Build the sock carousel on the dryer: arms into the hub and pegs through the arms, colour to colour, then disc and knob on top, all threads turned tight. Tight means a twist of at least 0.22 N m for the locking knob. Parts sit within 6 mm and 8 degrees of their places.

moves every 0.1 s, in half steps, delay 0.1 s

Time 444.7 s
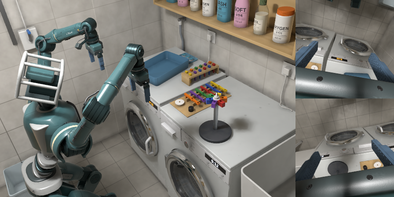C534 R474685526500600501444499583110e438658466 L414677592500600499444500583110e347648610

hold
R500498500 L500498500
R500490500e500490500 L500490500e500490500
R500478500e500478500 L500480500e500478500
R500468500e500468500 L500470500e500468500
R500462500e500462500 L500462500e500462500
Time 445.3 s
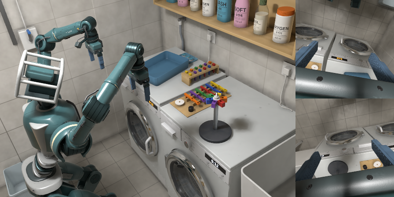C534 R474682526500600501444499583110e438654466 L414674592500600499444500583110e347644610

R500454500e499456503 L500452500e502458499
R500448500e499454506 L500446500e503456498
R500450500e499456503 L500450500e503458498
R500456500e500458500 L500456500e502458499
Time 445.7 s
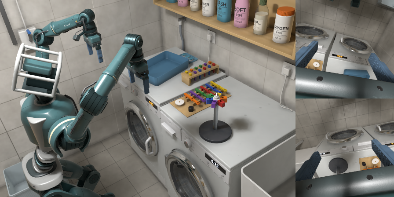C534 R474672526500600501444499583110e438644467 L414663592500600499443500582110e348635609

R500458500e500458500 L500460500e500458500
R500462500e501458497 L500462500e498458501
R500460500e501458497 L500460500e498458501
R500458500e500458500 L500456500e500458500
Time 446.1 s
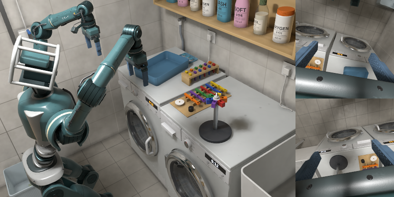C534 R474663526500600501444499583110e438635467 L414654592500600499444500583110e348626609

R500458500e500458500 L500458500e500458500
R500458500e500458500 L500460500e500458500
R500456500e500458500 L500458500e500458500
R500460500e500458500 L500458500e500458500
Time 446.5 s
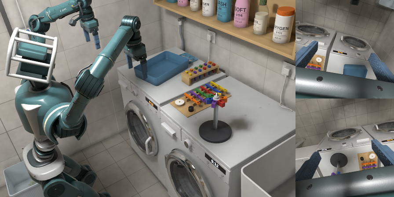C534 R474653526500600501444499583110e438626467 L414645592500600499444500583110e348617609

R500460500e500458500 L500458500e500458500
R500458500e500458500 L500460500e500458500
R500458500e500458500 L500460500e500458500
R500460500e500460500 L500460500e500458500
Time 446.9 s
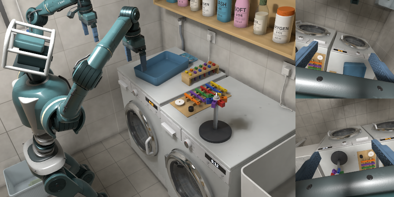C534 R474644526500600501444499583110e438617467 L414636592500600499444500583110e348608609

R500460500e500460500 L500458500e500458500
R500460500e502460499 L500460500e500458500
R500458500e500458500 L500458500e500458500
R500458500e500458500 L500458500e500458500
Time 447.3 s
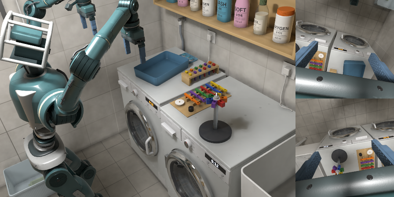C534 R474636526500600501444499583110e438608467 L414627592500600499444500583110e348599609

R500462500e499458498 L500462500e498458501
R500472500e501462494 L500472500e496458505
R500482500e501474494 L500482500e498472504
R500492500 L500492500e498488501
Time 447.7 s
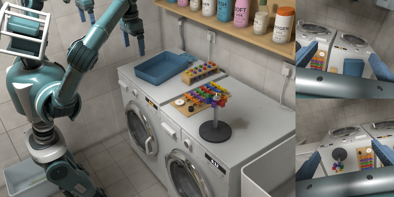C534 R474628526500600501444499583110e438601466 L414620592500600499444500583110e347591610

hold
hold
B501500498
B505500492
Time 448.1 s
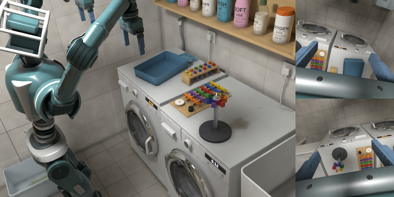C534 R474628526500600501444499583110e438600466 L414620592500600499444500583110e347591610

B511501481
B517501470
B523501460
B529500452
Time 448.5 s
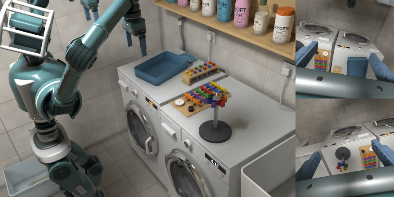C534 R478628520500600501451499587110e438600463 L424620591500600499451500587110e359591614

B534500443
B538500436
B541500430
B544500425
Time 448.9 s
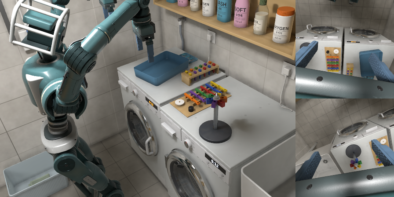C534 R488628505500600501468499595110e438600457 L448620585500600500467500595110e388591620

B546499421
B547499419
B547499419
B547499419
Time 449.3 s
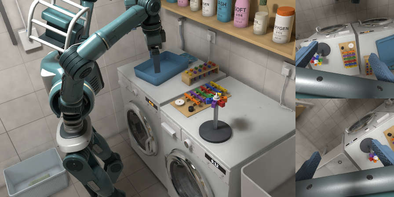C534 R495628487500600501489499599110e436600451 L473620573499600500488500599110e417591620

B546499422
B543500426
B540500431
B537500437
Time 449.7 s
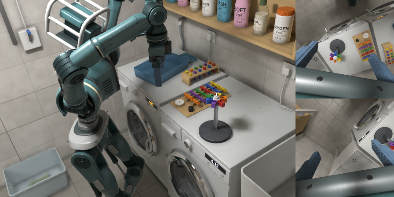C534 R499628463500600501514499599110e432600443 L499620552499600500513500599110e461591610

B532500445
B527500453
B522501462
B516501472
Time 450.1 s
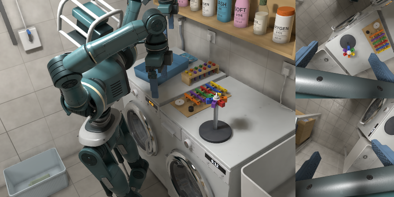C534 R498628449500600501528499596110e429600439 L511620537499600500528500596110e482591600

B510500483
hold
hold
hold
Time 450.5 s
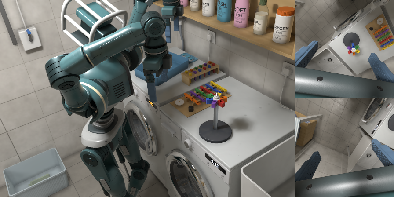C534 R497628446500600501531499595110e428600438 L513620534499600500531500595110e486591598

hold
hold
hold
hold
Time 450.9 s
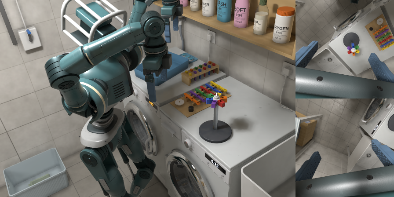C534 R497628447500600501531499595110e428600438 L513620534499600500530500595110e486591598

hold
L501488506500500500460
L504480514500500500460
L508494535500500500460
L516518559500498500460e519516561
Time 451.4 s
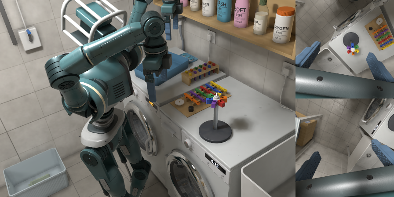C534 R497628446500600501531499595110e428600438 L514617536499600500531500595091e486591600

L522548581500490500460e525526588
L526570590499480498460e529540602
L526580590500462496460e531552606
L525582588500444496466e529562600
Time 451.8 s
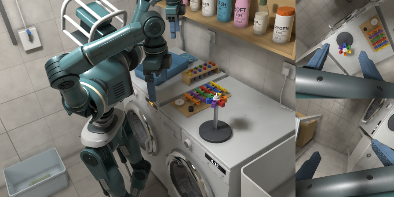C534 R497628447500600501531499595110e428600438 L517627551500600500523500597060e490596616

L524582587500432496500e522566592
L523584585501428494500e514568583
L523582585503426493500e511572578
L524582587503426493500e504572571
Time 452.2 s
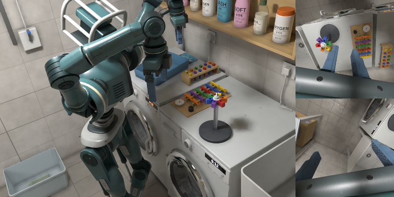C534 R497628447500600501531499595110e428601438 L522647572505600501471500596026e495614640

L524582587504428495500e501576566
L522582588504428495500e496580561
L522582588505426497500e493584556
L521584586507426496500e490584549
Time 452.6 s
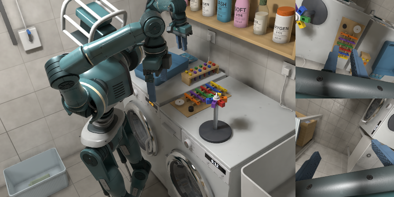C534 R497628447500600501531499595110e428600438 L527665590506600507425500567026e494632654

L521586583507426496500
L519588580508426497500
L517596572506428499500
L512604561506428499500
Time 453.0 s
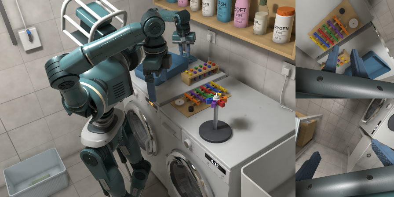C534 R497628447500600501531499595110e428600438 L530684608502599514402499518026e490649662

L509610549507428500500
L507614541507430500500
L507618533506438501500
L504622526504450500500e499526503
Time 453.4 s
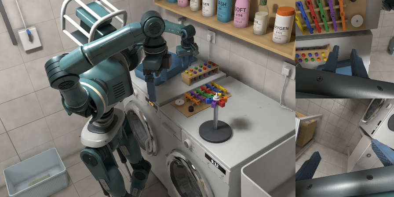C534 R497628447500600501531499595110e428600438 L532708618493598518406499466026e487658664

Re501502502 L504626518503466501500e504524500
L504624514500482500500
L504624510500492500500
L500614504
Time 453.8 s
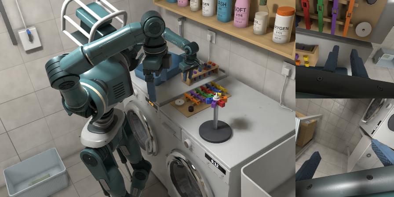C534 R497628447500600501531499595110e428601439 L533735622488598518416499446026e490661663

Re500498500 L500584500e521512489
L500556500e511514491
L498534501e507508496
L500518500e503504498
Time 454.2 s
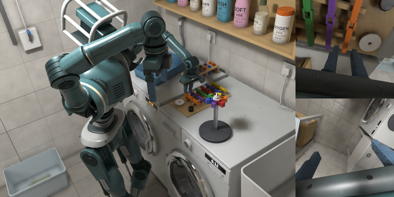C534 R497628447500600501531499595110e428600439 L533751623488598518416499446026e494664661

hold
hold
hold
hold
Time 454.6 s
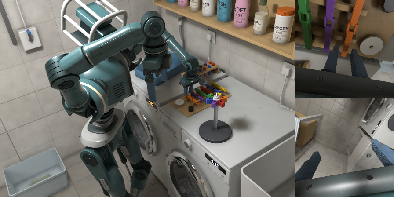C534 R497628447500600501531499595110e428601439 L533752623488598518416500446026e494664661

L496506500
L494514501500500500494
L495520503
L498522501
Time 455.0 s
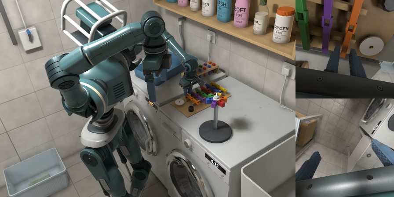C534 R497628447500600501531499595110e428601439 L532755623488598518416500446020e494664661

L500516500
L500506500
hold
L500498500499500498480
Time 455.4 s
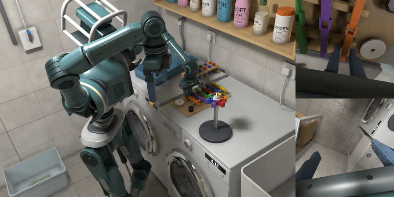C534 R497628447500600501531499595110e428601439 L532757623488598518416500446020e495665660

hold
hold
hold
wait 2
L500484500
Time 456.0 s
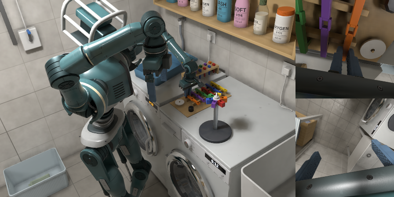C534 R497628447500600501531499595110e428601439 L532756623489598517416500446011e495665661

L500464500
L502436496500498500500
L505412490501492502500
L512392474501478502500
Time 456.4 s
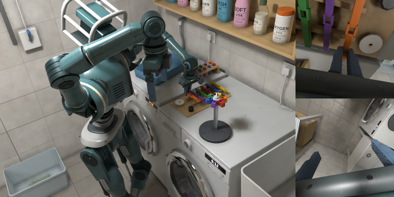C534 R497628447500600501531499595110e428601439 L532746623489598517417500445011e491663663

L518386458500466500500
L529394437500458500500
L537408420499454503500e563466458
L545424406499452503500e578458440
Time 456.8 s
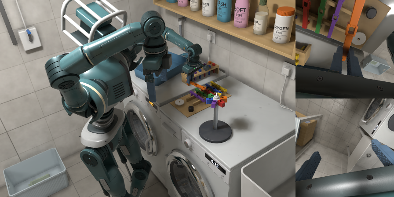C534 R497628447500600501531499595110e428600439 L537724612485598514433500425011e499658658

L551438397500452500500
L552450392500454500500
L553456389500454500500
L555458388499454498500
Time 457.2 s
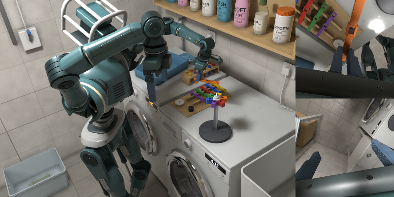C534 R497628447500600501531499595110e428600439 L549711590480598508463500407011e515651641

L555458388499454498500
L555460388499456498500
L555462388500462500500
L554468393500474500500
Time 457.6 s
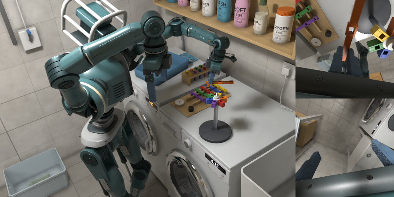C534 R497628447500600501531499595110e428600439 L561702567478598501495500400011e526647620

L550478403499486498500
L538498429
L523512457
L512516481
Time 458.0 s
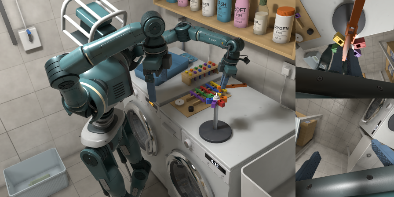C534 R497628446500600501531499595110e428600439 L571699549478598499505500400011e531647602

L504514495
L501510502
hold
L501500502
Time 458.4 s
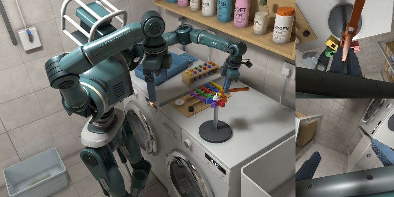C534 R497628447500600501531499595110e428600439 L572701547479598499505500400011e531648601

hold
hold
L501502502
L504506502
L504510502
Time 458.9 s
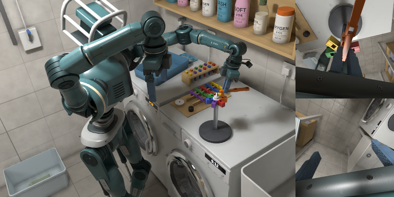C534 R497628447500600501531499595110e428600438 L572702548479598499505500400011e531648601

L501512502
L500514500
L500514500
L500514500
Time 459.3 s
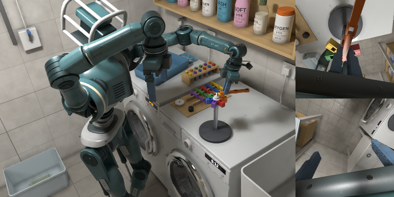C534 R497628447500600501531499595110e428600438 L572704548479598499505500400011e531650601

L500514500
L500516500
L500516500
L500514500e500500500
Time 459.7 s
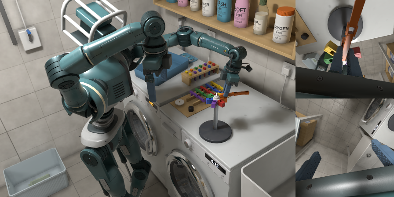C534 R497628447500600501531499595110e428600438 L572708548479598499505500400011e531651601

L500510500e498496501
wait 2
L500500500
hold
L500500500500500500510
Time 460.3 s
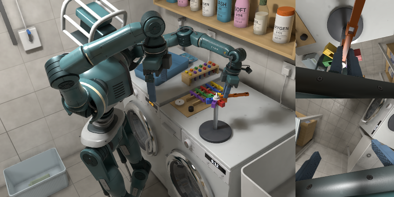C534 R497628447500600501531499595110e428600438 L572709548479598499505500400011e531651601

L500500500500500500508
hold
hold
hold
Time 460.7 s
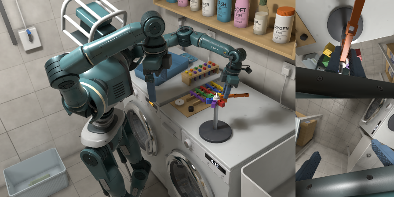C534 R497628447500600501531499595110e428600438 L572709548479598499505500400019e531651601

hold
L500484500500500500507
L499470503
L500466519
L499478540500498500500
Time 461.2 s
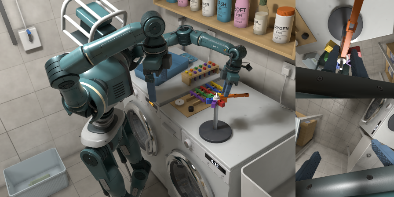C534 R497628446500600501531499595110e428600438 L572704549479598499505500400026e531649602

L500494571500484500500
L498512595499468503500
L496524606499450506500
L496530604499436506500
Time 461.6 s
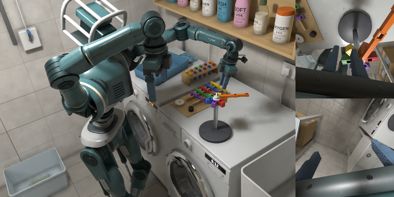C534 R497628447500600501531499595110e428600438 L571706567478597494526500404026e527649620

L497532601499430506500
L499534600497428507500
L499534600496428505500
L501534599496428505500
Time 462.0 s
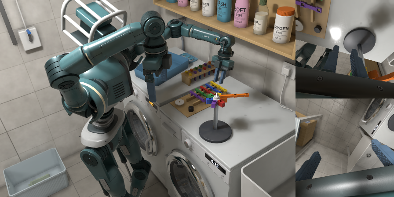C534 R497628447500600501531499595110e428600438 L570713589481596481572500430026e518654639

L501532599496428505500
L502532600495428503500
L502534600494428501500
L504534601494428501500
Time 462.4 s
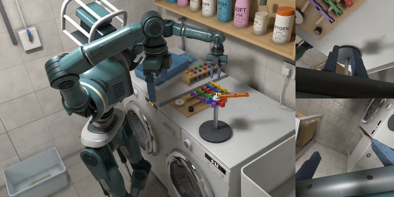C534 R497628447500600501531499595110e428600438 L570720610493595469597500478026e505658653

L505534603496428500500
L505536603496430500500
L505540606494432499500
L508546606494436499500
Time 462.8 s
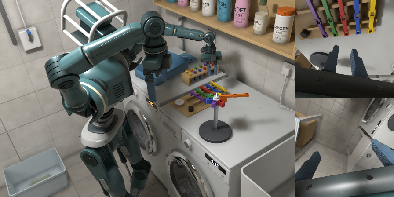C534 R497628447500600501531499595110e428600438 L570728632510594466595501530026e493662662

L511552597496450498500
L513560581499468498500
L518568552500484500500e528504487
L524570527e544506472
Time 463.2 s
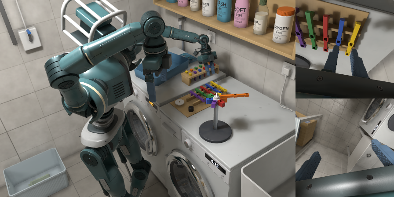C534 R497628447500600501531499595110e428600438 L573741650519593468584501554026e492664662

L524558511
L514548508
L508530505
L503516501
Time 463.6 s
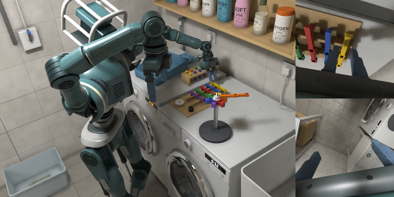C534 R497628447500600501531499595110e428600438 L576751652519593468584501554026e500667657

hold
L500502500
hold
hold
L501506497499500498500
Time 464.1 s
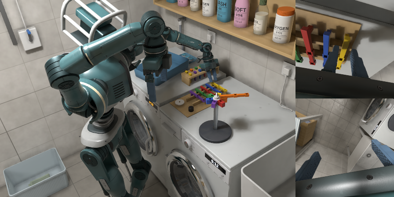C534 R497628447500600501531499595110e428600438 L576752652519593468584501554026e500667657

L501512497501500497494
L501518497
L500522500
L500514500
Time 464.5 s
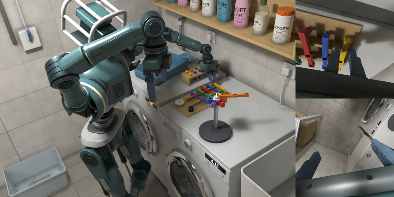C534 R497628447500600501531499595110e428600439 L576755651521593469584500554020e501668656

hold
hold
L500500500500500500480
hold
hold
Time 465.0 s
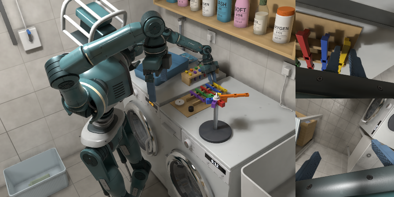C534 R497628447500600501531499595110e428600439 L576756651521593469584500554013e501669656

hold
hold
hold
L499484498
L499466494500502500500
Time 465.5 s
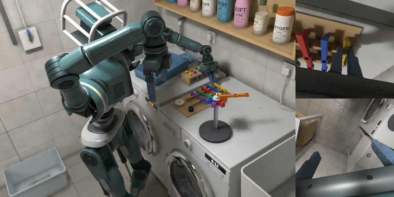C534 R497628447500600501531499595110e428600438 L576755651521593469584500554011e501668656

L490444476500508500500
L481432455500518500500
L473434439498540501500
L470444434498562501500
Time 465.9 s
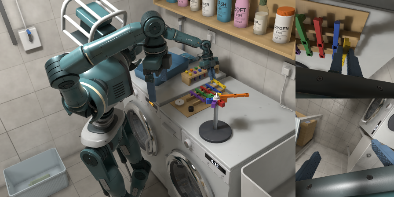C534 R497628447500600501531499595110e428600439 L573742643516593466591500540011e495664660

L472456437500572500500
L474466443500574500500
L474470448500574500500
L475470449501574502500e528488478
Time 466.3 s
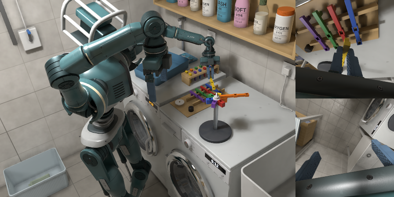C534 R497628447500600501531499595110e428600439 L568735631498593462600499494011e497663659

L475470452501572502500e529484475
L475470452498572501500
L475472452498574501500
L476470451500574500500
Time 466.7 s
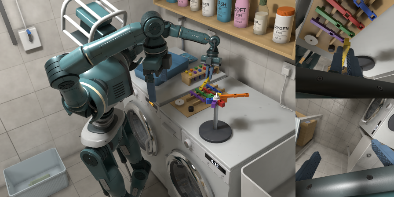C534 R497628447500600501531499595110e428600438 L562727620477593470578500437011e505660653

L477470453500572500500
L476470454500572500500
L477472455501574502500
L480472456501574502500
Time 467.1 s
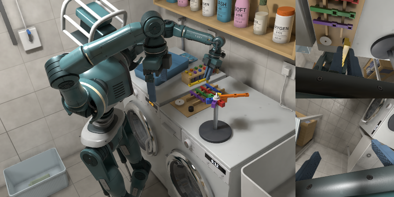C534 R497628447500600501531499595110e428600438 L557721610465593487534500406011e510657648

L481470455500572500500e526476467
L481470455500572500500e521476470
L480470456500572500500e521482470
L481472455500574500500e522484467
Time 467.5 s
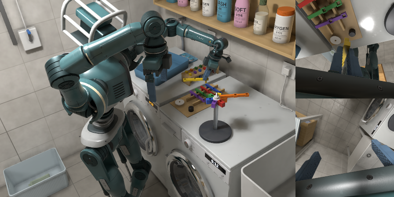C534 R497628447500600501531499595110e428600439 L554715601463593505487500401011e515654643

L484472456500574500500e521480466
L486470455499572503500
L486470455499572503500
L485472453500572500500
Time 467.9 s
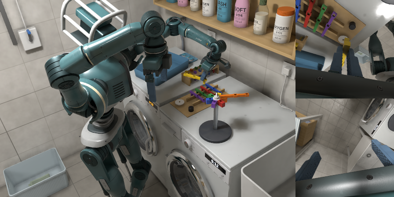C534 R497628447500600501531499595110e428600438 L551709591472592525432499427011e520649634

L486472452500572500500
L488470451500572500500e510462463
L493470450500572500500e507456462
L496472448500574500500e507468465
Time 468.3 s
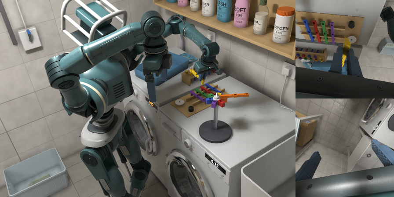C534 R497628447500600501531499595110e428600438 L548702580489593536404500473011e522642627

L500472443498574501500e508478464
L507470439498572501500
L526472432500566500500
L544480430500558500500
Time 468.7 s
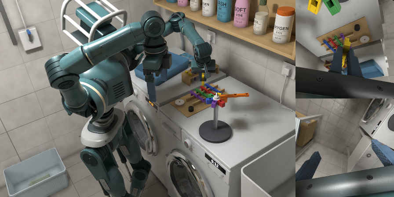C534 R497628447500600501531499595110e428600438 L551696567509593536403500525011e525638618

L567496437500542500500
L578512451500526500500
L561526469499512498500
L534532486
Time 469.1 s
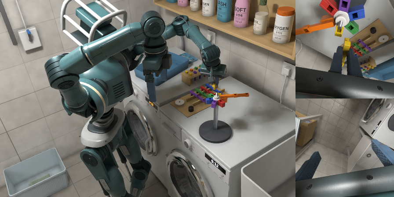C534 R497628446500600501531499595110e428600438 L565698557516593534411499546011e528640607

L514528496
L504516500
L500508500
hold
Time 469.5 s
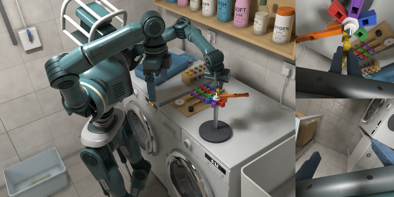C534 R497628447500600501531499595110e428600438 L567702556517593533411500546011e529642606

hold
hold
L501504502501500502500
L501508502
L501512502
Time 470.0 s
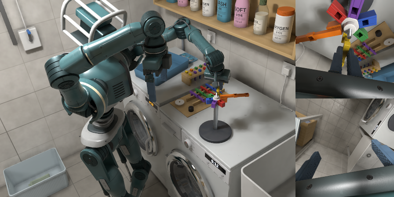C534 R497628447500600501531499595110e428600438 L567703556516593534411499546011e529642605

L501512502502500499500
L500514500
L500514500
L500518500
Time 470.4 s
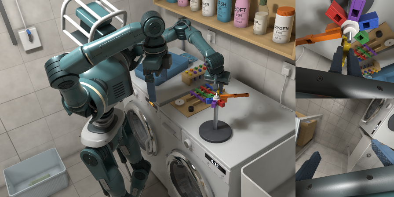C534 R497628446500600501531499595110e428600438 L567705556517592534411499546011e529644605

L500518500
L500514500
L500508500
L500504500
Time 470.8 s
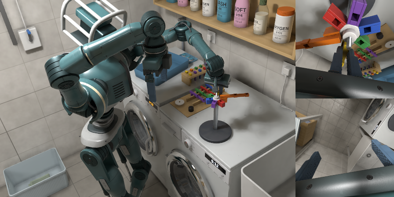C534 R497628447500600501531499595110e428600438 L567708556517592534411499546011e530645605

hold
hold
L500502500500500500510
L500502500500500500508
hold
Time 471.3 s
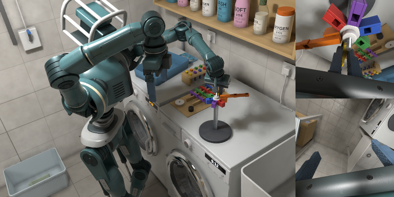C534 R497628447500600501531499595110e428600438 L567709556517592534411499546019e530645605

hold
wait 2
L500480500500500500507
L500464504
L498458520
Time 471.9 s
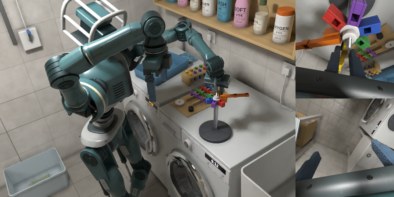C534 R497628447500600501531499595110e428600438 L567706556517592534411499546026e529644605

L497466544498496501500e488480541
L496488576495484503500e482492570
L493516601490474504500e477510592
L489536615487462506500
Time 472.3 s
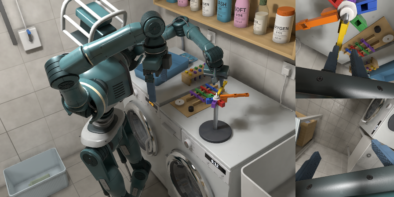C534 R497628446500600501531499595110e428600438 L566702568513594533408499539026e526642619

L489546618484454505500
L489552618483452503500
L491552617482452502500
L491554617482452502500
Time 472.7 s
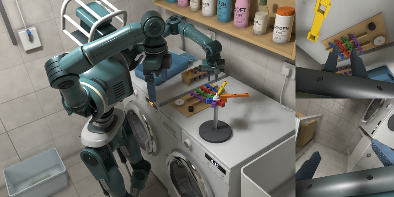C534 R497628447500600501531499595110e428600438 L563710590503597525401500511026e519648636

L491554614483452499500
L493556613483450496500
L495558612483452496500
L494566607485454495500
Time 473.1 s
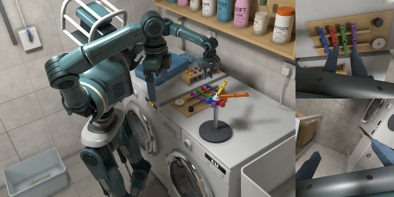C534 R497628447500600501531499595110e428600438 L561722614497599512403500475026e505656653

L494576600487460494500
L495586583490472495500
L496590561495484496500
L500576533
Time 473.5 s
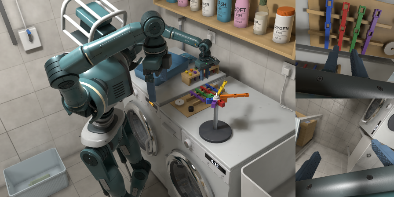C534 R497628447500600501531499595110e428600438 L559740637499600500415499447026e493663661

L500556514
L500534504e513500494
L500518500e510496496
L502506499
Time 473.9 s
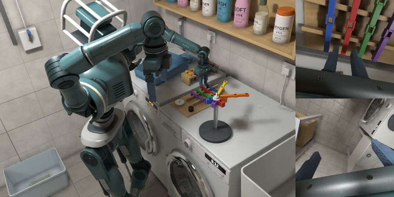C534 R497628447500600501531499595110e428600438 L558751640499600500416499446026e495664660

hold
L500500500
hold
L499502498
L499510498
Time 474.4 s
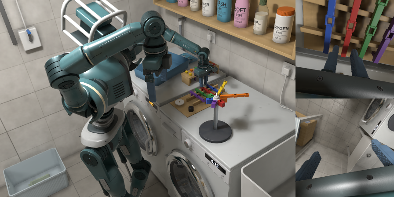C534 R497628447500600501531499595110e428600438 L559752640499600500416500446026e496663660

L499518498500500500494
L499524498
L499526498
L498518501
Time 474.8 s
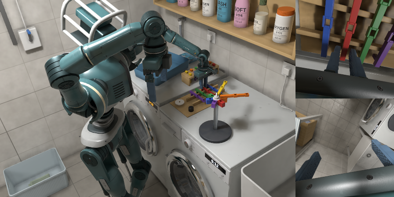C534 R497628447500600501531499595110e428600438 L558757640499600500416500446020e497664659

hold
hold
L500498500500500500480
hold
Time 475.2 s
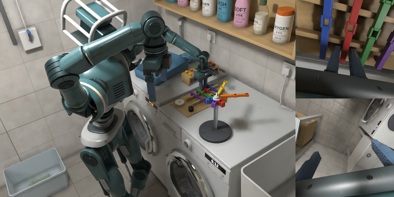C534 R497628447500600501531499595110e428600438 L558757640499600500416500446015e497665659

hold
hold
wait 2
L500484500
L499464498
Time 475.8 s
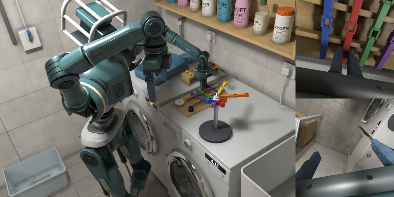C534 R497628447500600501531499595110e428600438 L558757640499600500416500446011e497664659

L501436497
L501410497
L502388492
L500378486
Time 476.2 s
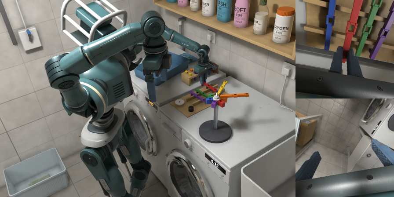C534 R497628447500600501531499595110e428600439 L558741639500600500416500446011e491662662

L501376476
L502378466
L504384450
L505394436e529468479
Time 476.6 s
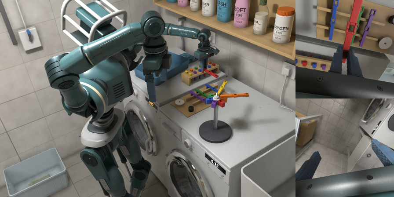C534 R497628447500600501531499595110e428600439 L559715633500600500416500446011e492659662

L507412413
L508432396
L507458383
L507478375
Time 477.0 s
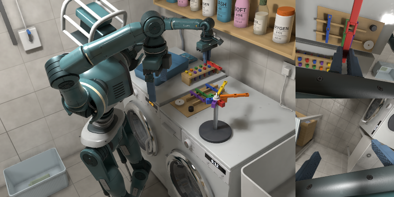C534 R497628447500600501531499595110e428600439 L561698614500600501416500446011e502651654

L508488373
L509490372
L509490372e555470423
L509490372
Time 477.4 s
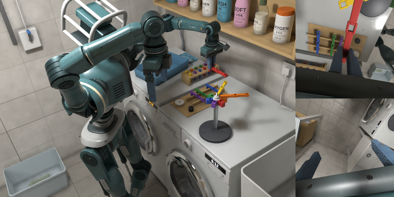C534 R497628447500600501531499595110e428600439 L563695591499600501416500446011e512647644

L509490372
L508492373
L509492374
L509498379
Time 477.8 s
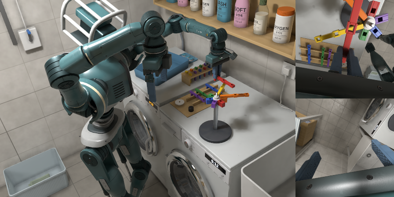C534 R497628447500600501531499595110e428600438 L566692560499600501416500446011e526642618

L507516399
L506534423e512508433
L504544457e507512465
L503544482
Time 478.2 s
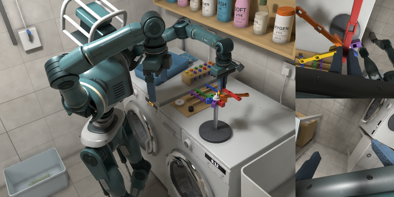C534 R497628446500600501531499595110e428600439 L568697540499600501416500446011e530643603

L502532496
L500518500
L500508500
hold
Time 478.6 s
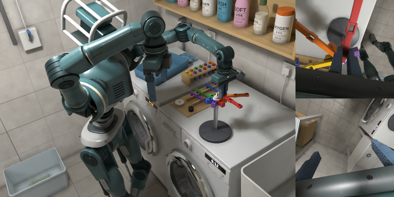C534 R497628447500600501531499595110e428600438 L568703539499600501416500446011e530645602

hold
hold
L498502501
L498506501
L498508501
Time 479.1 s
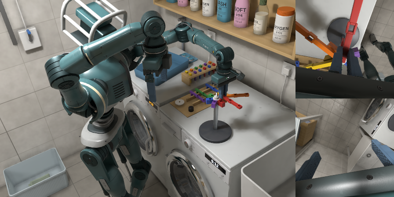C534 R497628447500600501531499595110e428600438 L568704539500600501416500446011e530646602

L500510500498500501500
L500514500
L500516500
L500516500
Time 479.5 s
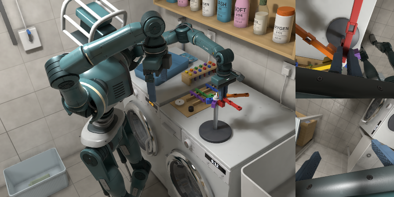C534 R497628447500600501531499595110e428600438 L568706539499600500416499446011e531647603

L500516500
L500514500
L500510500
L500506500
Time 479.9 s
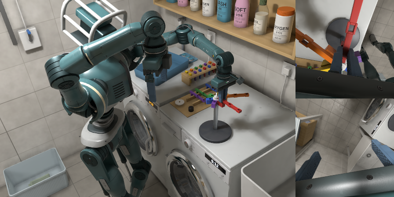C534 R497628447500600501531499595110e428600438 L568709539499600500416499446011e531648603

hold
hold
hold
L500498500500500500510
L500498500500500500508
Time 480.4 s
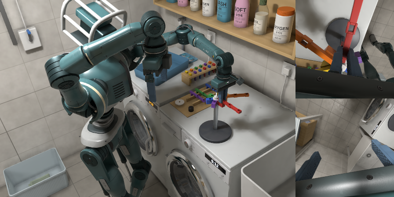C534 R497628447500600501531499595110e428600438 L568710539499600500416499446014e531649603

hold
hold
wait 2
L500482500500500500507
L499462503
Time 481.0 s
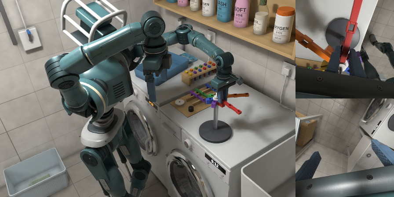C534 R497628447500600501531499595110e428600438 L568708539499600500416499446019e531648603

L497442514500496500500
L493436535502488499500
L489454561503468501500
L484480581502450503500
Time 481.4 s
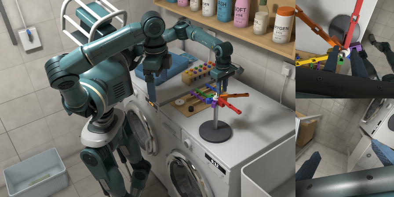C534 R497628446500600501531499595110e428600438 L567697544500600501420500441026e529644606

L485504585502436503500
L486514580502428503500e479498565
L486522572503426505500
L486526572503424505500
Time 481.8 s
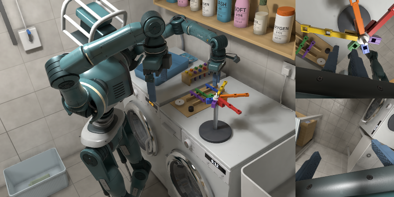C534 R497628447500600501531499595110e428601439 L563699563496600501463500407026e524643624

L486530572501424506500
L488530571501424506500
L487532570500424504500
L489532568499424506500
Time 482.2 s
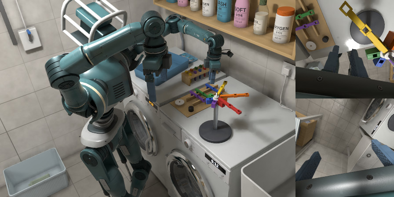C534 R497628447500600501531499595110e428601439 L560705576492600499512500401026e519646634

L489534568499426506500e462518557
L489534568499426506500e460516553
L489532568498426504500e456520554
L490532567498424504500e454522550
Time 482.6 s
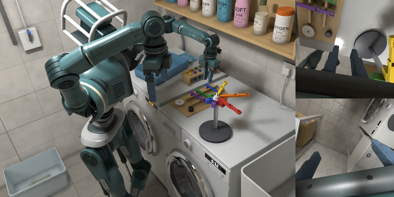C534 R497628447500600501531499595110e428600438 L556713593491599492568500426026e508651649

L490534567498424504500
L490534567497424502500
L490534567494426501500
L491534569494426501500
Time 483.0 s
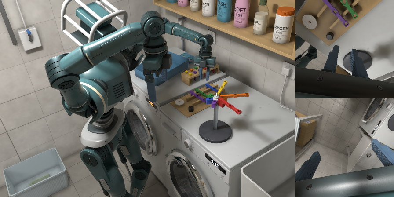C534 R497628447500600501531499595110e428600439 L554720607496599485597500474026e497657659

L491536569496424500500
L492542566496424500500
L491554572496426500500
L491566576497430499500
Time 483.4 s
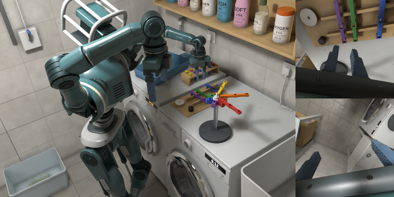C534 R497628447500600501531499595110e428600439 L552728620504598481597500523026e487662665

L491582572497448499500
L491590557497470499500
L496578535499486498500
L498556515
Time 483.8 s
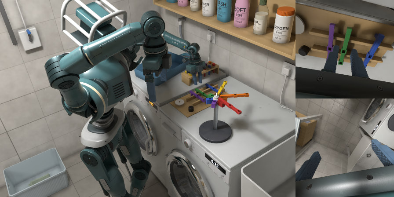C534 R497628447500600501531499595110e428600439 L550747634511598482584501554026e479665668

L499534503
L500518500
hold
L500502500
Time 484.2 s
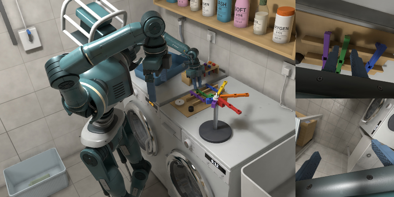C534 R497628447500600501531499595110e428600439 L550752634511598482584501554026e481665667

hold
hold
L502508499
L502516499500500500494
L500522500
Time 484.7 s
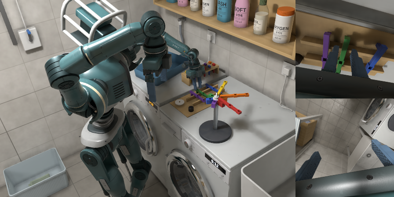C534 R497628447500600501531499595110e428600439 L550753634511598482584500554025e482665667

L499522498
L499516498
hold
hold
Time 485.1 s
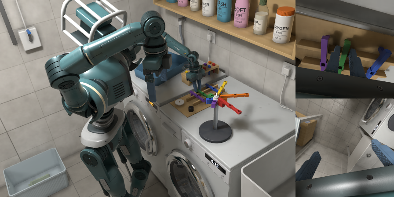C534 R497628447500600501531499595110e428600439 L550757634511598482584500554020e484665666

L500500500500500500480
hold
hold
hold
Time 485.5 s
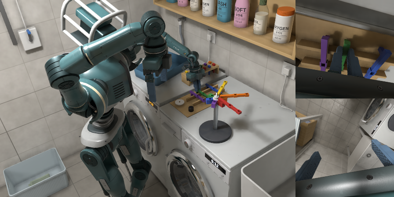C534 R497628447500600501531499595110e428600439 L550757634511598482584500554011e484665666

hold
hold
L500484500
L500464500
L500438496500508500500
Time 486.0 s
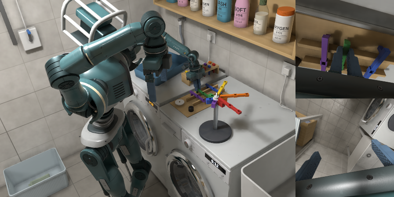C534 R497628447500600501531499595110e428600439 L550753634511598482584500554011e482665667

L501418490500518500500
L500414481501540502500
L498420475501562502500
L500430469500572500500
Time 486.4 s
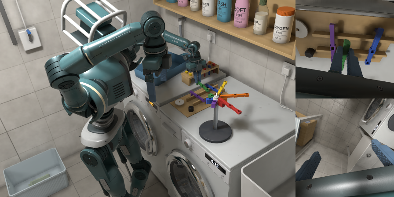C534 R497628447500600501531499595110e428600439 L550736631505598480596500528011e480664667

L499440468500572500500
L500448462500572500500
L501452457500574500500
L501456452500574500500
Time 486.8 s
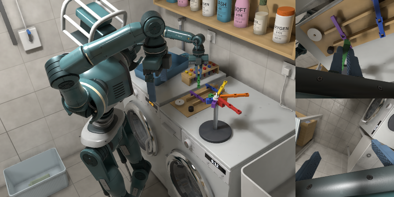C534 R497628447500600501531499595110e428600439 L550725624496598480598500481011e484663666

L500460451500574500500
L500464448500572500500
L503468444500572500500e549480469
L503472441499574503500e551478465
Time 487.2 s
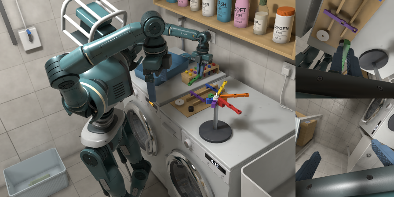C534 R497628447500600501531499595110e428600438 L550716612485598486569500428011e496659660

L504476443499572503500e551478461
L503480441500572500500e551478456
L503478441499572498500
L504478443500574500500
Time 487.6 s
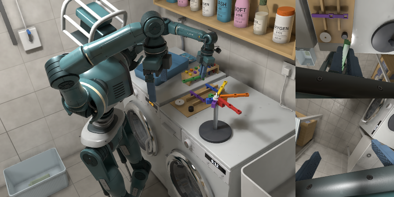C534 R497628447500600501531499595110e428601439 L551711599480598495522500403011e507654651

L504478443500574500500
L506480442500572500500
L506478442500572500500
L506478442500572500500
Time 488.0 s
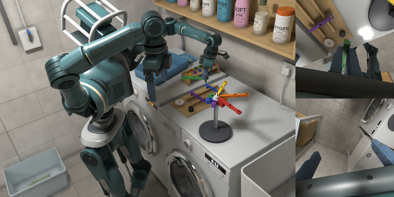C534 R497628447500600501531499595110e428600439 L553707589480598506475500403011e514652643

L507478439498572501500
L508478429498572501500e532476438
L508476419500570500500e533476428
L509476409500552500500
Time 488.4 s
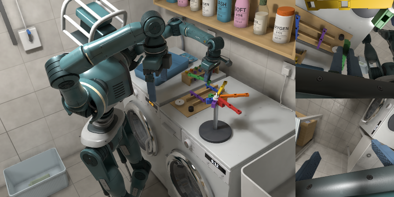C534 R497628447500600501531499595110e428600438 L555701572486598516425500434011e524647627

L509484405500530500500
L507498425499514498500
L505512452
L503516479
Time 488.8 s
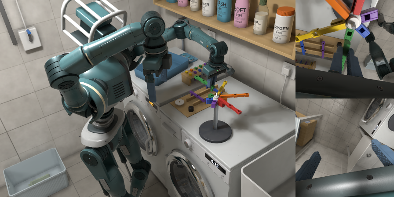C534 R497628446500600501531499595110e428600438 L557700557489598518416500446011e528646614

L501514494
L500508500
hold
hold
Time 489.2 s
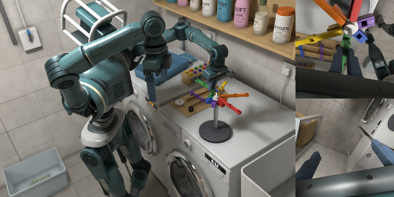C534 R497628447500600501531499595110e428600438 L557702556489598518416500446011e529647612

L498504501
L498508501501500502500
L498512501
L500512500
L500514500
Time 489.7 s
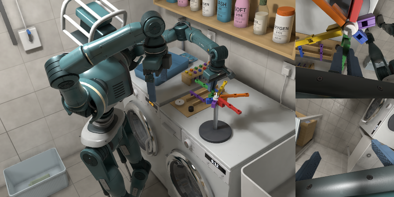C534 R497628447500600501531499595110e428600438 L557704556488598518416500446011e529648612

L500516500
L500516500
L500516500
L500514500
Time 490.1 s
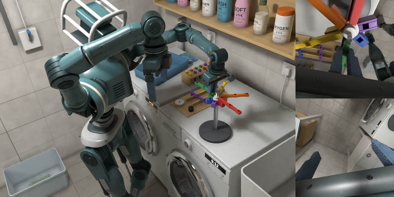C534 R497628447500600501531499595110e428600438 L557707556488598518416500446011e529650612

L500510500
hold
hold
hold
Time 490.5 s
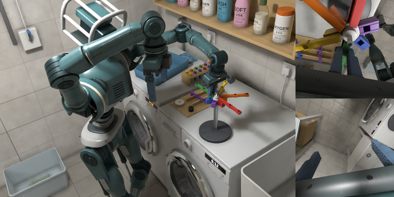C534 R497628447500600501531499595110e428600438 L557709556488598518416500446011e530650612

L500500500500500500510
L500500500500500500508
hold
hold
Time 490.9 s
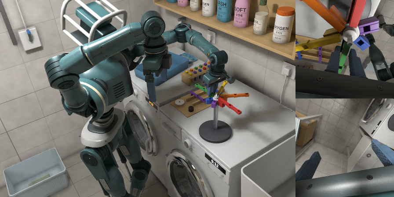C534 R497628447500600501531499595110e428600438 L557709556488598518416500446019e530650612

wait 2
L500482500500500500507
L499466503
L496458517
L492462540
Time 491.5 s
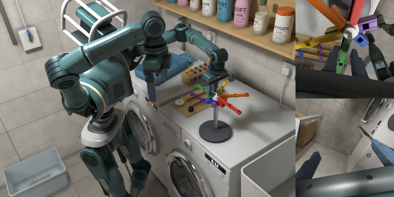C534 R497628447500600501531499595110e428600438 L557705556488598518416500446026e529648613

L486480572497500499500
L481500602493500497500
L478520615492500495500e449512615
L479532617492500495500
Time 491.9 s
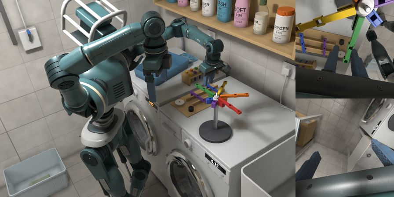C534 R497628447500600501531499595110e428600438 L553702573490598515416500446026e521649633

L478538615492500495500
L478540615492500495500
L478542615492500495500
L480548614492500495500
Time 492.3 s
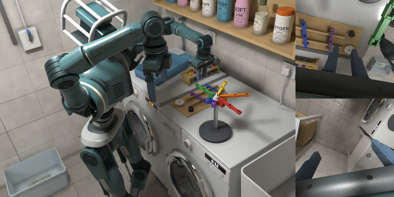C534 R497628447500600501531499595110e428600438 L548710598494599509416500446026e503656654

L481560609492500495500
L482572599492500495500
L485588582493500497500
L488600567495500496500
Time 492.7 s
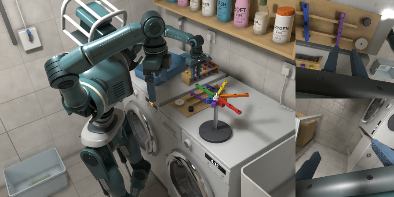C534 R497628447500600501531499595110e428600438 L543724620498600503416499446026e485662665

L491606546
L495602529499500498500
L499580513
L499554506
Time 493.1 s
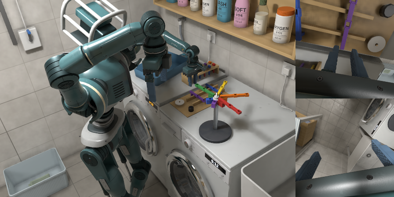C534 R497628447500600501531499595110e428600438 L541746628499600501416499446026e484664666

L500530500
L500516500
L500506500
hold
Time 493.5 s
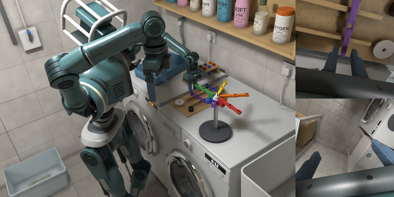C534 R497628447500600501531499595110e428600438 L541752629499600501416499446026e485664665

hold
L502510499499498498500
L502520499499498498494
L500526500
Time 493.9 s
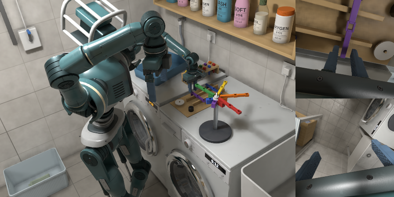C534 R497628447500600501531499595110e428600438 L541754629500600500416500445024e486664665

L500524500
L499514498
hold
hold
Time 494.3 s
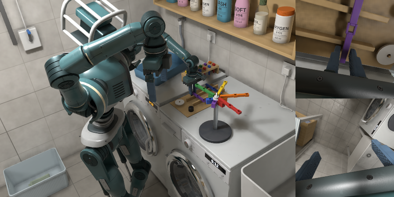C534 R497628447500600501531499595110e428600438 L541757628500600500416500445020e487665664

L498500501500500500480
hold
L500500500
hold
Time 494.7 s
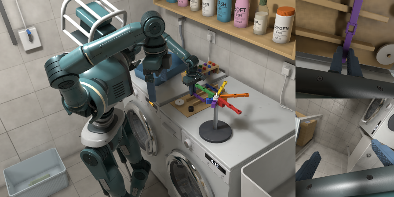C534 R497628447500600501531499595110e428600438 L541757629500600500416500445011e487665664

hold
hold
L500484500
L500462500
L501430497498502501500
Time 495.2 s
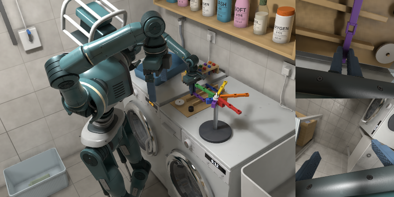C534 R497628447500600501531499595110e428600438 L541755629500600500416500445011e487665665

L502404496500506500500
L502386492500516500500
L502376485500526500500
L505372473500532500500
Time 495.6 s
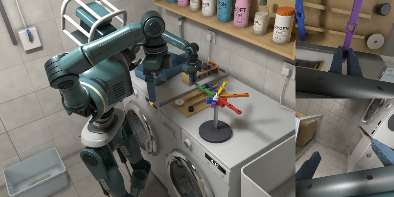C534 R497628447500600501531499595110e428600438 L541730627500600500411500455011e480663667

L506374461501536502500
L508382445501538502500
Re500502500 L512394429501538502500e558476473
L515414408500538500500
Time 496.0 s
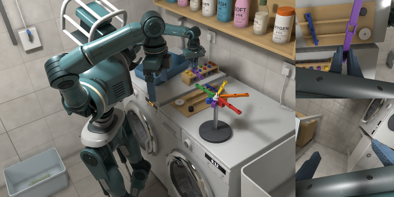C534 R497628447500600501531499595110e428600438 L543706616500600500402500480011e488660664

L518430390500538500500
L517458376501538502500
L519480372500536500500
L522488369498536501500e580464417
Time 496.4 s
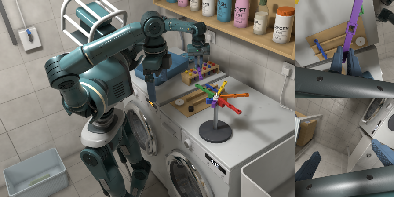C534 R497628447500600501531499595110e428600438 L548695591500600501400500508011e506652651

L520488370497538499500
L520488370499538498500
L521490371499534498500
L521492371500530500500
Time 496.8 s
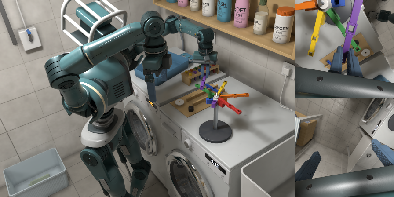C534 R497628447500600501531499595110e428600438 L553692563500600501406499535011e522646630

L520498374500524500500
L518516392497514499500e528492405
L513532419497506499500e518504427
L509542454
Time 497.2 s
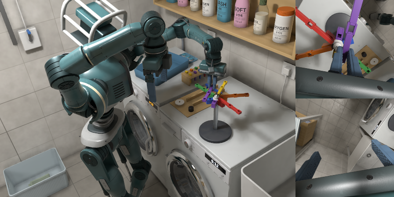C534 R497628446500600501531499595110e428600438 L557695541499600501411499546011e529645609

L506546480
L504534495
L500520500
hold
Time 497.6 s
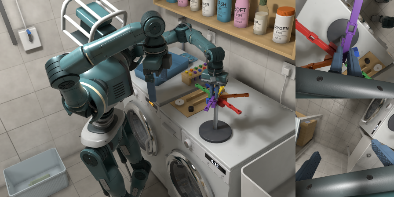C534 R497628447500600501531499595110e428600438 L558702538500600500411500546011e530648607

hold
L501500502
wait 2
L501504502
L501508502
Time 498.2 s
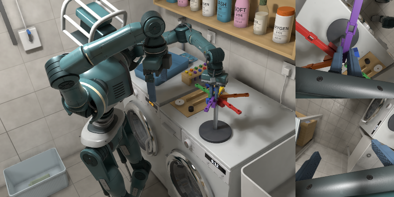C534 R497628447500600501531499595110e428600438 L558703538500600500411500546011e530649607

L501512502
L501512502
L500514500
L500516500
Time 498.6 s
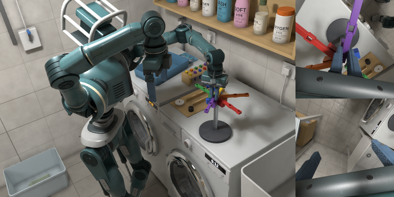C534 R497628447500600501531499595110e428600438 L558705538500600500411500546011e530650607

L500518500
L500516500
L500512500
L501510502
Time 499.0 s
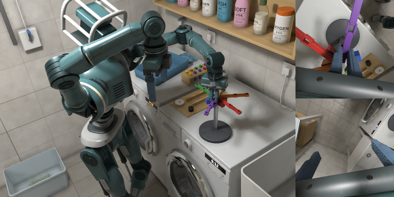C534 R497628447500600501531499595110e428600438 L558708538500600500411499546011e531651607

hold
hold
hold
L500502500502500499510
L500502500502500499508
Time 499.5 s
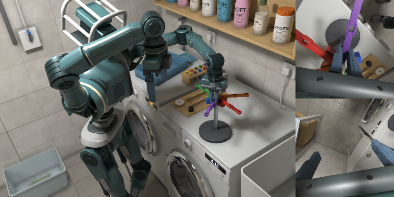C534 R497628446500600501531499595110e428600438 L558710538500600500411500546011e531652607

L500500500500500500500
hold
hold
hold
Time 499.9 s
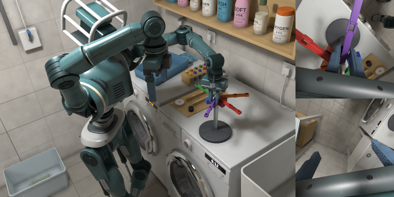C534 R497628447500600501531499595110e428600438 L558710538500600501411500546019e531652607

L500482500500500500507
L501464502
L501444513
L503436531500496500500
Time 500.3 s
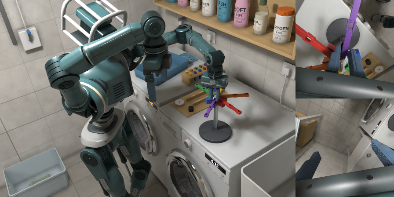C534 R497628446500600501531499595110e428600438 L558703539500600500411500546019e530649608

L507452564500490500500
L510480591500482500500
L512508613500472500500
L514526621501466502500e463512596
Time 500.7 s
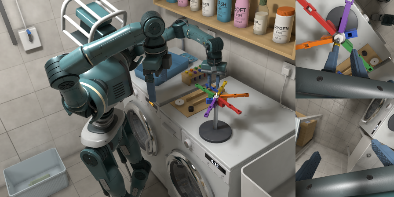C534 R497628447500600501531499595110e428600438 L560697557500600500406500534026e525648623

L514538621501464502500
L515544618500462500500
L512548617500462500500
L513550619500462500500
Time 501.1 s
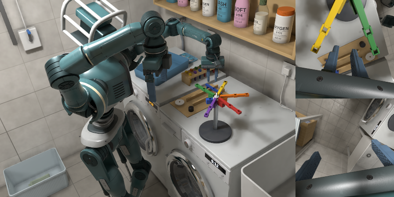C534 R497628446500600501531499595110e428600438 L562705580500600500400500510026e518651637

L514550616500462500500
L514550616503462501500
L514550616502462499500
L514550616500462500500
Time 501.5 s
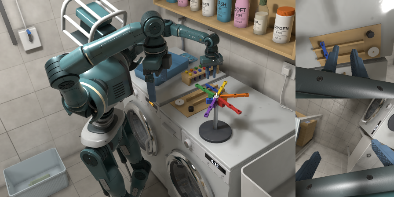C534 R497628447500600501531499595110e428600438 L564716605499600500402500482026e508657650

L514552616500462500500e463512531
L513556612500464500500e470510524
L513566607500468500500e477512517
L510576600502474499500
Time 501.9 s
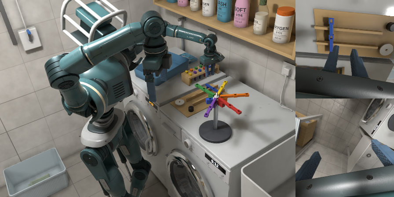C534 R497628447500600501531499595110e428600438 L566728629499600499410499456026e499660657

L510584581502484499500
L508588559502492499500
L505574530
L501554513
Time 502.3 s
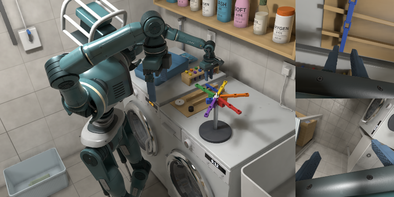C534 R497628447500600501531499595110e428600438 L567747645499600500416499446026e500665657

L501532502
L500518500
hold
hold
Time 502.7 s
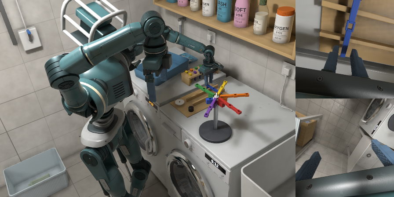C534 R497628447500600501531499595110e428600438 L567752646499600500416500446026e501666656

hold
L500508500
L500520500498498501494
L500526500
L500524500500500500500
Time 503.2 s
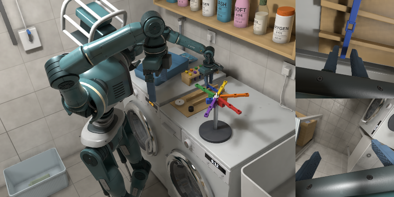C534 R497628447500600501531499595110e428600438 L567754646499600500416499446021e501667656

L501514497
hold
hold
L500500500500500500480
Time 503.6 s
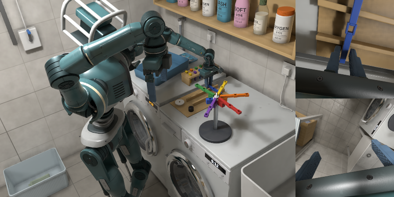C534 R497628447500600501531499595110e428600438 L567757646499600500416499446020e502668655

hold
hold
hold
hold
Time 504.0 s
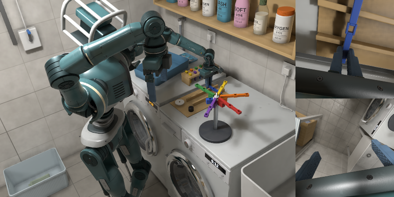C534 R497628447500600501531499595110e428600438 L567757646499600500416499446011e502668655

hold
L501484502
L500464500
L500434496500504500500
L498410489500512500500
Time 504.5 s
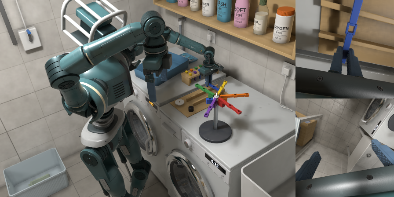C534 R497628447500600501531499595110e428600438 L568750645500600500415500447011e500666657

L495392477500528500500
L492386460500548500500
L490390443501562502500
L488400428501570502500e506478494
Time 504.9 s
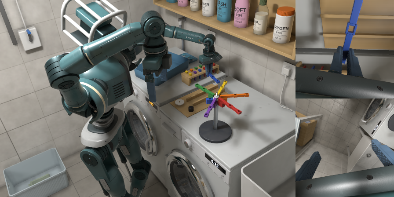C534 R497628447500600501531499595110e428600438 L566726638500600500403500476011e496662660

L485412412500574500500e514476489
L482424403498574501500
L480434397499572503500
L481440391501572502500
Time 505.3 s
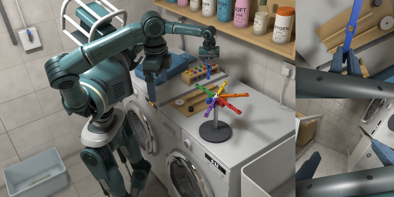C534 R497628447500600501531499595110e428600438 L563709617500600500405500530011e500657657

L482446389500572500500
L479448388498572501500
L478452386498574501500e545468451
L479458383500574500500
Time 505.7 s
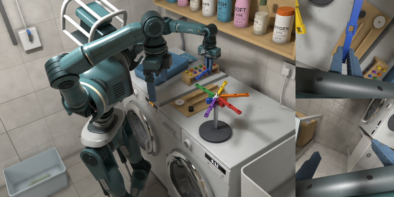C534 R497628447500600501531499595110e428600438 L559698593500600500434500576011e510652648

L480466381500572500500
L478474379498570501500
L478488379498560501500
L478500379500548500500e543484414
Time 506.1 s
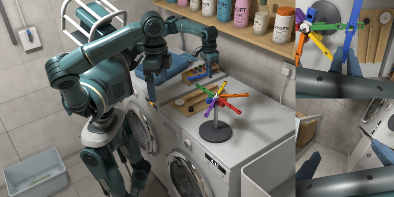C534 R497628447500600501531499595110e428600438 L555692568500600500479500598011e521647632

L481520387500532500500e537492416
L483536405500516500500e530506427
L489544441498506501500e519516455
L495540473e508514483
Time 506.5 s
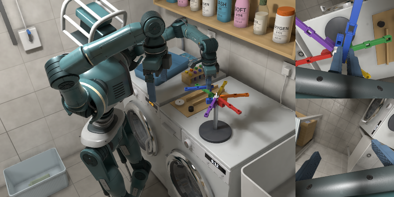C534 R497628446500600501531499595110e428600438 L552698548500600501496499600011e528647617

L500530493
L500518500
hold
L500502500
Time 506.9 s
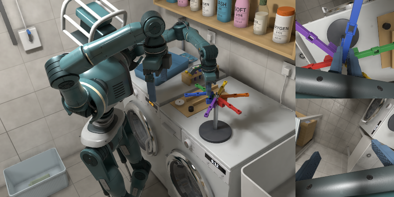C534 R497628447500600501531499595110e428600438 L552703547499600500495500600011e528649617

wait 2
L500504500499500498500
L501508502501500497500
L501510502
L500512500
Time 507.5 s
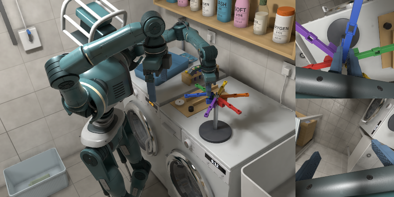C534 R497628447500600501531499595110e428600438 L552704547501600500495500600011e528650617

L500514500
L500516500
L500516500
L500516500
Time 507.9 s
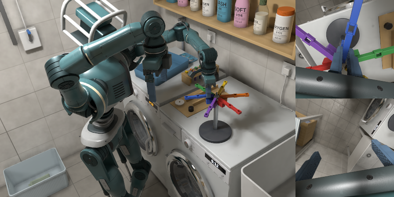C534 R497628447500600501531499595110e428600438 L552707547501600501495499600011e528651617

L501514502
L501510502
hold
L500502500
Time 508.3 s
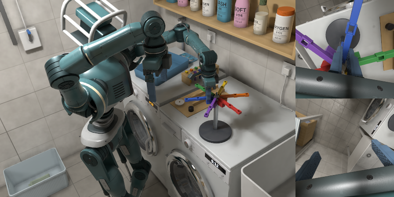C534 R497628447500600501531499595110e428600438 L552710547501600501495500600011e528652617

hold
hold
L500502500500500500510
L500502500500500500508
hold
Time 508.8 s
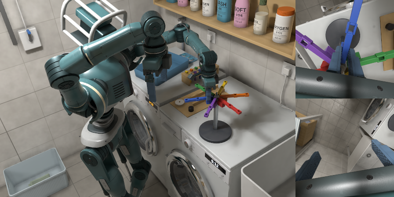C534 R497628447500600501531499595110e428600438 L552710547501600501495500600020e528652617

hold
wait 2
L500482500500500500509
L500464504
L500452519500498500500
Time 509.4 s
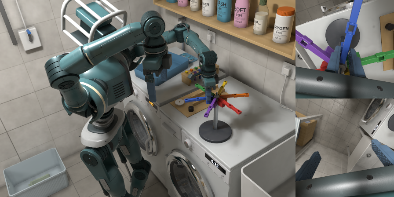C534 R497628447500600501531499595110e428600438 L552707547501600500495500600026e528651617

L500454542500496500500
L498466577499486498500
L498482605501474497500
L498500621501458497500e448504598
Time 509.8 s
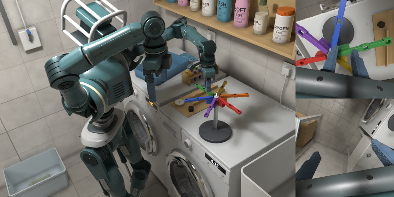C534 R497628446500600501531499595110e428600438 L552699559502600500488500599028e522649630

L499510626502446496500
L499514626504440495500
L498516624504440495500
L499518626504438495500
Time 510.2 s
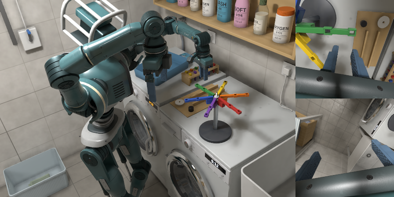C534 R497628447500600501531499595110e428600438 L551701585504600503450500587028e508653649

L499518626504438495500
L498518624505438497500
L496518625505438497500
L497518627505438497500
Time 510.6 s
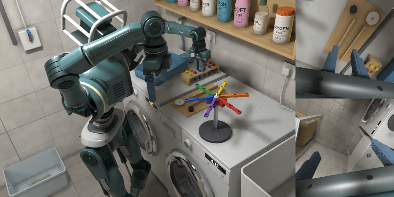C534 R497628447500600501531499595110e428600438 L550705612505600508417500555028e493658661

L497516627506440499500
L496516625506440499500
L496518625508438497500
L495518624507438500500
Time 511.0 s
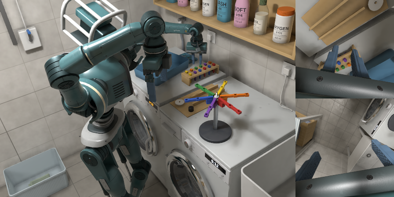C534 R497628447500600501531499595110e428600438 L548709639501599513401500513028e481662667

L495520624507440500500
L494530622507440500500e479510504
L494542615507444500500e489510502
L496562604506452501500e497506499
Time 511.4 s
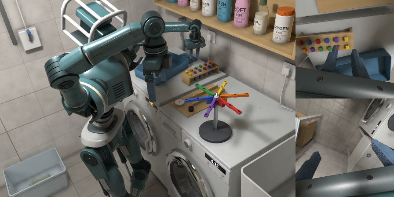C534 R497628447500600501531499595110e428601438 L546713662495598517404499473028e477663668

L496578588504464502500
L497592563503480501500
L501594539502492499500
L502578518502498499500
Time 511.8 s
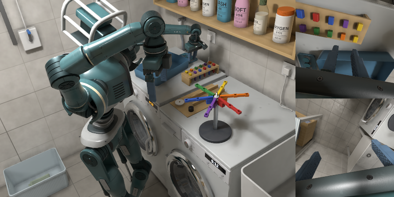C534 R497628447500600501531499595110e428601439 L545732682488598517415499447028e479664668

L502554503
L502530499
L500516500
L500508500
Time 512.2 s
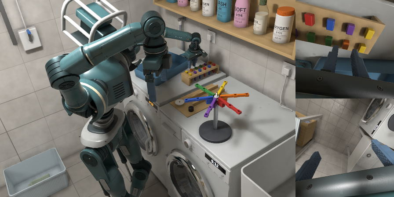C534 R497628447500600501531499595110e428601439 L545742684488598518416500446028e481664667

hold
hold
hold
L499508498
L499518498500500500494
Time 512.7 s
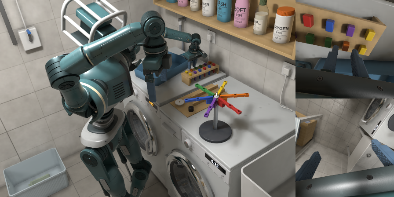C534 R497628447500600501531499595110e428601439 L545743684489598518415500447028e481664667

L499524498
L498526501
L500518500
hold
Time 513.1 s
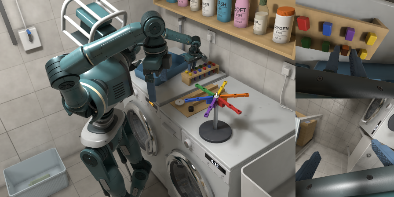C534 R497628447500600501531499595110e428601439 L544748684488598518416500446022e483665666

hold
L500498500500500500478
hold
L500500500
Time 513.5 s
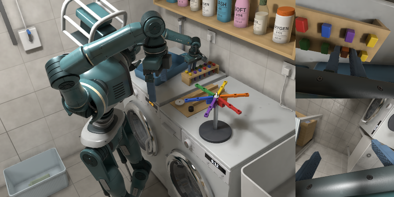C534 R497628447500600501531499595110e428601439 L544748684488598518416500446017e483665666

hold
hold
hold
L500486500
L500466500
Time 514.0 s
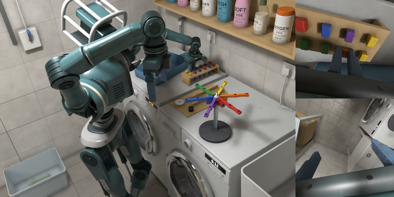C534 R497628447500600501531499595110e428601439 L544747684488598518415500447013e482665666

L500436500
L499412498
L504396488498502501500
L510390475498506501500
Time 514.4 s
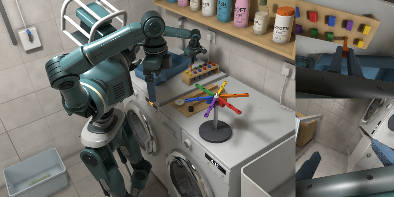C534 R497628447500600501531499595110e428601439 L545730683489598517415500447013e478664668

L521400447500518500500
L530416420500532500500
L538434403501546502500
L542450394499556503500
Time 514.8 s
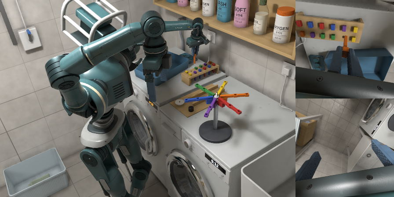C534 R497628447500600501531499595110e428601439 L551711668493598519406500467013e481662667

L545462387498560501500
L545470387497560499500
L545472384497560499500
L545472384498560501500e559482463
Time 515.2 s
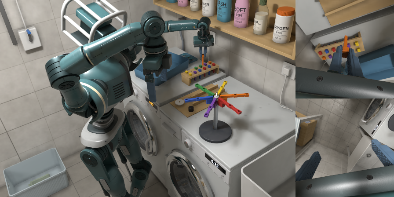C534 R497628447500600501531499595110e428601439 L561704644502598520401500511013e493661662

L545472384500562500500e561474457
L545472384500562500500e560476453
L544472385498560501500
L543472384498560501500
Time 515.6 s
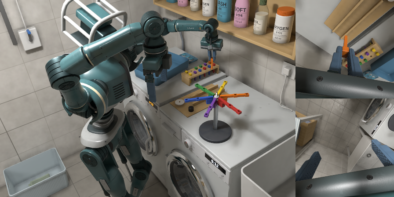C534 R497628447500600501531499595110e428601439 L572698619509598517416499554013e506656652

L543472384497560499500
L544472383497560499500
L544472383498560501500
L543472384500560500500
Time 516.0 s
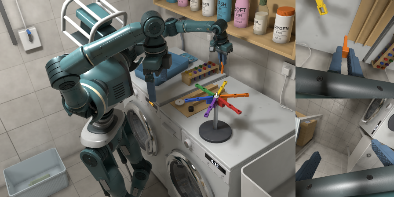C534 R497628447500600501531499595110e429601439 L582692595515598510448499585013e519652637

L543472384500558500500
L541472385500554500500
L542476382499546498500
L541480385499534498500
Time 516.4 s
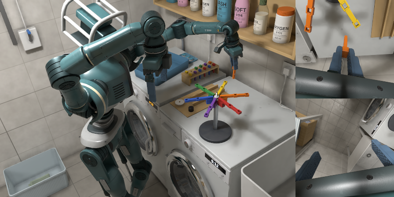C534 R497628447500600501531499595110e428601439 L591686570517599503485499599013e528648616

L539496393500522500500
L534510408500510500500
L525524437
L513530468
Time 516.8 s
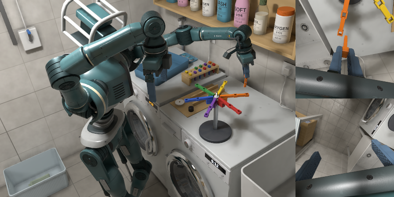C534 R497628446500600501531499595110e428601439 L599687550517599501495499600013e531648593

L506526491499500498500
L502518499
hold
L500502500
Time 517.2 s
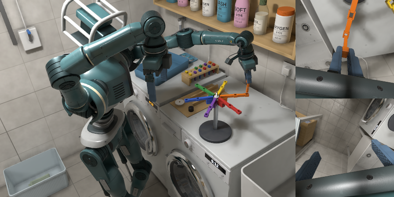C534 R497628447500600501531499595110e428601439 L599691549517599501495500600013e531650593

hold
hold
L501504502
L499508503501500497500
L499512503
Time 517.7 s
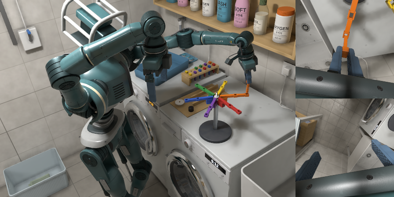C534 R497628447500600501531499595110e429601439 L600692549517598501495500600013e531650593

L501512502
L500516500
L499518498
L500512500
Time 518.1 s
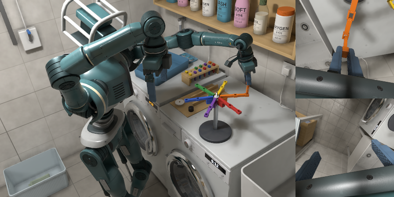C534 R497628447500600501531499595110e429601439 L599695549518598501495500600013e532652595

L500504500
hold
hold
L500512500
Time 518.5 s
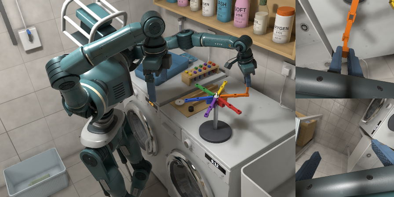C534 R497628447500600501531499595110e429601439 L599696549518598501495500600013e532652595

L500526500
L498538501
L498540501
L498534501
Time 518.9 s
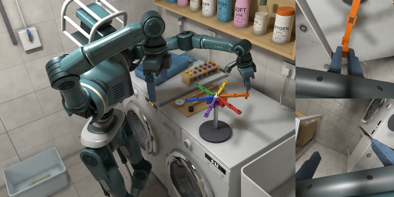C534 R497628447500600501531499595110e429601439 L599703549519598501495500600013e532656596

L498526501
L500518500
L500510500500500500510
L500504500500500500508
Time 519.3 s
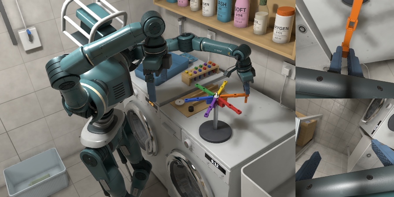C534 R497628447500600501531499595110e429601439 L599707549518598501495500600017e532658597

hold
hold
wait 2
L499482498500500500513
L499462503
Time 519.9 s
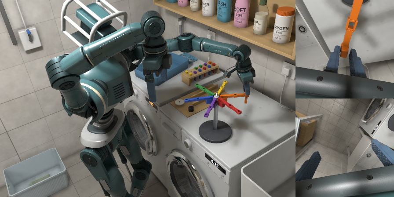C534 R497628447500600501531499595110e429601439 L599706549518598501495499600026e532657597

L494452520
L488456545
L479470579499490503500
L471486605499478506500
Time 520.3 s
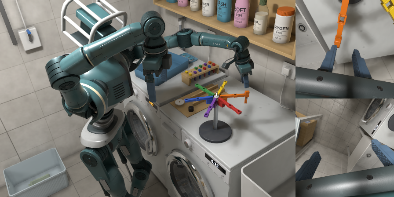C534 R497628446500600501531499595110e429601439 L596697559518598502492500600034e531653606

L470502606498458508500
L470510595496438512500
L473512578495430515500
L476512571494428513500e484502546
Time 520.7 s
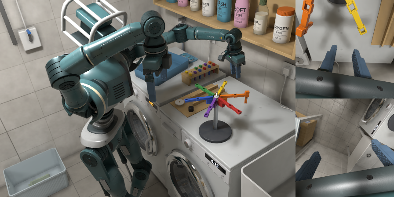C534 R497628447500600501531499595110e429601439 L589698579509599504454500589034e527655622

L479514568491428513500e483500544
L478514566490428511500e479508549
L479512565489428509500e475516551
L481512564488428507500e470514554
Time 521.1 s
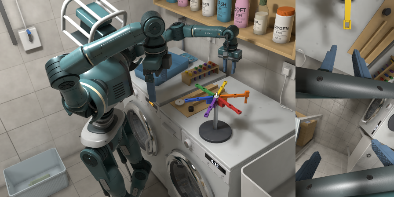C534 R497628447500600501531499595110e428600438 L584701593500600499415501553034e522656633

L481514564485428507500e467510553
Re501502502 L481510564486428504500
L482510566486428504500
L483510563487428501500
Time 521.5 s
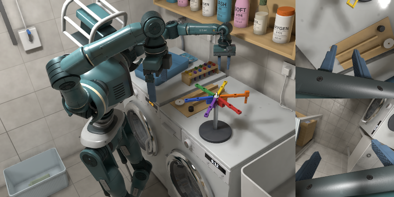C534 R497628447500600501531499595110e428601439 L580703607500599489400500502034e513657645

L485514563486428500500
L488512564485428495500
L486512565487428494500
L485510566489428493500
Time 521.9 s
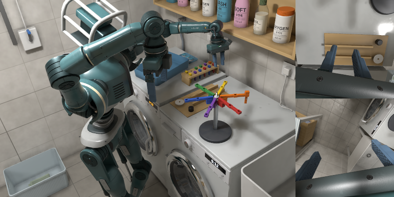C534 R497628447500600501531499595110e428601439 L576706620511598481413500450034e501660656

L486510568487428491500
L487510570489428490500
L488510571491430489500
L488510571494428487500
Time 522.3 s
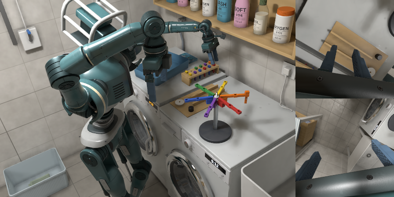C534 R497628447500600501531499595110e428601439 L573708635528595484451500413034e487662665

L488512571494428487500
L486510572496428486500
L486510575499428487500
L483512579500428486500
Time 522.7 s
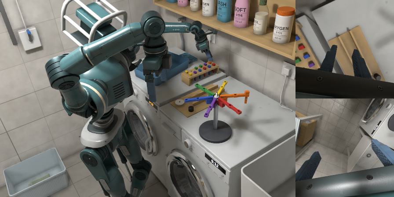C534 R497628447500600501531499595110e428601439 L570710651542591502502501400034e475662669

L480514588501428487500
L475516600504432488500
L472522614504448491500e463504509
L475528622503468493500e468504509
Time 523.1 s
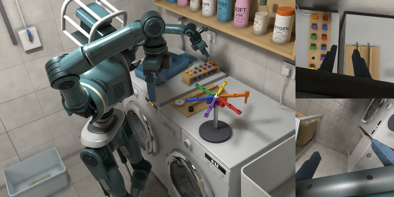C534 R497628446500600501531499595110e428601439 L564714672544587524548501412034e467662671

L487536622501484497500e482502504
L500546613e506500501
L524560591e536504494
L547568567
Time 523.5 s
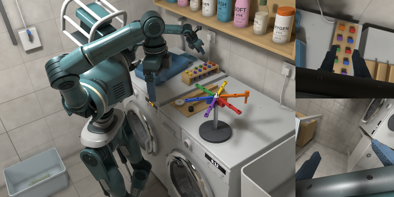C534 R497628447500600501531499595110e428601439 L564724695543586527554500416034e468663670

L563574548
L567574536
L555558524
L537540514502500499500
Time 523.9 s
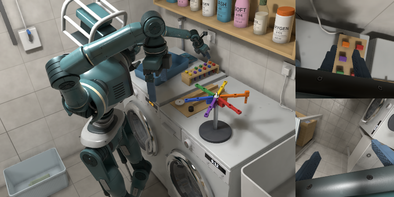C534 R497628447500600501531499595110e428601439 L575737704543586527554500416034e483665666

L520526506
L507518500
hold
hold
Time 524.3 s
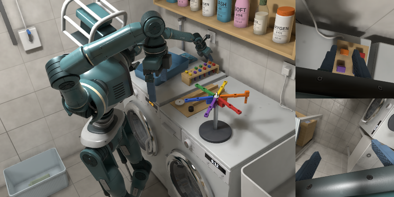C534 R497628447500600501531499595110e428601439 L578742706543586528554500416034e491667662

hold
L502500499
hold
L502502499
L499510498500502500500
L499518498500502500494
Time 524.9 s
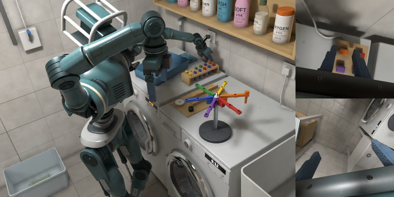C534 R497628447500600501531499595110e428601439 L579743706543586528554500416034e492668662

L500524500
L500524500
L498516501
hold
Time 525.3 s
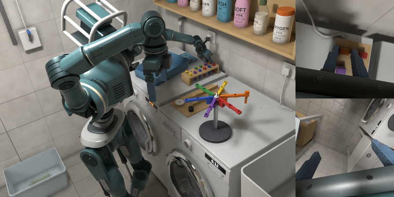C534 R497628447500600501531499595110e428601439 L578747706543586527553500415028e493669661

hold
L500500500500500500472
hold
hold
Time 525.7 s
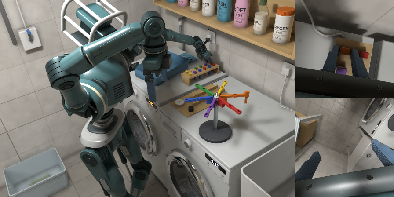C534 R497628447500600501531499595110e428601439 L578748705543586527553500415021e493669661

hold
hold
hold
L500482500
L500462500
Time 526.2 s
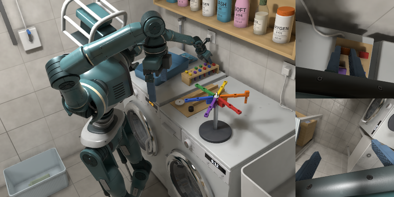C534 R497628447500600501531499595110e428601439 L578746705543586528553500415019e493669661

L500438500
L499424498
L493430497
L483448492
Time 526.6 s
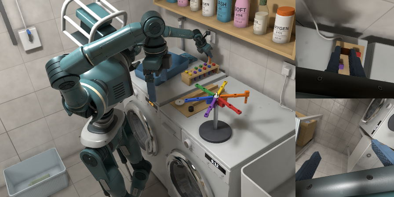C534 R497628447500600501531499595110e428601439 L578732705543586527553500415019e487665665

L457460477
L430460464
Re500498500 L410454455e389498530
L406450443498504501500e386502522
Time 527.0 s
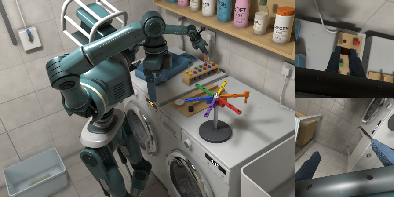C534 R497628447500600501531499595110e428601439 L565723698544585528553501415019e468663670

L420450425497514502500e403506511
L442450407498526501500
L471454386498542501500
L496460373498554501500
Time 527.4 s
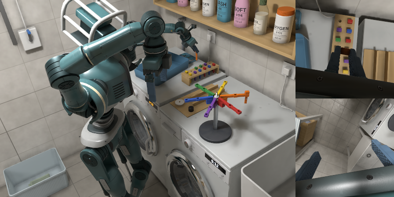C534 R497628447500600501531499595110e428601439 L552712679548586519537500407019e452664671

L517466369498560501500e516506499
L528468367498564501500
L533468368498564501500
L535470367498564501500
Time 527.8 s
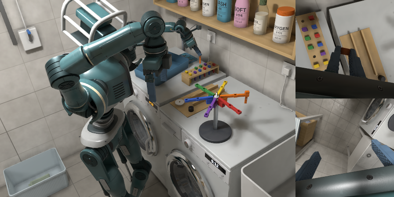C534 R497628447500600501531499595110e428601439 L558705651551586496493500400019e458664671

L534470370498562501500
L533470371498562501500
L531470372498562501500
L531470372497562499500
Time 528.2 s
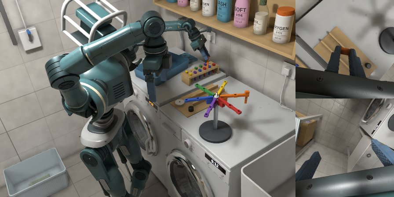C534 R497628447500600501531499595110e428601439 L565698624543586473449499414019e475662669

L531470372498560501500
L530470375498560501500
Re500500500 L527470374498562501500e600482442
L529468376498560501500
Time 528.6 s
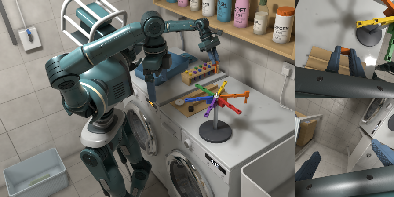C534 R497628447500600501531499595110e428601439 L572692597525586456416497446019e497660659

L528468379500560500500
L528472379500556500500
L529474376500548500500
L530478378499536498500
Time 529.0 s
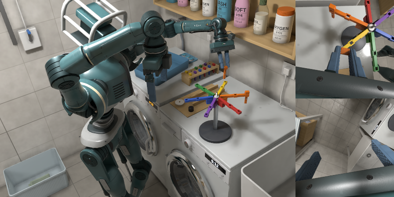C534 R497628447500600501531499595110e428601439 L579685571505586450401496484019e517656640

L529492385499522498500
L526506399500512500500
L520522431
L512530462
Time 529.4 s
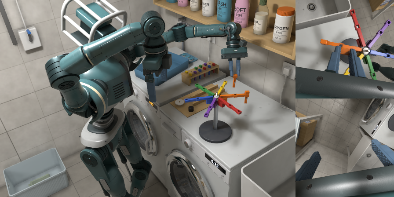C534 R497628446500600501531499595110e428601439 L585686550499586449400496496019e527655621

L506528487e503504493
L501518497
hold
hold
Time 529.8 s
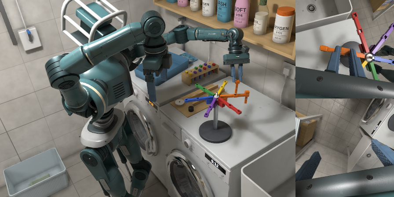C534 R497628447500600501531499595110e428601439 L586690548499586449400496495019e528656620

hold
L501504502498500501500
L501508502
L499512503
L498512501
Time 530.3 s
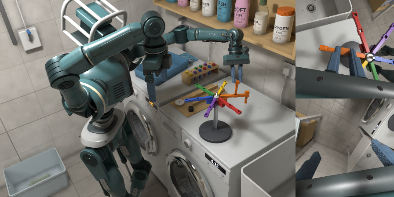C534 R497628447500600501531499595110e428601439 L586691548499586448400496495019e528657621

L500512500
L500512500
L500508500
L500504500
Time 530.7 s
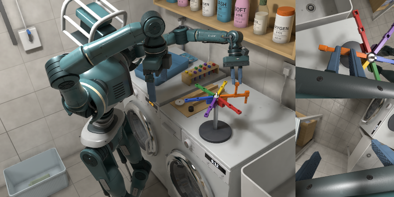C534 R497628447500600501531499595110e428601439 L586694549499586448400496495019e527658621

hold
hold
L500516500
L497532499
L498540501
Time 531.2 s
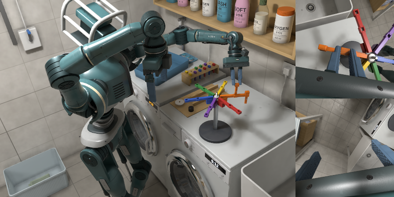C534 R497628447500600501531499595110e428601439 L586696548499586449400496495019e527659621

L498540501
L498536501
L500528500
L500516500
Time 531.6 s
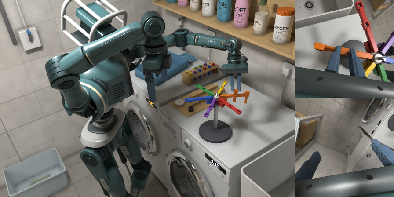C534 R497628447500600501531499595110e428601439 L585704548499586449400496495019e527663622

L500508500500500500510
L500504500499500498508
hold
hold
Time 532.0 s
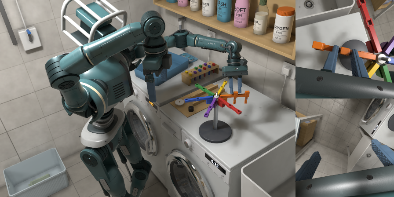C534 R497628447500600501531499595110e428601439 L585706548499586448400497495027e527663623

hold
hold
L500482500
L498464504
L493452519
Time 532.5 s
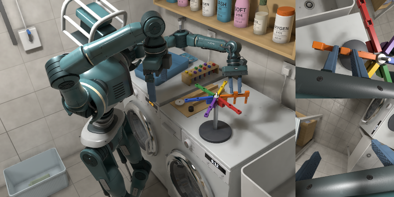C534 R497628447500600501531499595110e428601439 L585704549500585448400497495027e527662623

L486450542501498502500
L477460576506496501500
L468474603507494500500
L463490618510490501500
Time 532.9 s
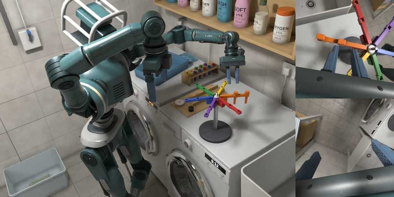C534 R497628446500600501531499595110e428601439 L581695560500587450400496493027e521659634

L460500622514486500500
L460506622517486501500
L460508622515486502500
L462508623517486504500
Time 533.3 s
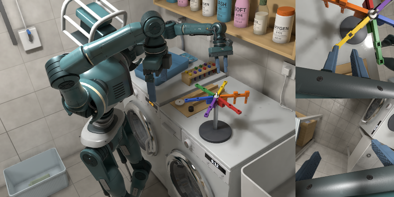C534 R497628447500600501531499595110e428601439 L573694583504591458401497484027e511659647

L460508622517486504500
L460508622517486504500
L460508622517486504500
L460508622517486504500
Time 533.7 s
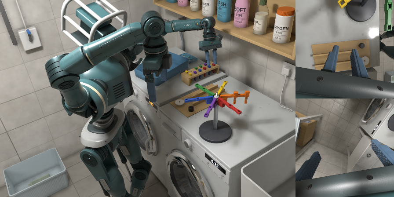C534 R497628447500600501531499595110e428601439 L563696612506595471404498472027e493660661

L460510622517484504500
L460510622517486504500
L460510622516486507500
L461522619516486507500
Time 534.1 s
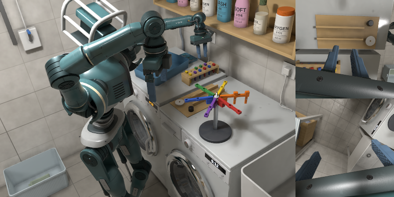C534 R497628447500600501531499595110e428601439 L554698638506598483408499462027e480662667

Re498500501 L462538613516486507500e450514515
L465562602516486507500
L471582586515486505500
L476602567512488504500
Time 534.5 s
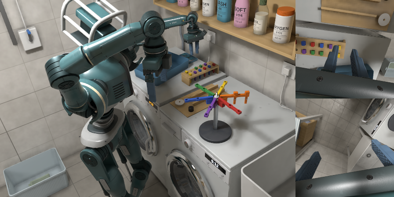C534 R497628447500600501531499595110e428601439 L545708660502600494412499452027e470664670

L483612548509492504500
L490612530507494503500
L496602517
L497578507
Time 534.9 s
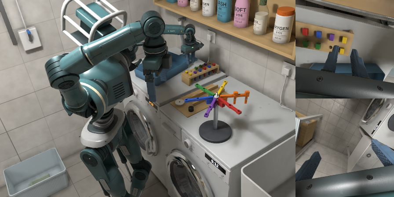C534 R497628447500600501531499595110e428601439 L542732670499600500415499447027e470663670

L499552503
L500530500
L500516500
L500506500
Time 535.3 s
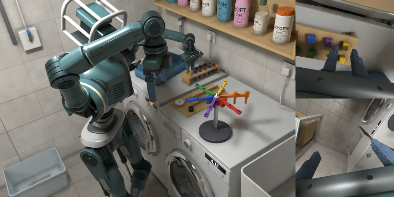C534 R497628447500600501531499595110e428601439 L542742670499600500415499447027e471663670

hold
hold
L500512496
L500522496500500500495
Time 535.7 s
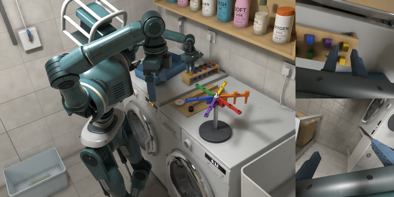C534 R497628447500600501531499595110e428601439 L542743670500600500415500447027e472663670

L498528497
L500528500
L500518500
L500506500
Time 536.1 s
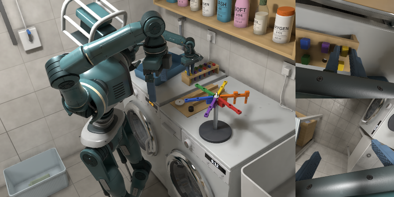C534 R497628447500600501531499595110e428601439 L541748670500600500415500447022e473663669

L500500500
L500500500500500500478
hold
hold
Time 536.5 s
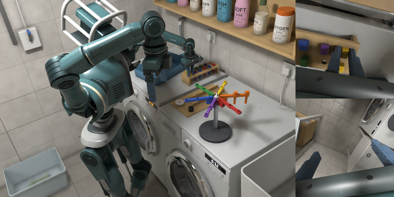C534 R497628447500600501531499595110e428601439 L541749670499600500415499447013e474663669

hold
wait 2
L500484500
L500464500e485502502
L500434500e474502504
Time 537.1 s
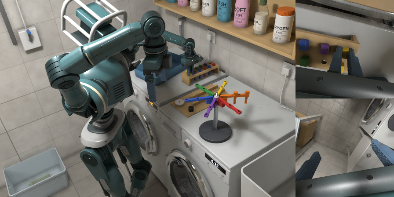C534 R497628447500600501531499595110e428601439 L541746670500600500415500447013e472663670

L501408497e473502505
L505390485500504500500e483502503
L511384469500510500500
L524394440500522500500
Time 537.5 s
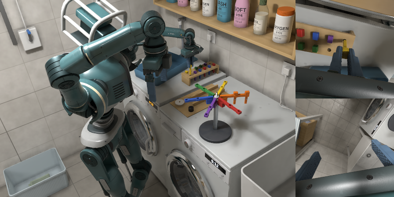C534 R497628447500600501531499595110e428600439 L542726668500600500414500449013e468664670

L534412415498534501500
L540432397498542501500
L544446390498546501500
L545456384498546501500
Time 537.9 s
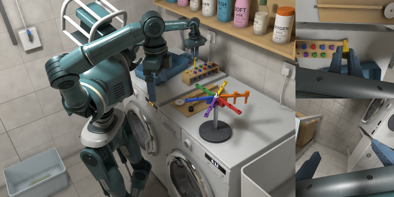C534 R497628447500600501531499595110e428601439 L550709650500600499404500472013e480662667

L544460383498546501500
L546462381497546499500
L545462384497546499500
L545462384497544499500e579478441
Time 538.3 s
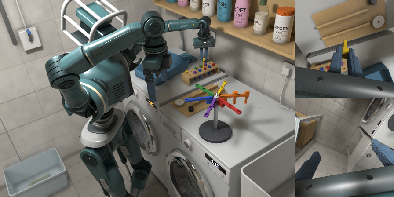C534 R497628447500600501531499595110e428601439 L560700625499600498400499506013e498659658

L545462384497544499500e580472431
L544464383500542500500e578472421
L544468383500538500500
L543474388497526499500
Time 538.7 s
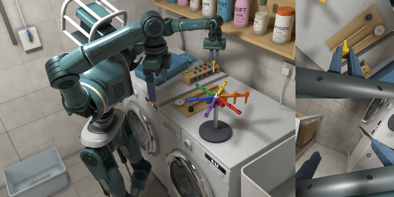C534 R497628447500600501531499595110e428601439 L569693603498600498406499534013e511655647

L540482397497514499500
L530500424
L520514452
L511518479
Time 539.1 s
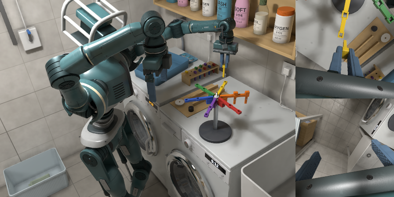C534 R497628446500600501531499595110e428601439 L579690581498600497411499546013e524652628

L503514493
L500508500
hold
hold
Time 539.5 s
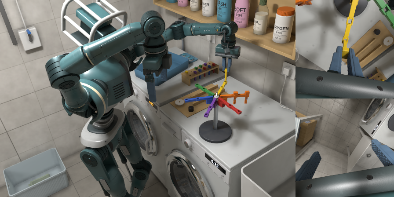C534 R497628447500600501531499595110e428601439 L579692580498600497411500546013e524653627

hold
L498502501
L498506501
L498508501
L498512501
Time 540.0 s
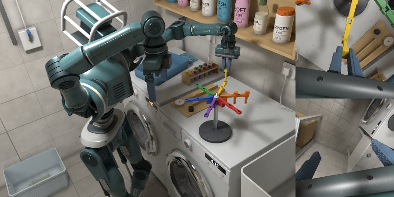C534 R497628447500600501531499595110e428601439 L579693580498600497411500546013e524653628

L500516500
L500518500
L500512500
hold
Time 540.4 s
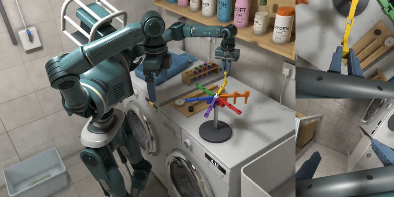C534 R497628447500600501531499595110e428601439 L579696580498600497411500546013e524655628

hold
hold
L500512500
L500526500
L500536500
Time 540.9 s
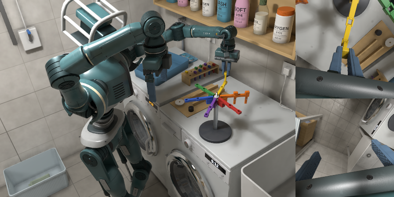C534 R497628447500600501531499595110e428601439 L579699580498600497411500546013e524656629

L499540498
L499536498
L499528498
L500516500
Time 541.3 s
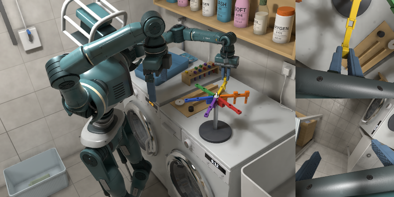C534 R497628447500600501531499595110e428601439 L579706580498600497411500546013e524658629

L500508500500500500510
L500504500500500500508
hold
hold
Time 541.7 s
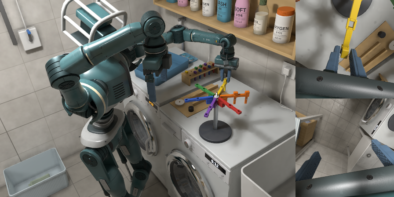C534 R497628447500600501531499595110e428601439 L579708580498600497411500546021e524659629

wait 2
L500480500500500500507
L498460504
L490448522
L480448548500496500500
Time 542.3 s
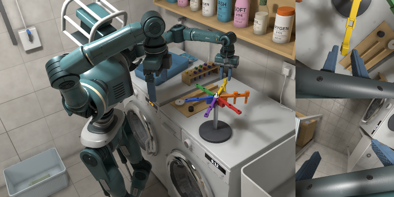C534 R497628447500600501531499595110e428601439 L579704580498600497411500546028e524658629

L467460582500488500500
L457476609502478499500
L453490621502470499500
L451498625501466502500
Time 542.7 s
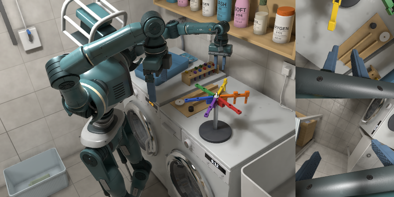C534 R497628447500600501531499595110e428601439 L571695599499600497406500535028e511657647

L450504623501464502500
L452506622503464501500
L452506622503464501500
L452506622501464502500
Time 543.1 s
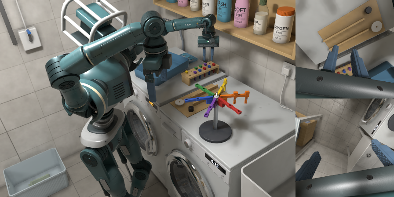C534 R497628447500600501531499595110e428601439 L559696625500600498400500509028e494660661

L452506622500464500500
L452508622503464501500
L450516621503464501500
L453530617503464501500
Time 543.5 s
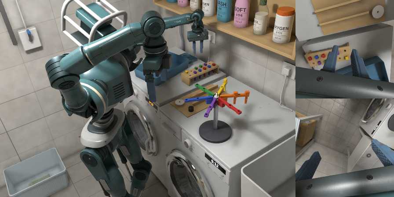C534 R497628447500600501531499595110e428601439 L548697651500600499402500482028e476662668

Re500498500 L458554606501464502500e437516516
L465580591501464502500e447518510
L472602569502468499500
L480616550503474501500
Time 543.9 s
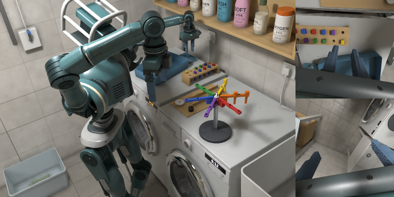C534 R497628447500600501531499595110e428601439 L539711672500600499410499457028e464665671

L487618532503482501500
L494614520500490500500
L496590509
L498560504e508504497
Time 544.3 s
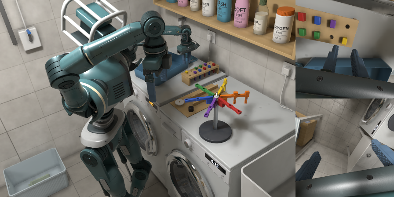C534 R497628447500600501531499595110e428601439 L536736678499600500415499447028e465664671

L500534500502500499500e506506499
L502518499e502504499
hold
hold
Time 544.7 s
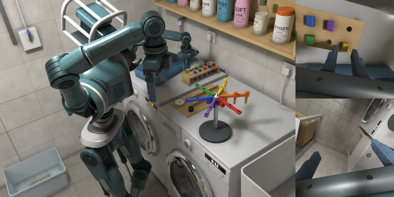C534 R497628447500600501531499595110e428601439 L536743678499600500415500447028e466665671

hold
L500512500
L500524500500500500494
L499530498
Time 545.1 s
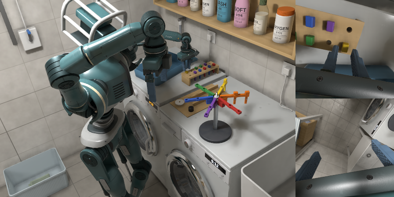C534 R497628447500600501531499595110e428601439 L536744678499600500415500447027e467665671

L500526500
L498516501
hold
hold
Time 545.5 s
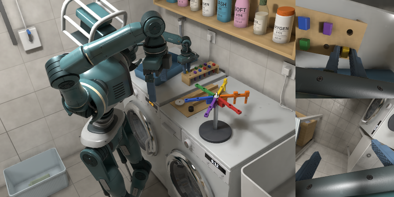C534 R497628447500600501531499595110e428601439 L536749678499600500415500447022e468665670

L500500500500500500478
hold
hold
hold
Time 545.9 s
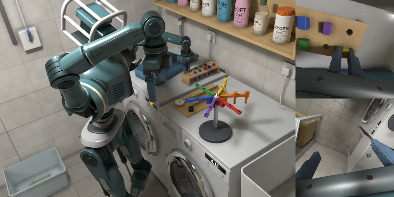C534 R497628447500600501531499595110e428601439 L536749678499600500415500447013e468665670

hold
hold
L500484500
L500466500
L500438500
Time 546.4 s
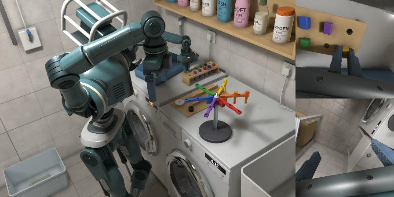C534 R497628447500600501531499595110e428601439 L536745678500600500415500447013e467665671

L501414497
L503394486498502501500
L508388471498506501500e496502500
L518396446500514500500e511506498
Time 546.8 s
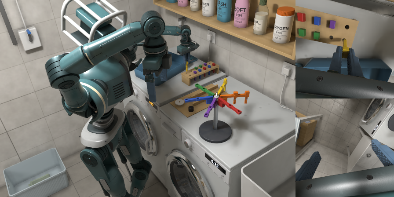C534 R497628447500600501531499595110e428601439 L537724675500600500414500448013e463665671

L526412420500522500500
L532430400498530501500
L534444392498536501500
L535456386497538499500
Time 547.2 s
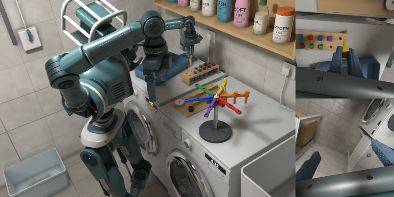C534 R497628447500600501531499595110e428600439 L543708656500600500406500467013e471664670

L537462385497538499500
L536464383498536501500
L536464383498536501500
L536466383497536499500
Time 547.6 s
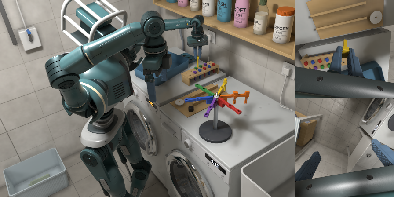C534 R497628447500600501531499595110e428600439 L552700632499600499400499494013e487661665

L537466385497536499500
L535464386497538499500e579476446
L534464384499538498500e578468437
L536464383499536498500
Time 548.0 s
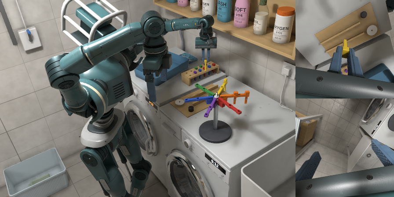C534 R497628447500600501531499595110e428601439 L560693607499600498402500522013e504656653

L536466383498534501500
L536468383498530501500
L535476386499524498500
L532488393499516498500
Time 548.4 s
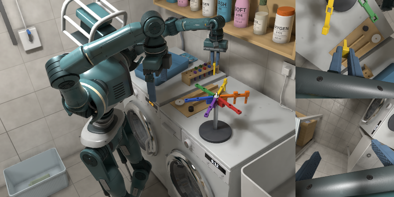C534 R497628447500600501531499595110e428601439 L568686583498600498410499543013e519651635

L528504405
L521520435
L512530466
L505526490
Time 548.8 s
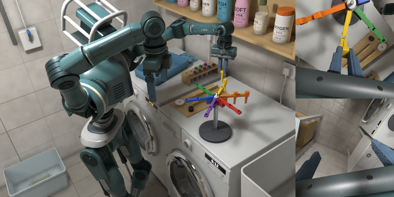C534 R497628446500600501531499595110e428601439 L573689568498600498411499545013e526651623

L502516499
L498508501500502500500
hold
hold
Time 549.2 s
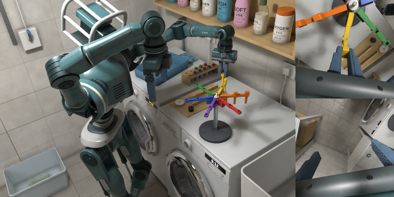C534 R497628447500600501531499595110e428601439 L573691568498600497411500546013e526652624

hold
L500502500500498500500
L501506502
L499510503
L498512501
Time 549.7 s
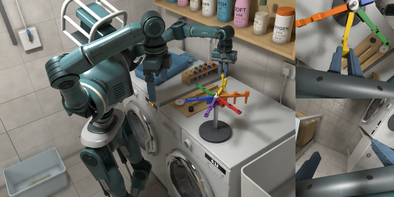C534 R497628447500600501531499595110e428601439 L573692568498600497411500545013e526652624

L500514500
L502512499
L500508500
hold
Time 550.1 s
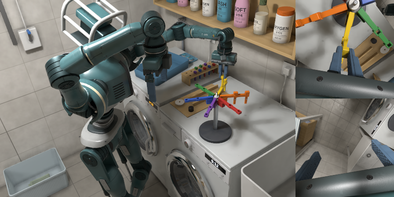C534 R497628447500600501531499595110e428601439 L573695568498600497411500546013e526653624

hold
hold
L500516500
L499532498
L499542498
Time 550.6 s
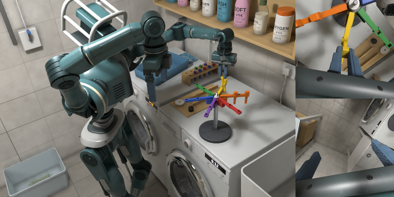C534 R497628447500600501531499595110e428601439 L573697568498600498411500545013e526655625

L499540498
L499536498
L499526498
L500516500
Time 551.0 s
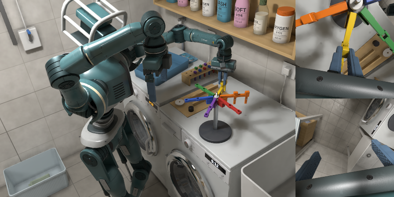C534 R497628447500600501531499595110e428601439 L573705568498600498411500545013e526658625

L500508500500500500510
L500504500500500500508
hold
hold
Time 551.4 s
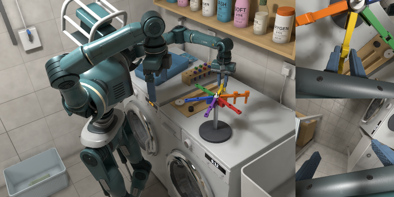C534 R497628447500600501531499595110e428601439 L573707568498600498411500545021e526658625

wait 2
L500482500500500500513
L500462504
L499448524e491474515
L495448553502502499500
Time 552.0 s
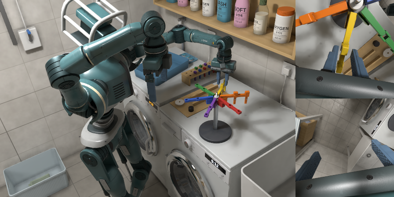C534 R497628447500600501531499595110e428601439 L573702568498600497411500546034e525655626

L491460588503506498500
L489478618505510497500
L488494632508512495500
L488500632510516494500
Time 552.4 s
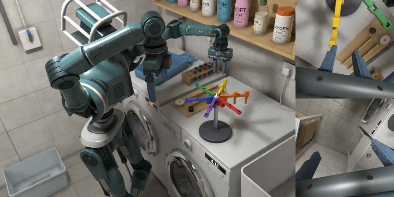C534 R497628447500600501531499595110e428601439 L570695589500600500413500550034e516654641

L488504632512518493500
L490508634512518493500
L490508634512518493500
L491508633512516493500
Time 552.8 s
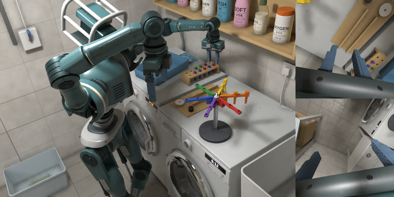C534 R497628447500600501531499595110e428601439 L567696617506599508421500561034e502658655

L490508631511516491500
L491508633511518491500
L490508634512518490500
L491510633510518489500
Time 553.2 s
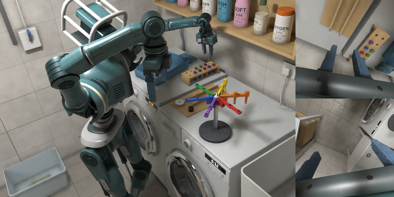C534 R497628447500600501531499595110e428601439 L564697646514598514429500571034e487661665

L492518630510518489500
L494528626510518489500
L497550613510516489500
Re499500498 L505572594508516490500e466512510
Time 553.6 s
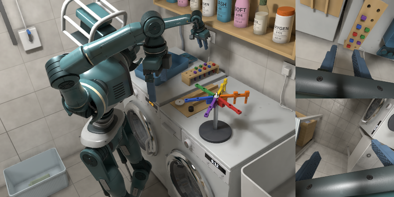C534 R497628447500600501531499595110e428601439 L562702673524595518439500579034e475663669

L511596564506514491500e483512503
L518612533505510492500
L518620514
L519616507502502499500
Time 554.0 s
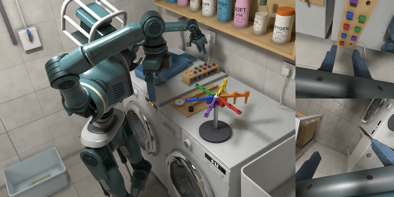C534 R497628447500600501531499595110e428601439 L564724685531593520446500584034e475664669

L514590503
L510562501
L504536500
L501518497
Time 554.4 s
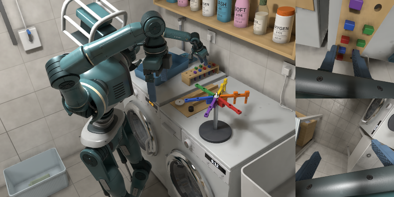C534 R497628447500600501531499595110e428601439 L567741686531593520446499584034e481664667

L501508497
hold
hold
hold
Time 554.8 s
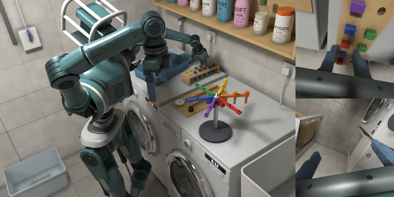C534 R497628447500600501531499595110e428601439 L567743686531593520446500584034e481664667

L499508498
L499518498499500498494
L500526500
L498524501
L500514500
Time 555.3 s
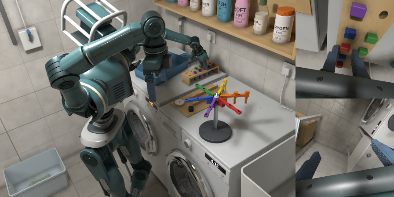C534 R497628447500600501531499595110e428601439 L567747686532593520446500584028e482665666

L500506500
hold
L500500500500500500472
hold
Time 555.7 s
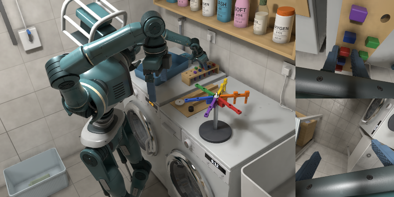C534 R497628447500600501531499595110e428601439 L567748686532593520446500584027e483665666

hold
hold
hold
hold
L500484500
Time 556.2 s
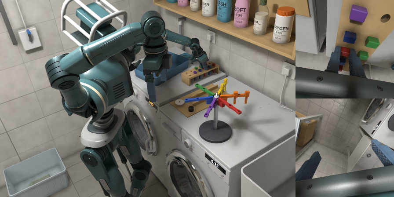C534 R497628447500600501531499595110e428601439 L567748686532593520446500584019e483665666

L500464500
L500434500
L501410497
L500392486
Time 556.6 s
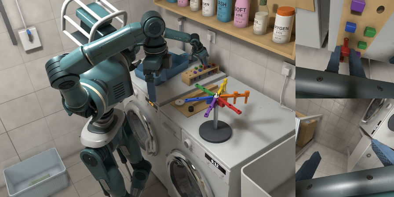C534 R497628447500600501531499595110e428601439 L567735686532593520446500584019e478664668

L501388468
L503398441
L506414416501500502500
L509432398
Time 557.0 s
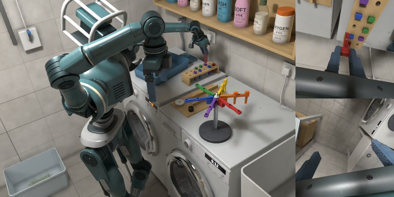C534 R497628447500600501531499595110e428601439 L568713674532593520446500584019e476663669

L510446388
L508458381
L509464379
L508466377501500502500
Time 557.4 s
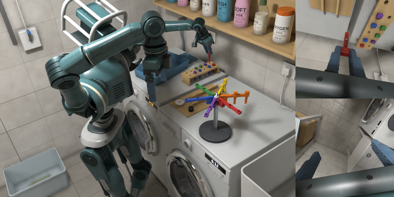C534 R497628447500600501531499595110e428601439 L570703650531593521446499584019e485662666

Re502500499 L508466377e563480468
L509466379
L509464379
L506468378
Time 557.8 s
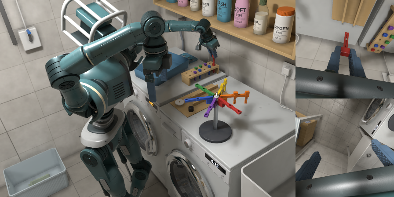C534 R497628447500600501531499595110e428601439 L572695624531593521446498584019e499657658

L509466379
L509464379501500502500e570466428
L509464379
L507466380
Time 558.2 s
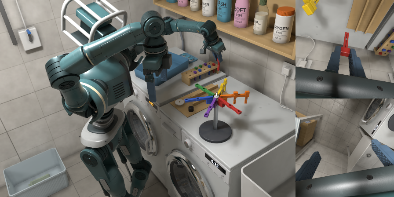C534 R497628447500600501531499595110e428601439 L575688598530593522446497584019e514651643

L506470378
L508474377500500500500
L510478376
L509482374
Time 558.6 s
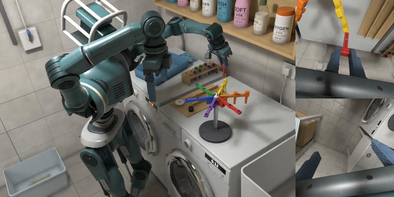C534 R497628447500600501531499595110e428601439 L577682575530593523446497584019e523647628

L507486375
L509492374500500500500
L510498376
L510504376
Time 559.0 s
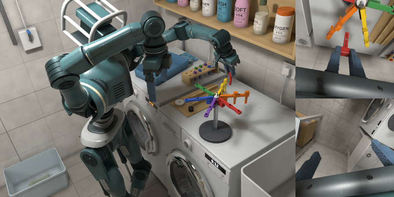C534 R497628447500600501531499595110e428601439 L580680545529593523445496584019e530643597

L510510376
L508524384
L507536401
L506540435
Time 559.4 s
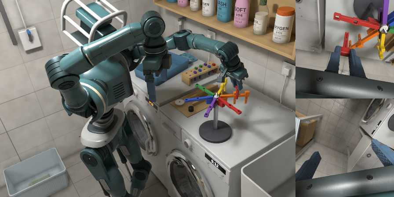C534 R497628446500600501531499595110e428601439 L582684520529593523445496584019e527645570

L505538466
L504528488
L503518498
L501508502
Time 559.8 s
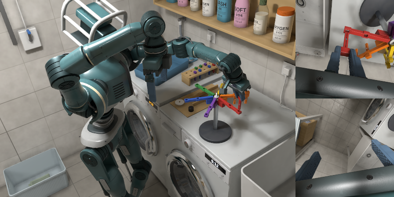C534 R497628447500600501531499595110e428601439 L583690516530593523446497584019e525648565

L501502502502500499500
hold
hold
L498502501
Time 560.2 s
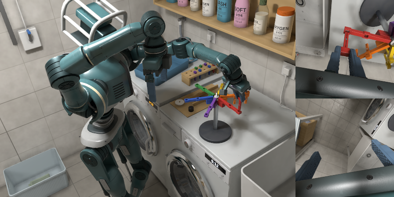C534 R497628447500600501531499595110e428601439 L583691516530592524446496584019e525649565

L498506501
L498510501
L500512500
L500516500
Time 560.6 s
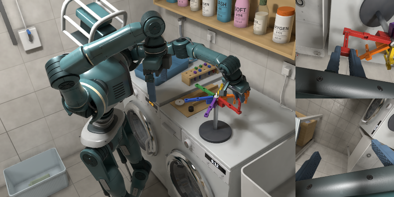C534 R497628447500600501531499595110e428601439 L583693516530592524446496584019e526649565

L500518500
L500512500
hold
L500500500
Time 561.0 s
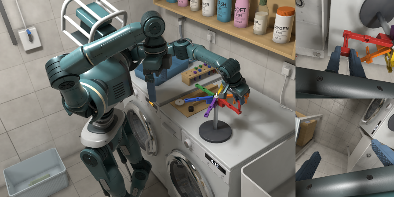C534 R497628447500600501531499595110e428601439 L583695516530592524446496584019e526651566

hold
L500502500
L500512500
L498526501
L499536503
L499540503
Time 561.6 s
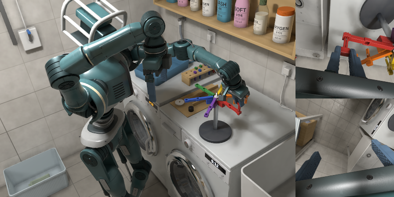C534 R497628447500600501531499595110e428601439 L583700516530592524446496584019e527653567

L498536501
L500526500
L500516500
L500510500500500500510
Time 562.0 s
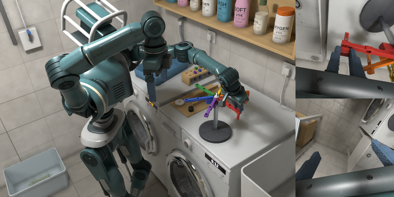C534 R497628447500600501531499595110e428601439 L583706516530592524446496584019e527655567

L500504500500500500508
hold
hold
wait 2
L500480500500500500507
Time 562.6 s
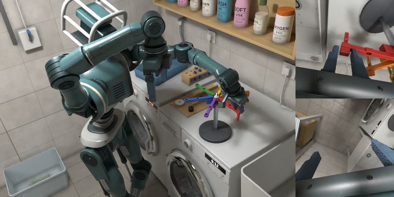C534 R497628447500600501531499595110e428601439 L583706516530592524446496584027e528656567

L500460504
L500450526
L496452554
L497464589502500499500
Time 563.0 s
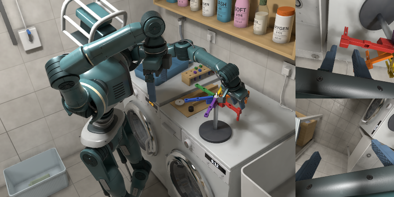C534 R497628446500600501531499595110e428601439 L582700518530592524446496584034e528653570

L498480617
L496496630501500497500
L496504633501500497500
L496510633501500497500
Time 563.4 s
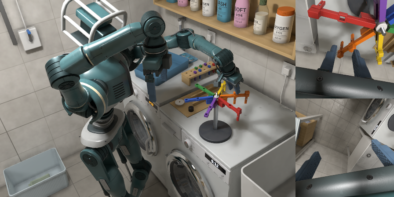C534 R497628447500600501531499595110e428601439 L581695544532592524446497584034e531649602

L496512633503500498500
L496512633503500498500
L496510633502500496500
L496510633
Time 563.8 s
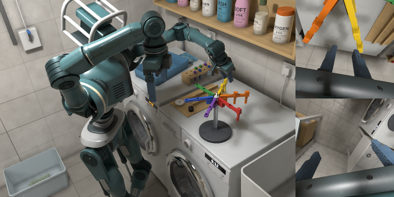C534 R497628447500600501531499595110e428601439 L579697569534591525446497584034e527651621

L496510633501500497500
L495512631502500496500
L495512631
L496510630502500496500
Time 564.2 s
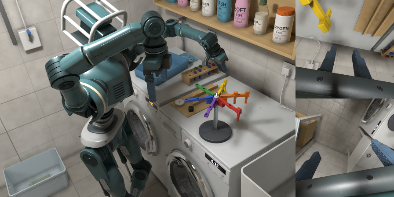C534 R497628447500600501531499595110e428601439 L577699601537589525446498584034e510656648

L496510633
L495510631502500496500
L495510631
L496510630502498496500
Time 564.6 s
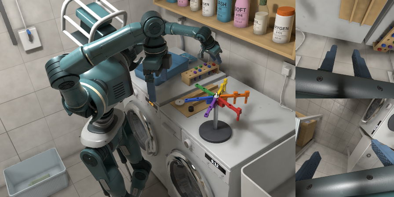C534 R497628447500600501531499595110e428601439 L575702629539588526447499585034e494660661

L496510633502498496500
L495510631502500496500
L495510631502500496500
L496514630502500496500
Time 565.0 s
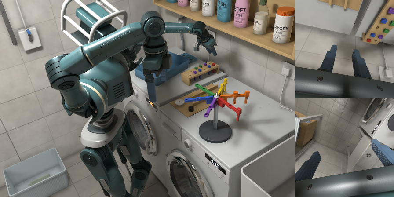C534 R497628447500600501531499595110e428601439 L574704657541587528446499584034e480663667

L500524628502500496500e464510511
L505538622e479510504
L512556610501500497500
L524576584
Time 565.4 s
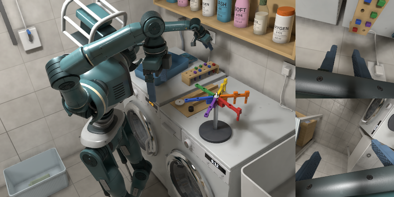C534 R497628447500600501531499595110e429601439 L573710684543586528446499584034e476664669

L534596554
L541606531
L539606521502500499500e567504472
L531584511e561502473
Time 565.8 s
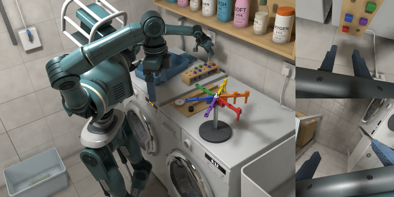C534 R497628447500600501531499595110e428601439 L580730696544585528446499584034e487665664

L522558505
L513534501
L503522498
L501510497
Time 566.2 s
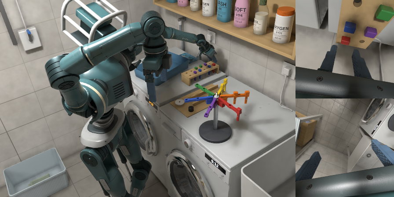C534 R497628446500600501531499595110e428601439 L584742698544585529446499584034e494666661

hold
hold
L502508499499500498500
L501518497499500498494
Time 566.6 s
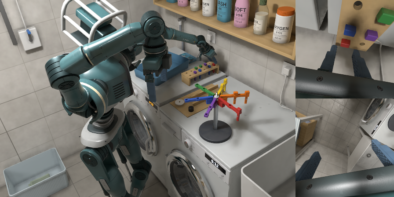C534 R497628447500600501531499595110e428601439 L584743697544585529446500584034e494666661

L499524498
L500524500
L500514500
hold
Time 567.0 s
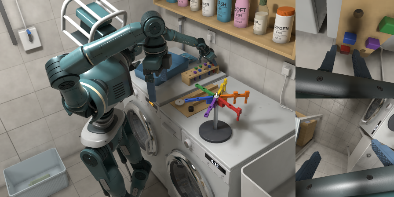C534 R497628447500600501531499595110e428601439 L584747697544585528446500584031e496668660

L500500500
L500500500500500500472
hold
hold
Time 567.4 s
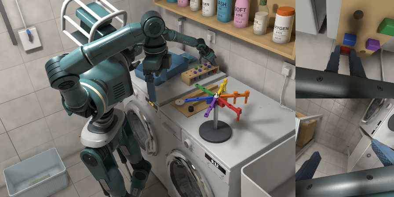C534 R497628447500600501531499595110e428601439 L584747697545585529446500584019e496668659

hold
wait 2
L500484500
L500462500
L500438500
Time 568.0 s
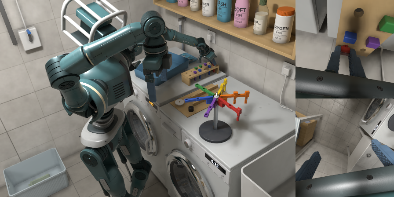C534 R497628447500600501531499595110e428601439 L584744697544585529446500584019e494667661

L499422498
L492428495
L480444491
L458448479
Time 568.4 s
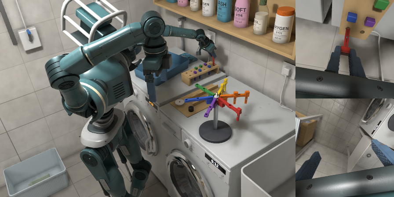C534 R497628447500600501531499595110e428601439 L582729696544585528446500584019e487664665

L436442465
L429436450e413512526
L435438437e429516519
L455446413e459510509
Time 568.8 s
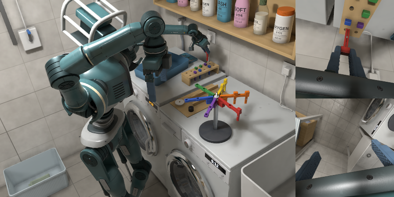C534 R497628447500600501531499595110e428601439 L568716685545585529446500584019e469666670

L472452390e489502502
L487458378e517496497
L499464373499500503500e540490492
L506470371e557486486
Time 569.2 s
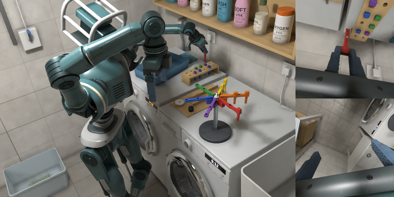C534 R497628447500600501531499595110e428601439 L565706661544585529446499584019e471665670

L508472370
L509472372
L509472372501500502500
L509470372
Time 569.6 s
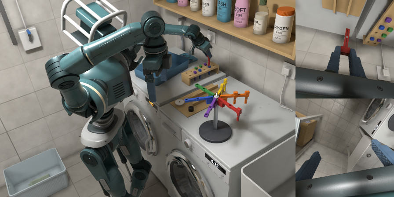C534 R497628447500600501531499595110e428601439 L568700634544585530446499584019e487661665

L509470372
L509470374
L509472374
L509472374e581466419
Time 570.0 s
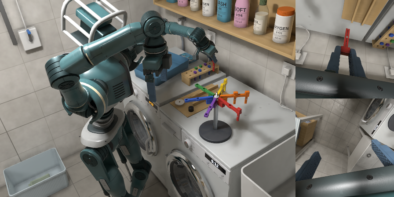C534 R497628447500600501531499595110e428601439 L570694607544585530446498584019e506656652

L509472374501500502500e576462410
L509468374
L509470374
L509470374
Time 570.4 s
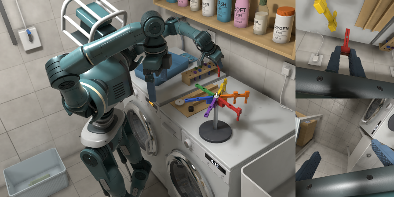C534 R497628447500600501531499595110e428601439 L573687580543585531445497584019e521648631

L508472373502502499500e537454385
L508472373e524448381
L506472374e512450377
L503480373500500500500e505468376
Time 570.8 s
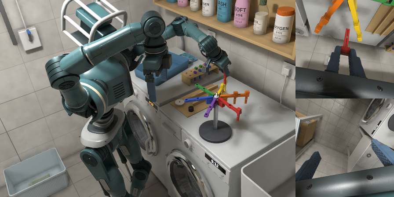C534 R497628446500600501531499595110e428601439 L575681553543585532446496584019e528639606

L502488376
L500510394
L497532419
L496544453
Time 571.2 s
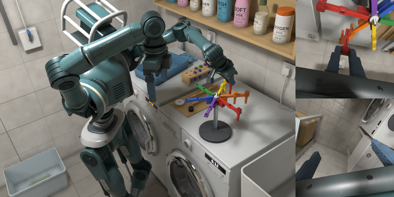C534 R497628446500600501531499595110e428601439 L576683530543585532446496584019e528639583

L499544479
L501534494
L499520498
L500510500
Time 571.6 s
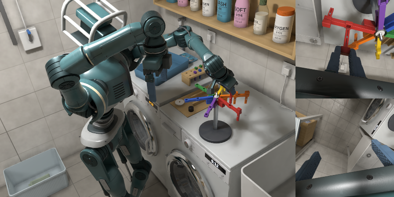C534 R497628447500600501531499595110e428601439 L575690527543585532446496584019e529642581

hold
hold
L500498500
hold
hold
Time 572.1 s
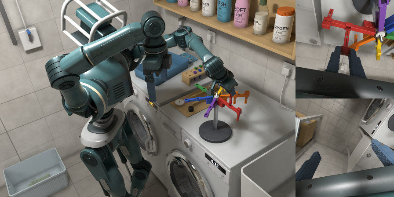C534 R497628447500600501531499595110e428601439 L576690527543585532446496584019e529643581

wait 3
L500502500
L498506501
L498510501
L500510500
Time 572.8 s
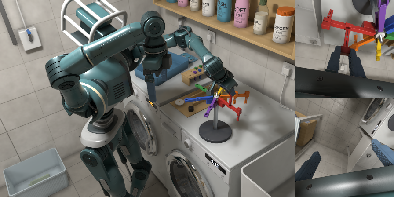C534 R497628447500600501531499595110e428601439 L575691528543584532446496584019e529643581

L500512500
L500512500
L501510502
L500504500
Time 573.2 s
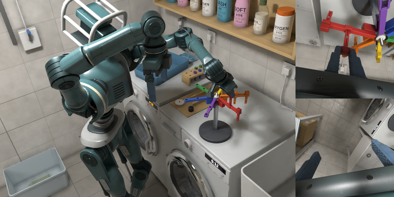C534 R497628447500600501531499595110e428601439 L575693528543584532446496584019e529644581

hold
hold
L498514501
L498530501
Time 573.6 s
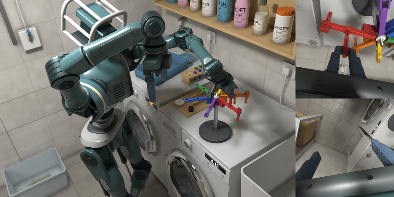C534 R497628447500600501531499595110e428601439 L575694528543584532446496584019e529644581

L499542503
L501542502
L499536503
L498526501
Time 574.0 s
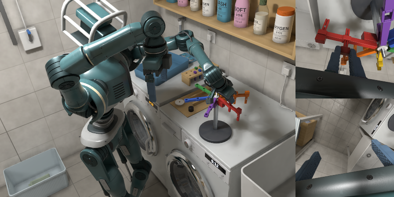C534 R497628447500600501531499595110e428601439 L575703528543584532446496584019e530648581

L500516500
L500510500500500500510
L500504500500500500508
hold
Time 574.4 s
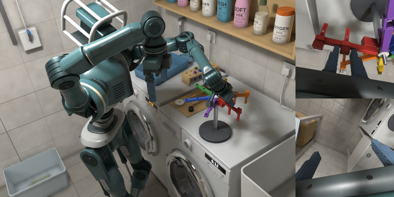C534 R497628447500600501531499595110e428601439 L575706528543584532446496584027e530650581

hold
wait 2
L500482500500500500507
L499462503
L499444513
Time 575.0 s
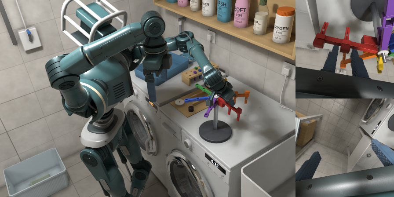C534 R497628447500600501531499595110e428601439 L575702528543584532446496584034e530648582

L496438531
L493452561498500501500
L490476589498500504500
L488500609498500504500
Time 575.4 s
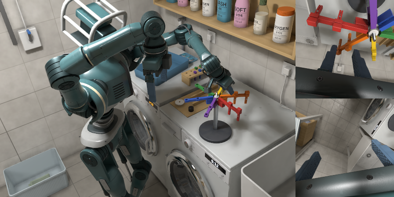C534 R497628446500600501531499595110e428601439 L573692540542585531446496584034e530642595

L486512617497500507500
L487520622495500508500
L488524621495500508500
L488526621495500508500
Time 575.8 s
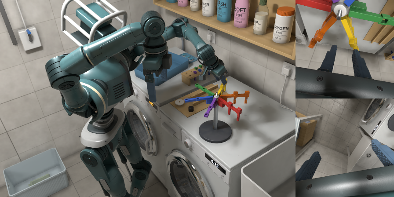C534 R497628447500600501531499595110e428601439 L570696566539588527447497584034e525645621

L487526622495498508500
L487528622495498508500
L488528621495500508500
L489526622495500508500
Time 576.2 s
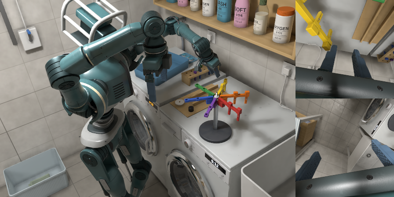C534 R497628447500600501531499595110e428601439 L566702591534591524446498584034e513651644

L487526622495500508500
L487528622495500508500
L487528622495500508500
L487526622495498508500
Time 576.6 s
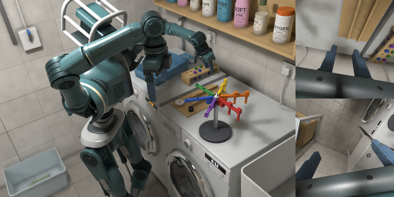C534 R497628447500600501531499595110e428601439 L563707614530593520447499585034e500657657

L488524621495498508500
L488526621495500508500
L487528622495500508500
L485526620495500508500
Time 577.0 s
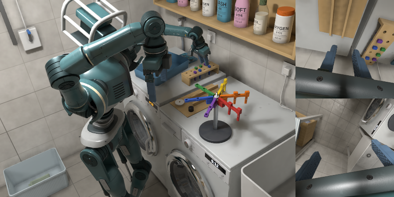C534 R497628447500600501531499595110e428601439 L559713643523596516446499584034e480663667

L485526620495500508500e454518513
L487528619497500507500e462520507
L489534618496500505500
L488546613498500504500
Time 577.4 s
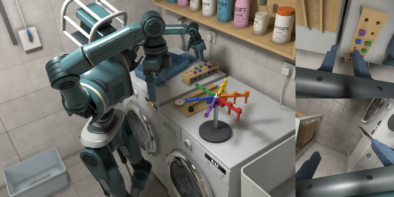C534 R497628447500600501531499595110e428601439 L556719669519598512447500585034e472667670

L489560606499500503500
L490572586499500503500
L493580564
L498568534
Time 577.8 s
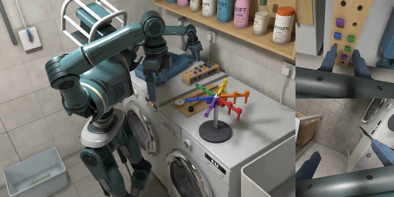C534 R497628447500600501531499595110e428601439 L553735687517598510447500584034e472666670

L501548513
L499530503
L500518500
hold
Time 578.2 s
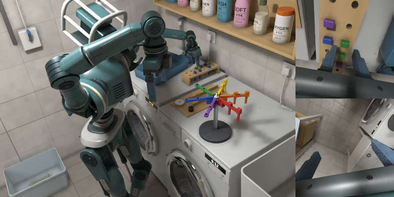C534 R497628447500600501531499595110e428601439 L553742689517598511447500584034e474666669

hold
hold
L497510499
L497522499500498500494
L499530498
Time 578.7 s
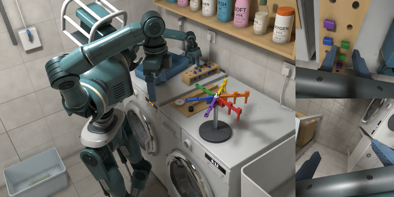C534 R497628447500600501531499595110e428601439 L553744689517598511446500584032e475666669

L502528499
L500518500
hold
hold
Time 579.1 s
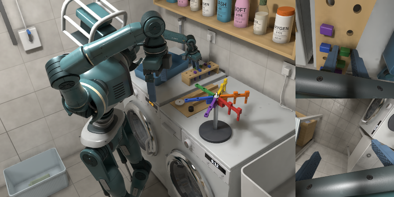C534 R497628447500600501531499595110e428601439 L553749689517598511446500584028e477665668

L500498500500500500472
hold
hold
hold
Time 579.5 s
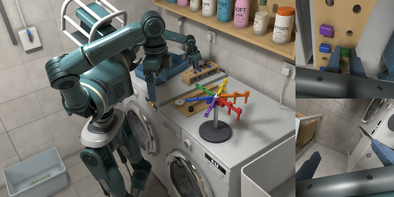C534 R497628447500600501531499595110e428601439 L553748689517598511446500584019e477665668

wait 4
L500502500
hold
hold
L500486500
L499464498
L499432498
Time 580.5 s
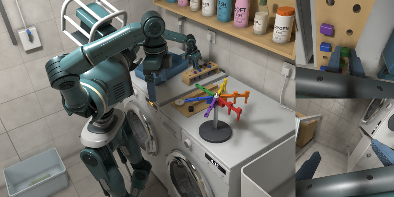C534 R497628447500600501531499595110e428601439 L553745689517598511446500584019e475666669

L500406496e468508506
L498388482e473512505
L497384464500500500500
L492396434
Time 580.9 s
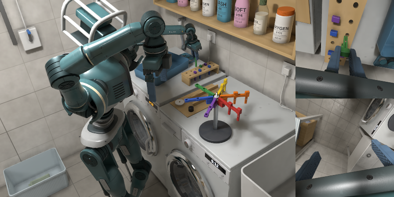C534 R497628447500600501531499595110e428601439 L552723685517598511446500584019e469667670

L489414408
L488432390497500499500
L487446378
L487456374
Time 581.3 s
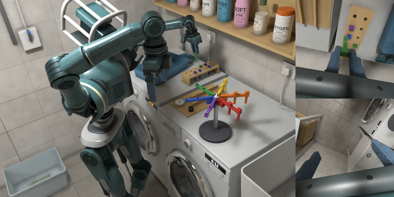C534 R497628447500600501531499595110e428601439 L551708667518598511446501584019e468667670

L486460372e531494493
L485464370
L485462370497500499500
L484464369
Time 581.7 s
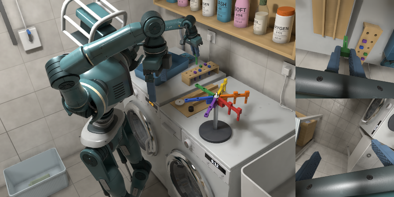C534 R497628447500600501531499595110e428601439 L548698636519598511446501584019e477664668

L485464370
L485462370
L485462370497502499500
L484466373e577452449
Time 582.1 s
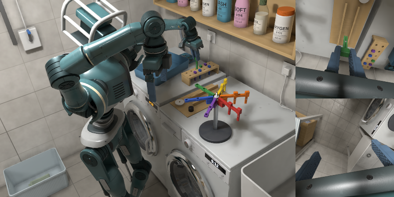C534 R497628447500600501531499595110e428601439 L545690609519598510446502584019e493657661

L484470373497500499500
L486482379
L488500390498500501500
L492518423
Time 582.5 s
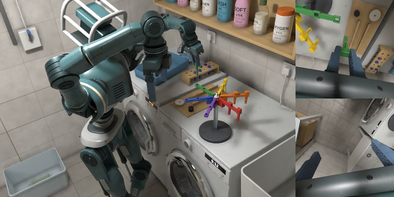C534 R497628446500600501531499595110e428601439 L543686584520598509446503584019e509648647

L495530458
L498528485
L498518497
L500508500
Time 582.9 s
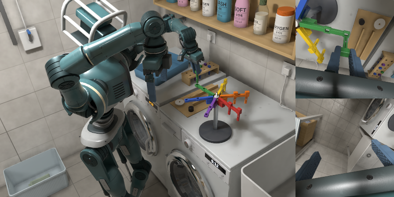C534 R497628447500600501531499595110e428601439 L542691578519598509446503584019e512648644

hold
hold
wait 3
L501498502
hold
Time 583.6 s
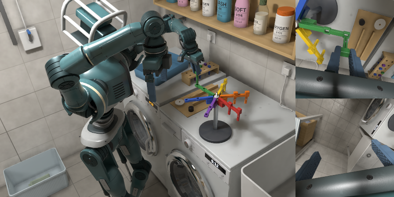C534 R497628447500600501531499595110e428601439 L542692578519598509446503584019e512648644

hold
hold
L497504499
L497508499
L497510499e496496505
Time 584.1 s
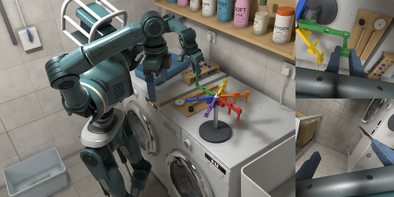C534 R497628447500600501531499595110e428601439 L542692578519598509446503584019e512649644

L500512500
L500514500
L500518500
L500512500
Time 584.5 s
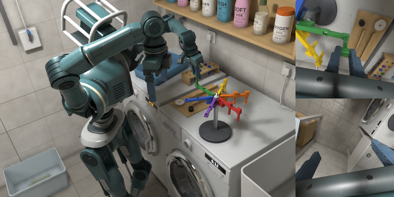C534 R497628447500600501531499595110e428601439 L542695578519598509446503584019e512649645

hold
hold
L500512500
L502526499
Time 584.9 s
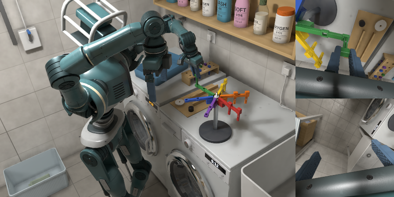C534 R497628447500600501531499595110e428601439 L542697578519598509446503584019e512649645

L502538499
L501540497
L499536498
L500526500
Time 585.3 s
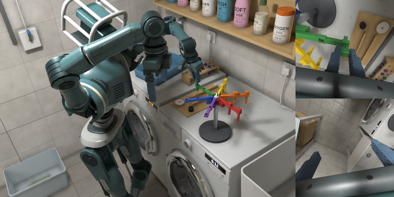C534 R497628447500600501531499595110e428601439 L542705578519598509446503584019e513652645

L500516500
L500510500497500499510
L500504500500500500508
L500500500500500500500
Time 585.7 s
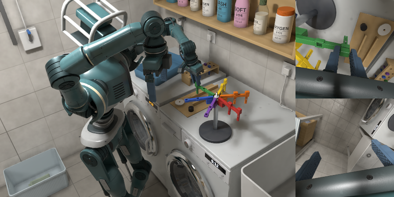C534 R497628447500600501531499595110e428601439 L542707578520598508446504584027e513653645

hold
hold
hold
L501482502500500500507
L500464504
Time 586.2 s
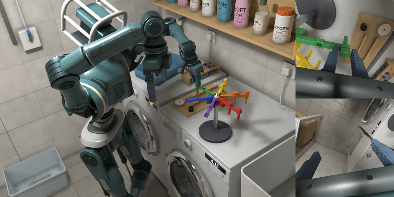C534 R497628447500600501531499595110e428601439 L542707578520598508446504584027e512653645

L500452523500496500500
L499454548501490502500
L498470579498470504500
L498486598494450506500
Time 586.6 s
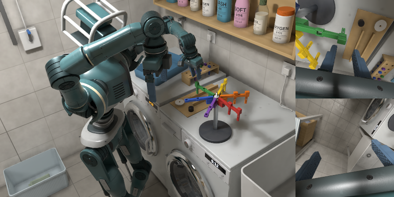C534 R497628446500600501531499595110e428601439 L542697584518598509441504581034e506652651

L498500598494436509500
L496506588491428508500
L496512580490426506500
L496512580490426506500
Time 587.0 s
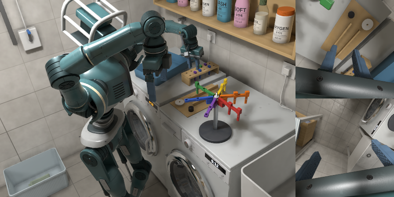C534 R497628447500600501531499595110e428601439 L541697605508599509410504544034e494658661

L497514582489426505500
L499514581489424502500
L499514578488426500500
L499512578487426499500
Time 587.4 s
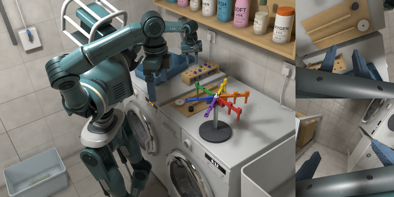C534 R497628447500600501531499595110e428601439 L540700620502600504400503496034e484661666

L500512580489426497500
L500512580490426495500e446524512
L502514582490426492500e450526510
L503514581490426492500e449526509
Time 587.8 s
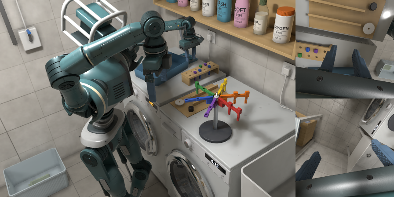C534 R497628447500600501531499595110e428601439 L539703639505600496422502438034e469667670

L503512581492426491500
L503514581494426490500
L506516581495428489500
L507518583497426488500e468516501
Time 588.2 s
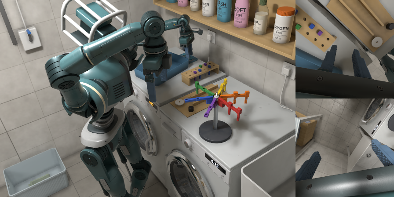C534 R497628447500600501531499595110e428601438 L540706656515599496466501406034e460670671

L510520584499426487500e474516500
L514526583499426487500e481508500
L521538586501426487500e493504500
L531552587503430489500e509502499
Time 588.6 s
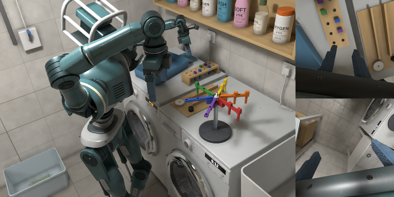C534 R497628447500600501531499595110e428601439 L541710672523597503514500401034e456672671

L547570575504448491500e532492499
L560588559503466493500e557482497
L566594546502484496500e571476493
L564588535e581474487
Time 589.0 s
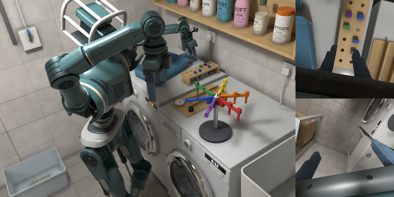C534 R497628447500600501531499595110e428601439 L550725688525596515552500414034e462671671

L550570523
L535548514
L518530505
L507516500
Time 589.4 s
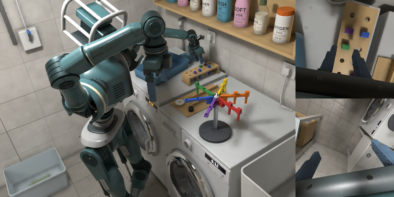C534 R497628447500600501531499595110e428601439 L561741694525595516554500416034e479666668

L503508498
hold
hold
hold
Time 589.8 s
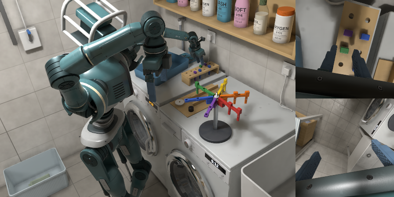C534 R497628447500600501531499595110e428601439 L561743694526595516553500415034e479665667

L497508499
L497518499501500502494
L499526498
L502526499
L500516500
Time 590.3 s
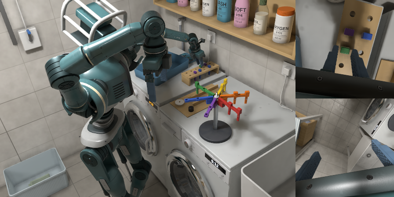C534 R497628447500600501531499595110e428601439 L561746694525595516553500415028e481665667

hold
L500500500
L500500500500500500472
hold
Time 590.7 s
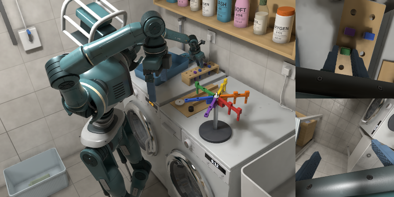C534 R497628447500600501531499595110e428601439 L561748694525595516553500415028e482665667

L500500500
hold
hold
hold
L500484500
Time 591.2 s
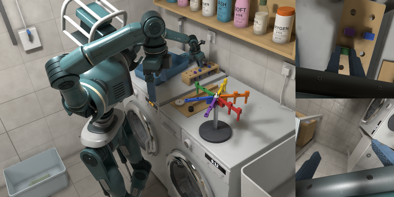C534 R497628447500600501531499595110e428601439 L561748694525595516553500415019e482665667

L500462500
L500438500
L499424498
L492430495
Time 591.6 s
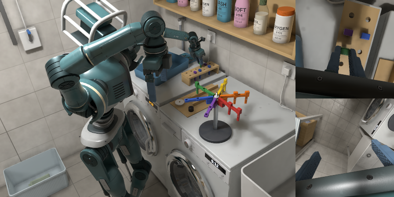C534 R497628447500600501531499595110e428601439 L561739694525595516553500415019e477666668

L483442492
L461442479e445508513
L438432468
L422422462500502500500
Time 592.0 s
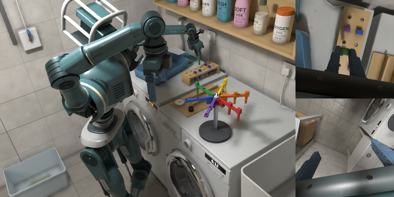C534 R498628447500600501531499595110e428601439 L555725691525595517553501415019e465668671

L419416454498510501500
L424420446498534501500
L435426437499556503500e440518498
L454440427499570503500e463514497
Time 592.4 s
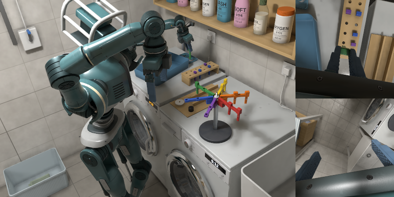C534 R497628447500600501531499595110e428601439 L539707680528595513539501408019e450671671

L473452420499576503500e487508499
L486464414500578500500e502508499
L495468409500578500500
L501474407498576501500
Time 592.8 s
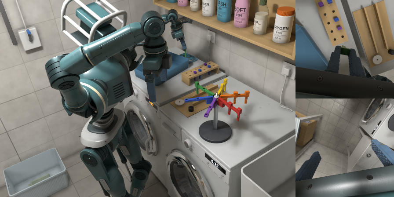C534 R497628447500600501531499595110e428601439 L534697663530595497485502401019e449673671

L507478406498576501500
L511484408500576500500e548490501
L514486409500576500500e554492499
L514486409500576500500
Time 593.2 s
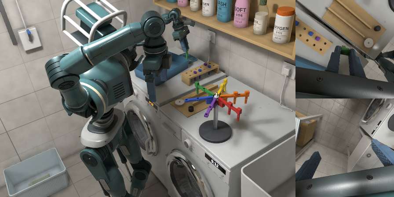C534 R497628447500600501531499595110e428601439 L536693644524595482435502424019e459670671

L514484409500576500500
L513486412500574500500
L513486412499574498500
L511486413499576498500
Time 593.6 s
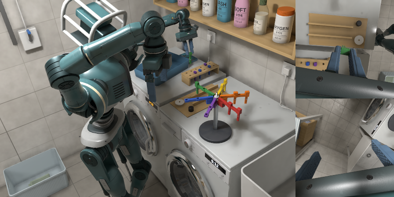C534 R497628447500600501531499595110e428601438 L539690625510595472404502471019e473664669

L511486413499576498500
L512486414500574500500
L512486414500574500500
L512486414500576500500
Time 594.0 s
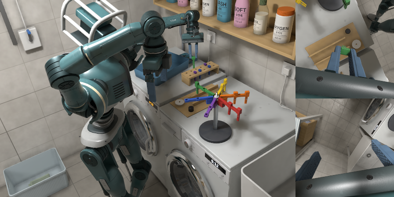C534 R497628447500600501531499595110e428601439 L542686606494595470404502527019e491658663

L512486414497574499500e582466442
L515486403497572499500
L519488394499566498500
L520502388499548498500
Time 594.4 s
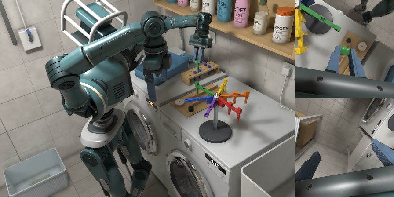C534 R497628447500600501531499595110e428601439 L546683587479595477432503573019e509651648

L520516393499526498500
L514528425500510500500
L508534460
L503528486497500499500
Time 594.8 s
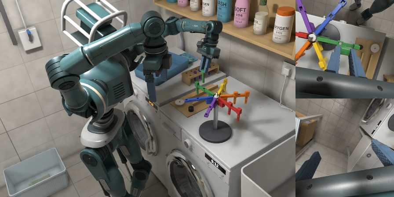C534 R497628446500600501531499595110e428601439 L550687568475595481446502584019e519650635

L501518497
L501508502
hold
hold
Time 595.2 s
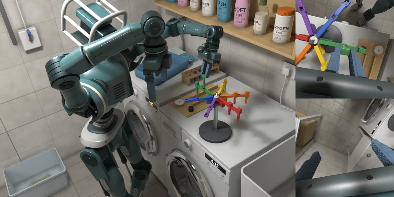C534 R497628447500600501531499595110e428601439 L550691567476595480446504584019e519652636

L500500500
hold
L500504500502498499500
L498508501
L498510501
L500510500
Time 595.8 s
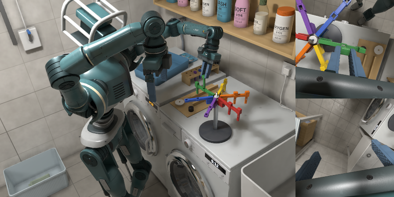C534 R497628447500600501531499595110e428601439 L550692567476595481446503584019e519652636

L499512498
L499512498
L500508500
hold
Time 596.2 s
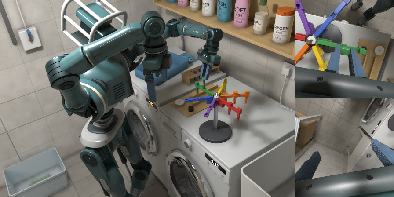C534 R497628447500600501531499595110e428601439 L550694567476595481445503584019e519653636

hold
hold
L500516500e500498500
L500532500
L500540500
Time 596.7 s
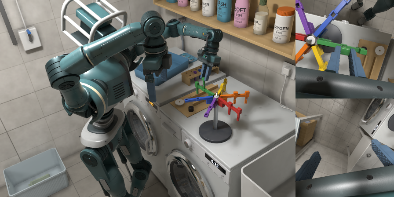C534 R497628447500600501531499595110e428601439 L550697567476595481446503584019e519653637

L502542499
L502536499
L500526500
L500516500
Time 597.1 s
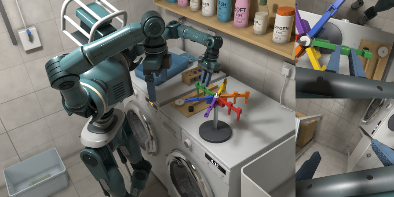C534 R497628447500600501531499595110e428601439 L550704566476595481446503584019e519656637

L500510500500500500510
L500504500500500500508
hold
hold
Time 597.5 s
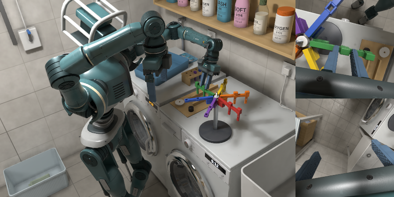C534 R497628447500600501531499595110e428601439 L550706566476595481446503584027e519656637

hold
hold
L500482500
L500464504
L501454521
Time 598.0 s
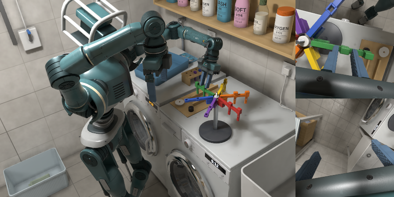C534 R497628447500600501531499595110e428601439 L550703567476595481446503584027e519655637

L502454544502496499500
L502468579503484498500
L504486608504472495500
L505504624506458494500
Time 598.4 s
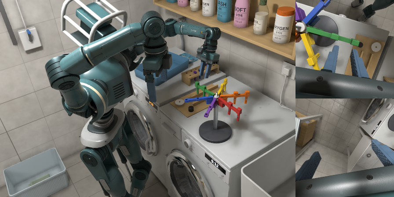C534 R497628446500600501531499595110e428601439 L550696579479596480439503579027e515654643

L506512626508448495500
L506516626508444495500
L504520627511444495500
L504522627512444497500
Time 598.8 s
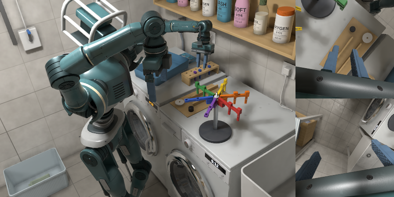C534 R497628447500600501531499595110e428601439 L551699606491598480414503551027e498658658

L504520627512444497500
L504520627512444497500
L502520628512444500500
L502522628512444500500
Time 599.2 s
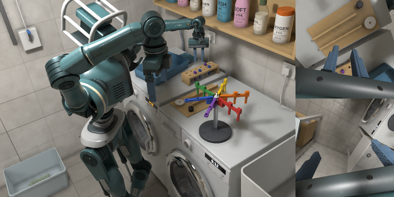C534 R497628447500600501531499595110e428601439 L551703633500599487401501512027e484662666

L502528628513444501500
Re500500500 L503542621511444503500e476512508
L501558610509446504500
L502580593509452504500
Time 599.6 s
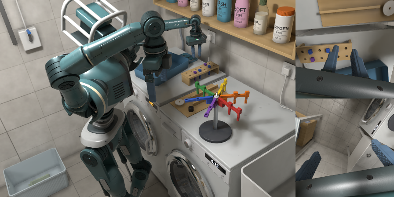C534 R497628447500600501531499595110e428601439 L550712662502600495406500465027e475664669

L500598575509460504500
L501606551507476503500
L500604531503488501500
L501582513
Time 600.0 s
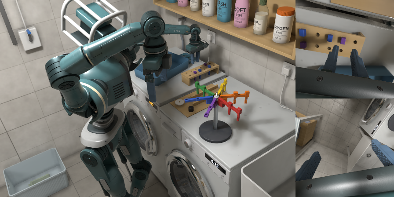C534 R497628447500600501531499595110e428601439 L550734675499600500415499447027e478664668

L500554504
L500532500
L500518500
hold
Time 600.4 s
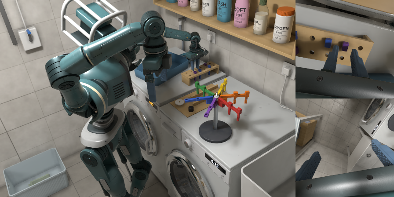C534 R497628447500600501531499595110e428601439 L550742676500600500415500447027e480664667

hold
hold
hold
L499512498
L499522498501500502495
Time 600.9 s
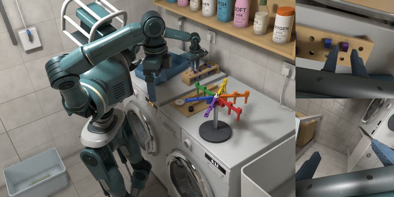C534 R497628447500600501531499595110e428601439 L550743675500600500415500447027e480664667

L501528497
L500528500
L500518500
L500506500
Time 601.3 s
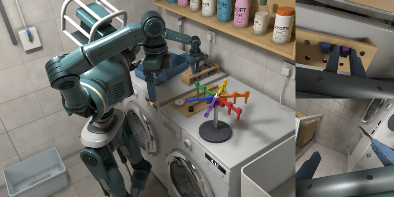C534 R497628447500600501531499595110e428601439 L550749675499600500415499447022e482665666

hold
L500500500500500500478
hold
hold
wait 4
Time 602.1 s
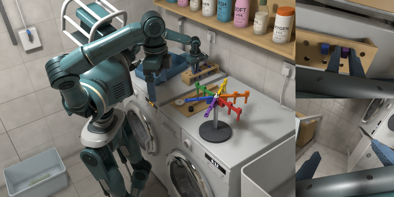C534 R497628447500600501531499595110e428601439 L550749675499600500415499447014e482665666

hold
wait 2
L500484500
L500462500
L500432500
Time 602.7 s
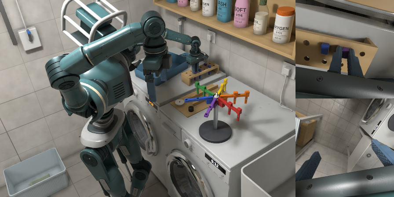C534 R497628447500600501531499595110e428601439 L550746675499600500415499447013e481664667

L498406497
L498390482
L498386466500502500500
L497396438500508500500
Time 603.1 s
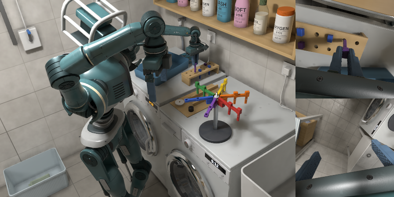C534 R497628447500600501531499595110e428601439 L550726673500600500415500447013e476663669

L497412412498516501500
L494430393499522503500
L495446383501524502500
L495456378501526502500
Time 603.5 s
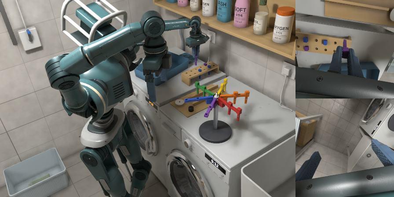C534 R497628447500600501531499595110e428601439 L549708654500600501409500458013e478662668

L494460377501528502500
L494462377498528501500
Re500500500 L494462377498528501500e557480474
L494462377500528500500
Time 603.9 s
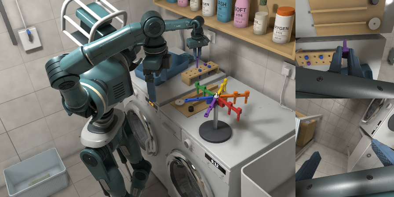C534 R497628447500600501531499595110e428601439 L548700628499600502403500477013e489660664

L494460377500528500500
L494464377501526502500
L495462378500526500500
L494462377500528500500e569462433
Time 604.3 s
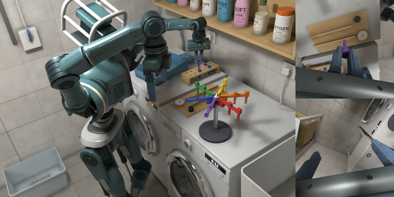C534 R497628447500600501531499595110e428601439 L548691601500600503400500497013e504654653

L494466377500528500500e565460426
L494470374500526500500
L494474374500528500500
L494480374500528500500
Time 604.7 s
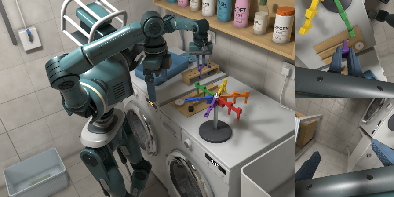C534 R497628447500600501531499595110e428601439 L547684574500600504401500517013e518646635

L494484374500526500500
L493490372500526500500e537474390
L493496372499524498500
L495502371499520498500
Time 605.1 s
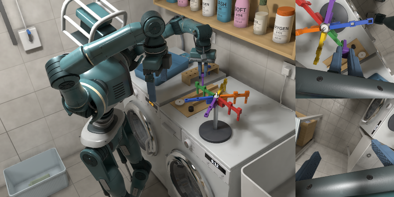C534 R497628447500600501531499595110e428601439 L547681547501600505407499536013e527641612

L494510374499516498500
L495524383500510500500
L495534397
L499540430
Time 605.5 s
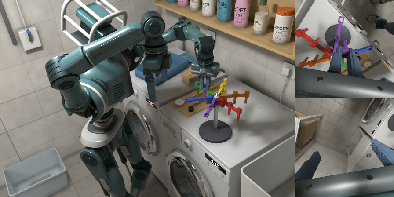C534 R497628446500600501531499595110e428601439 L546684521501600505411499546013e529642588

L499540465
L501530487497500499500
L502518499
L501508502
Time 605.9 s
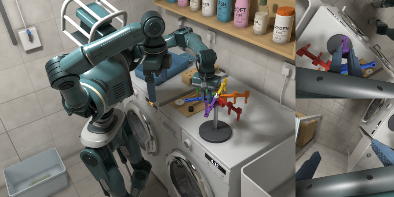C534 R497628447500600501531499595110e428601439 L546691514501600504411499546013e530644584

hold
hold
hold
L499502503502500499500
L499506503
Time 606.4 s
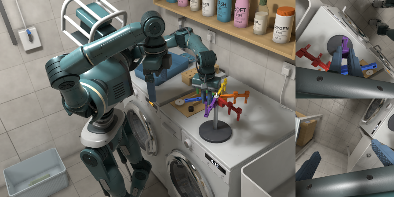C534 R497628447500600501531499595110e428601439 L546692514502600504411500546013e530645584

L498508501
L500512500
L501516502
L501518502
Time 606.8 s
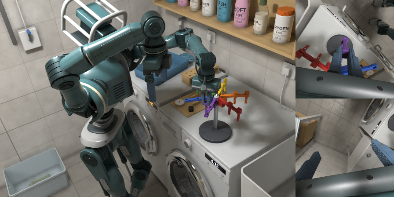C534 R497628447500600501531499595110e428601439 L546695514502600505411500546013e530646584

hold
L500504500
hold
hold
L500512500
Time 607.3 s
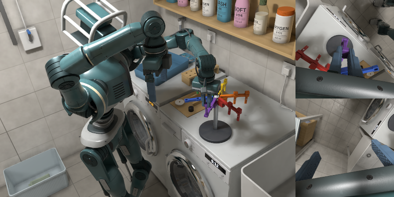C534 R497628447500600501531499595110e428601439 L546696515502600505411500546013e530647585

L500526500
L501536502
L501540502
L501536502
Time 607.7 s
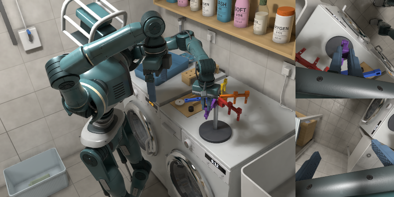C534 R497628447500600501531499595110e428601439 L546703515502600505411500546013e531650585

L500526500
L500516500
L500508500500500500510
L501504502500500500508
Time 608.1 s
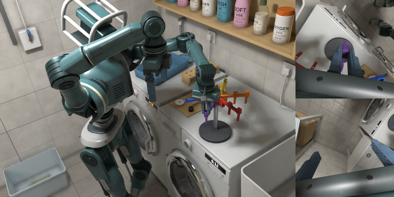C534 R497628447500600501531499595110e428601439 L546707515502600505411500546014e531652585

hold
hold
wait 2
L500482500500500500513
L499464503
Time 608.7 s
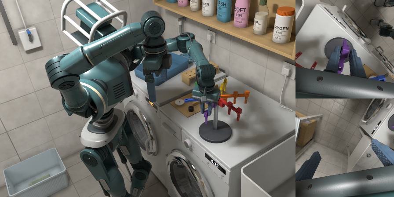C534 R497628447500600501531499595110e428601439 L546707515502600505411500546022e531652585

L501452521
L505450546500502500500e499470543
L512462582502504499500
L514480609503504498500
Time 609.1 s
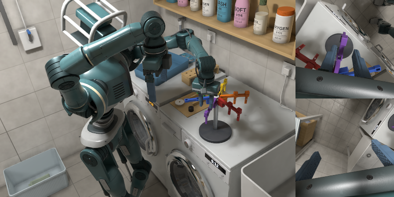C534 R497628446500600501531499595110e428601439 L547697522502600504411500547034e531646595

L514494624507506496500
L516502627510508496500
L516508627510510496500
L516510627510512494500
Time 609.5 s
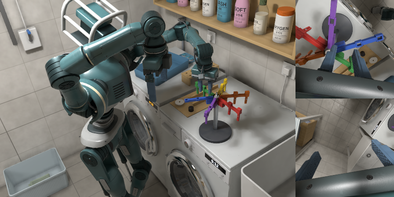C534 R497628447500600501531499595110e428601439 L549696545505600508414500550034e529647612

L517512629510512494500e461508600
L517512629510512494500e453508595
L516510627510512494500
L516510627510510494500
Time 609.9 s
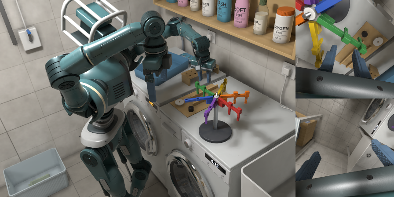C534 R497628447500600501531499595110e428601439 L552699576511598515419500559034e517650639

L516510627510510494500
L516510627510512494500
L516510627510512494500
L517510626509512492500
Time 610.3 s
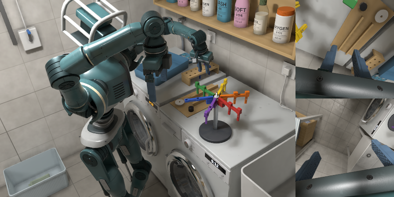C534 R497628447500600501531499595110e428601439 L554701603517596520424500565034e502656655

L517510626509512492500
L516510627509512492500
L516510627509512492500
L516510627508510490500
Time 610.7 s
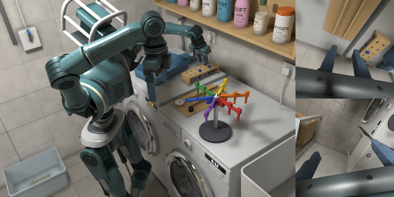C534 R497628447500600501531499595110e428601439 L557703630525594524430500572034e485661665

L517510626508510490500
L517510626509512492500
Re502500499 L516510624509512492500e447520514
L516510627508512490500e453522511
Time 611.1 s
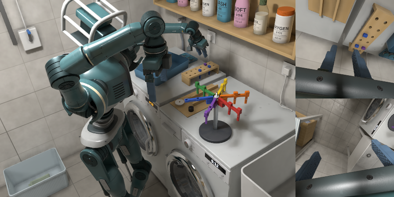C534 R497628447500600501531499595110e428601439 L560705657532591527437499577034e472665669

L516514624505512490500
L517522621506510491500
L520536615507510493500
L521552605506508494500
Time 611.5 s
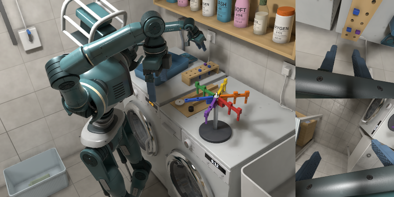C534 R497628447500600501531499595110e428601438 L563710684540587528443500582034e467667670

L522570576504506495500
L523586545502504496500e526502493
L523598521
L522600510
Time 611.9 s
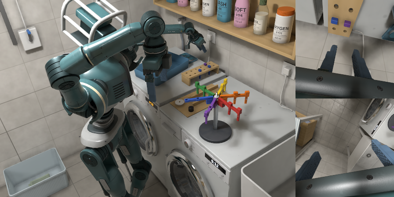C534 R497628447500600501531499595110e428601438 L567726699544585528446499584034e472666670

L517582504
L510556501
L504532500
L502518496
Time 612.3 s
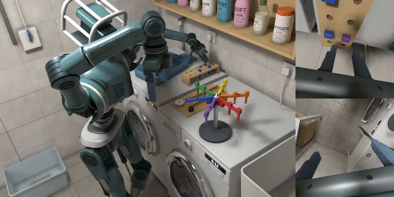C534 R497628447500600501531499595110e428601438 L570741700544585529446499584034e479665668

L501508497
hold
hold
L501510497499500498500
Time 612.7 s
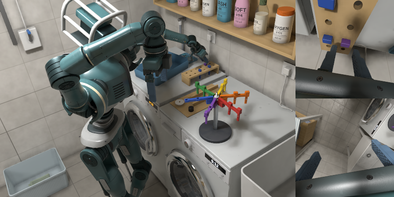C534 R497628447500600501531499595110e428601438 L570743700544585529446499584034e480665667

L501520497499500498494
L500524500
L500522500
L498514501
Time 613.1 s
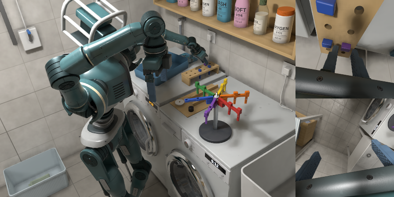C534 R497628447500600501531499595110e428601438 L570746700544585528446500584028e481665667

hold
hold
L500500500500500500472
hold
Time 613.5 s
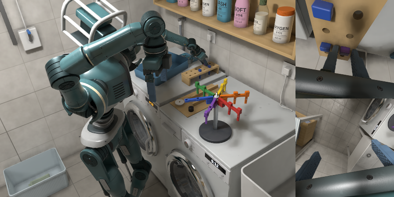C534 R497628447500600501531499595110e428601438 L570748700544585528446500584028e482665666

hold
hold
hold
hold
L502484499
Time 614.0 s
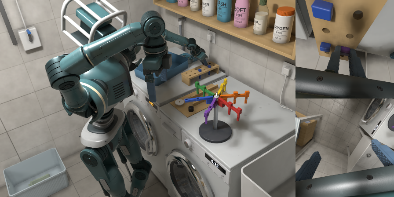C534 R497628447500600501531499595110e428601438 L570748700544585528446500584019e482665666

L502464499
L500438500
L497422499
L492420498
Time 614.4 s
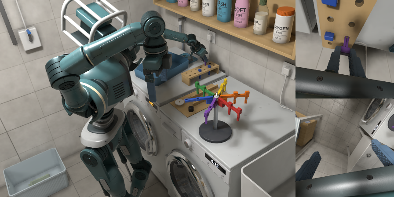C534 R497628447500600501531499595110e428601438 L570736699545585528446500584019e477665668

L486424492
L474414485
L463402478500502500500
L458400467500506500500
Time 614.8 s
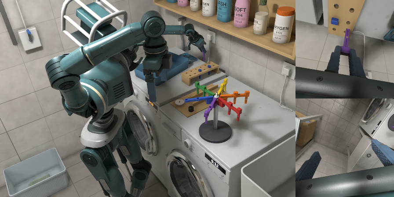C534 R497628447500600501531499595110e428601438 L565717696545585528447500585019e466666671

L462410451500510500500e458512505
L470428422501516502500e469510503
L479442395501522502500e484508501
L485458377501524502500
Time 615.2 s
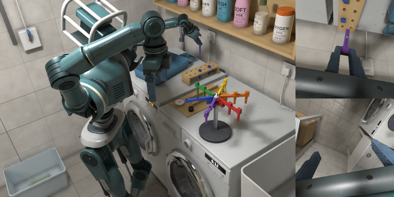C534 R497628447500600501531499595110e428601438 L558702684547585525454499589019e460668671

L489472373500526500500
L492482370498526501500
L494486367499528503500e525498498
L496486366499528503500
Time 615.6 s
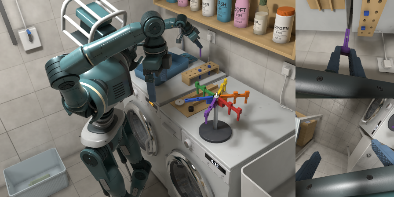C534 R497628447500600501531499595110e428601438 L556695654551585515474498597019e461667671

L494486367500526500500
L493486368500526500500
L493486368500528500500
L494484369501528502500
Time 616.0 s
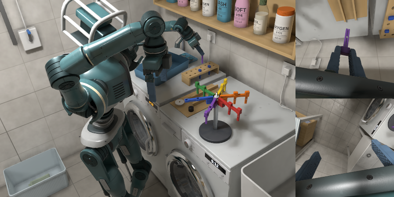C534 R497628447500600501531499595110e428601438 L556692626553584506493497600019e472664670

L492486370501526502500
L492484370500526500500
L492484370500526500500
L492484370500526500500e587470450
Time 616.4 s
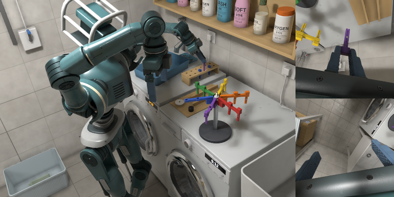C534 R497628447500600501531499595110e428601438 L555688598553585496513496599019e490659663

L492486370500526500500e586466441
L492484370500526500500e584464431
L492484370500526500500e580466424
L492484370500524500500e575466416
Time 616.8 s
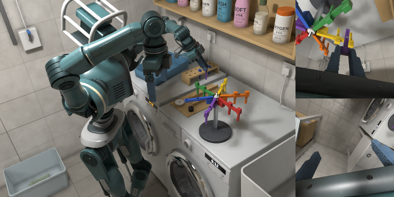C534 R497628447500600501531499595110e428601439 L554685570551585487531496595019e509652649

L490484372500522500500
L490486372500518500500
L491492373499514498500
L491506380499510498500
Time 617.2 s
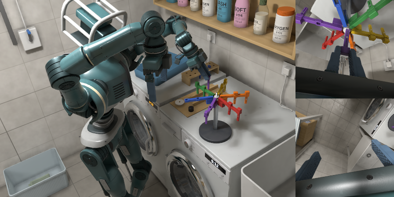C534 R497628447500600501531499595110e428601439 L553682543549585481543495590019e523646627

L494520395
L496532429
L498536463
L500528488
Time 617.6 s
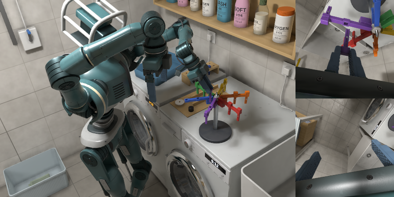C534 R497628446500600501531499595110e428601439 L552688527549585480545495589019e529647612

L499516498e501502502
L498508501e499496503
hold
hold
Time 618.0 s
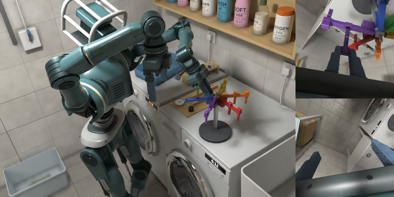C534 R497628447500600501531499595110e428601438 L552690526549585479545495589019e529647612

hold
L500502500498502501500
L500504500
L501508502
L501512502
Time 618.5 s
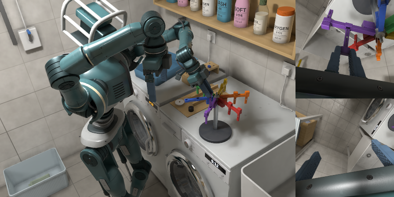C534 R497628447500600501531499595110e428601438 L552691527549585478546496589019e529647613

L500514500
L500512500
L500508500
hold
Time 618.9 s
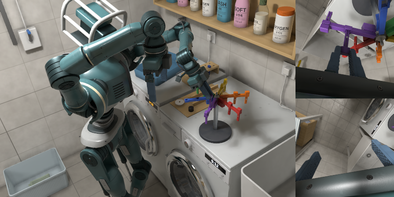C534 R497628447500600501531499595110e428601438 L552694527549585478546496589019e529649613

hold
hold
L501516502
L501532502
L501540502
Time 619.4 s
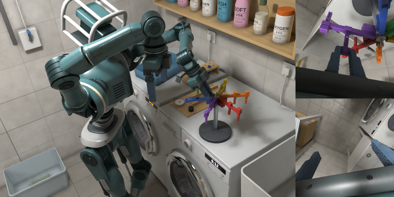C534 R497628447500600501531499595110e428601438 L552696527549585479546496589019e529650613

L501540502
L501536502
L500528500
L500516500
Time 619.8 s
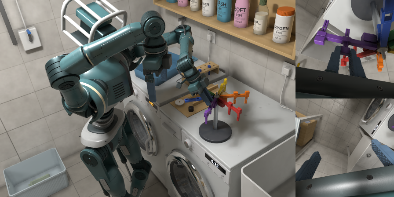C534 R497628447500600501531499595110e428601438 L552704527549585478546496589019e530654613

L500508500500500500510
L500504500500500500508
hold
hold
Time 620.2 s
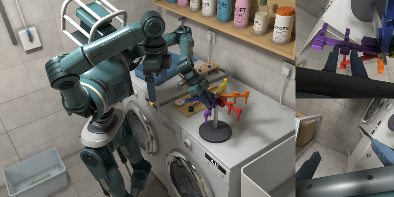C534 R497628447500600501531499595110e428601438 L552706527549585478546496589027e530655613

hold
hold
L500482500500500500507
L500462504
L503450524
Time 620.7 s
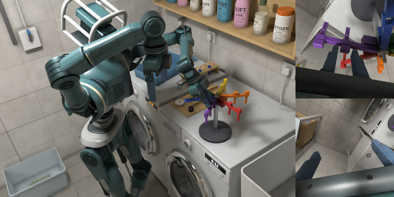C534 R497628447500600501531499595110e428601438 L552702527549585478546496589034e529653613

L506452548500498500500
L513466584500494500500
L516482613498488501500
L519498628498482501500
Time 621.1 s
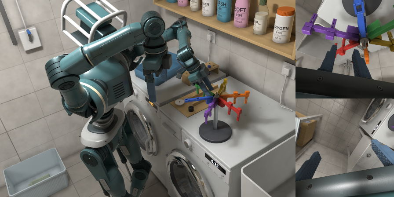C534 R497628446500600501531499595110e428601438 L554694544549585480542497591034e523651629

L519508632500478500500
L519514632501474502500
L518514630501474502500
L520514629500474500500
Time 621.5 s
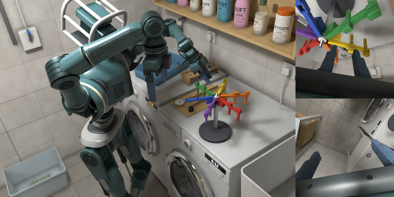C534 R497628447500600501531499595110e428601438 L557697572552585489526497597034e509656650

L518514630500472500500
L518514630500472500500
L518514630500472500500
L519514632500472500500
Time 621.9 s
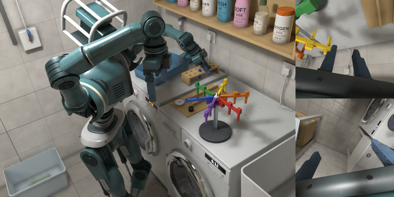C534 R497628447500600501531499595110e428601438 L561700600553585499506498600034e491661663

L518514630500474500500
L518516630500474500500
L516514631500472500500e443514519
Re502504503 L516514631500472500500e452516514
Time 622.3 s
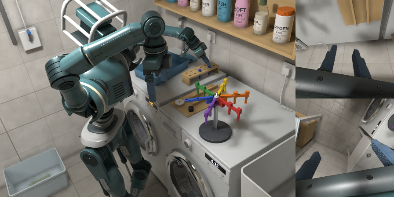C534 R497628447500600501531499595110e428601439 L563703628552585509486498599034e476663668

L518514630500474500500e459510509
L517514629500474500500e471504506
L515516630500472500500e477506505
L515518630500472500500
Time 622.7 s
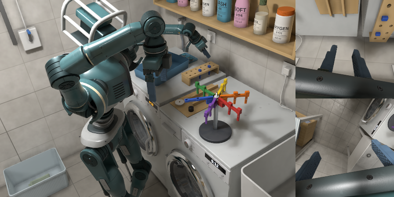C534 R497628447500600501531499595110e428601439 L566706656549585518466499594034e469665670

L517522626500474500500
L520534622501476497500
L521548612501480497500
L523568585500486500500
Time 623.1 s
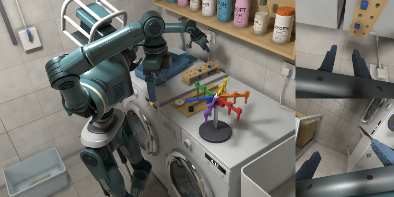C534 R497628447500600501531499595110e428601439 L570713683546585526450500587034e470664670

L522584554500492500500
L522598528502496499500
L520602513502498499500
L517586504
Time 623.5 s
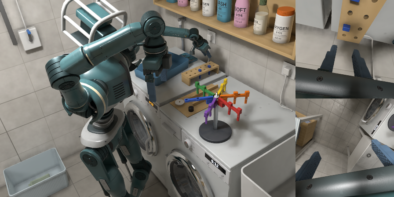C534 R497628447500600501531499595110e428601439 L574733691544585528447499585034e479664668

L512560500
L506534499
L502520499
hold
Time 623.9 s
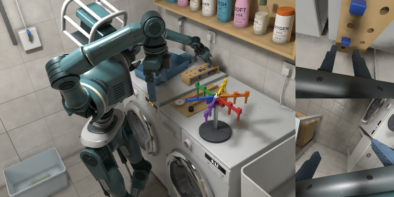C534 R497628447500600501531499595110e428601439 L575742692545585529447500585034e484665666

hold
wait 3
L499502498
hold
hold
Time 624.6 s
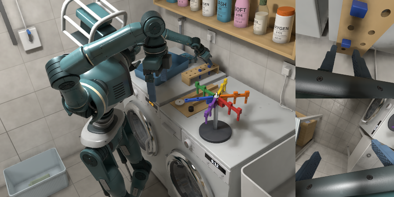C534 R497628447500600501531499595110e428601439 L575743691545585528447500585034e484665666

hold
L501508502500498500500
L499516503500498500494
L500522500
L500524500
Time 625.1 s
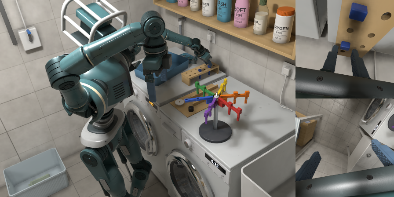C534 R497628447500600501531499595110e428601439 L575745692544585529446499584028e485666665

hold
L500504500
L500500500
L500500500500500500472
hold
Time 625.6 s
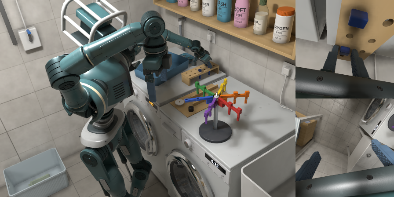C534 R497628447500600501531499595110e428601439 L575747692544585529446500584028e486666665

hold
hold
hold
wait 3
L500484500
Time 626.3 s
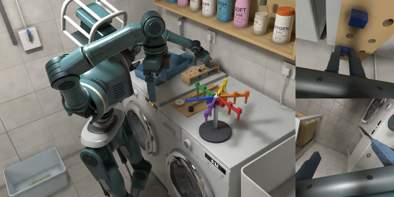C534 R497628447500600501531499595110e428601439 L575747692544585529446500584019e486666665

L500464500
L500438500
L499422498
L493422497
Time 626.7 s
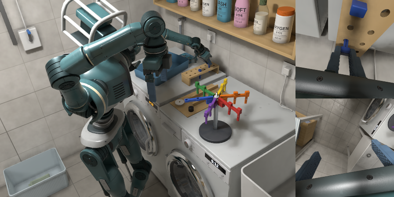C534 R497628447500600501531499595110e428601439 L575738692544585529446500584019e481664667

L487428494
L475418487500498500500
L463404478
L457400468500494500500
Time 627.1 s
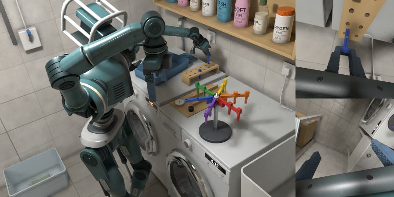C534 R497628447500600501531499595110e428601439 L571720689544585529445500584019e472663670

L455408455498488501500
L456424430498480501500e478504502
L457440409500476500500e493504500
L459456393499474498500e511502495
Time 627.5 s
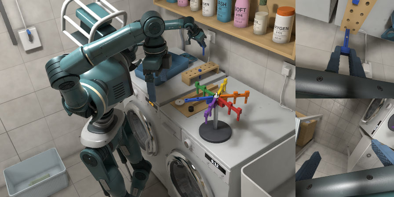C534 R497628447500600501531499595110e429601439 L562702677541585533437500578019e466663671

L462470387497472499500e532498494
L466480382498470501500
L467484379498470501500
L466484377498472501500
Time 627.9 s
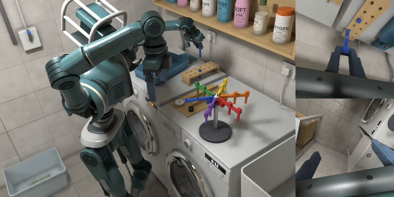C534 R497628447500600501531499595110e429601439 L555696657535585540424501565019e472663670

L467486384498474501500
L475490412500478500500
L483496440500486500500
Re499500498 L486498455498490501500e535486480
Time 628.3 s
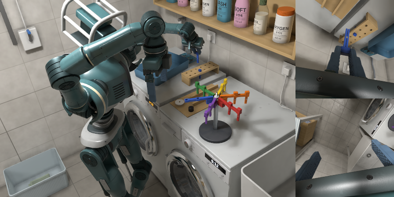C534 R497628446500600501531499595110e429601439 L549692633527584547413501549019e489661663

L488496458498490501500e529474482
L490492457500490500500e529464479
L486494447500488500500e533452474
L477488422499480498500e550432455
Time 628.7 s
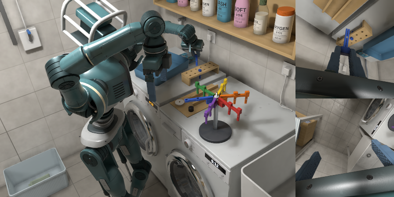C534 R497628447500600501531499595110e428601439 L546691623524585548409501542019e496654659

L467484395499474498500e568418427
L463482381500472500500e569408407
L464484379498472501500e556396390
L465484380497472499500e542400382
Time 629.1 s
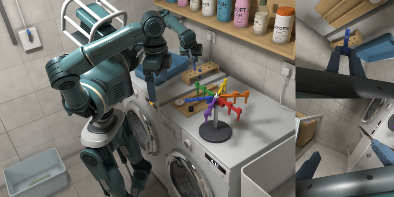C534 R497628447500600501531499595110e429601439 L541688604517584551404502528019e507640646

L465484380497472499500e535424379
L464484379497474499500e523436375
L463488377497476499500e516450374
L465490376497480499500e512468377
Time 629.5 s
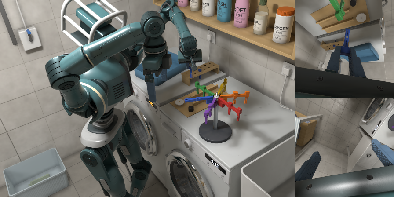C534 R497628447500600501531499595110e429601439 L533684576506584554400503505019e516619614

L467498379498486501500e512488384
L469512387498492501500e509502390
L474524405
L483532440
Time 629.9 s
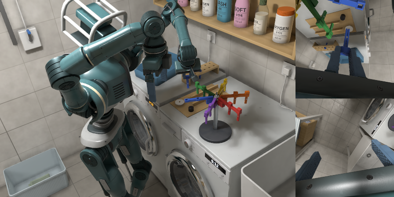C534 R497628446500600501531499595110e429601439 L527684551501584554400504495019e518618590

L492534472498500501500
L499526491
L501516497
hold
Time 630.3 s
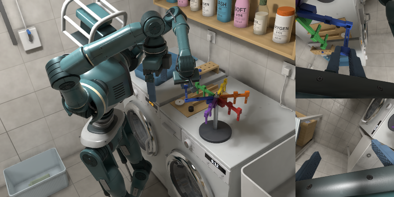C534 R497628447500600501531499595110e429601439 L526690545500584554400503495019e520621586

hold
hold
hold
hold
L498504501
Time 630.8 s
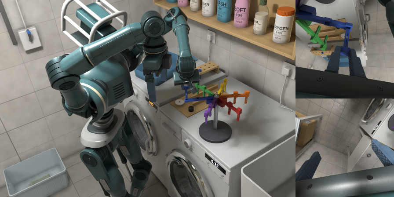C534 R497628447500600501531499595110e429601439 L526690545500584553400503495019e520621586

L498508501
L500510500
L500512500
L500516500
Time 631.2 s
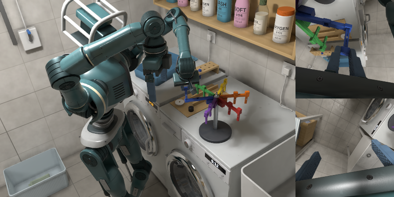C534 R497628447500600501531499595110e429601439 L526693545500584554400503495019e520622586

L500518500
hold
L500504500
L500500500
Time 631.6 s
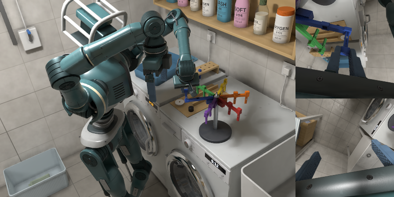C534 R497628447500600501531499595110e429601439 L526695545500584554400503495019e521623586

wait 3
L500512500
L503526501
L503538501
L502540499
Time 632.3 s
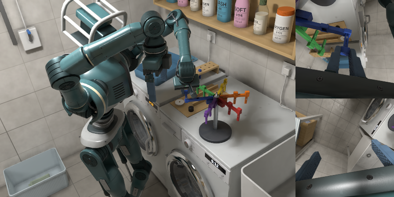C534 R497628447500600501531499595110e429601439 L526698545500584554400503495019e522625585

L500536500
L500526500
L500516500
L500510500500500500510
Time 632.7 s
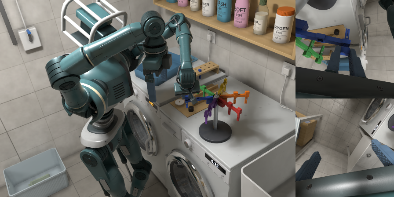C534 R497628447500600501531499595110e429601439 L526705545500584554400503495019e524628584

L500504500500500500508
hold
hold
hold
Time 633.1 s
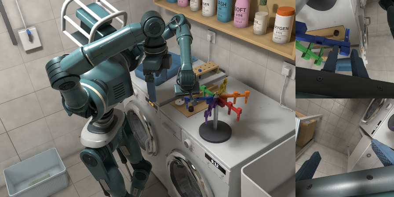C534 R497628447500600501531499595110e429601439 L526706545500584554400503495027e524629583

hold
L500482500500500500507e493484500
L500462504
L503452524500498500500
L509454551500494500500
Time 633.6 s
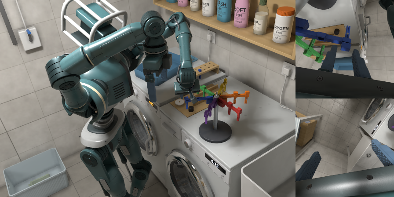C534 R497628447500600501531499595110e429601438 L526702546500584554400503495034e522626584

L515468585494484499500
L517486610488470500500
L516502624483454499500e480508649
L516512624480442494500
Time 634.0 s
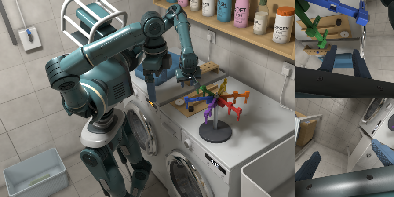C534 R497628446500600501531499595110e428601438 L529696565492588548402503479034e519623613

L518516623480436491500
L519518620479436489500
L522520621480436487500e431590647
L523518623483436485500e421612634
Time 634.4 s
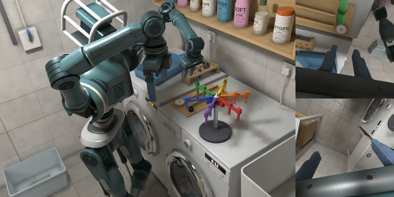C534 R497628446500600501531499595110e428601438 L531699591481595526422502437034e506636646

L524518624487436482500e413612609
L525518626488436481500e408608586
L525518626491436478500
L526518628493436478500
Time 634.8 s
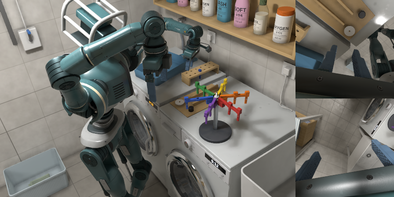C534 R497628447500600501531499595110e428601438 L536703617486599507460501408034e486659665

L529516628495436477500
L530516630498436475500
L531518632501436476500
L533522632504438476500e458538505
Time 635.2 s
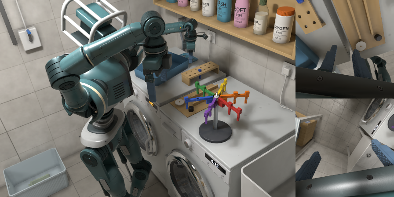C534 R497628447500600501531499595110e428601438 L541708644502600500507500400034e471672669

L536534629507442477500e471528502
L538548620507448481500e479516501
L542566597508462486500e496502500
L545582571505476490500e513494499
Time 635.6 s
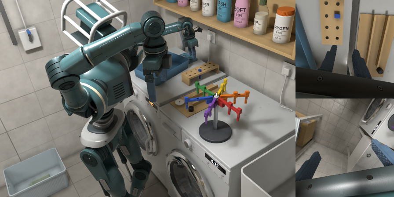C534 R497628447500600501531499595110e428601438 L546715667514599506542500409034e466676669

L549594547504488495500e529470498
L548596531e549450495
L539580521503498498500e552452493
L526556512
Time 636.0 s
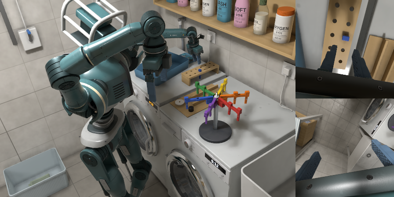C534 R497628447500600501531499595110e428601438 L556737679516598510553500415034e475668669

L515532505
L507516503
L503508501
hold
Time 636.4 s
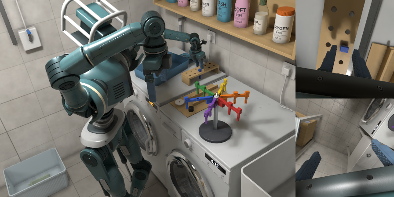C534 R497628447500600501531499595110e428601438 L558743680517598510553500415034e478667668

hold
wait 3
L501498502
hold
hold
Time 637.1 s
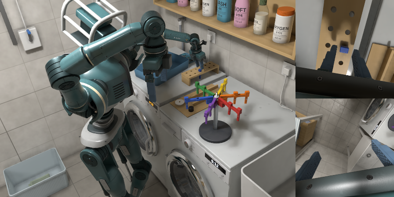C534 R497628447500600501531499595110e428601438 L559743680517598511553500415034e478666668

hold
L499508498
L498518497500500500494
L499526498
L499528498
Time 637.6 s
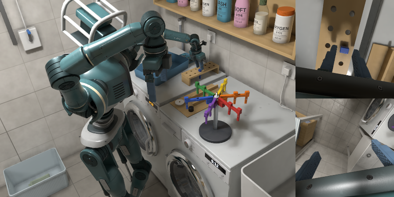C534 R497628447500600501531499595110e428601438 L558745680517598511553500415028e480666667

L500518500
L500506500
hold
L498500501500502500472
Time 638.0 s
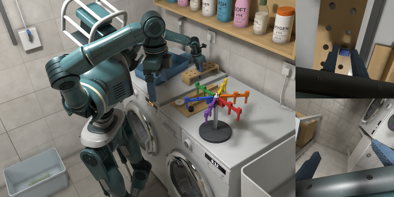C534 R497628447500600501531499595110e428601438 L558749680517598511553500415028e481666667

hold
L500500500
hold
hold
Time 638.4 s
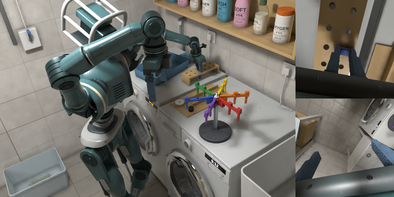C534 R497628447500600501531499595110e428601438 L558749680517598510552500415019e480666667

hold
L500484500
L500464500
L499440498498498501500
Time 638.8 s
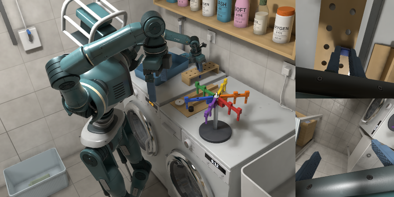C534 R497628447500600501531499595110e428601438 L558745680517598510552500415019e479666668

L498424497e480498510
L492426495
L483436492
L465430482
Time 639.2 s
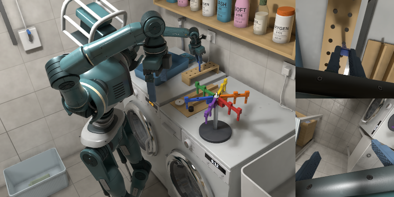C534 R497628447500600501531499595110e428601438 L557731679517598510553500415019e475666669

L446418470500502500500
L435408460500510500500
L434408452499522503500
L445416428499540503500e471516502
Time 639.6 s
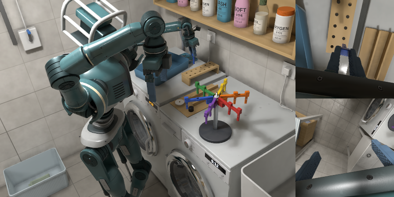C534 R497628447500600501531499595110e428601438 L544711671518598509546500411019e461671671

L458430403501556502500e490514499
L473446382501566502500e509502499
L484458373501570502500e525492498
L494468367501572502500e543482497
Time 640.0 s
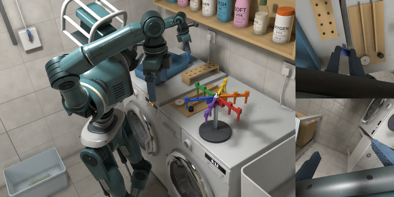C534 R497628447500600501531499595110e428601438 L538699652520598503510501400019e460672671

L498474365498572501500e555474494
L499478363498572501500
L499480363500572500500
L498478362500572500500
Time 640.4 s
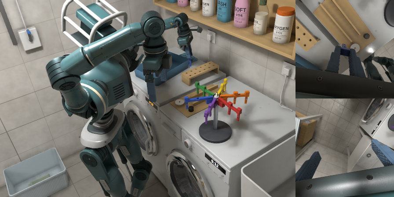C534 R497628447500600501531499595110e429602439 L538692620519598493453503412019e475665669

L499478363500570500500
L499478366498570501500e583446460
L498480365498570501500
L499478366499570498500
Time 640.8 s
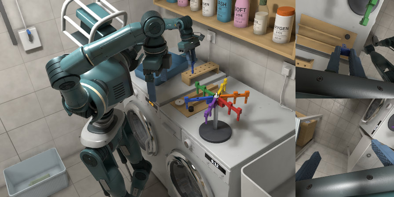C534 R497628447500600501531499595110e429601439 L539688595514598486419503442019e489658663

L497480367499568498500
L497480367497558499500
L497486367497546499500e575456408
L500500375499532498500e565462408
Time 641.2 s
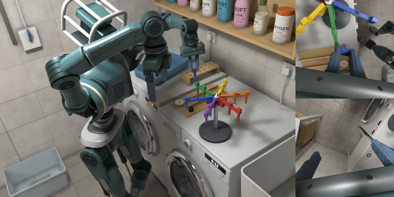C534 R497628447500600501531499595110e428601438 L539684564506598480401503488019e512645643

L499512390500518500500
L499526423498506501500
L501534457
L503530486
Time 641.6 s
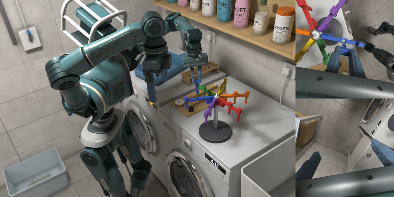C534 R497628446500600501531499595110e428601438 L539688546504598480400503496019e521642630

L502518499
L501508502
hold
hold
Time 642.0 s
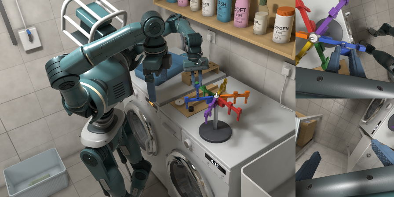C534 R497628447500600501531499595110e428601438 L539691546504598480400503496019e521643630

L500500500
hold
L500502500
L500506500499498498500
L500510500
L500512500
L500514500
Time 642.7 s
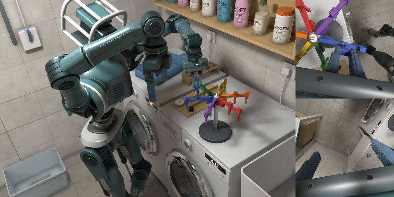C534 R497628447500600501531499595110e428601438 L539692546505598479400504495019e521644630

L500512500
L500508500
hold
hold
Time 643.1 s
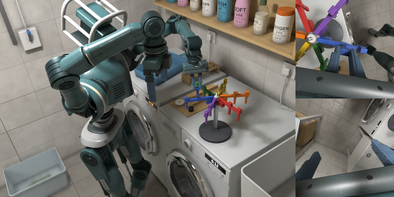C534 R497628447500600501531499595110e428601438 L539695546505598479400504495019e521645630

hold
L501514502
L501530502
L501542502
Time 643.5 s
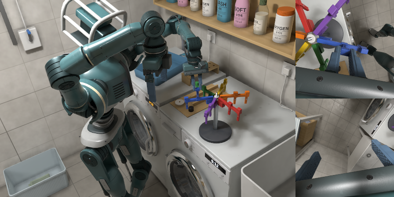C534 R497628447500600501531499595110e428601438 L539697546505598479400504495019e521646630

L502542499
L502536499
L500526500
L500516500
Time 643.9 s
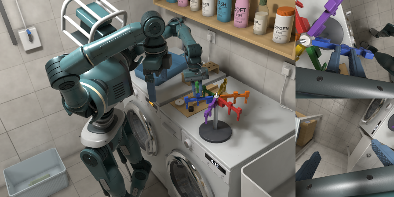C534 R497628447500600501531499595110e428601438 L540705546505598479400504495019e522649630

L501510502502500499510
L500504500502500499508
hold
hold
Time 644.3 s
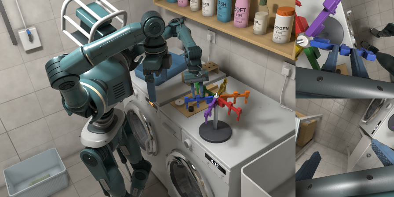C534 R497628447500600501531499595110e428601438 L540706546505598480400504495027e522650630

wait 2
L500484500498500501540e496484500
L499466503500500500540e493478504
L496454517500500500538
L491454539
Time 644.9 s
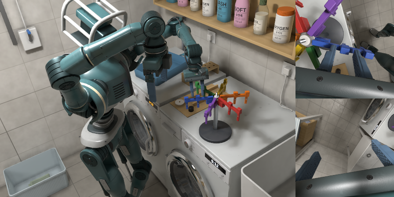C534 R497628447500600501531499595110e428601439 L540703546505598479400504495041e522647630

L482464573503504501500
L473478600506506501500
L470494613507508503500
L468506619508510502500
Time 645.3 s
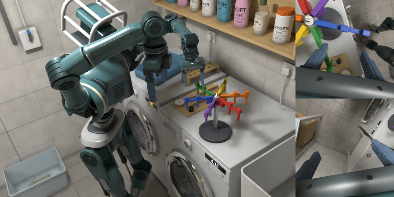C534 R497628447500600501531499595110e429601439 L535695563504598481400504498070e510649647

L468514622510512501500
L469520621511512503500
L470536613511510503500
L471556605510510501500
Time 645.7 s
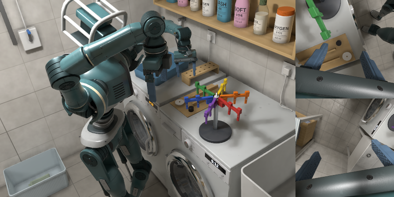C534 R497628447500600501531499595110e429601438 L527698588502599487400503506070e492658662

L476578593510512501500
L479596577510512501500
L486608556510510501500
L490612544510510501500
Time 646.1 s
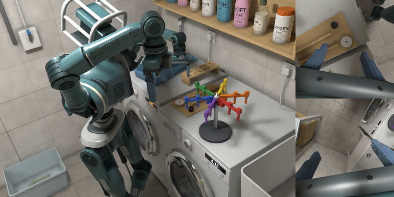C534 R497628447500600501531499595110e429601438 L522716606500600494401501514070e476665669

L492618533510510501500
L493618523507508500500
L497610514
L498598508502502499500
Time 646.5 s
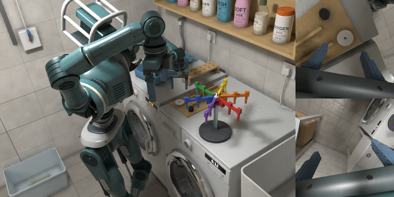C534 R497628447500600501531499595110e428601439 L520741612499600500402499521070e477665668

L499574503
L500550500
L500528500
L500514500
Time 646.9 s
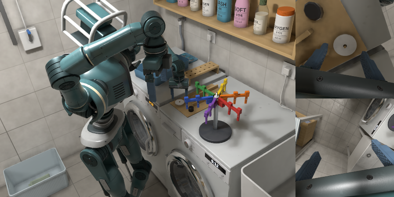C534 R497628447500600501531499595110e428601439 L520756613499600500402499521070e482666666

L500506500
hold
hold
hold
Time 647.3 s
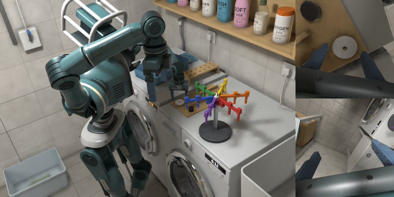C534 R497628447500600501531499595110e428601439 L520757613500600500402500521070e483666666

L501506497
L501516497500500500494
L499522498
L497522499
hold
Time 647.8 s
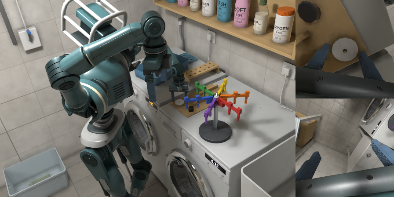C534 R497628447500600501531499595110e429601439 L520760613499600500402499521064e485666665

L500504500
hold
L500500500500500500488
hold
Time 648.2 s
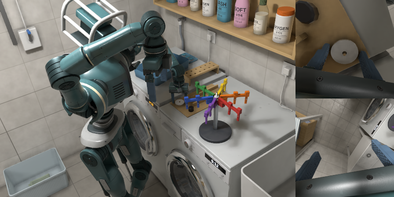C534 R497628447500600501531499595110e428601439 L520761613500600500402500521064e485666665

hold
hold
hold
L500500500500500500495
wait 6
L500486500
L502464499
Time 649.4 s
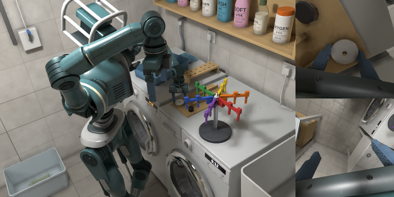C534 R497628447500600501531499595110e428601439 L520760613500600500402500521055e485666665

L502434499
L502408496
L503388493500504500500
L507376489500506500500
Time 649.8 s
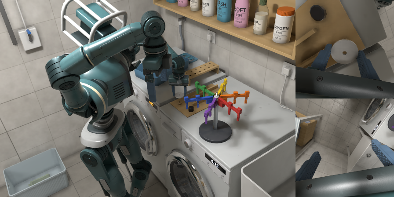C534 R497628447500600501531499595110e429601439 L520742612500600500403500522055e477664668

L512372481500508500500
L515374472501510502500
L524380459501512502500
L533388447500512500500
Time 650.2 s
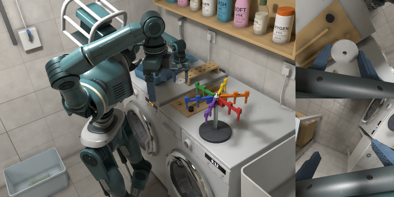C534 R497628447500600501531499595110e429601439 L524716606500600500404500529055e481663667

Re502500499 L542402431500510500500e592464454
L550418414500510500500
L561438401500510500500
L564462391500512500500
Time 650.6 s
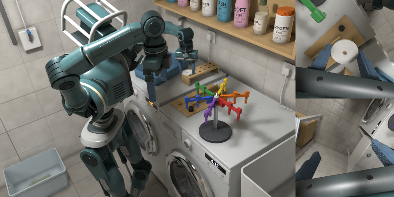C534 R497628447500600501531499595110e429601438 L535698590500600500407500536055e502654655

L566476390500512500500
L568480389499510498500
L568482389499508498500e568470394
L566488390499508498500e557476391
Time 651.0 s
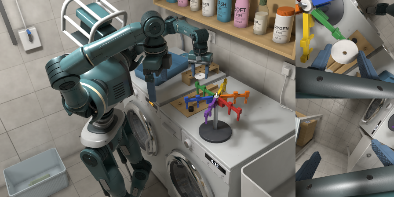C534 R497628447500600501531499595110e429601438 L549693567499600501410499543055e520647634

L564502394499506498500e546486393
L558518407
L541530437
L522536467
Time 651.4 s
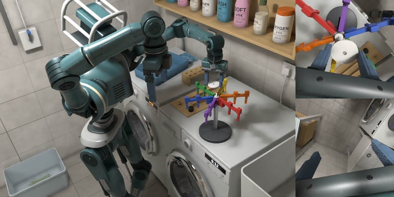C534 R497628446500600501531499595110e429601438 L561695549499600501411499546055e527646617

L510530489
L502518499
L500508500
hold
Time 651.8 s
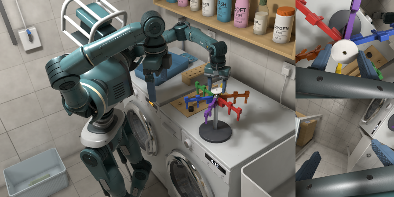C534 R497628447500600501531499595110e429601438 L562700546500600500411500546055e529648613

hold
L501500502
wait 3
L501500502
hold
hold
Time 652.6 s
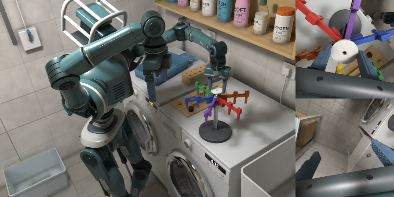C534 R497628447500600501531499595110e429601438 L563700547500600500411500546055e529648613

hold
L498504501
L498506501
L498510501
L500512500
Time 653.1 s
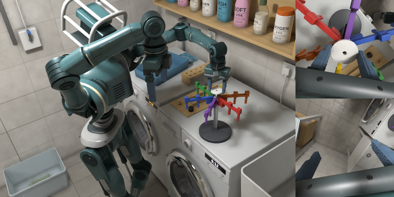C534 R497628447500600501531499595110e429601438 L562701547500600500411500546055e529649613

L500512500
L500510500
L500506500
hold
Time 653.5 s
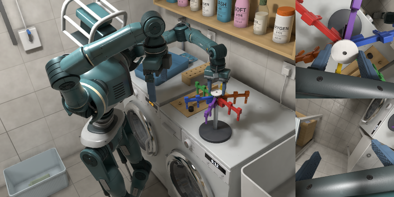C534 R497628447500600501531499595110e429601438 L562703547500600500411500546055e529650613

hold
L500508500
L500516500
L500518500
L500514500
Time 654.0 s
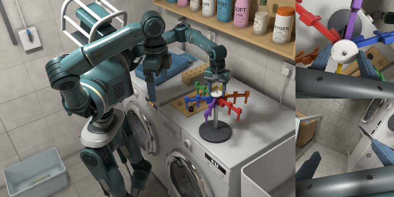C534 R497628447500600501531499595110e429601438 L562705547500600500411500546055e529651613

L500510500
L500506500500502500510
L500502500500502500508
hold
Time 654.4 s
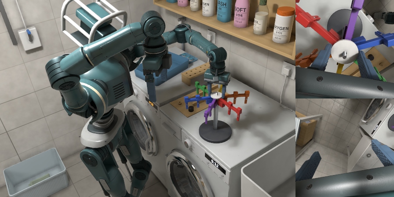C534 R497628447500600501531499595110e429601438 L562707547500600500411500546060e529652613

hold
hold
hold
L500486500
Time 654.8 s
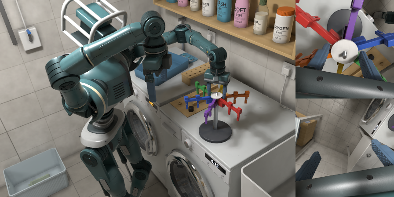C534 R497628447500600501531499595110e429601438 L562707547500600500411500546063e529652613

L498468504
L492452517500496500500
L480448536500492500483
L465460564500476500500
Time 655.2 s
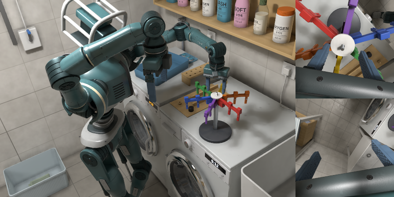C534 R497628446500600501531499595110e429601438 L560698551500600501410500544062e527648617

L455478590500456500500
L449492603498440501500
L445504605498430501500e442504603
L447526599501426502500
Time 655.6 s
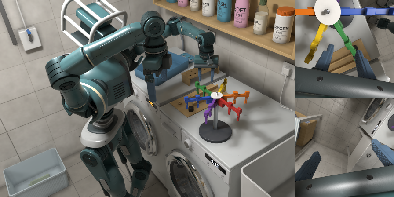C534 R497628447500600501531499595110e429601438 L551696568500600500401500512046e521648632

L450546593501426502500
L458572580501426502500
L466590566501428502500
L475604551500428500500
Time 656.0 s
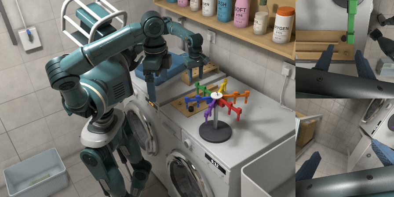C534 R497628447500600501531499595110e429601438 L539710588500600500412500453046e504656653

L481610538500428500500
L485616526500432500500
L488618519500440500500
L494614513500458500500e508520495
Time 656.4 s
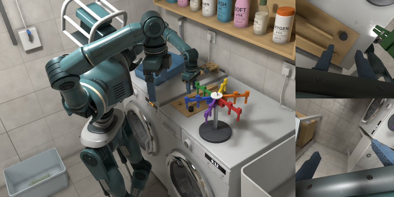C534 R497628447500600501531499595110e429601438 L536735594500600500445500416046e500663657

L497604507500478500500e516516488
L499578503
L498554501
L500530500
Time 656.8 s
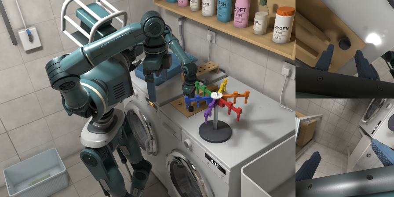C534 R497628447500600501531499595110e429601438 L535751595499600500454500411046e503666655

L500516500
hold
hold
hold
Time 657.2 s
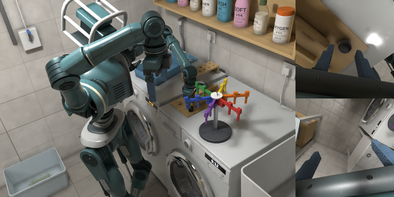C534 R497628447500600501531499595110e429601438 L535754595500600500454500411046e504667654

hold
L500514500500498500500
L502528499500498500494
L500534500500498500500
L500530500
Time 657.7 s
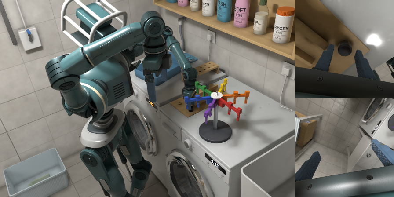C534 R497628447500600501531499595110e429601438 L535759595500600500455500411040e505668653

L500518500
hold
hold
L500500500500500500460
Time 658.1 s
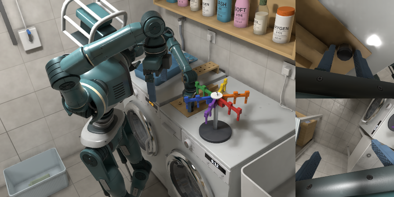C534 R497628447500600501531499595110e429601438 L535761595500600500455500411040e506669652

hold
hold
hold
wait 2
L500484500
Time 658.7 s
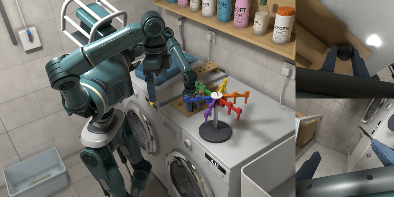C534 R497628447500600501531499595110e429601438 L535761595500600500455500411030e506669652

L499464498
L495436492
L489414486500496500500
L482398478500482500500e489472512
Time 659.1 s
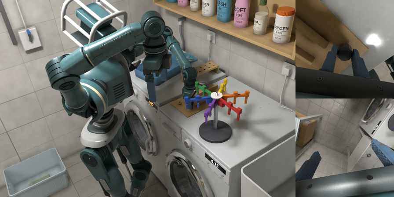C534 R497628447500600501531499595110e429601438 L535751594500600500455500411030e503666655

L476390473500464500500e493472507
L478400472501446502500e498476501
L479412473501432502500e503476498
L480420475501426502500
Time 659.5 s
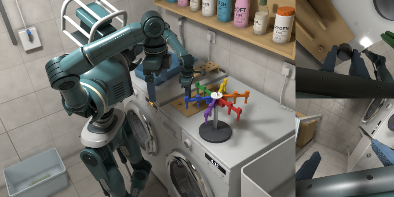C534 R497628447500600501531499595110e429601438 L530730588500600500484500401030e502660656

L480420475500426500500
L480420475500426500500
L480420472500426500500
L484420470500426500500
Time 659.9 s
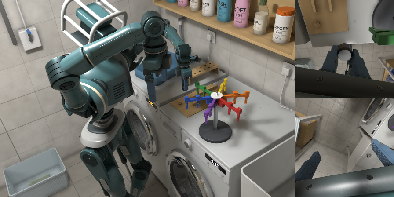C534 R497628447500600501531499595110e429601438 L526712583500600500538500408030e504656653

L491422468498426501500
L503426463498426501500e525456465
L515430455501426502500e533456458
L532442449500426500500e535458447
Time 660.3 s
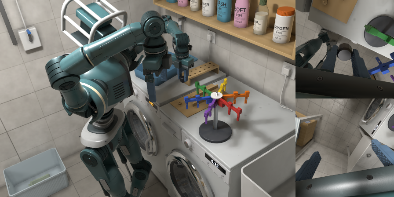C534 R497628447500600501531499595110e429601438 L525696576500600500580500441030e510647646

L546456445500426500500
L561470443500428500500
L576482441500430500500
L590498437499446498500
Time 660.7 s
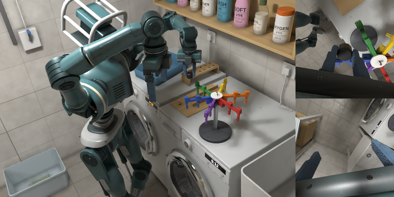C534 R497628447500600501531499595110e429601438 L536687564499600501600501491030e518641633

L600510433499466498500
L596526435499484498500
L585538444
L556544465
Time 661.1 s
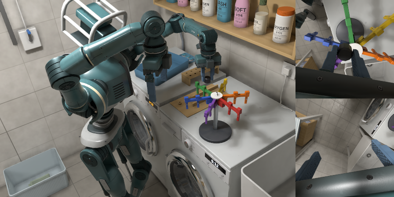C534 R497628446500600501531499595110e429601438 L557690551499600501599501513030e526642615

L530542484
L511530495
L503518501
L500508500
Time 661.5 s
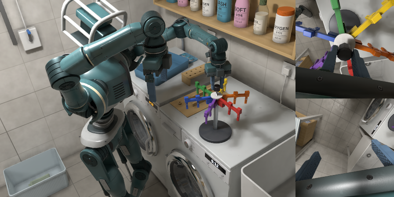C534 R497628447500600501531499595110e429601438 L563697547500600501599500513030e528644612

hold
L500500500
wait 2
L500504500
L498508501
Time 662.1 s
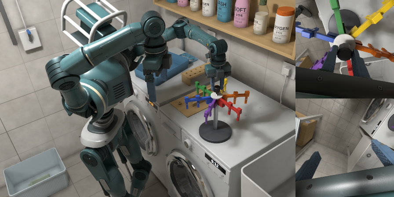C534 R497628447500600501531499595110e429601438 L563698547500600501599500513030e528645613

L498512501498502501500e499498503
L500512500
L500512500500500500500
L500516500
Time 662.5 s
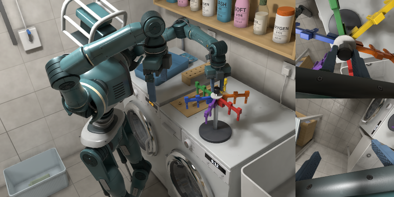C534 R497628447500600501531499595110e429601438 L562700547499600500599501512030e528645613

L500516500
L500512500
L500506500
L498504501
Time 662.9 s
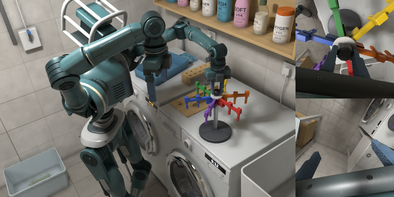C534 R497628447500600501531499595110e429601438 L563703547500600500599500512030e528646613

hold
hold
L498504501500548500500
L498504501500598500500
L498504501500620500500
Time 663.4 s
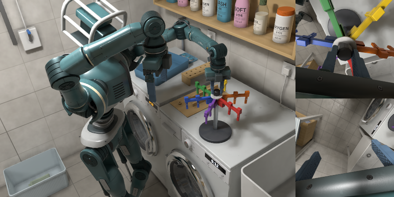C534 R497628447500600501531499595110e428601438 L563703547500600500598500478030e528647613

L498504501500622500500
L498504501500622500500
L498504501500620500500
L498504501500620500500
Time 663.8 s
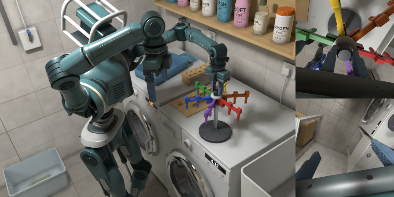C534 R497628446500600501531499595110e428601438 L563703547500600500546500411030e529649613

L498504501500622500500e502506499
L498504501500622500500
L498504501500622500500
L498504501500622500500
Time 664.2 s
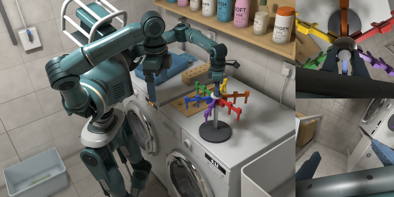C534 R497628446500600501531499595110e428601438 L563703547500600500471500404030e529650613

L498504501500622500500
L498504501500620500500e499502503
L498504501500620500500
L498504501500622500500
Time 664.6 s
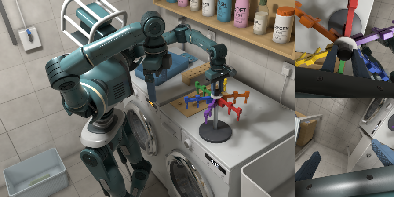C534 R497628446500600501531499595110e429601438 L563703547500600500404500472030e529652613

L498504501500622500500
L498504501500620500500
L498504501500622500500
L498504501500622500500
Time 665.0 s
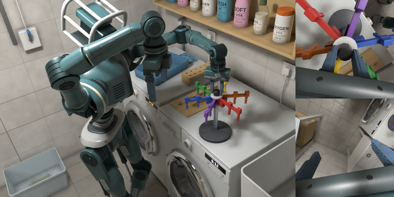C534 R497628447500600501531499595110e429601438 L563703547500600500417500556030e529653613

L498504501500622500500e499502503
L498504501500620500500
L498502501500622500500
L498502501500622500500
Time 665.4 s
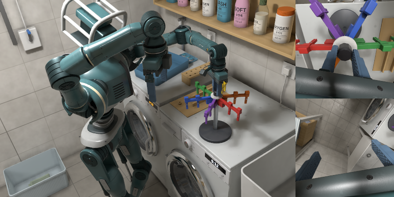C534 R497628446500600501531499595110e429601438 L563703547500600500480500598030e529654613

L498502501500622500500
L498502501500620500500
L498502501500612500500
L498502501500572500500
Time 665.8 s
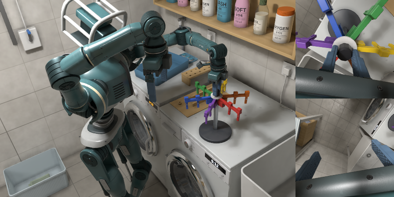C534 R497628446500600501531499595110e429601438 L563703547500600500570500571030e530656613

hold
hold
hold
L498502501500500500510
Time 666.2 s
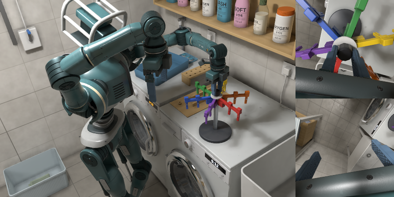C534 R497628446500600501531499595110e429601438 L563703547500600500578500563030e530656613

hold
L500502500
hold
L500500500498474501500e500494500
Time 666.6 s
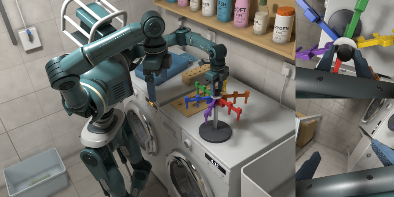C534 R497628447500600501531499595110e429601438 L562703547500600500578500562040e530656614

L500500500498426501500
L500498500500392500500
L500498500500382500500
L500500500500382500500
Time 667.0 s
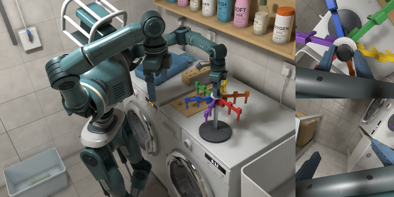C534 R497628447500600501531499595110e428601438 L562703547500600500522500598040e530655614

L500500500500380500500e498490501
L502500499500380500500
L501500497500380500500
L500500500501380502500
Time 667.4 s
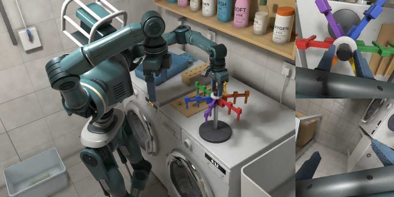C534 R497628447500600501531499595110e429601438 L562703547500600500448500585040e529654614

L500500500500380500500
L500500500500380500500
L498500501500382500500e498488501
L501500502500380500500
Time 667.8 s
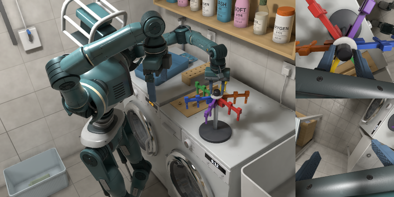C534 R497628447500600501531499595110e429601438 L562703547499600501400499503040e529652613

L500500500500380500500
L500500500500380500500
L500500500500380500500
L500500500500380500500
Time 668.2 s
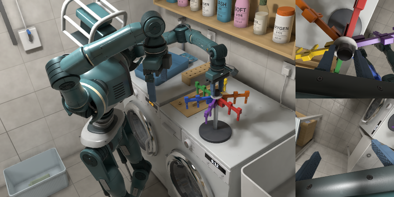C534 R497628447500600501531499595110e429601438 L562703547499600500435500424040e529651613

L500500500500380500500
L500500500500380500500e499488498
L500500500500382500500
L500500500500380500500
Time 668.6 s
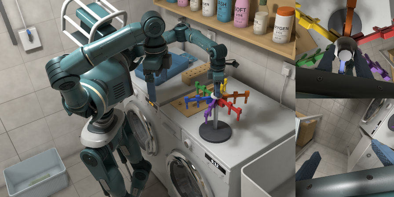C534 R497628447500600501531499595110e429601438 L562703547500600500517500401040e529650614

L500500500500380500500
L500500500500380500500
L500500500500380500500
L500500500500380500500e498484497
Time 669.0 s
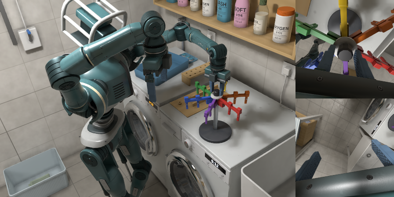C534 R497628447500600501531499595110e429601438 L562703547500600500587500451040e529649614

L500500500501380502500
L500498500500408500460
L500500500500454500500
hold
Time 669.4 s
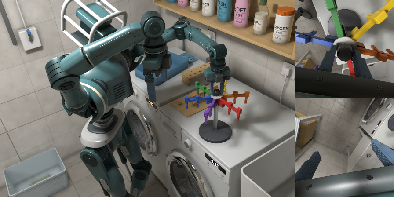C534 R497628446500600501531499595110e429601438 L563703547500600500599500513029e528646613

hold
hold
hold
L498500501500526500500
L498500501500574500500
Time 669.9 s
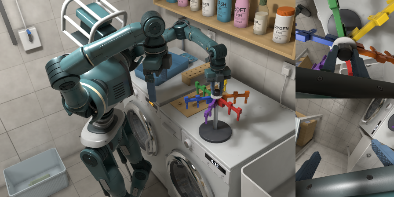C534 R497628447500600501531499595110e429601438 L563703547500600500600500506029e528646613

L498500501501608502500
L498500501501620502500
L498500501500622500500
L498500501500620500500
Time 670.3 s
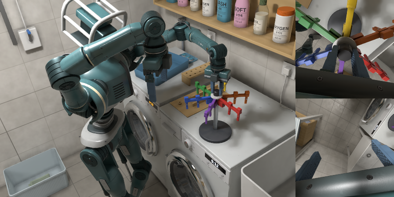C534 R497628446500600501531499595110e429601438 L563703547500600500571500430029e529649614

L498500501500620500500
L498500501500620500500e500500500
L498500501500620500500
L498500501500620500500
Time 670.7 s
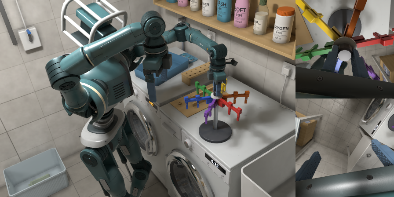C534 R497628446500600501531499595110e429601438 L563703547500600500492500400029e529650614

L498502501500622500500
L498502501500620500500
L498502501500620500500
L498502501500620500500
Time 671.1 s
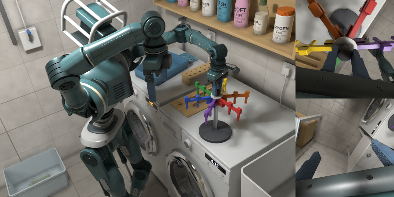C534 R497628446500600501531499595110e429601438 L563703547499600500418499443029e529652613

L498502501500622500500
L498502501500622500500e500500500
L498502501500620500500
L498502501499620498500
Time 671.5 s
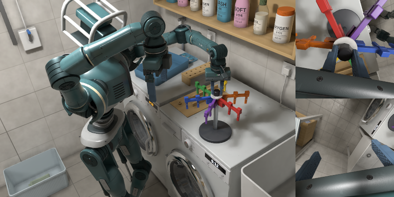C534 R497628446500600501531499595110e428601438 L563703547499600500404499528029e529653613

L498502501499622498500
L498502501500622500500
L498502501498620501500
L498502501498620501500
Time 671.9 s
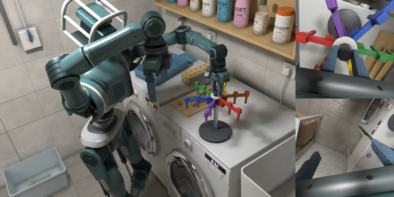C534 R497628446500600501531499595110e428601438 L563703547500600501462499592029e530654613

L498502501498620501500
L498502501498620501500e499502503
L498502501498620501500
L498502501498620501500
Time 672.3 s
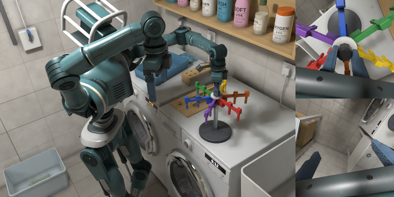C534 R497628446500600501531499595110e429601438 L563703547500600501547499588029e530655613

L498502501498594501500
L498502501498548501500
hold
hold
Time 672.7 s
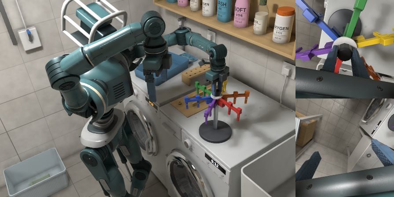C534 R497628446500600501531499595110e429601438 L563703547500600500580500560029e530656613

L498502501500498500511
hold
hold
L500500500498500501500
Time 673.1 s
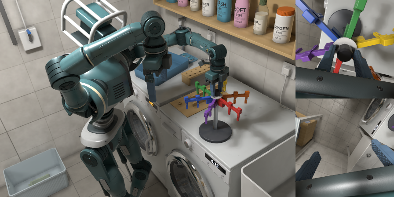C534 R497628447500600501531499595110e429601438 L562704548500600501580499561040e530656614

L501500497498492501500
L502500499500450500500
L500500500501406502500e498492501
L500498500500384500500
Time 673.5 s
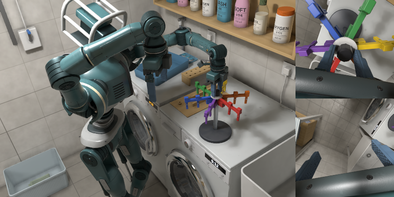C534 R497628447500600501531499595110e429601438 L562704547499600500554500584040e530655614

L500498500500380500500
L500500500500380500500
L500500500500380500500
L500500500500380500500
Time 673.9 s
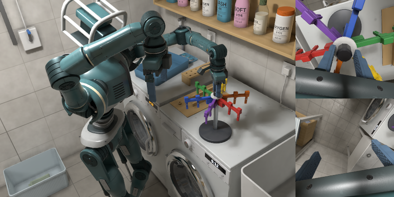C534 R497628447500600501531499595110e429601438 L562704547500600500469500595040e530655614

L500500500500380500500e498488501
L500500500500378500500
L500500500500380500500
L500500500500380500500
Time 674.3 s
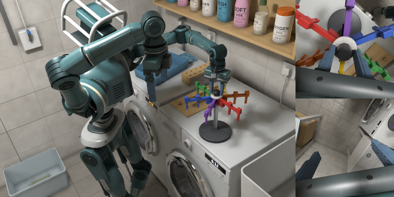C534 R497628447500600501531499595110e429601438 L562704547500600500407499536040e529653614

L500500500500380500500
L500500500500380500500
L500500500500380500500
L500500500500378500500e498490501
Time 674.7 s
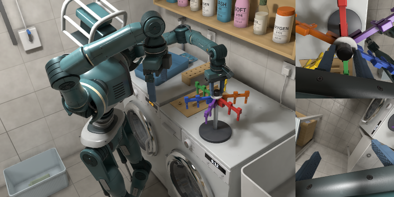C534 R497628447500600501531499595110e429601438 L562704547500600500413500451040e529652614

L500500500500378500500
L500500500500380500500
L500500500500380500500
L500500500500380500500
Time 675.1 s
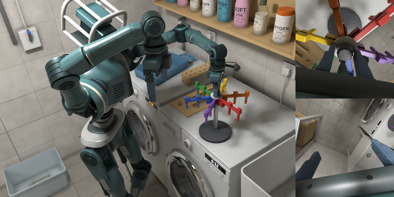C534 R497628447500600501531499595110e428601438 L562704547500600500483500401040e529651614

L500500500500380500500e499490498
L500500500500378500500
L500498500500378500500
L500500500500380500500
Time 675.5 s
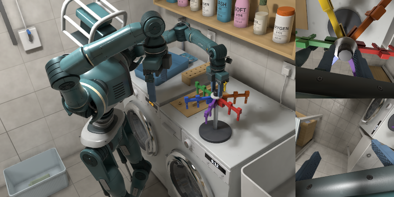C534 R497628447500600501531499595110e429601438 L562704547500600500566500425040e529649614

L500500500500380500500
L500500500501380502500e498486497
L500500500501388502460
L500500500500428500500
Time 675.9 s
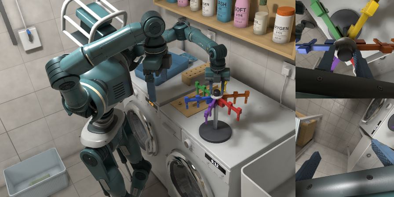C534 R497628447500600501531499595110e429601438 L562704547499600500600501502035e528647613

L500500500
L500500500500496500500
L500500500500508500500
L500500500500550500500
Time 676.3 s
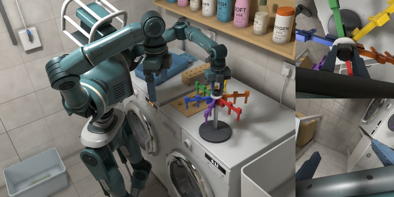C534 R497628447500600501531499595110e429601438 L563704547500600500599500512030e528647613

L498500501500594500500
L498500501500616500500
L498500501500620500500
L498500501500620500500
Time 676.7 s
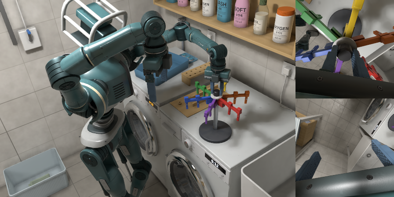C534 R497628446500600501531499595110e429601438 L563704547500600500579500439030e529649613

L498500501500620500500
L498500501500620500500e499502503
L498500501500620500500
L498500501500620500500
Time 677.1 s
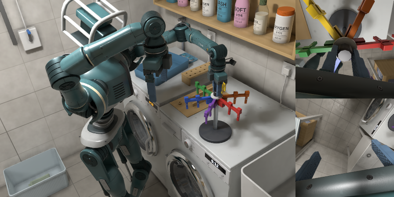C534 R497628446500600501531499595110e429601438 L563704547500600500503500400030e529650613

L498500501500620500500
L498500501500622500500
L498500501500622500500
L498500501500620500500
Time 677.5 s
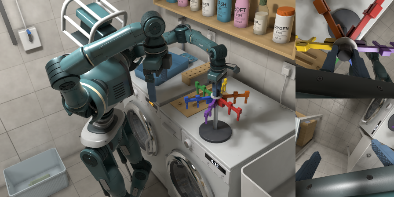C534 R497628446500600501531499595110e429601438 L563704547500600500424500435030e529652613

L498500501500620500500e500500500
L498500501500620500500
L498500501500620500500
L498500501500620500500
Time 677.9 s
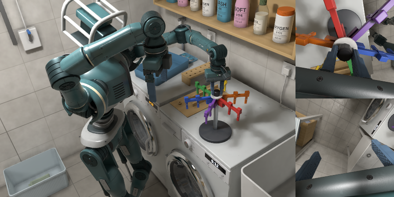C534 R497628446500600501531499595110e429601438 L563704547500600500401500517030e529653613

L498500501500620500500
L498500501500622500500
L498500501500620500500
L498500501500620500500e500498500
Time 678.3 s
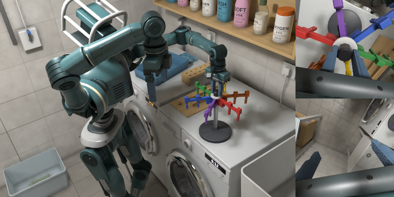C534 R497628446500600501531499595110e429601438 L563704547500600500451500587030e530655613

L498500501500620500500
L498500501500622500500
L498500501500622500500
L498500501500620500500
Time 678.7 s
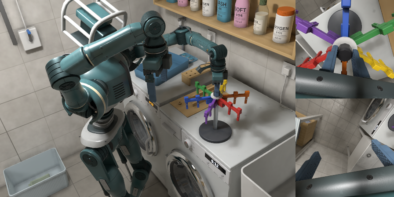C534 R497628446500600501531499595110e429601438 L563704547500600500537500593030e530655613

L498500501500612500500
L500500500500572500500
hold
L498500501500504500500
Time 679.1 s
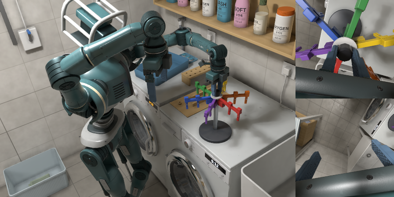C534 R497628447500600501531499595110e429601438 L563704547500600500579500561030e530656613

hold
L498500501500500500510
hold
hold
hold
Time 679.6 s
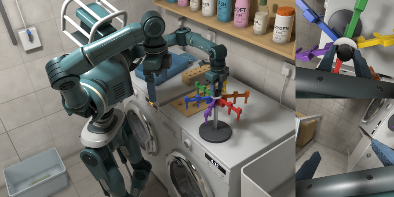C534 R497628447500600501531499595110e429601438 L562704548500600500579500561040e530656614

L502500499500492500500
L502500499500452500500
L500500500500406500500e498492504
L500500500500384500500
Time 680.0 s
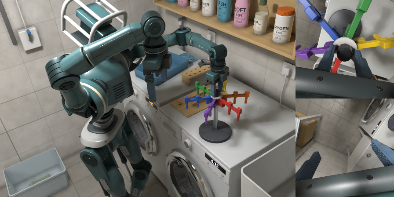C534 R497628447500600501531499595110e429601438 L562704547500600500562500578040e530655613

L500500500500380500500
L499500498500380500500
L500500500500380500500
L500500500500380500500
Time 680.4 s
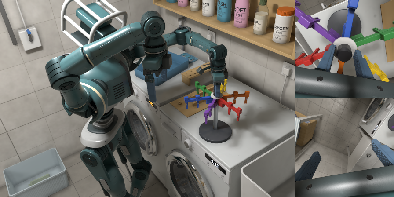C534 R497628447500600501531499595110e429601438 L562704547500600501479499598040e530655613

L500500500500380500500e498490501
L500500500500380500500
L500498500500380500500
L500500500500380500500
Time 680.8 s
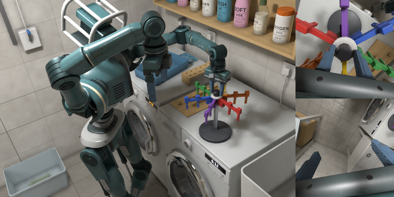C534 R497628447500600501531499595110e429601438 L562704547499600500411499546040e529653613

L500500500500380500500
L500500500500380500500
L500500500500380500500e498488501
L500500500500380500500
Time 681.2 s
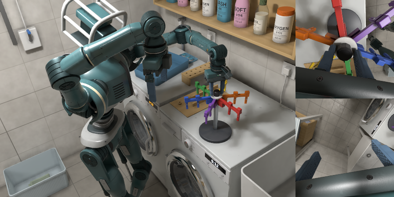C534 R497628447500600501531499595110e429601438 L562704547499600500408499460040e529652614

L500500500500380500500
L500500500500380500500
L500500500500380500500
L500500500500380500500
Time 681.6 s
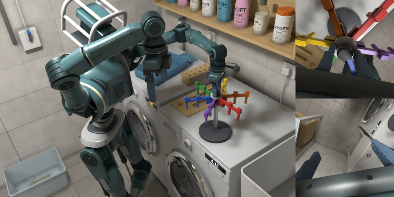C534 R497628447500600501531499595110e429601438 L562704547500600500472500404040e529651614

L500500500500380500500
L500500500501380502500e500490496
L500500500501380502500
L500500500500380500500
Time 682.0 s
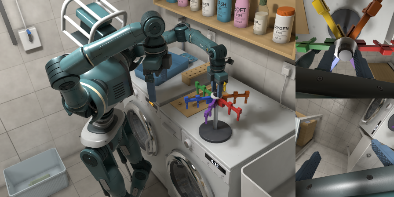C534 R497628447500600501531499595110e429601438 L562704547500600500548500412040e529650614

L500498500500380500500
L500500500500380500500e497486499
L500500500500388500460
L500500500500430500500
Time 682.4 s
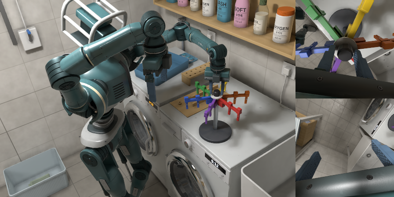C534 R497628447500600501531499595110e429601438 L562704547500600500600500492040e528647613

L500500500500474500500
L500500500501496502500
L498500501501508502500
L498500501500550500500
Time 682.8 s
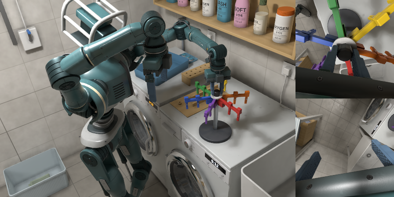C534 R497628447500600501531499595110e429601438 L563704547500600500599500513031e528647613

L498500501500594500500
L498500501500616500500
L498500501500620500500
L498500501500622500500
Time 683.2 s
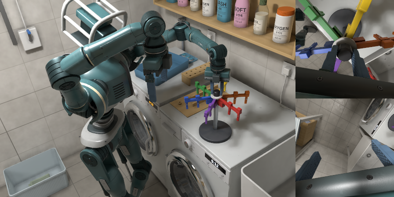C534 R497628446500600501531499595110e429601438 L563704547500600500586500448031e529649614

L498500501500622500500
L498500501500622500500e499502503
L498500501500622500500
L498500501500622500500
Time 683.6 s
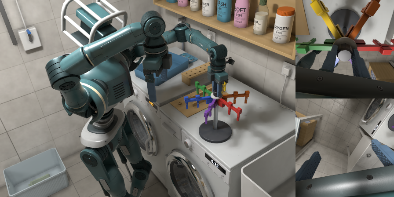C534 R497628446500600501531499595110e429601438 L563704547500600500514500401031e529650613

L498500501500622500500
L498500501500622500500
L498500501500622500500
L498502501500622500500
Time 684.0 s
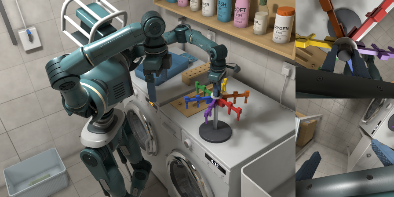C534 R497628446500600501531499595110e429601438 L563704547499600500432500426031e529652613

L498502501500622500500e499502503
L498502501500622500500
L498502501500622500500
L498502501500622500500
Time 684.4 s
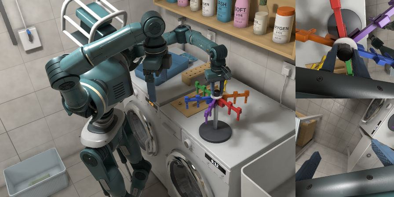C534 R497628446500600501531499595110e428601438 L563704547499600500400499495031e529653613

L498502501500620500500
L498502501498620501500
L498502501498622501500
L498502501498620501500e499502503
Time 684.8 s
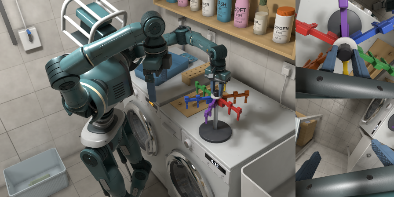C534 R497628446500600501531499595110e428601438 L563704547500600501442499581031e530655613

L498502501498620501500
L498502501498620501500
L498502501498622501500
L498502501498622501500
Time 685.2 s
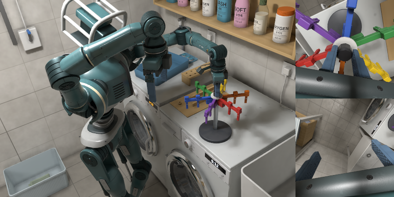C534 R497628446500600501531499595110e429601438 L563704547500600501515500599031e530655613

L498502501498612501500
L498502501498570501500
L498502501498528501500
hold
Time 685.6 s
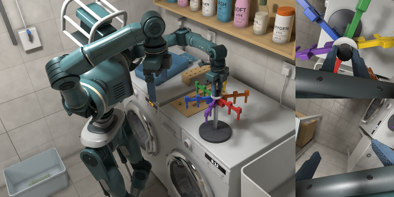C534 R497628446500600501531499595110e429601438 L563704547500600500579500561031e530656613

hold
L498502501500498500510
L498502501500498500509
hold
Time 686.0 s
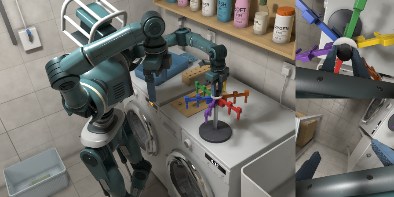C534 R497628447500600501531499595110e429601438 L562704547500600501580499560036e530656614

L500498500498500501500
L501498497498492501500e501492497
L502500499500456500500
L500500500500418500500
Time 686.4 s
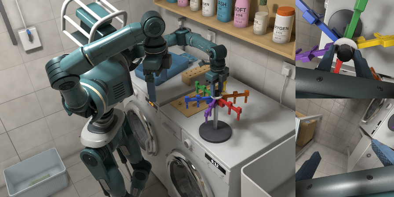C534 R497628447500600501531499595110e428601438 L562704547500600500576500565040e530655614

L500500500500400500500
L500500500500396500500
L500500500500396500500
L500500500500396500500
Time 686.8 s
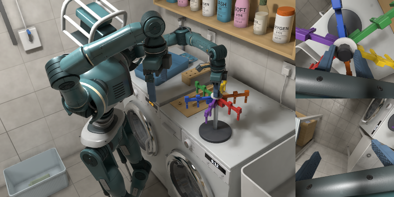C534 R497628447500600501531499595110e428601438 L562704547500600500514500599040e530655614

L500500500500394500500e498490501
L500500500500394500500
L500498500500396500500
L500500500500396500500
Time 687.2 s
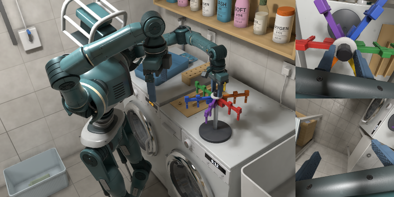C534 R497628447500600501531499595110e429601438 L562704547500600500441500580040e529654614

L500500500500396500500
L500500500500396500500
L500500500500396500500
L500500500500402500460e498490501
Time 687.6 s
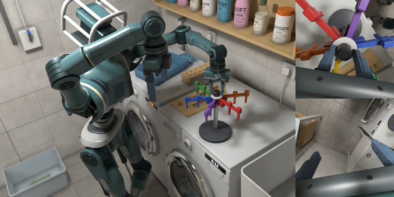C534 R497628447500600501531499595110e429601438 L562704547500600500403500526040e529654614

L500500500500438500500
hold
hold
L499502498500508500500
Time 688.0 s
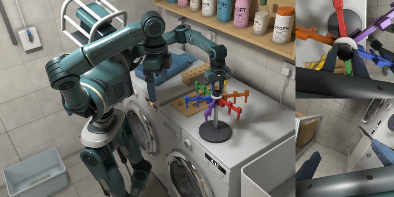C534 R497628447500600501531499595110e429601438 L563704547500600500402500479029e529652614

L499502498500546500500
L500502500500588500500
L497502499500610500500
L497502499500616500500
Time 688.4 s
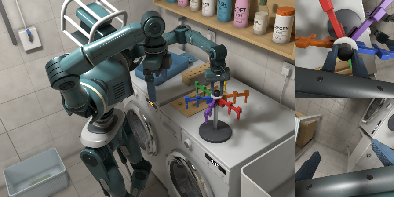C534 R497628447500600501531499595110e429601438 L563704547500600500402500521029e529654614

L497502499500616500500
L497502499500616500500
L497502499500616500500
L497502499500616500500e500500500
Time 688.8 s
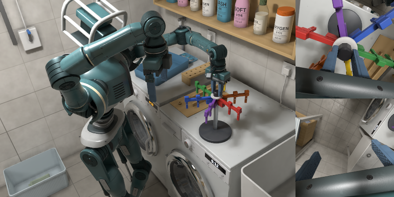C534 R497628447500600501531499595110e429601438 L563704547500600500451500587029e530655614

L497502499500616500500
L497502499500608500500
L498502501500570500500
hold
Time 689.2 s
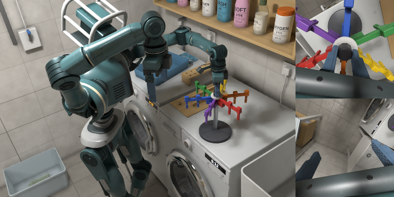C534 R497628446500600501531499595110e429601438 L563704547500600500519500598029e530655613

hold
L498502501500502500500
L498502501500506500500
L498502501500522500500
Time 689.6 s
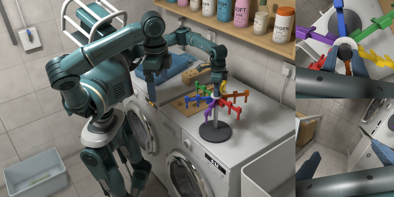C534 R497628446500600501531499595110e429601438 L563704547500600500530500595029e530655613

L498502501500536500500
L498502501500528500500
L498502501500514500500
hold
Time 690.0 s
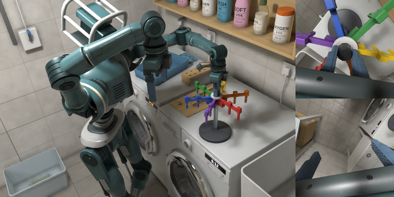C534 R497628446500600501531499595110e429601438 L563704547500600500545500589029e530656613

hold
L498502501500504500517
hold
L498500501
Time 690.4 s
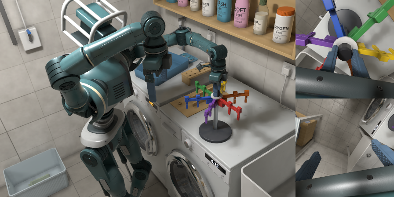C534 R497628447500600501531499595110e429601438 L562704547499600500547500588038e530656613

hold
L500496500
L500482500
L498466501
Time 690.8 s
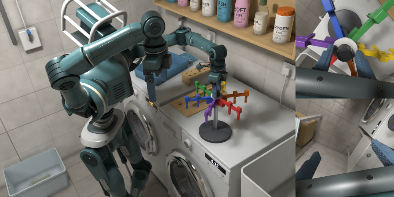C534 R497628447500600501531499595110e429601438 L562704547500600500547500588046e530655614

L490444504
L476432510
L443440526
L414456540e478478559
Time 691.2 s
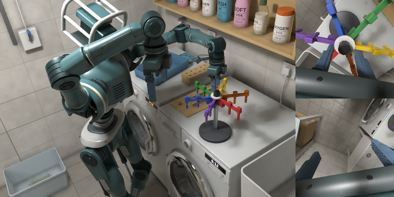C534 R497628446500600501531499595110e429601438 L558692549500600500548500588046e528650617

L400474548e473484566
L400488548
L420498538
L445498525
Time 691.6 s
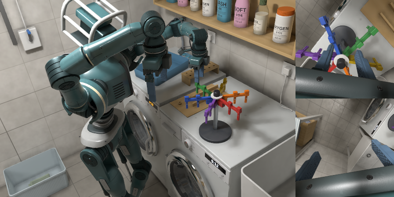C534 R497628447500600501531499595110e429601438 L538687558501600500548500588046e522648630

L471500514
hold
hold
hold
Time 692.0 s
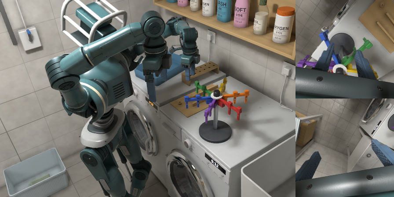C534 R497628447500600501531499595110e429601438 L533687560500600500547500588046e521649632

hold
hold
hold
hold
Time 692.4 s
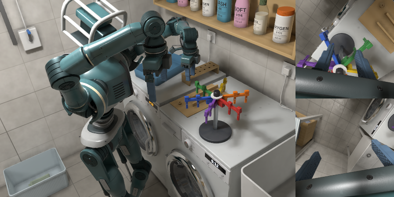C534 R497628447500600501531499595110e428601438 L533687560500600500547500588046e521649632

hold
hold
hold
hold
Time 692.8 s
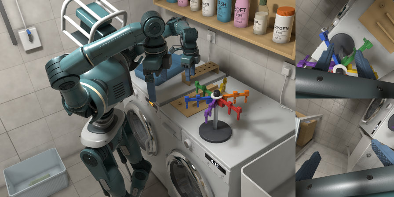C534 R497628447500600501531499595110e428601438 L533687560500600500547500588046e521649632

done
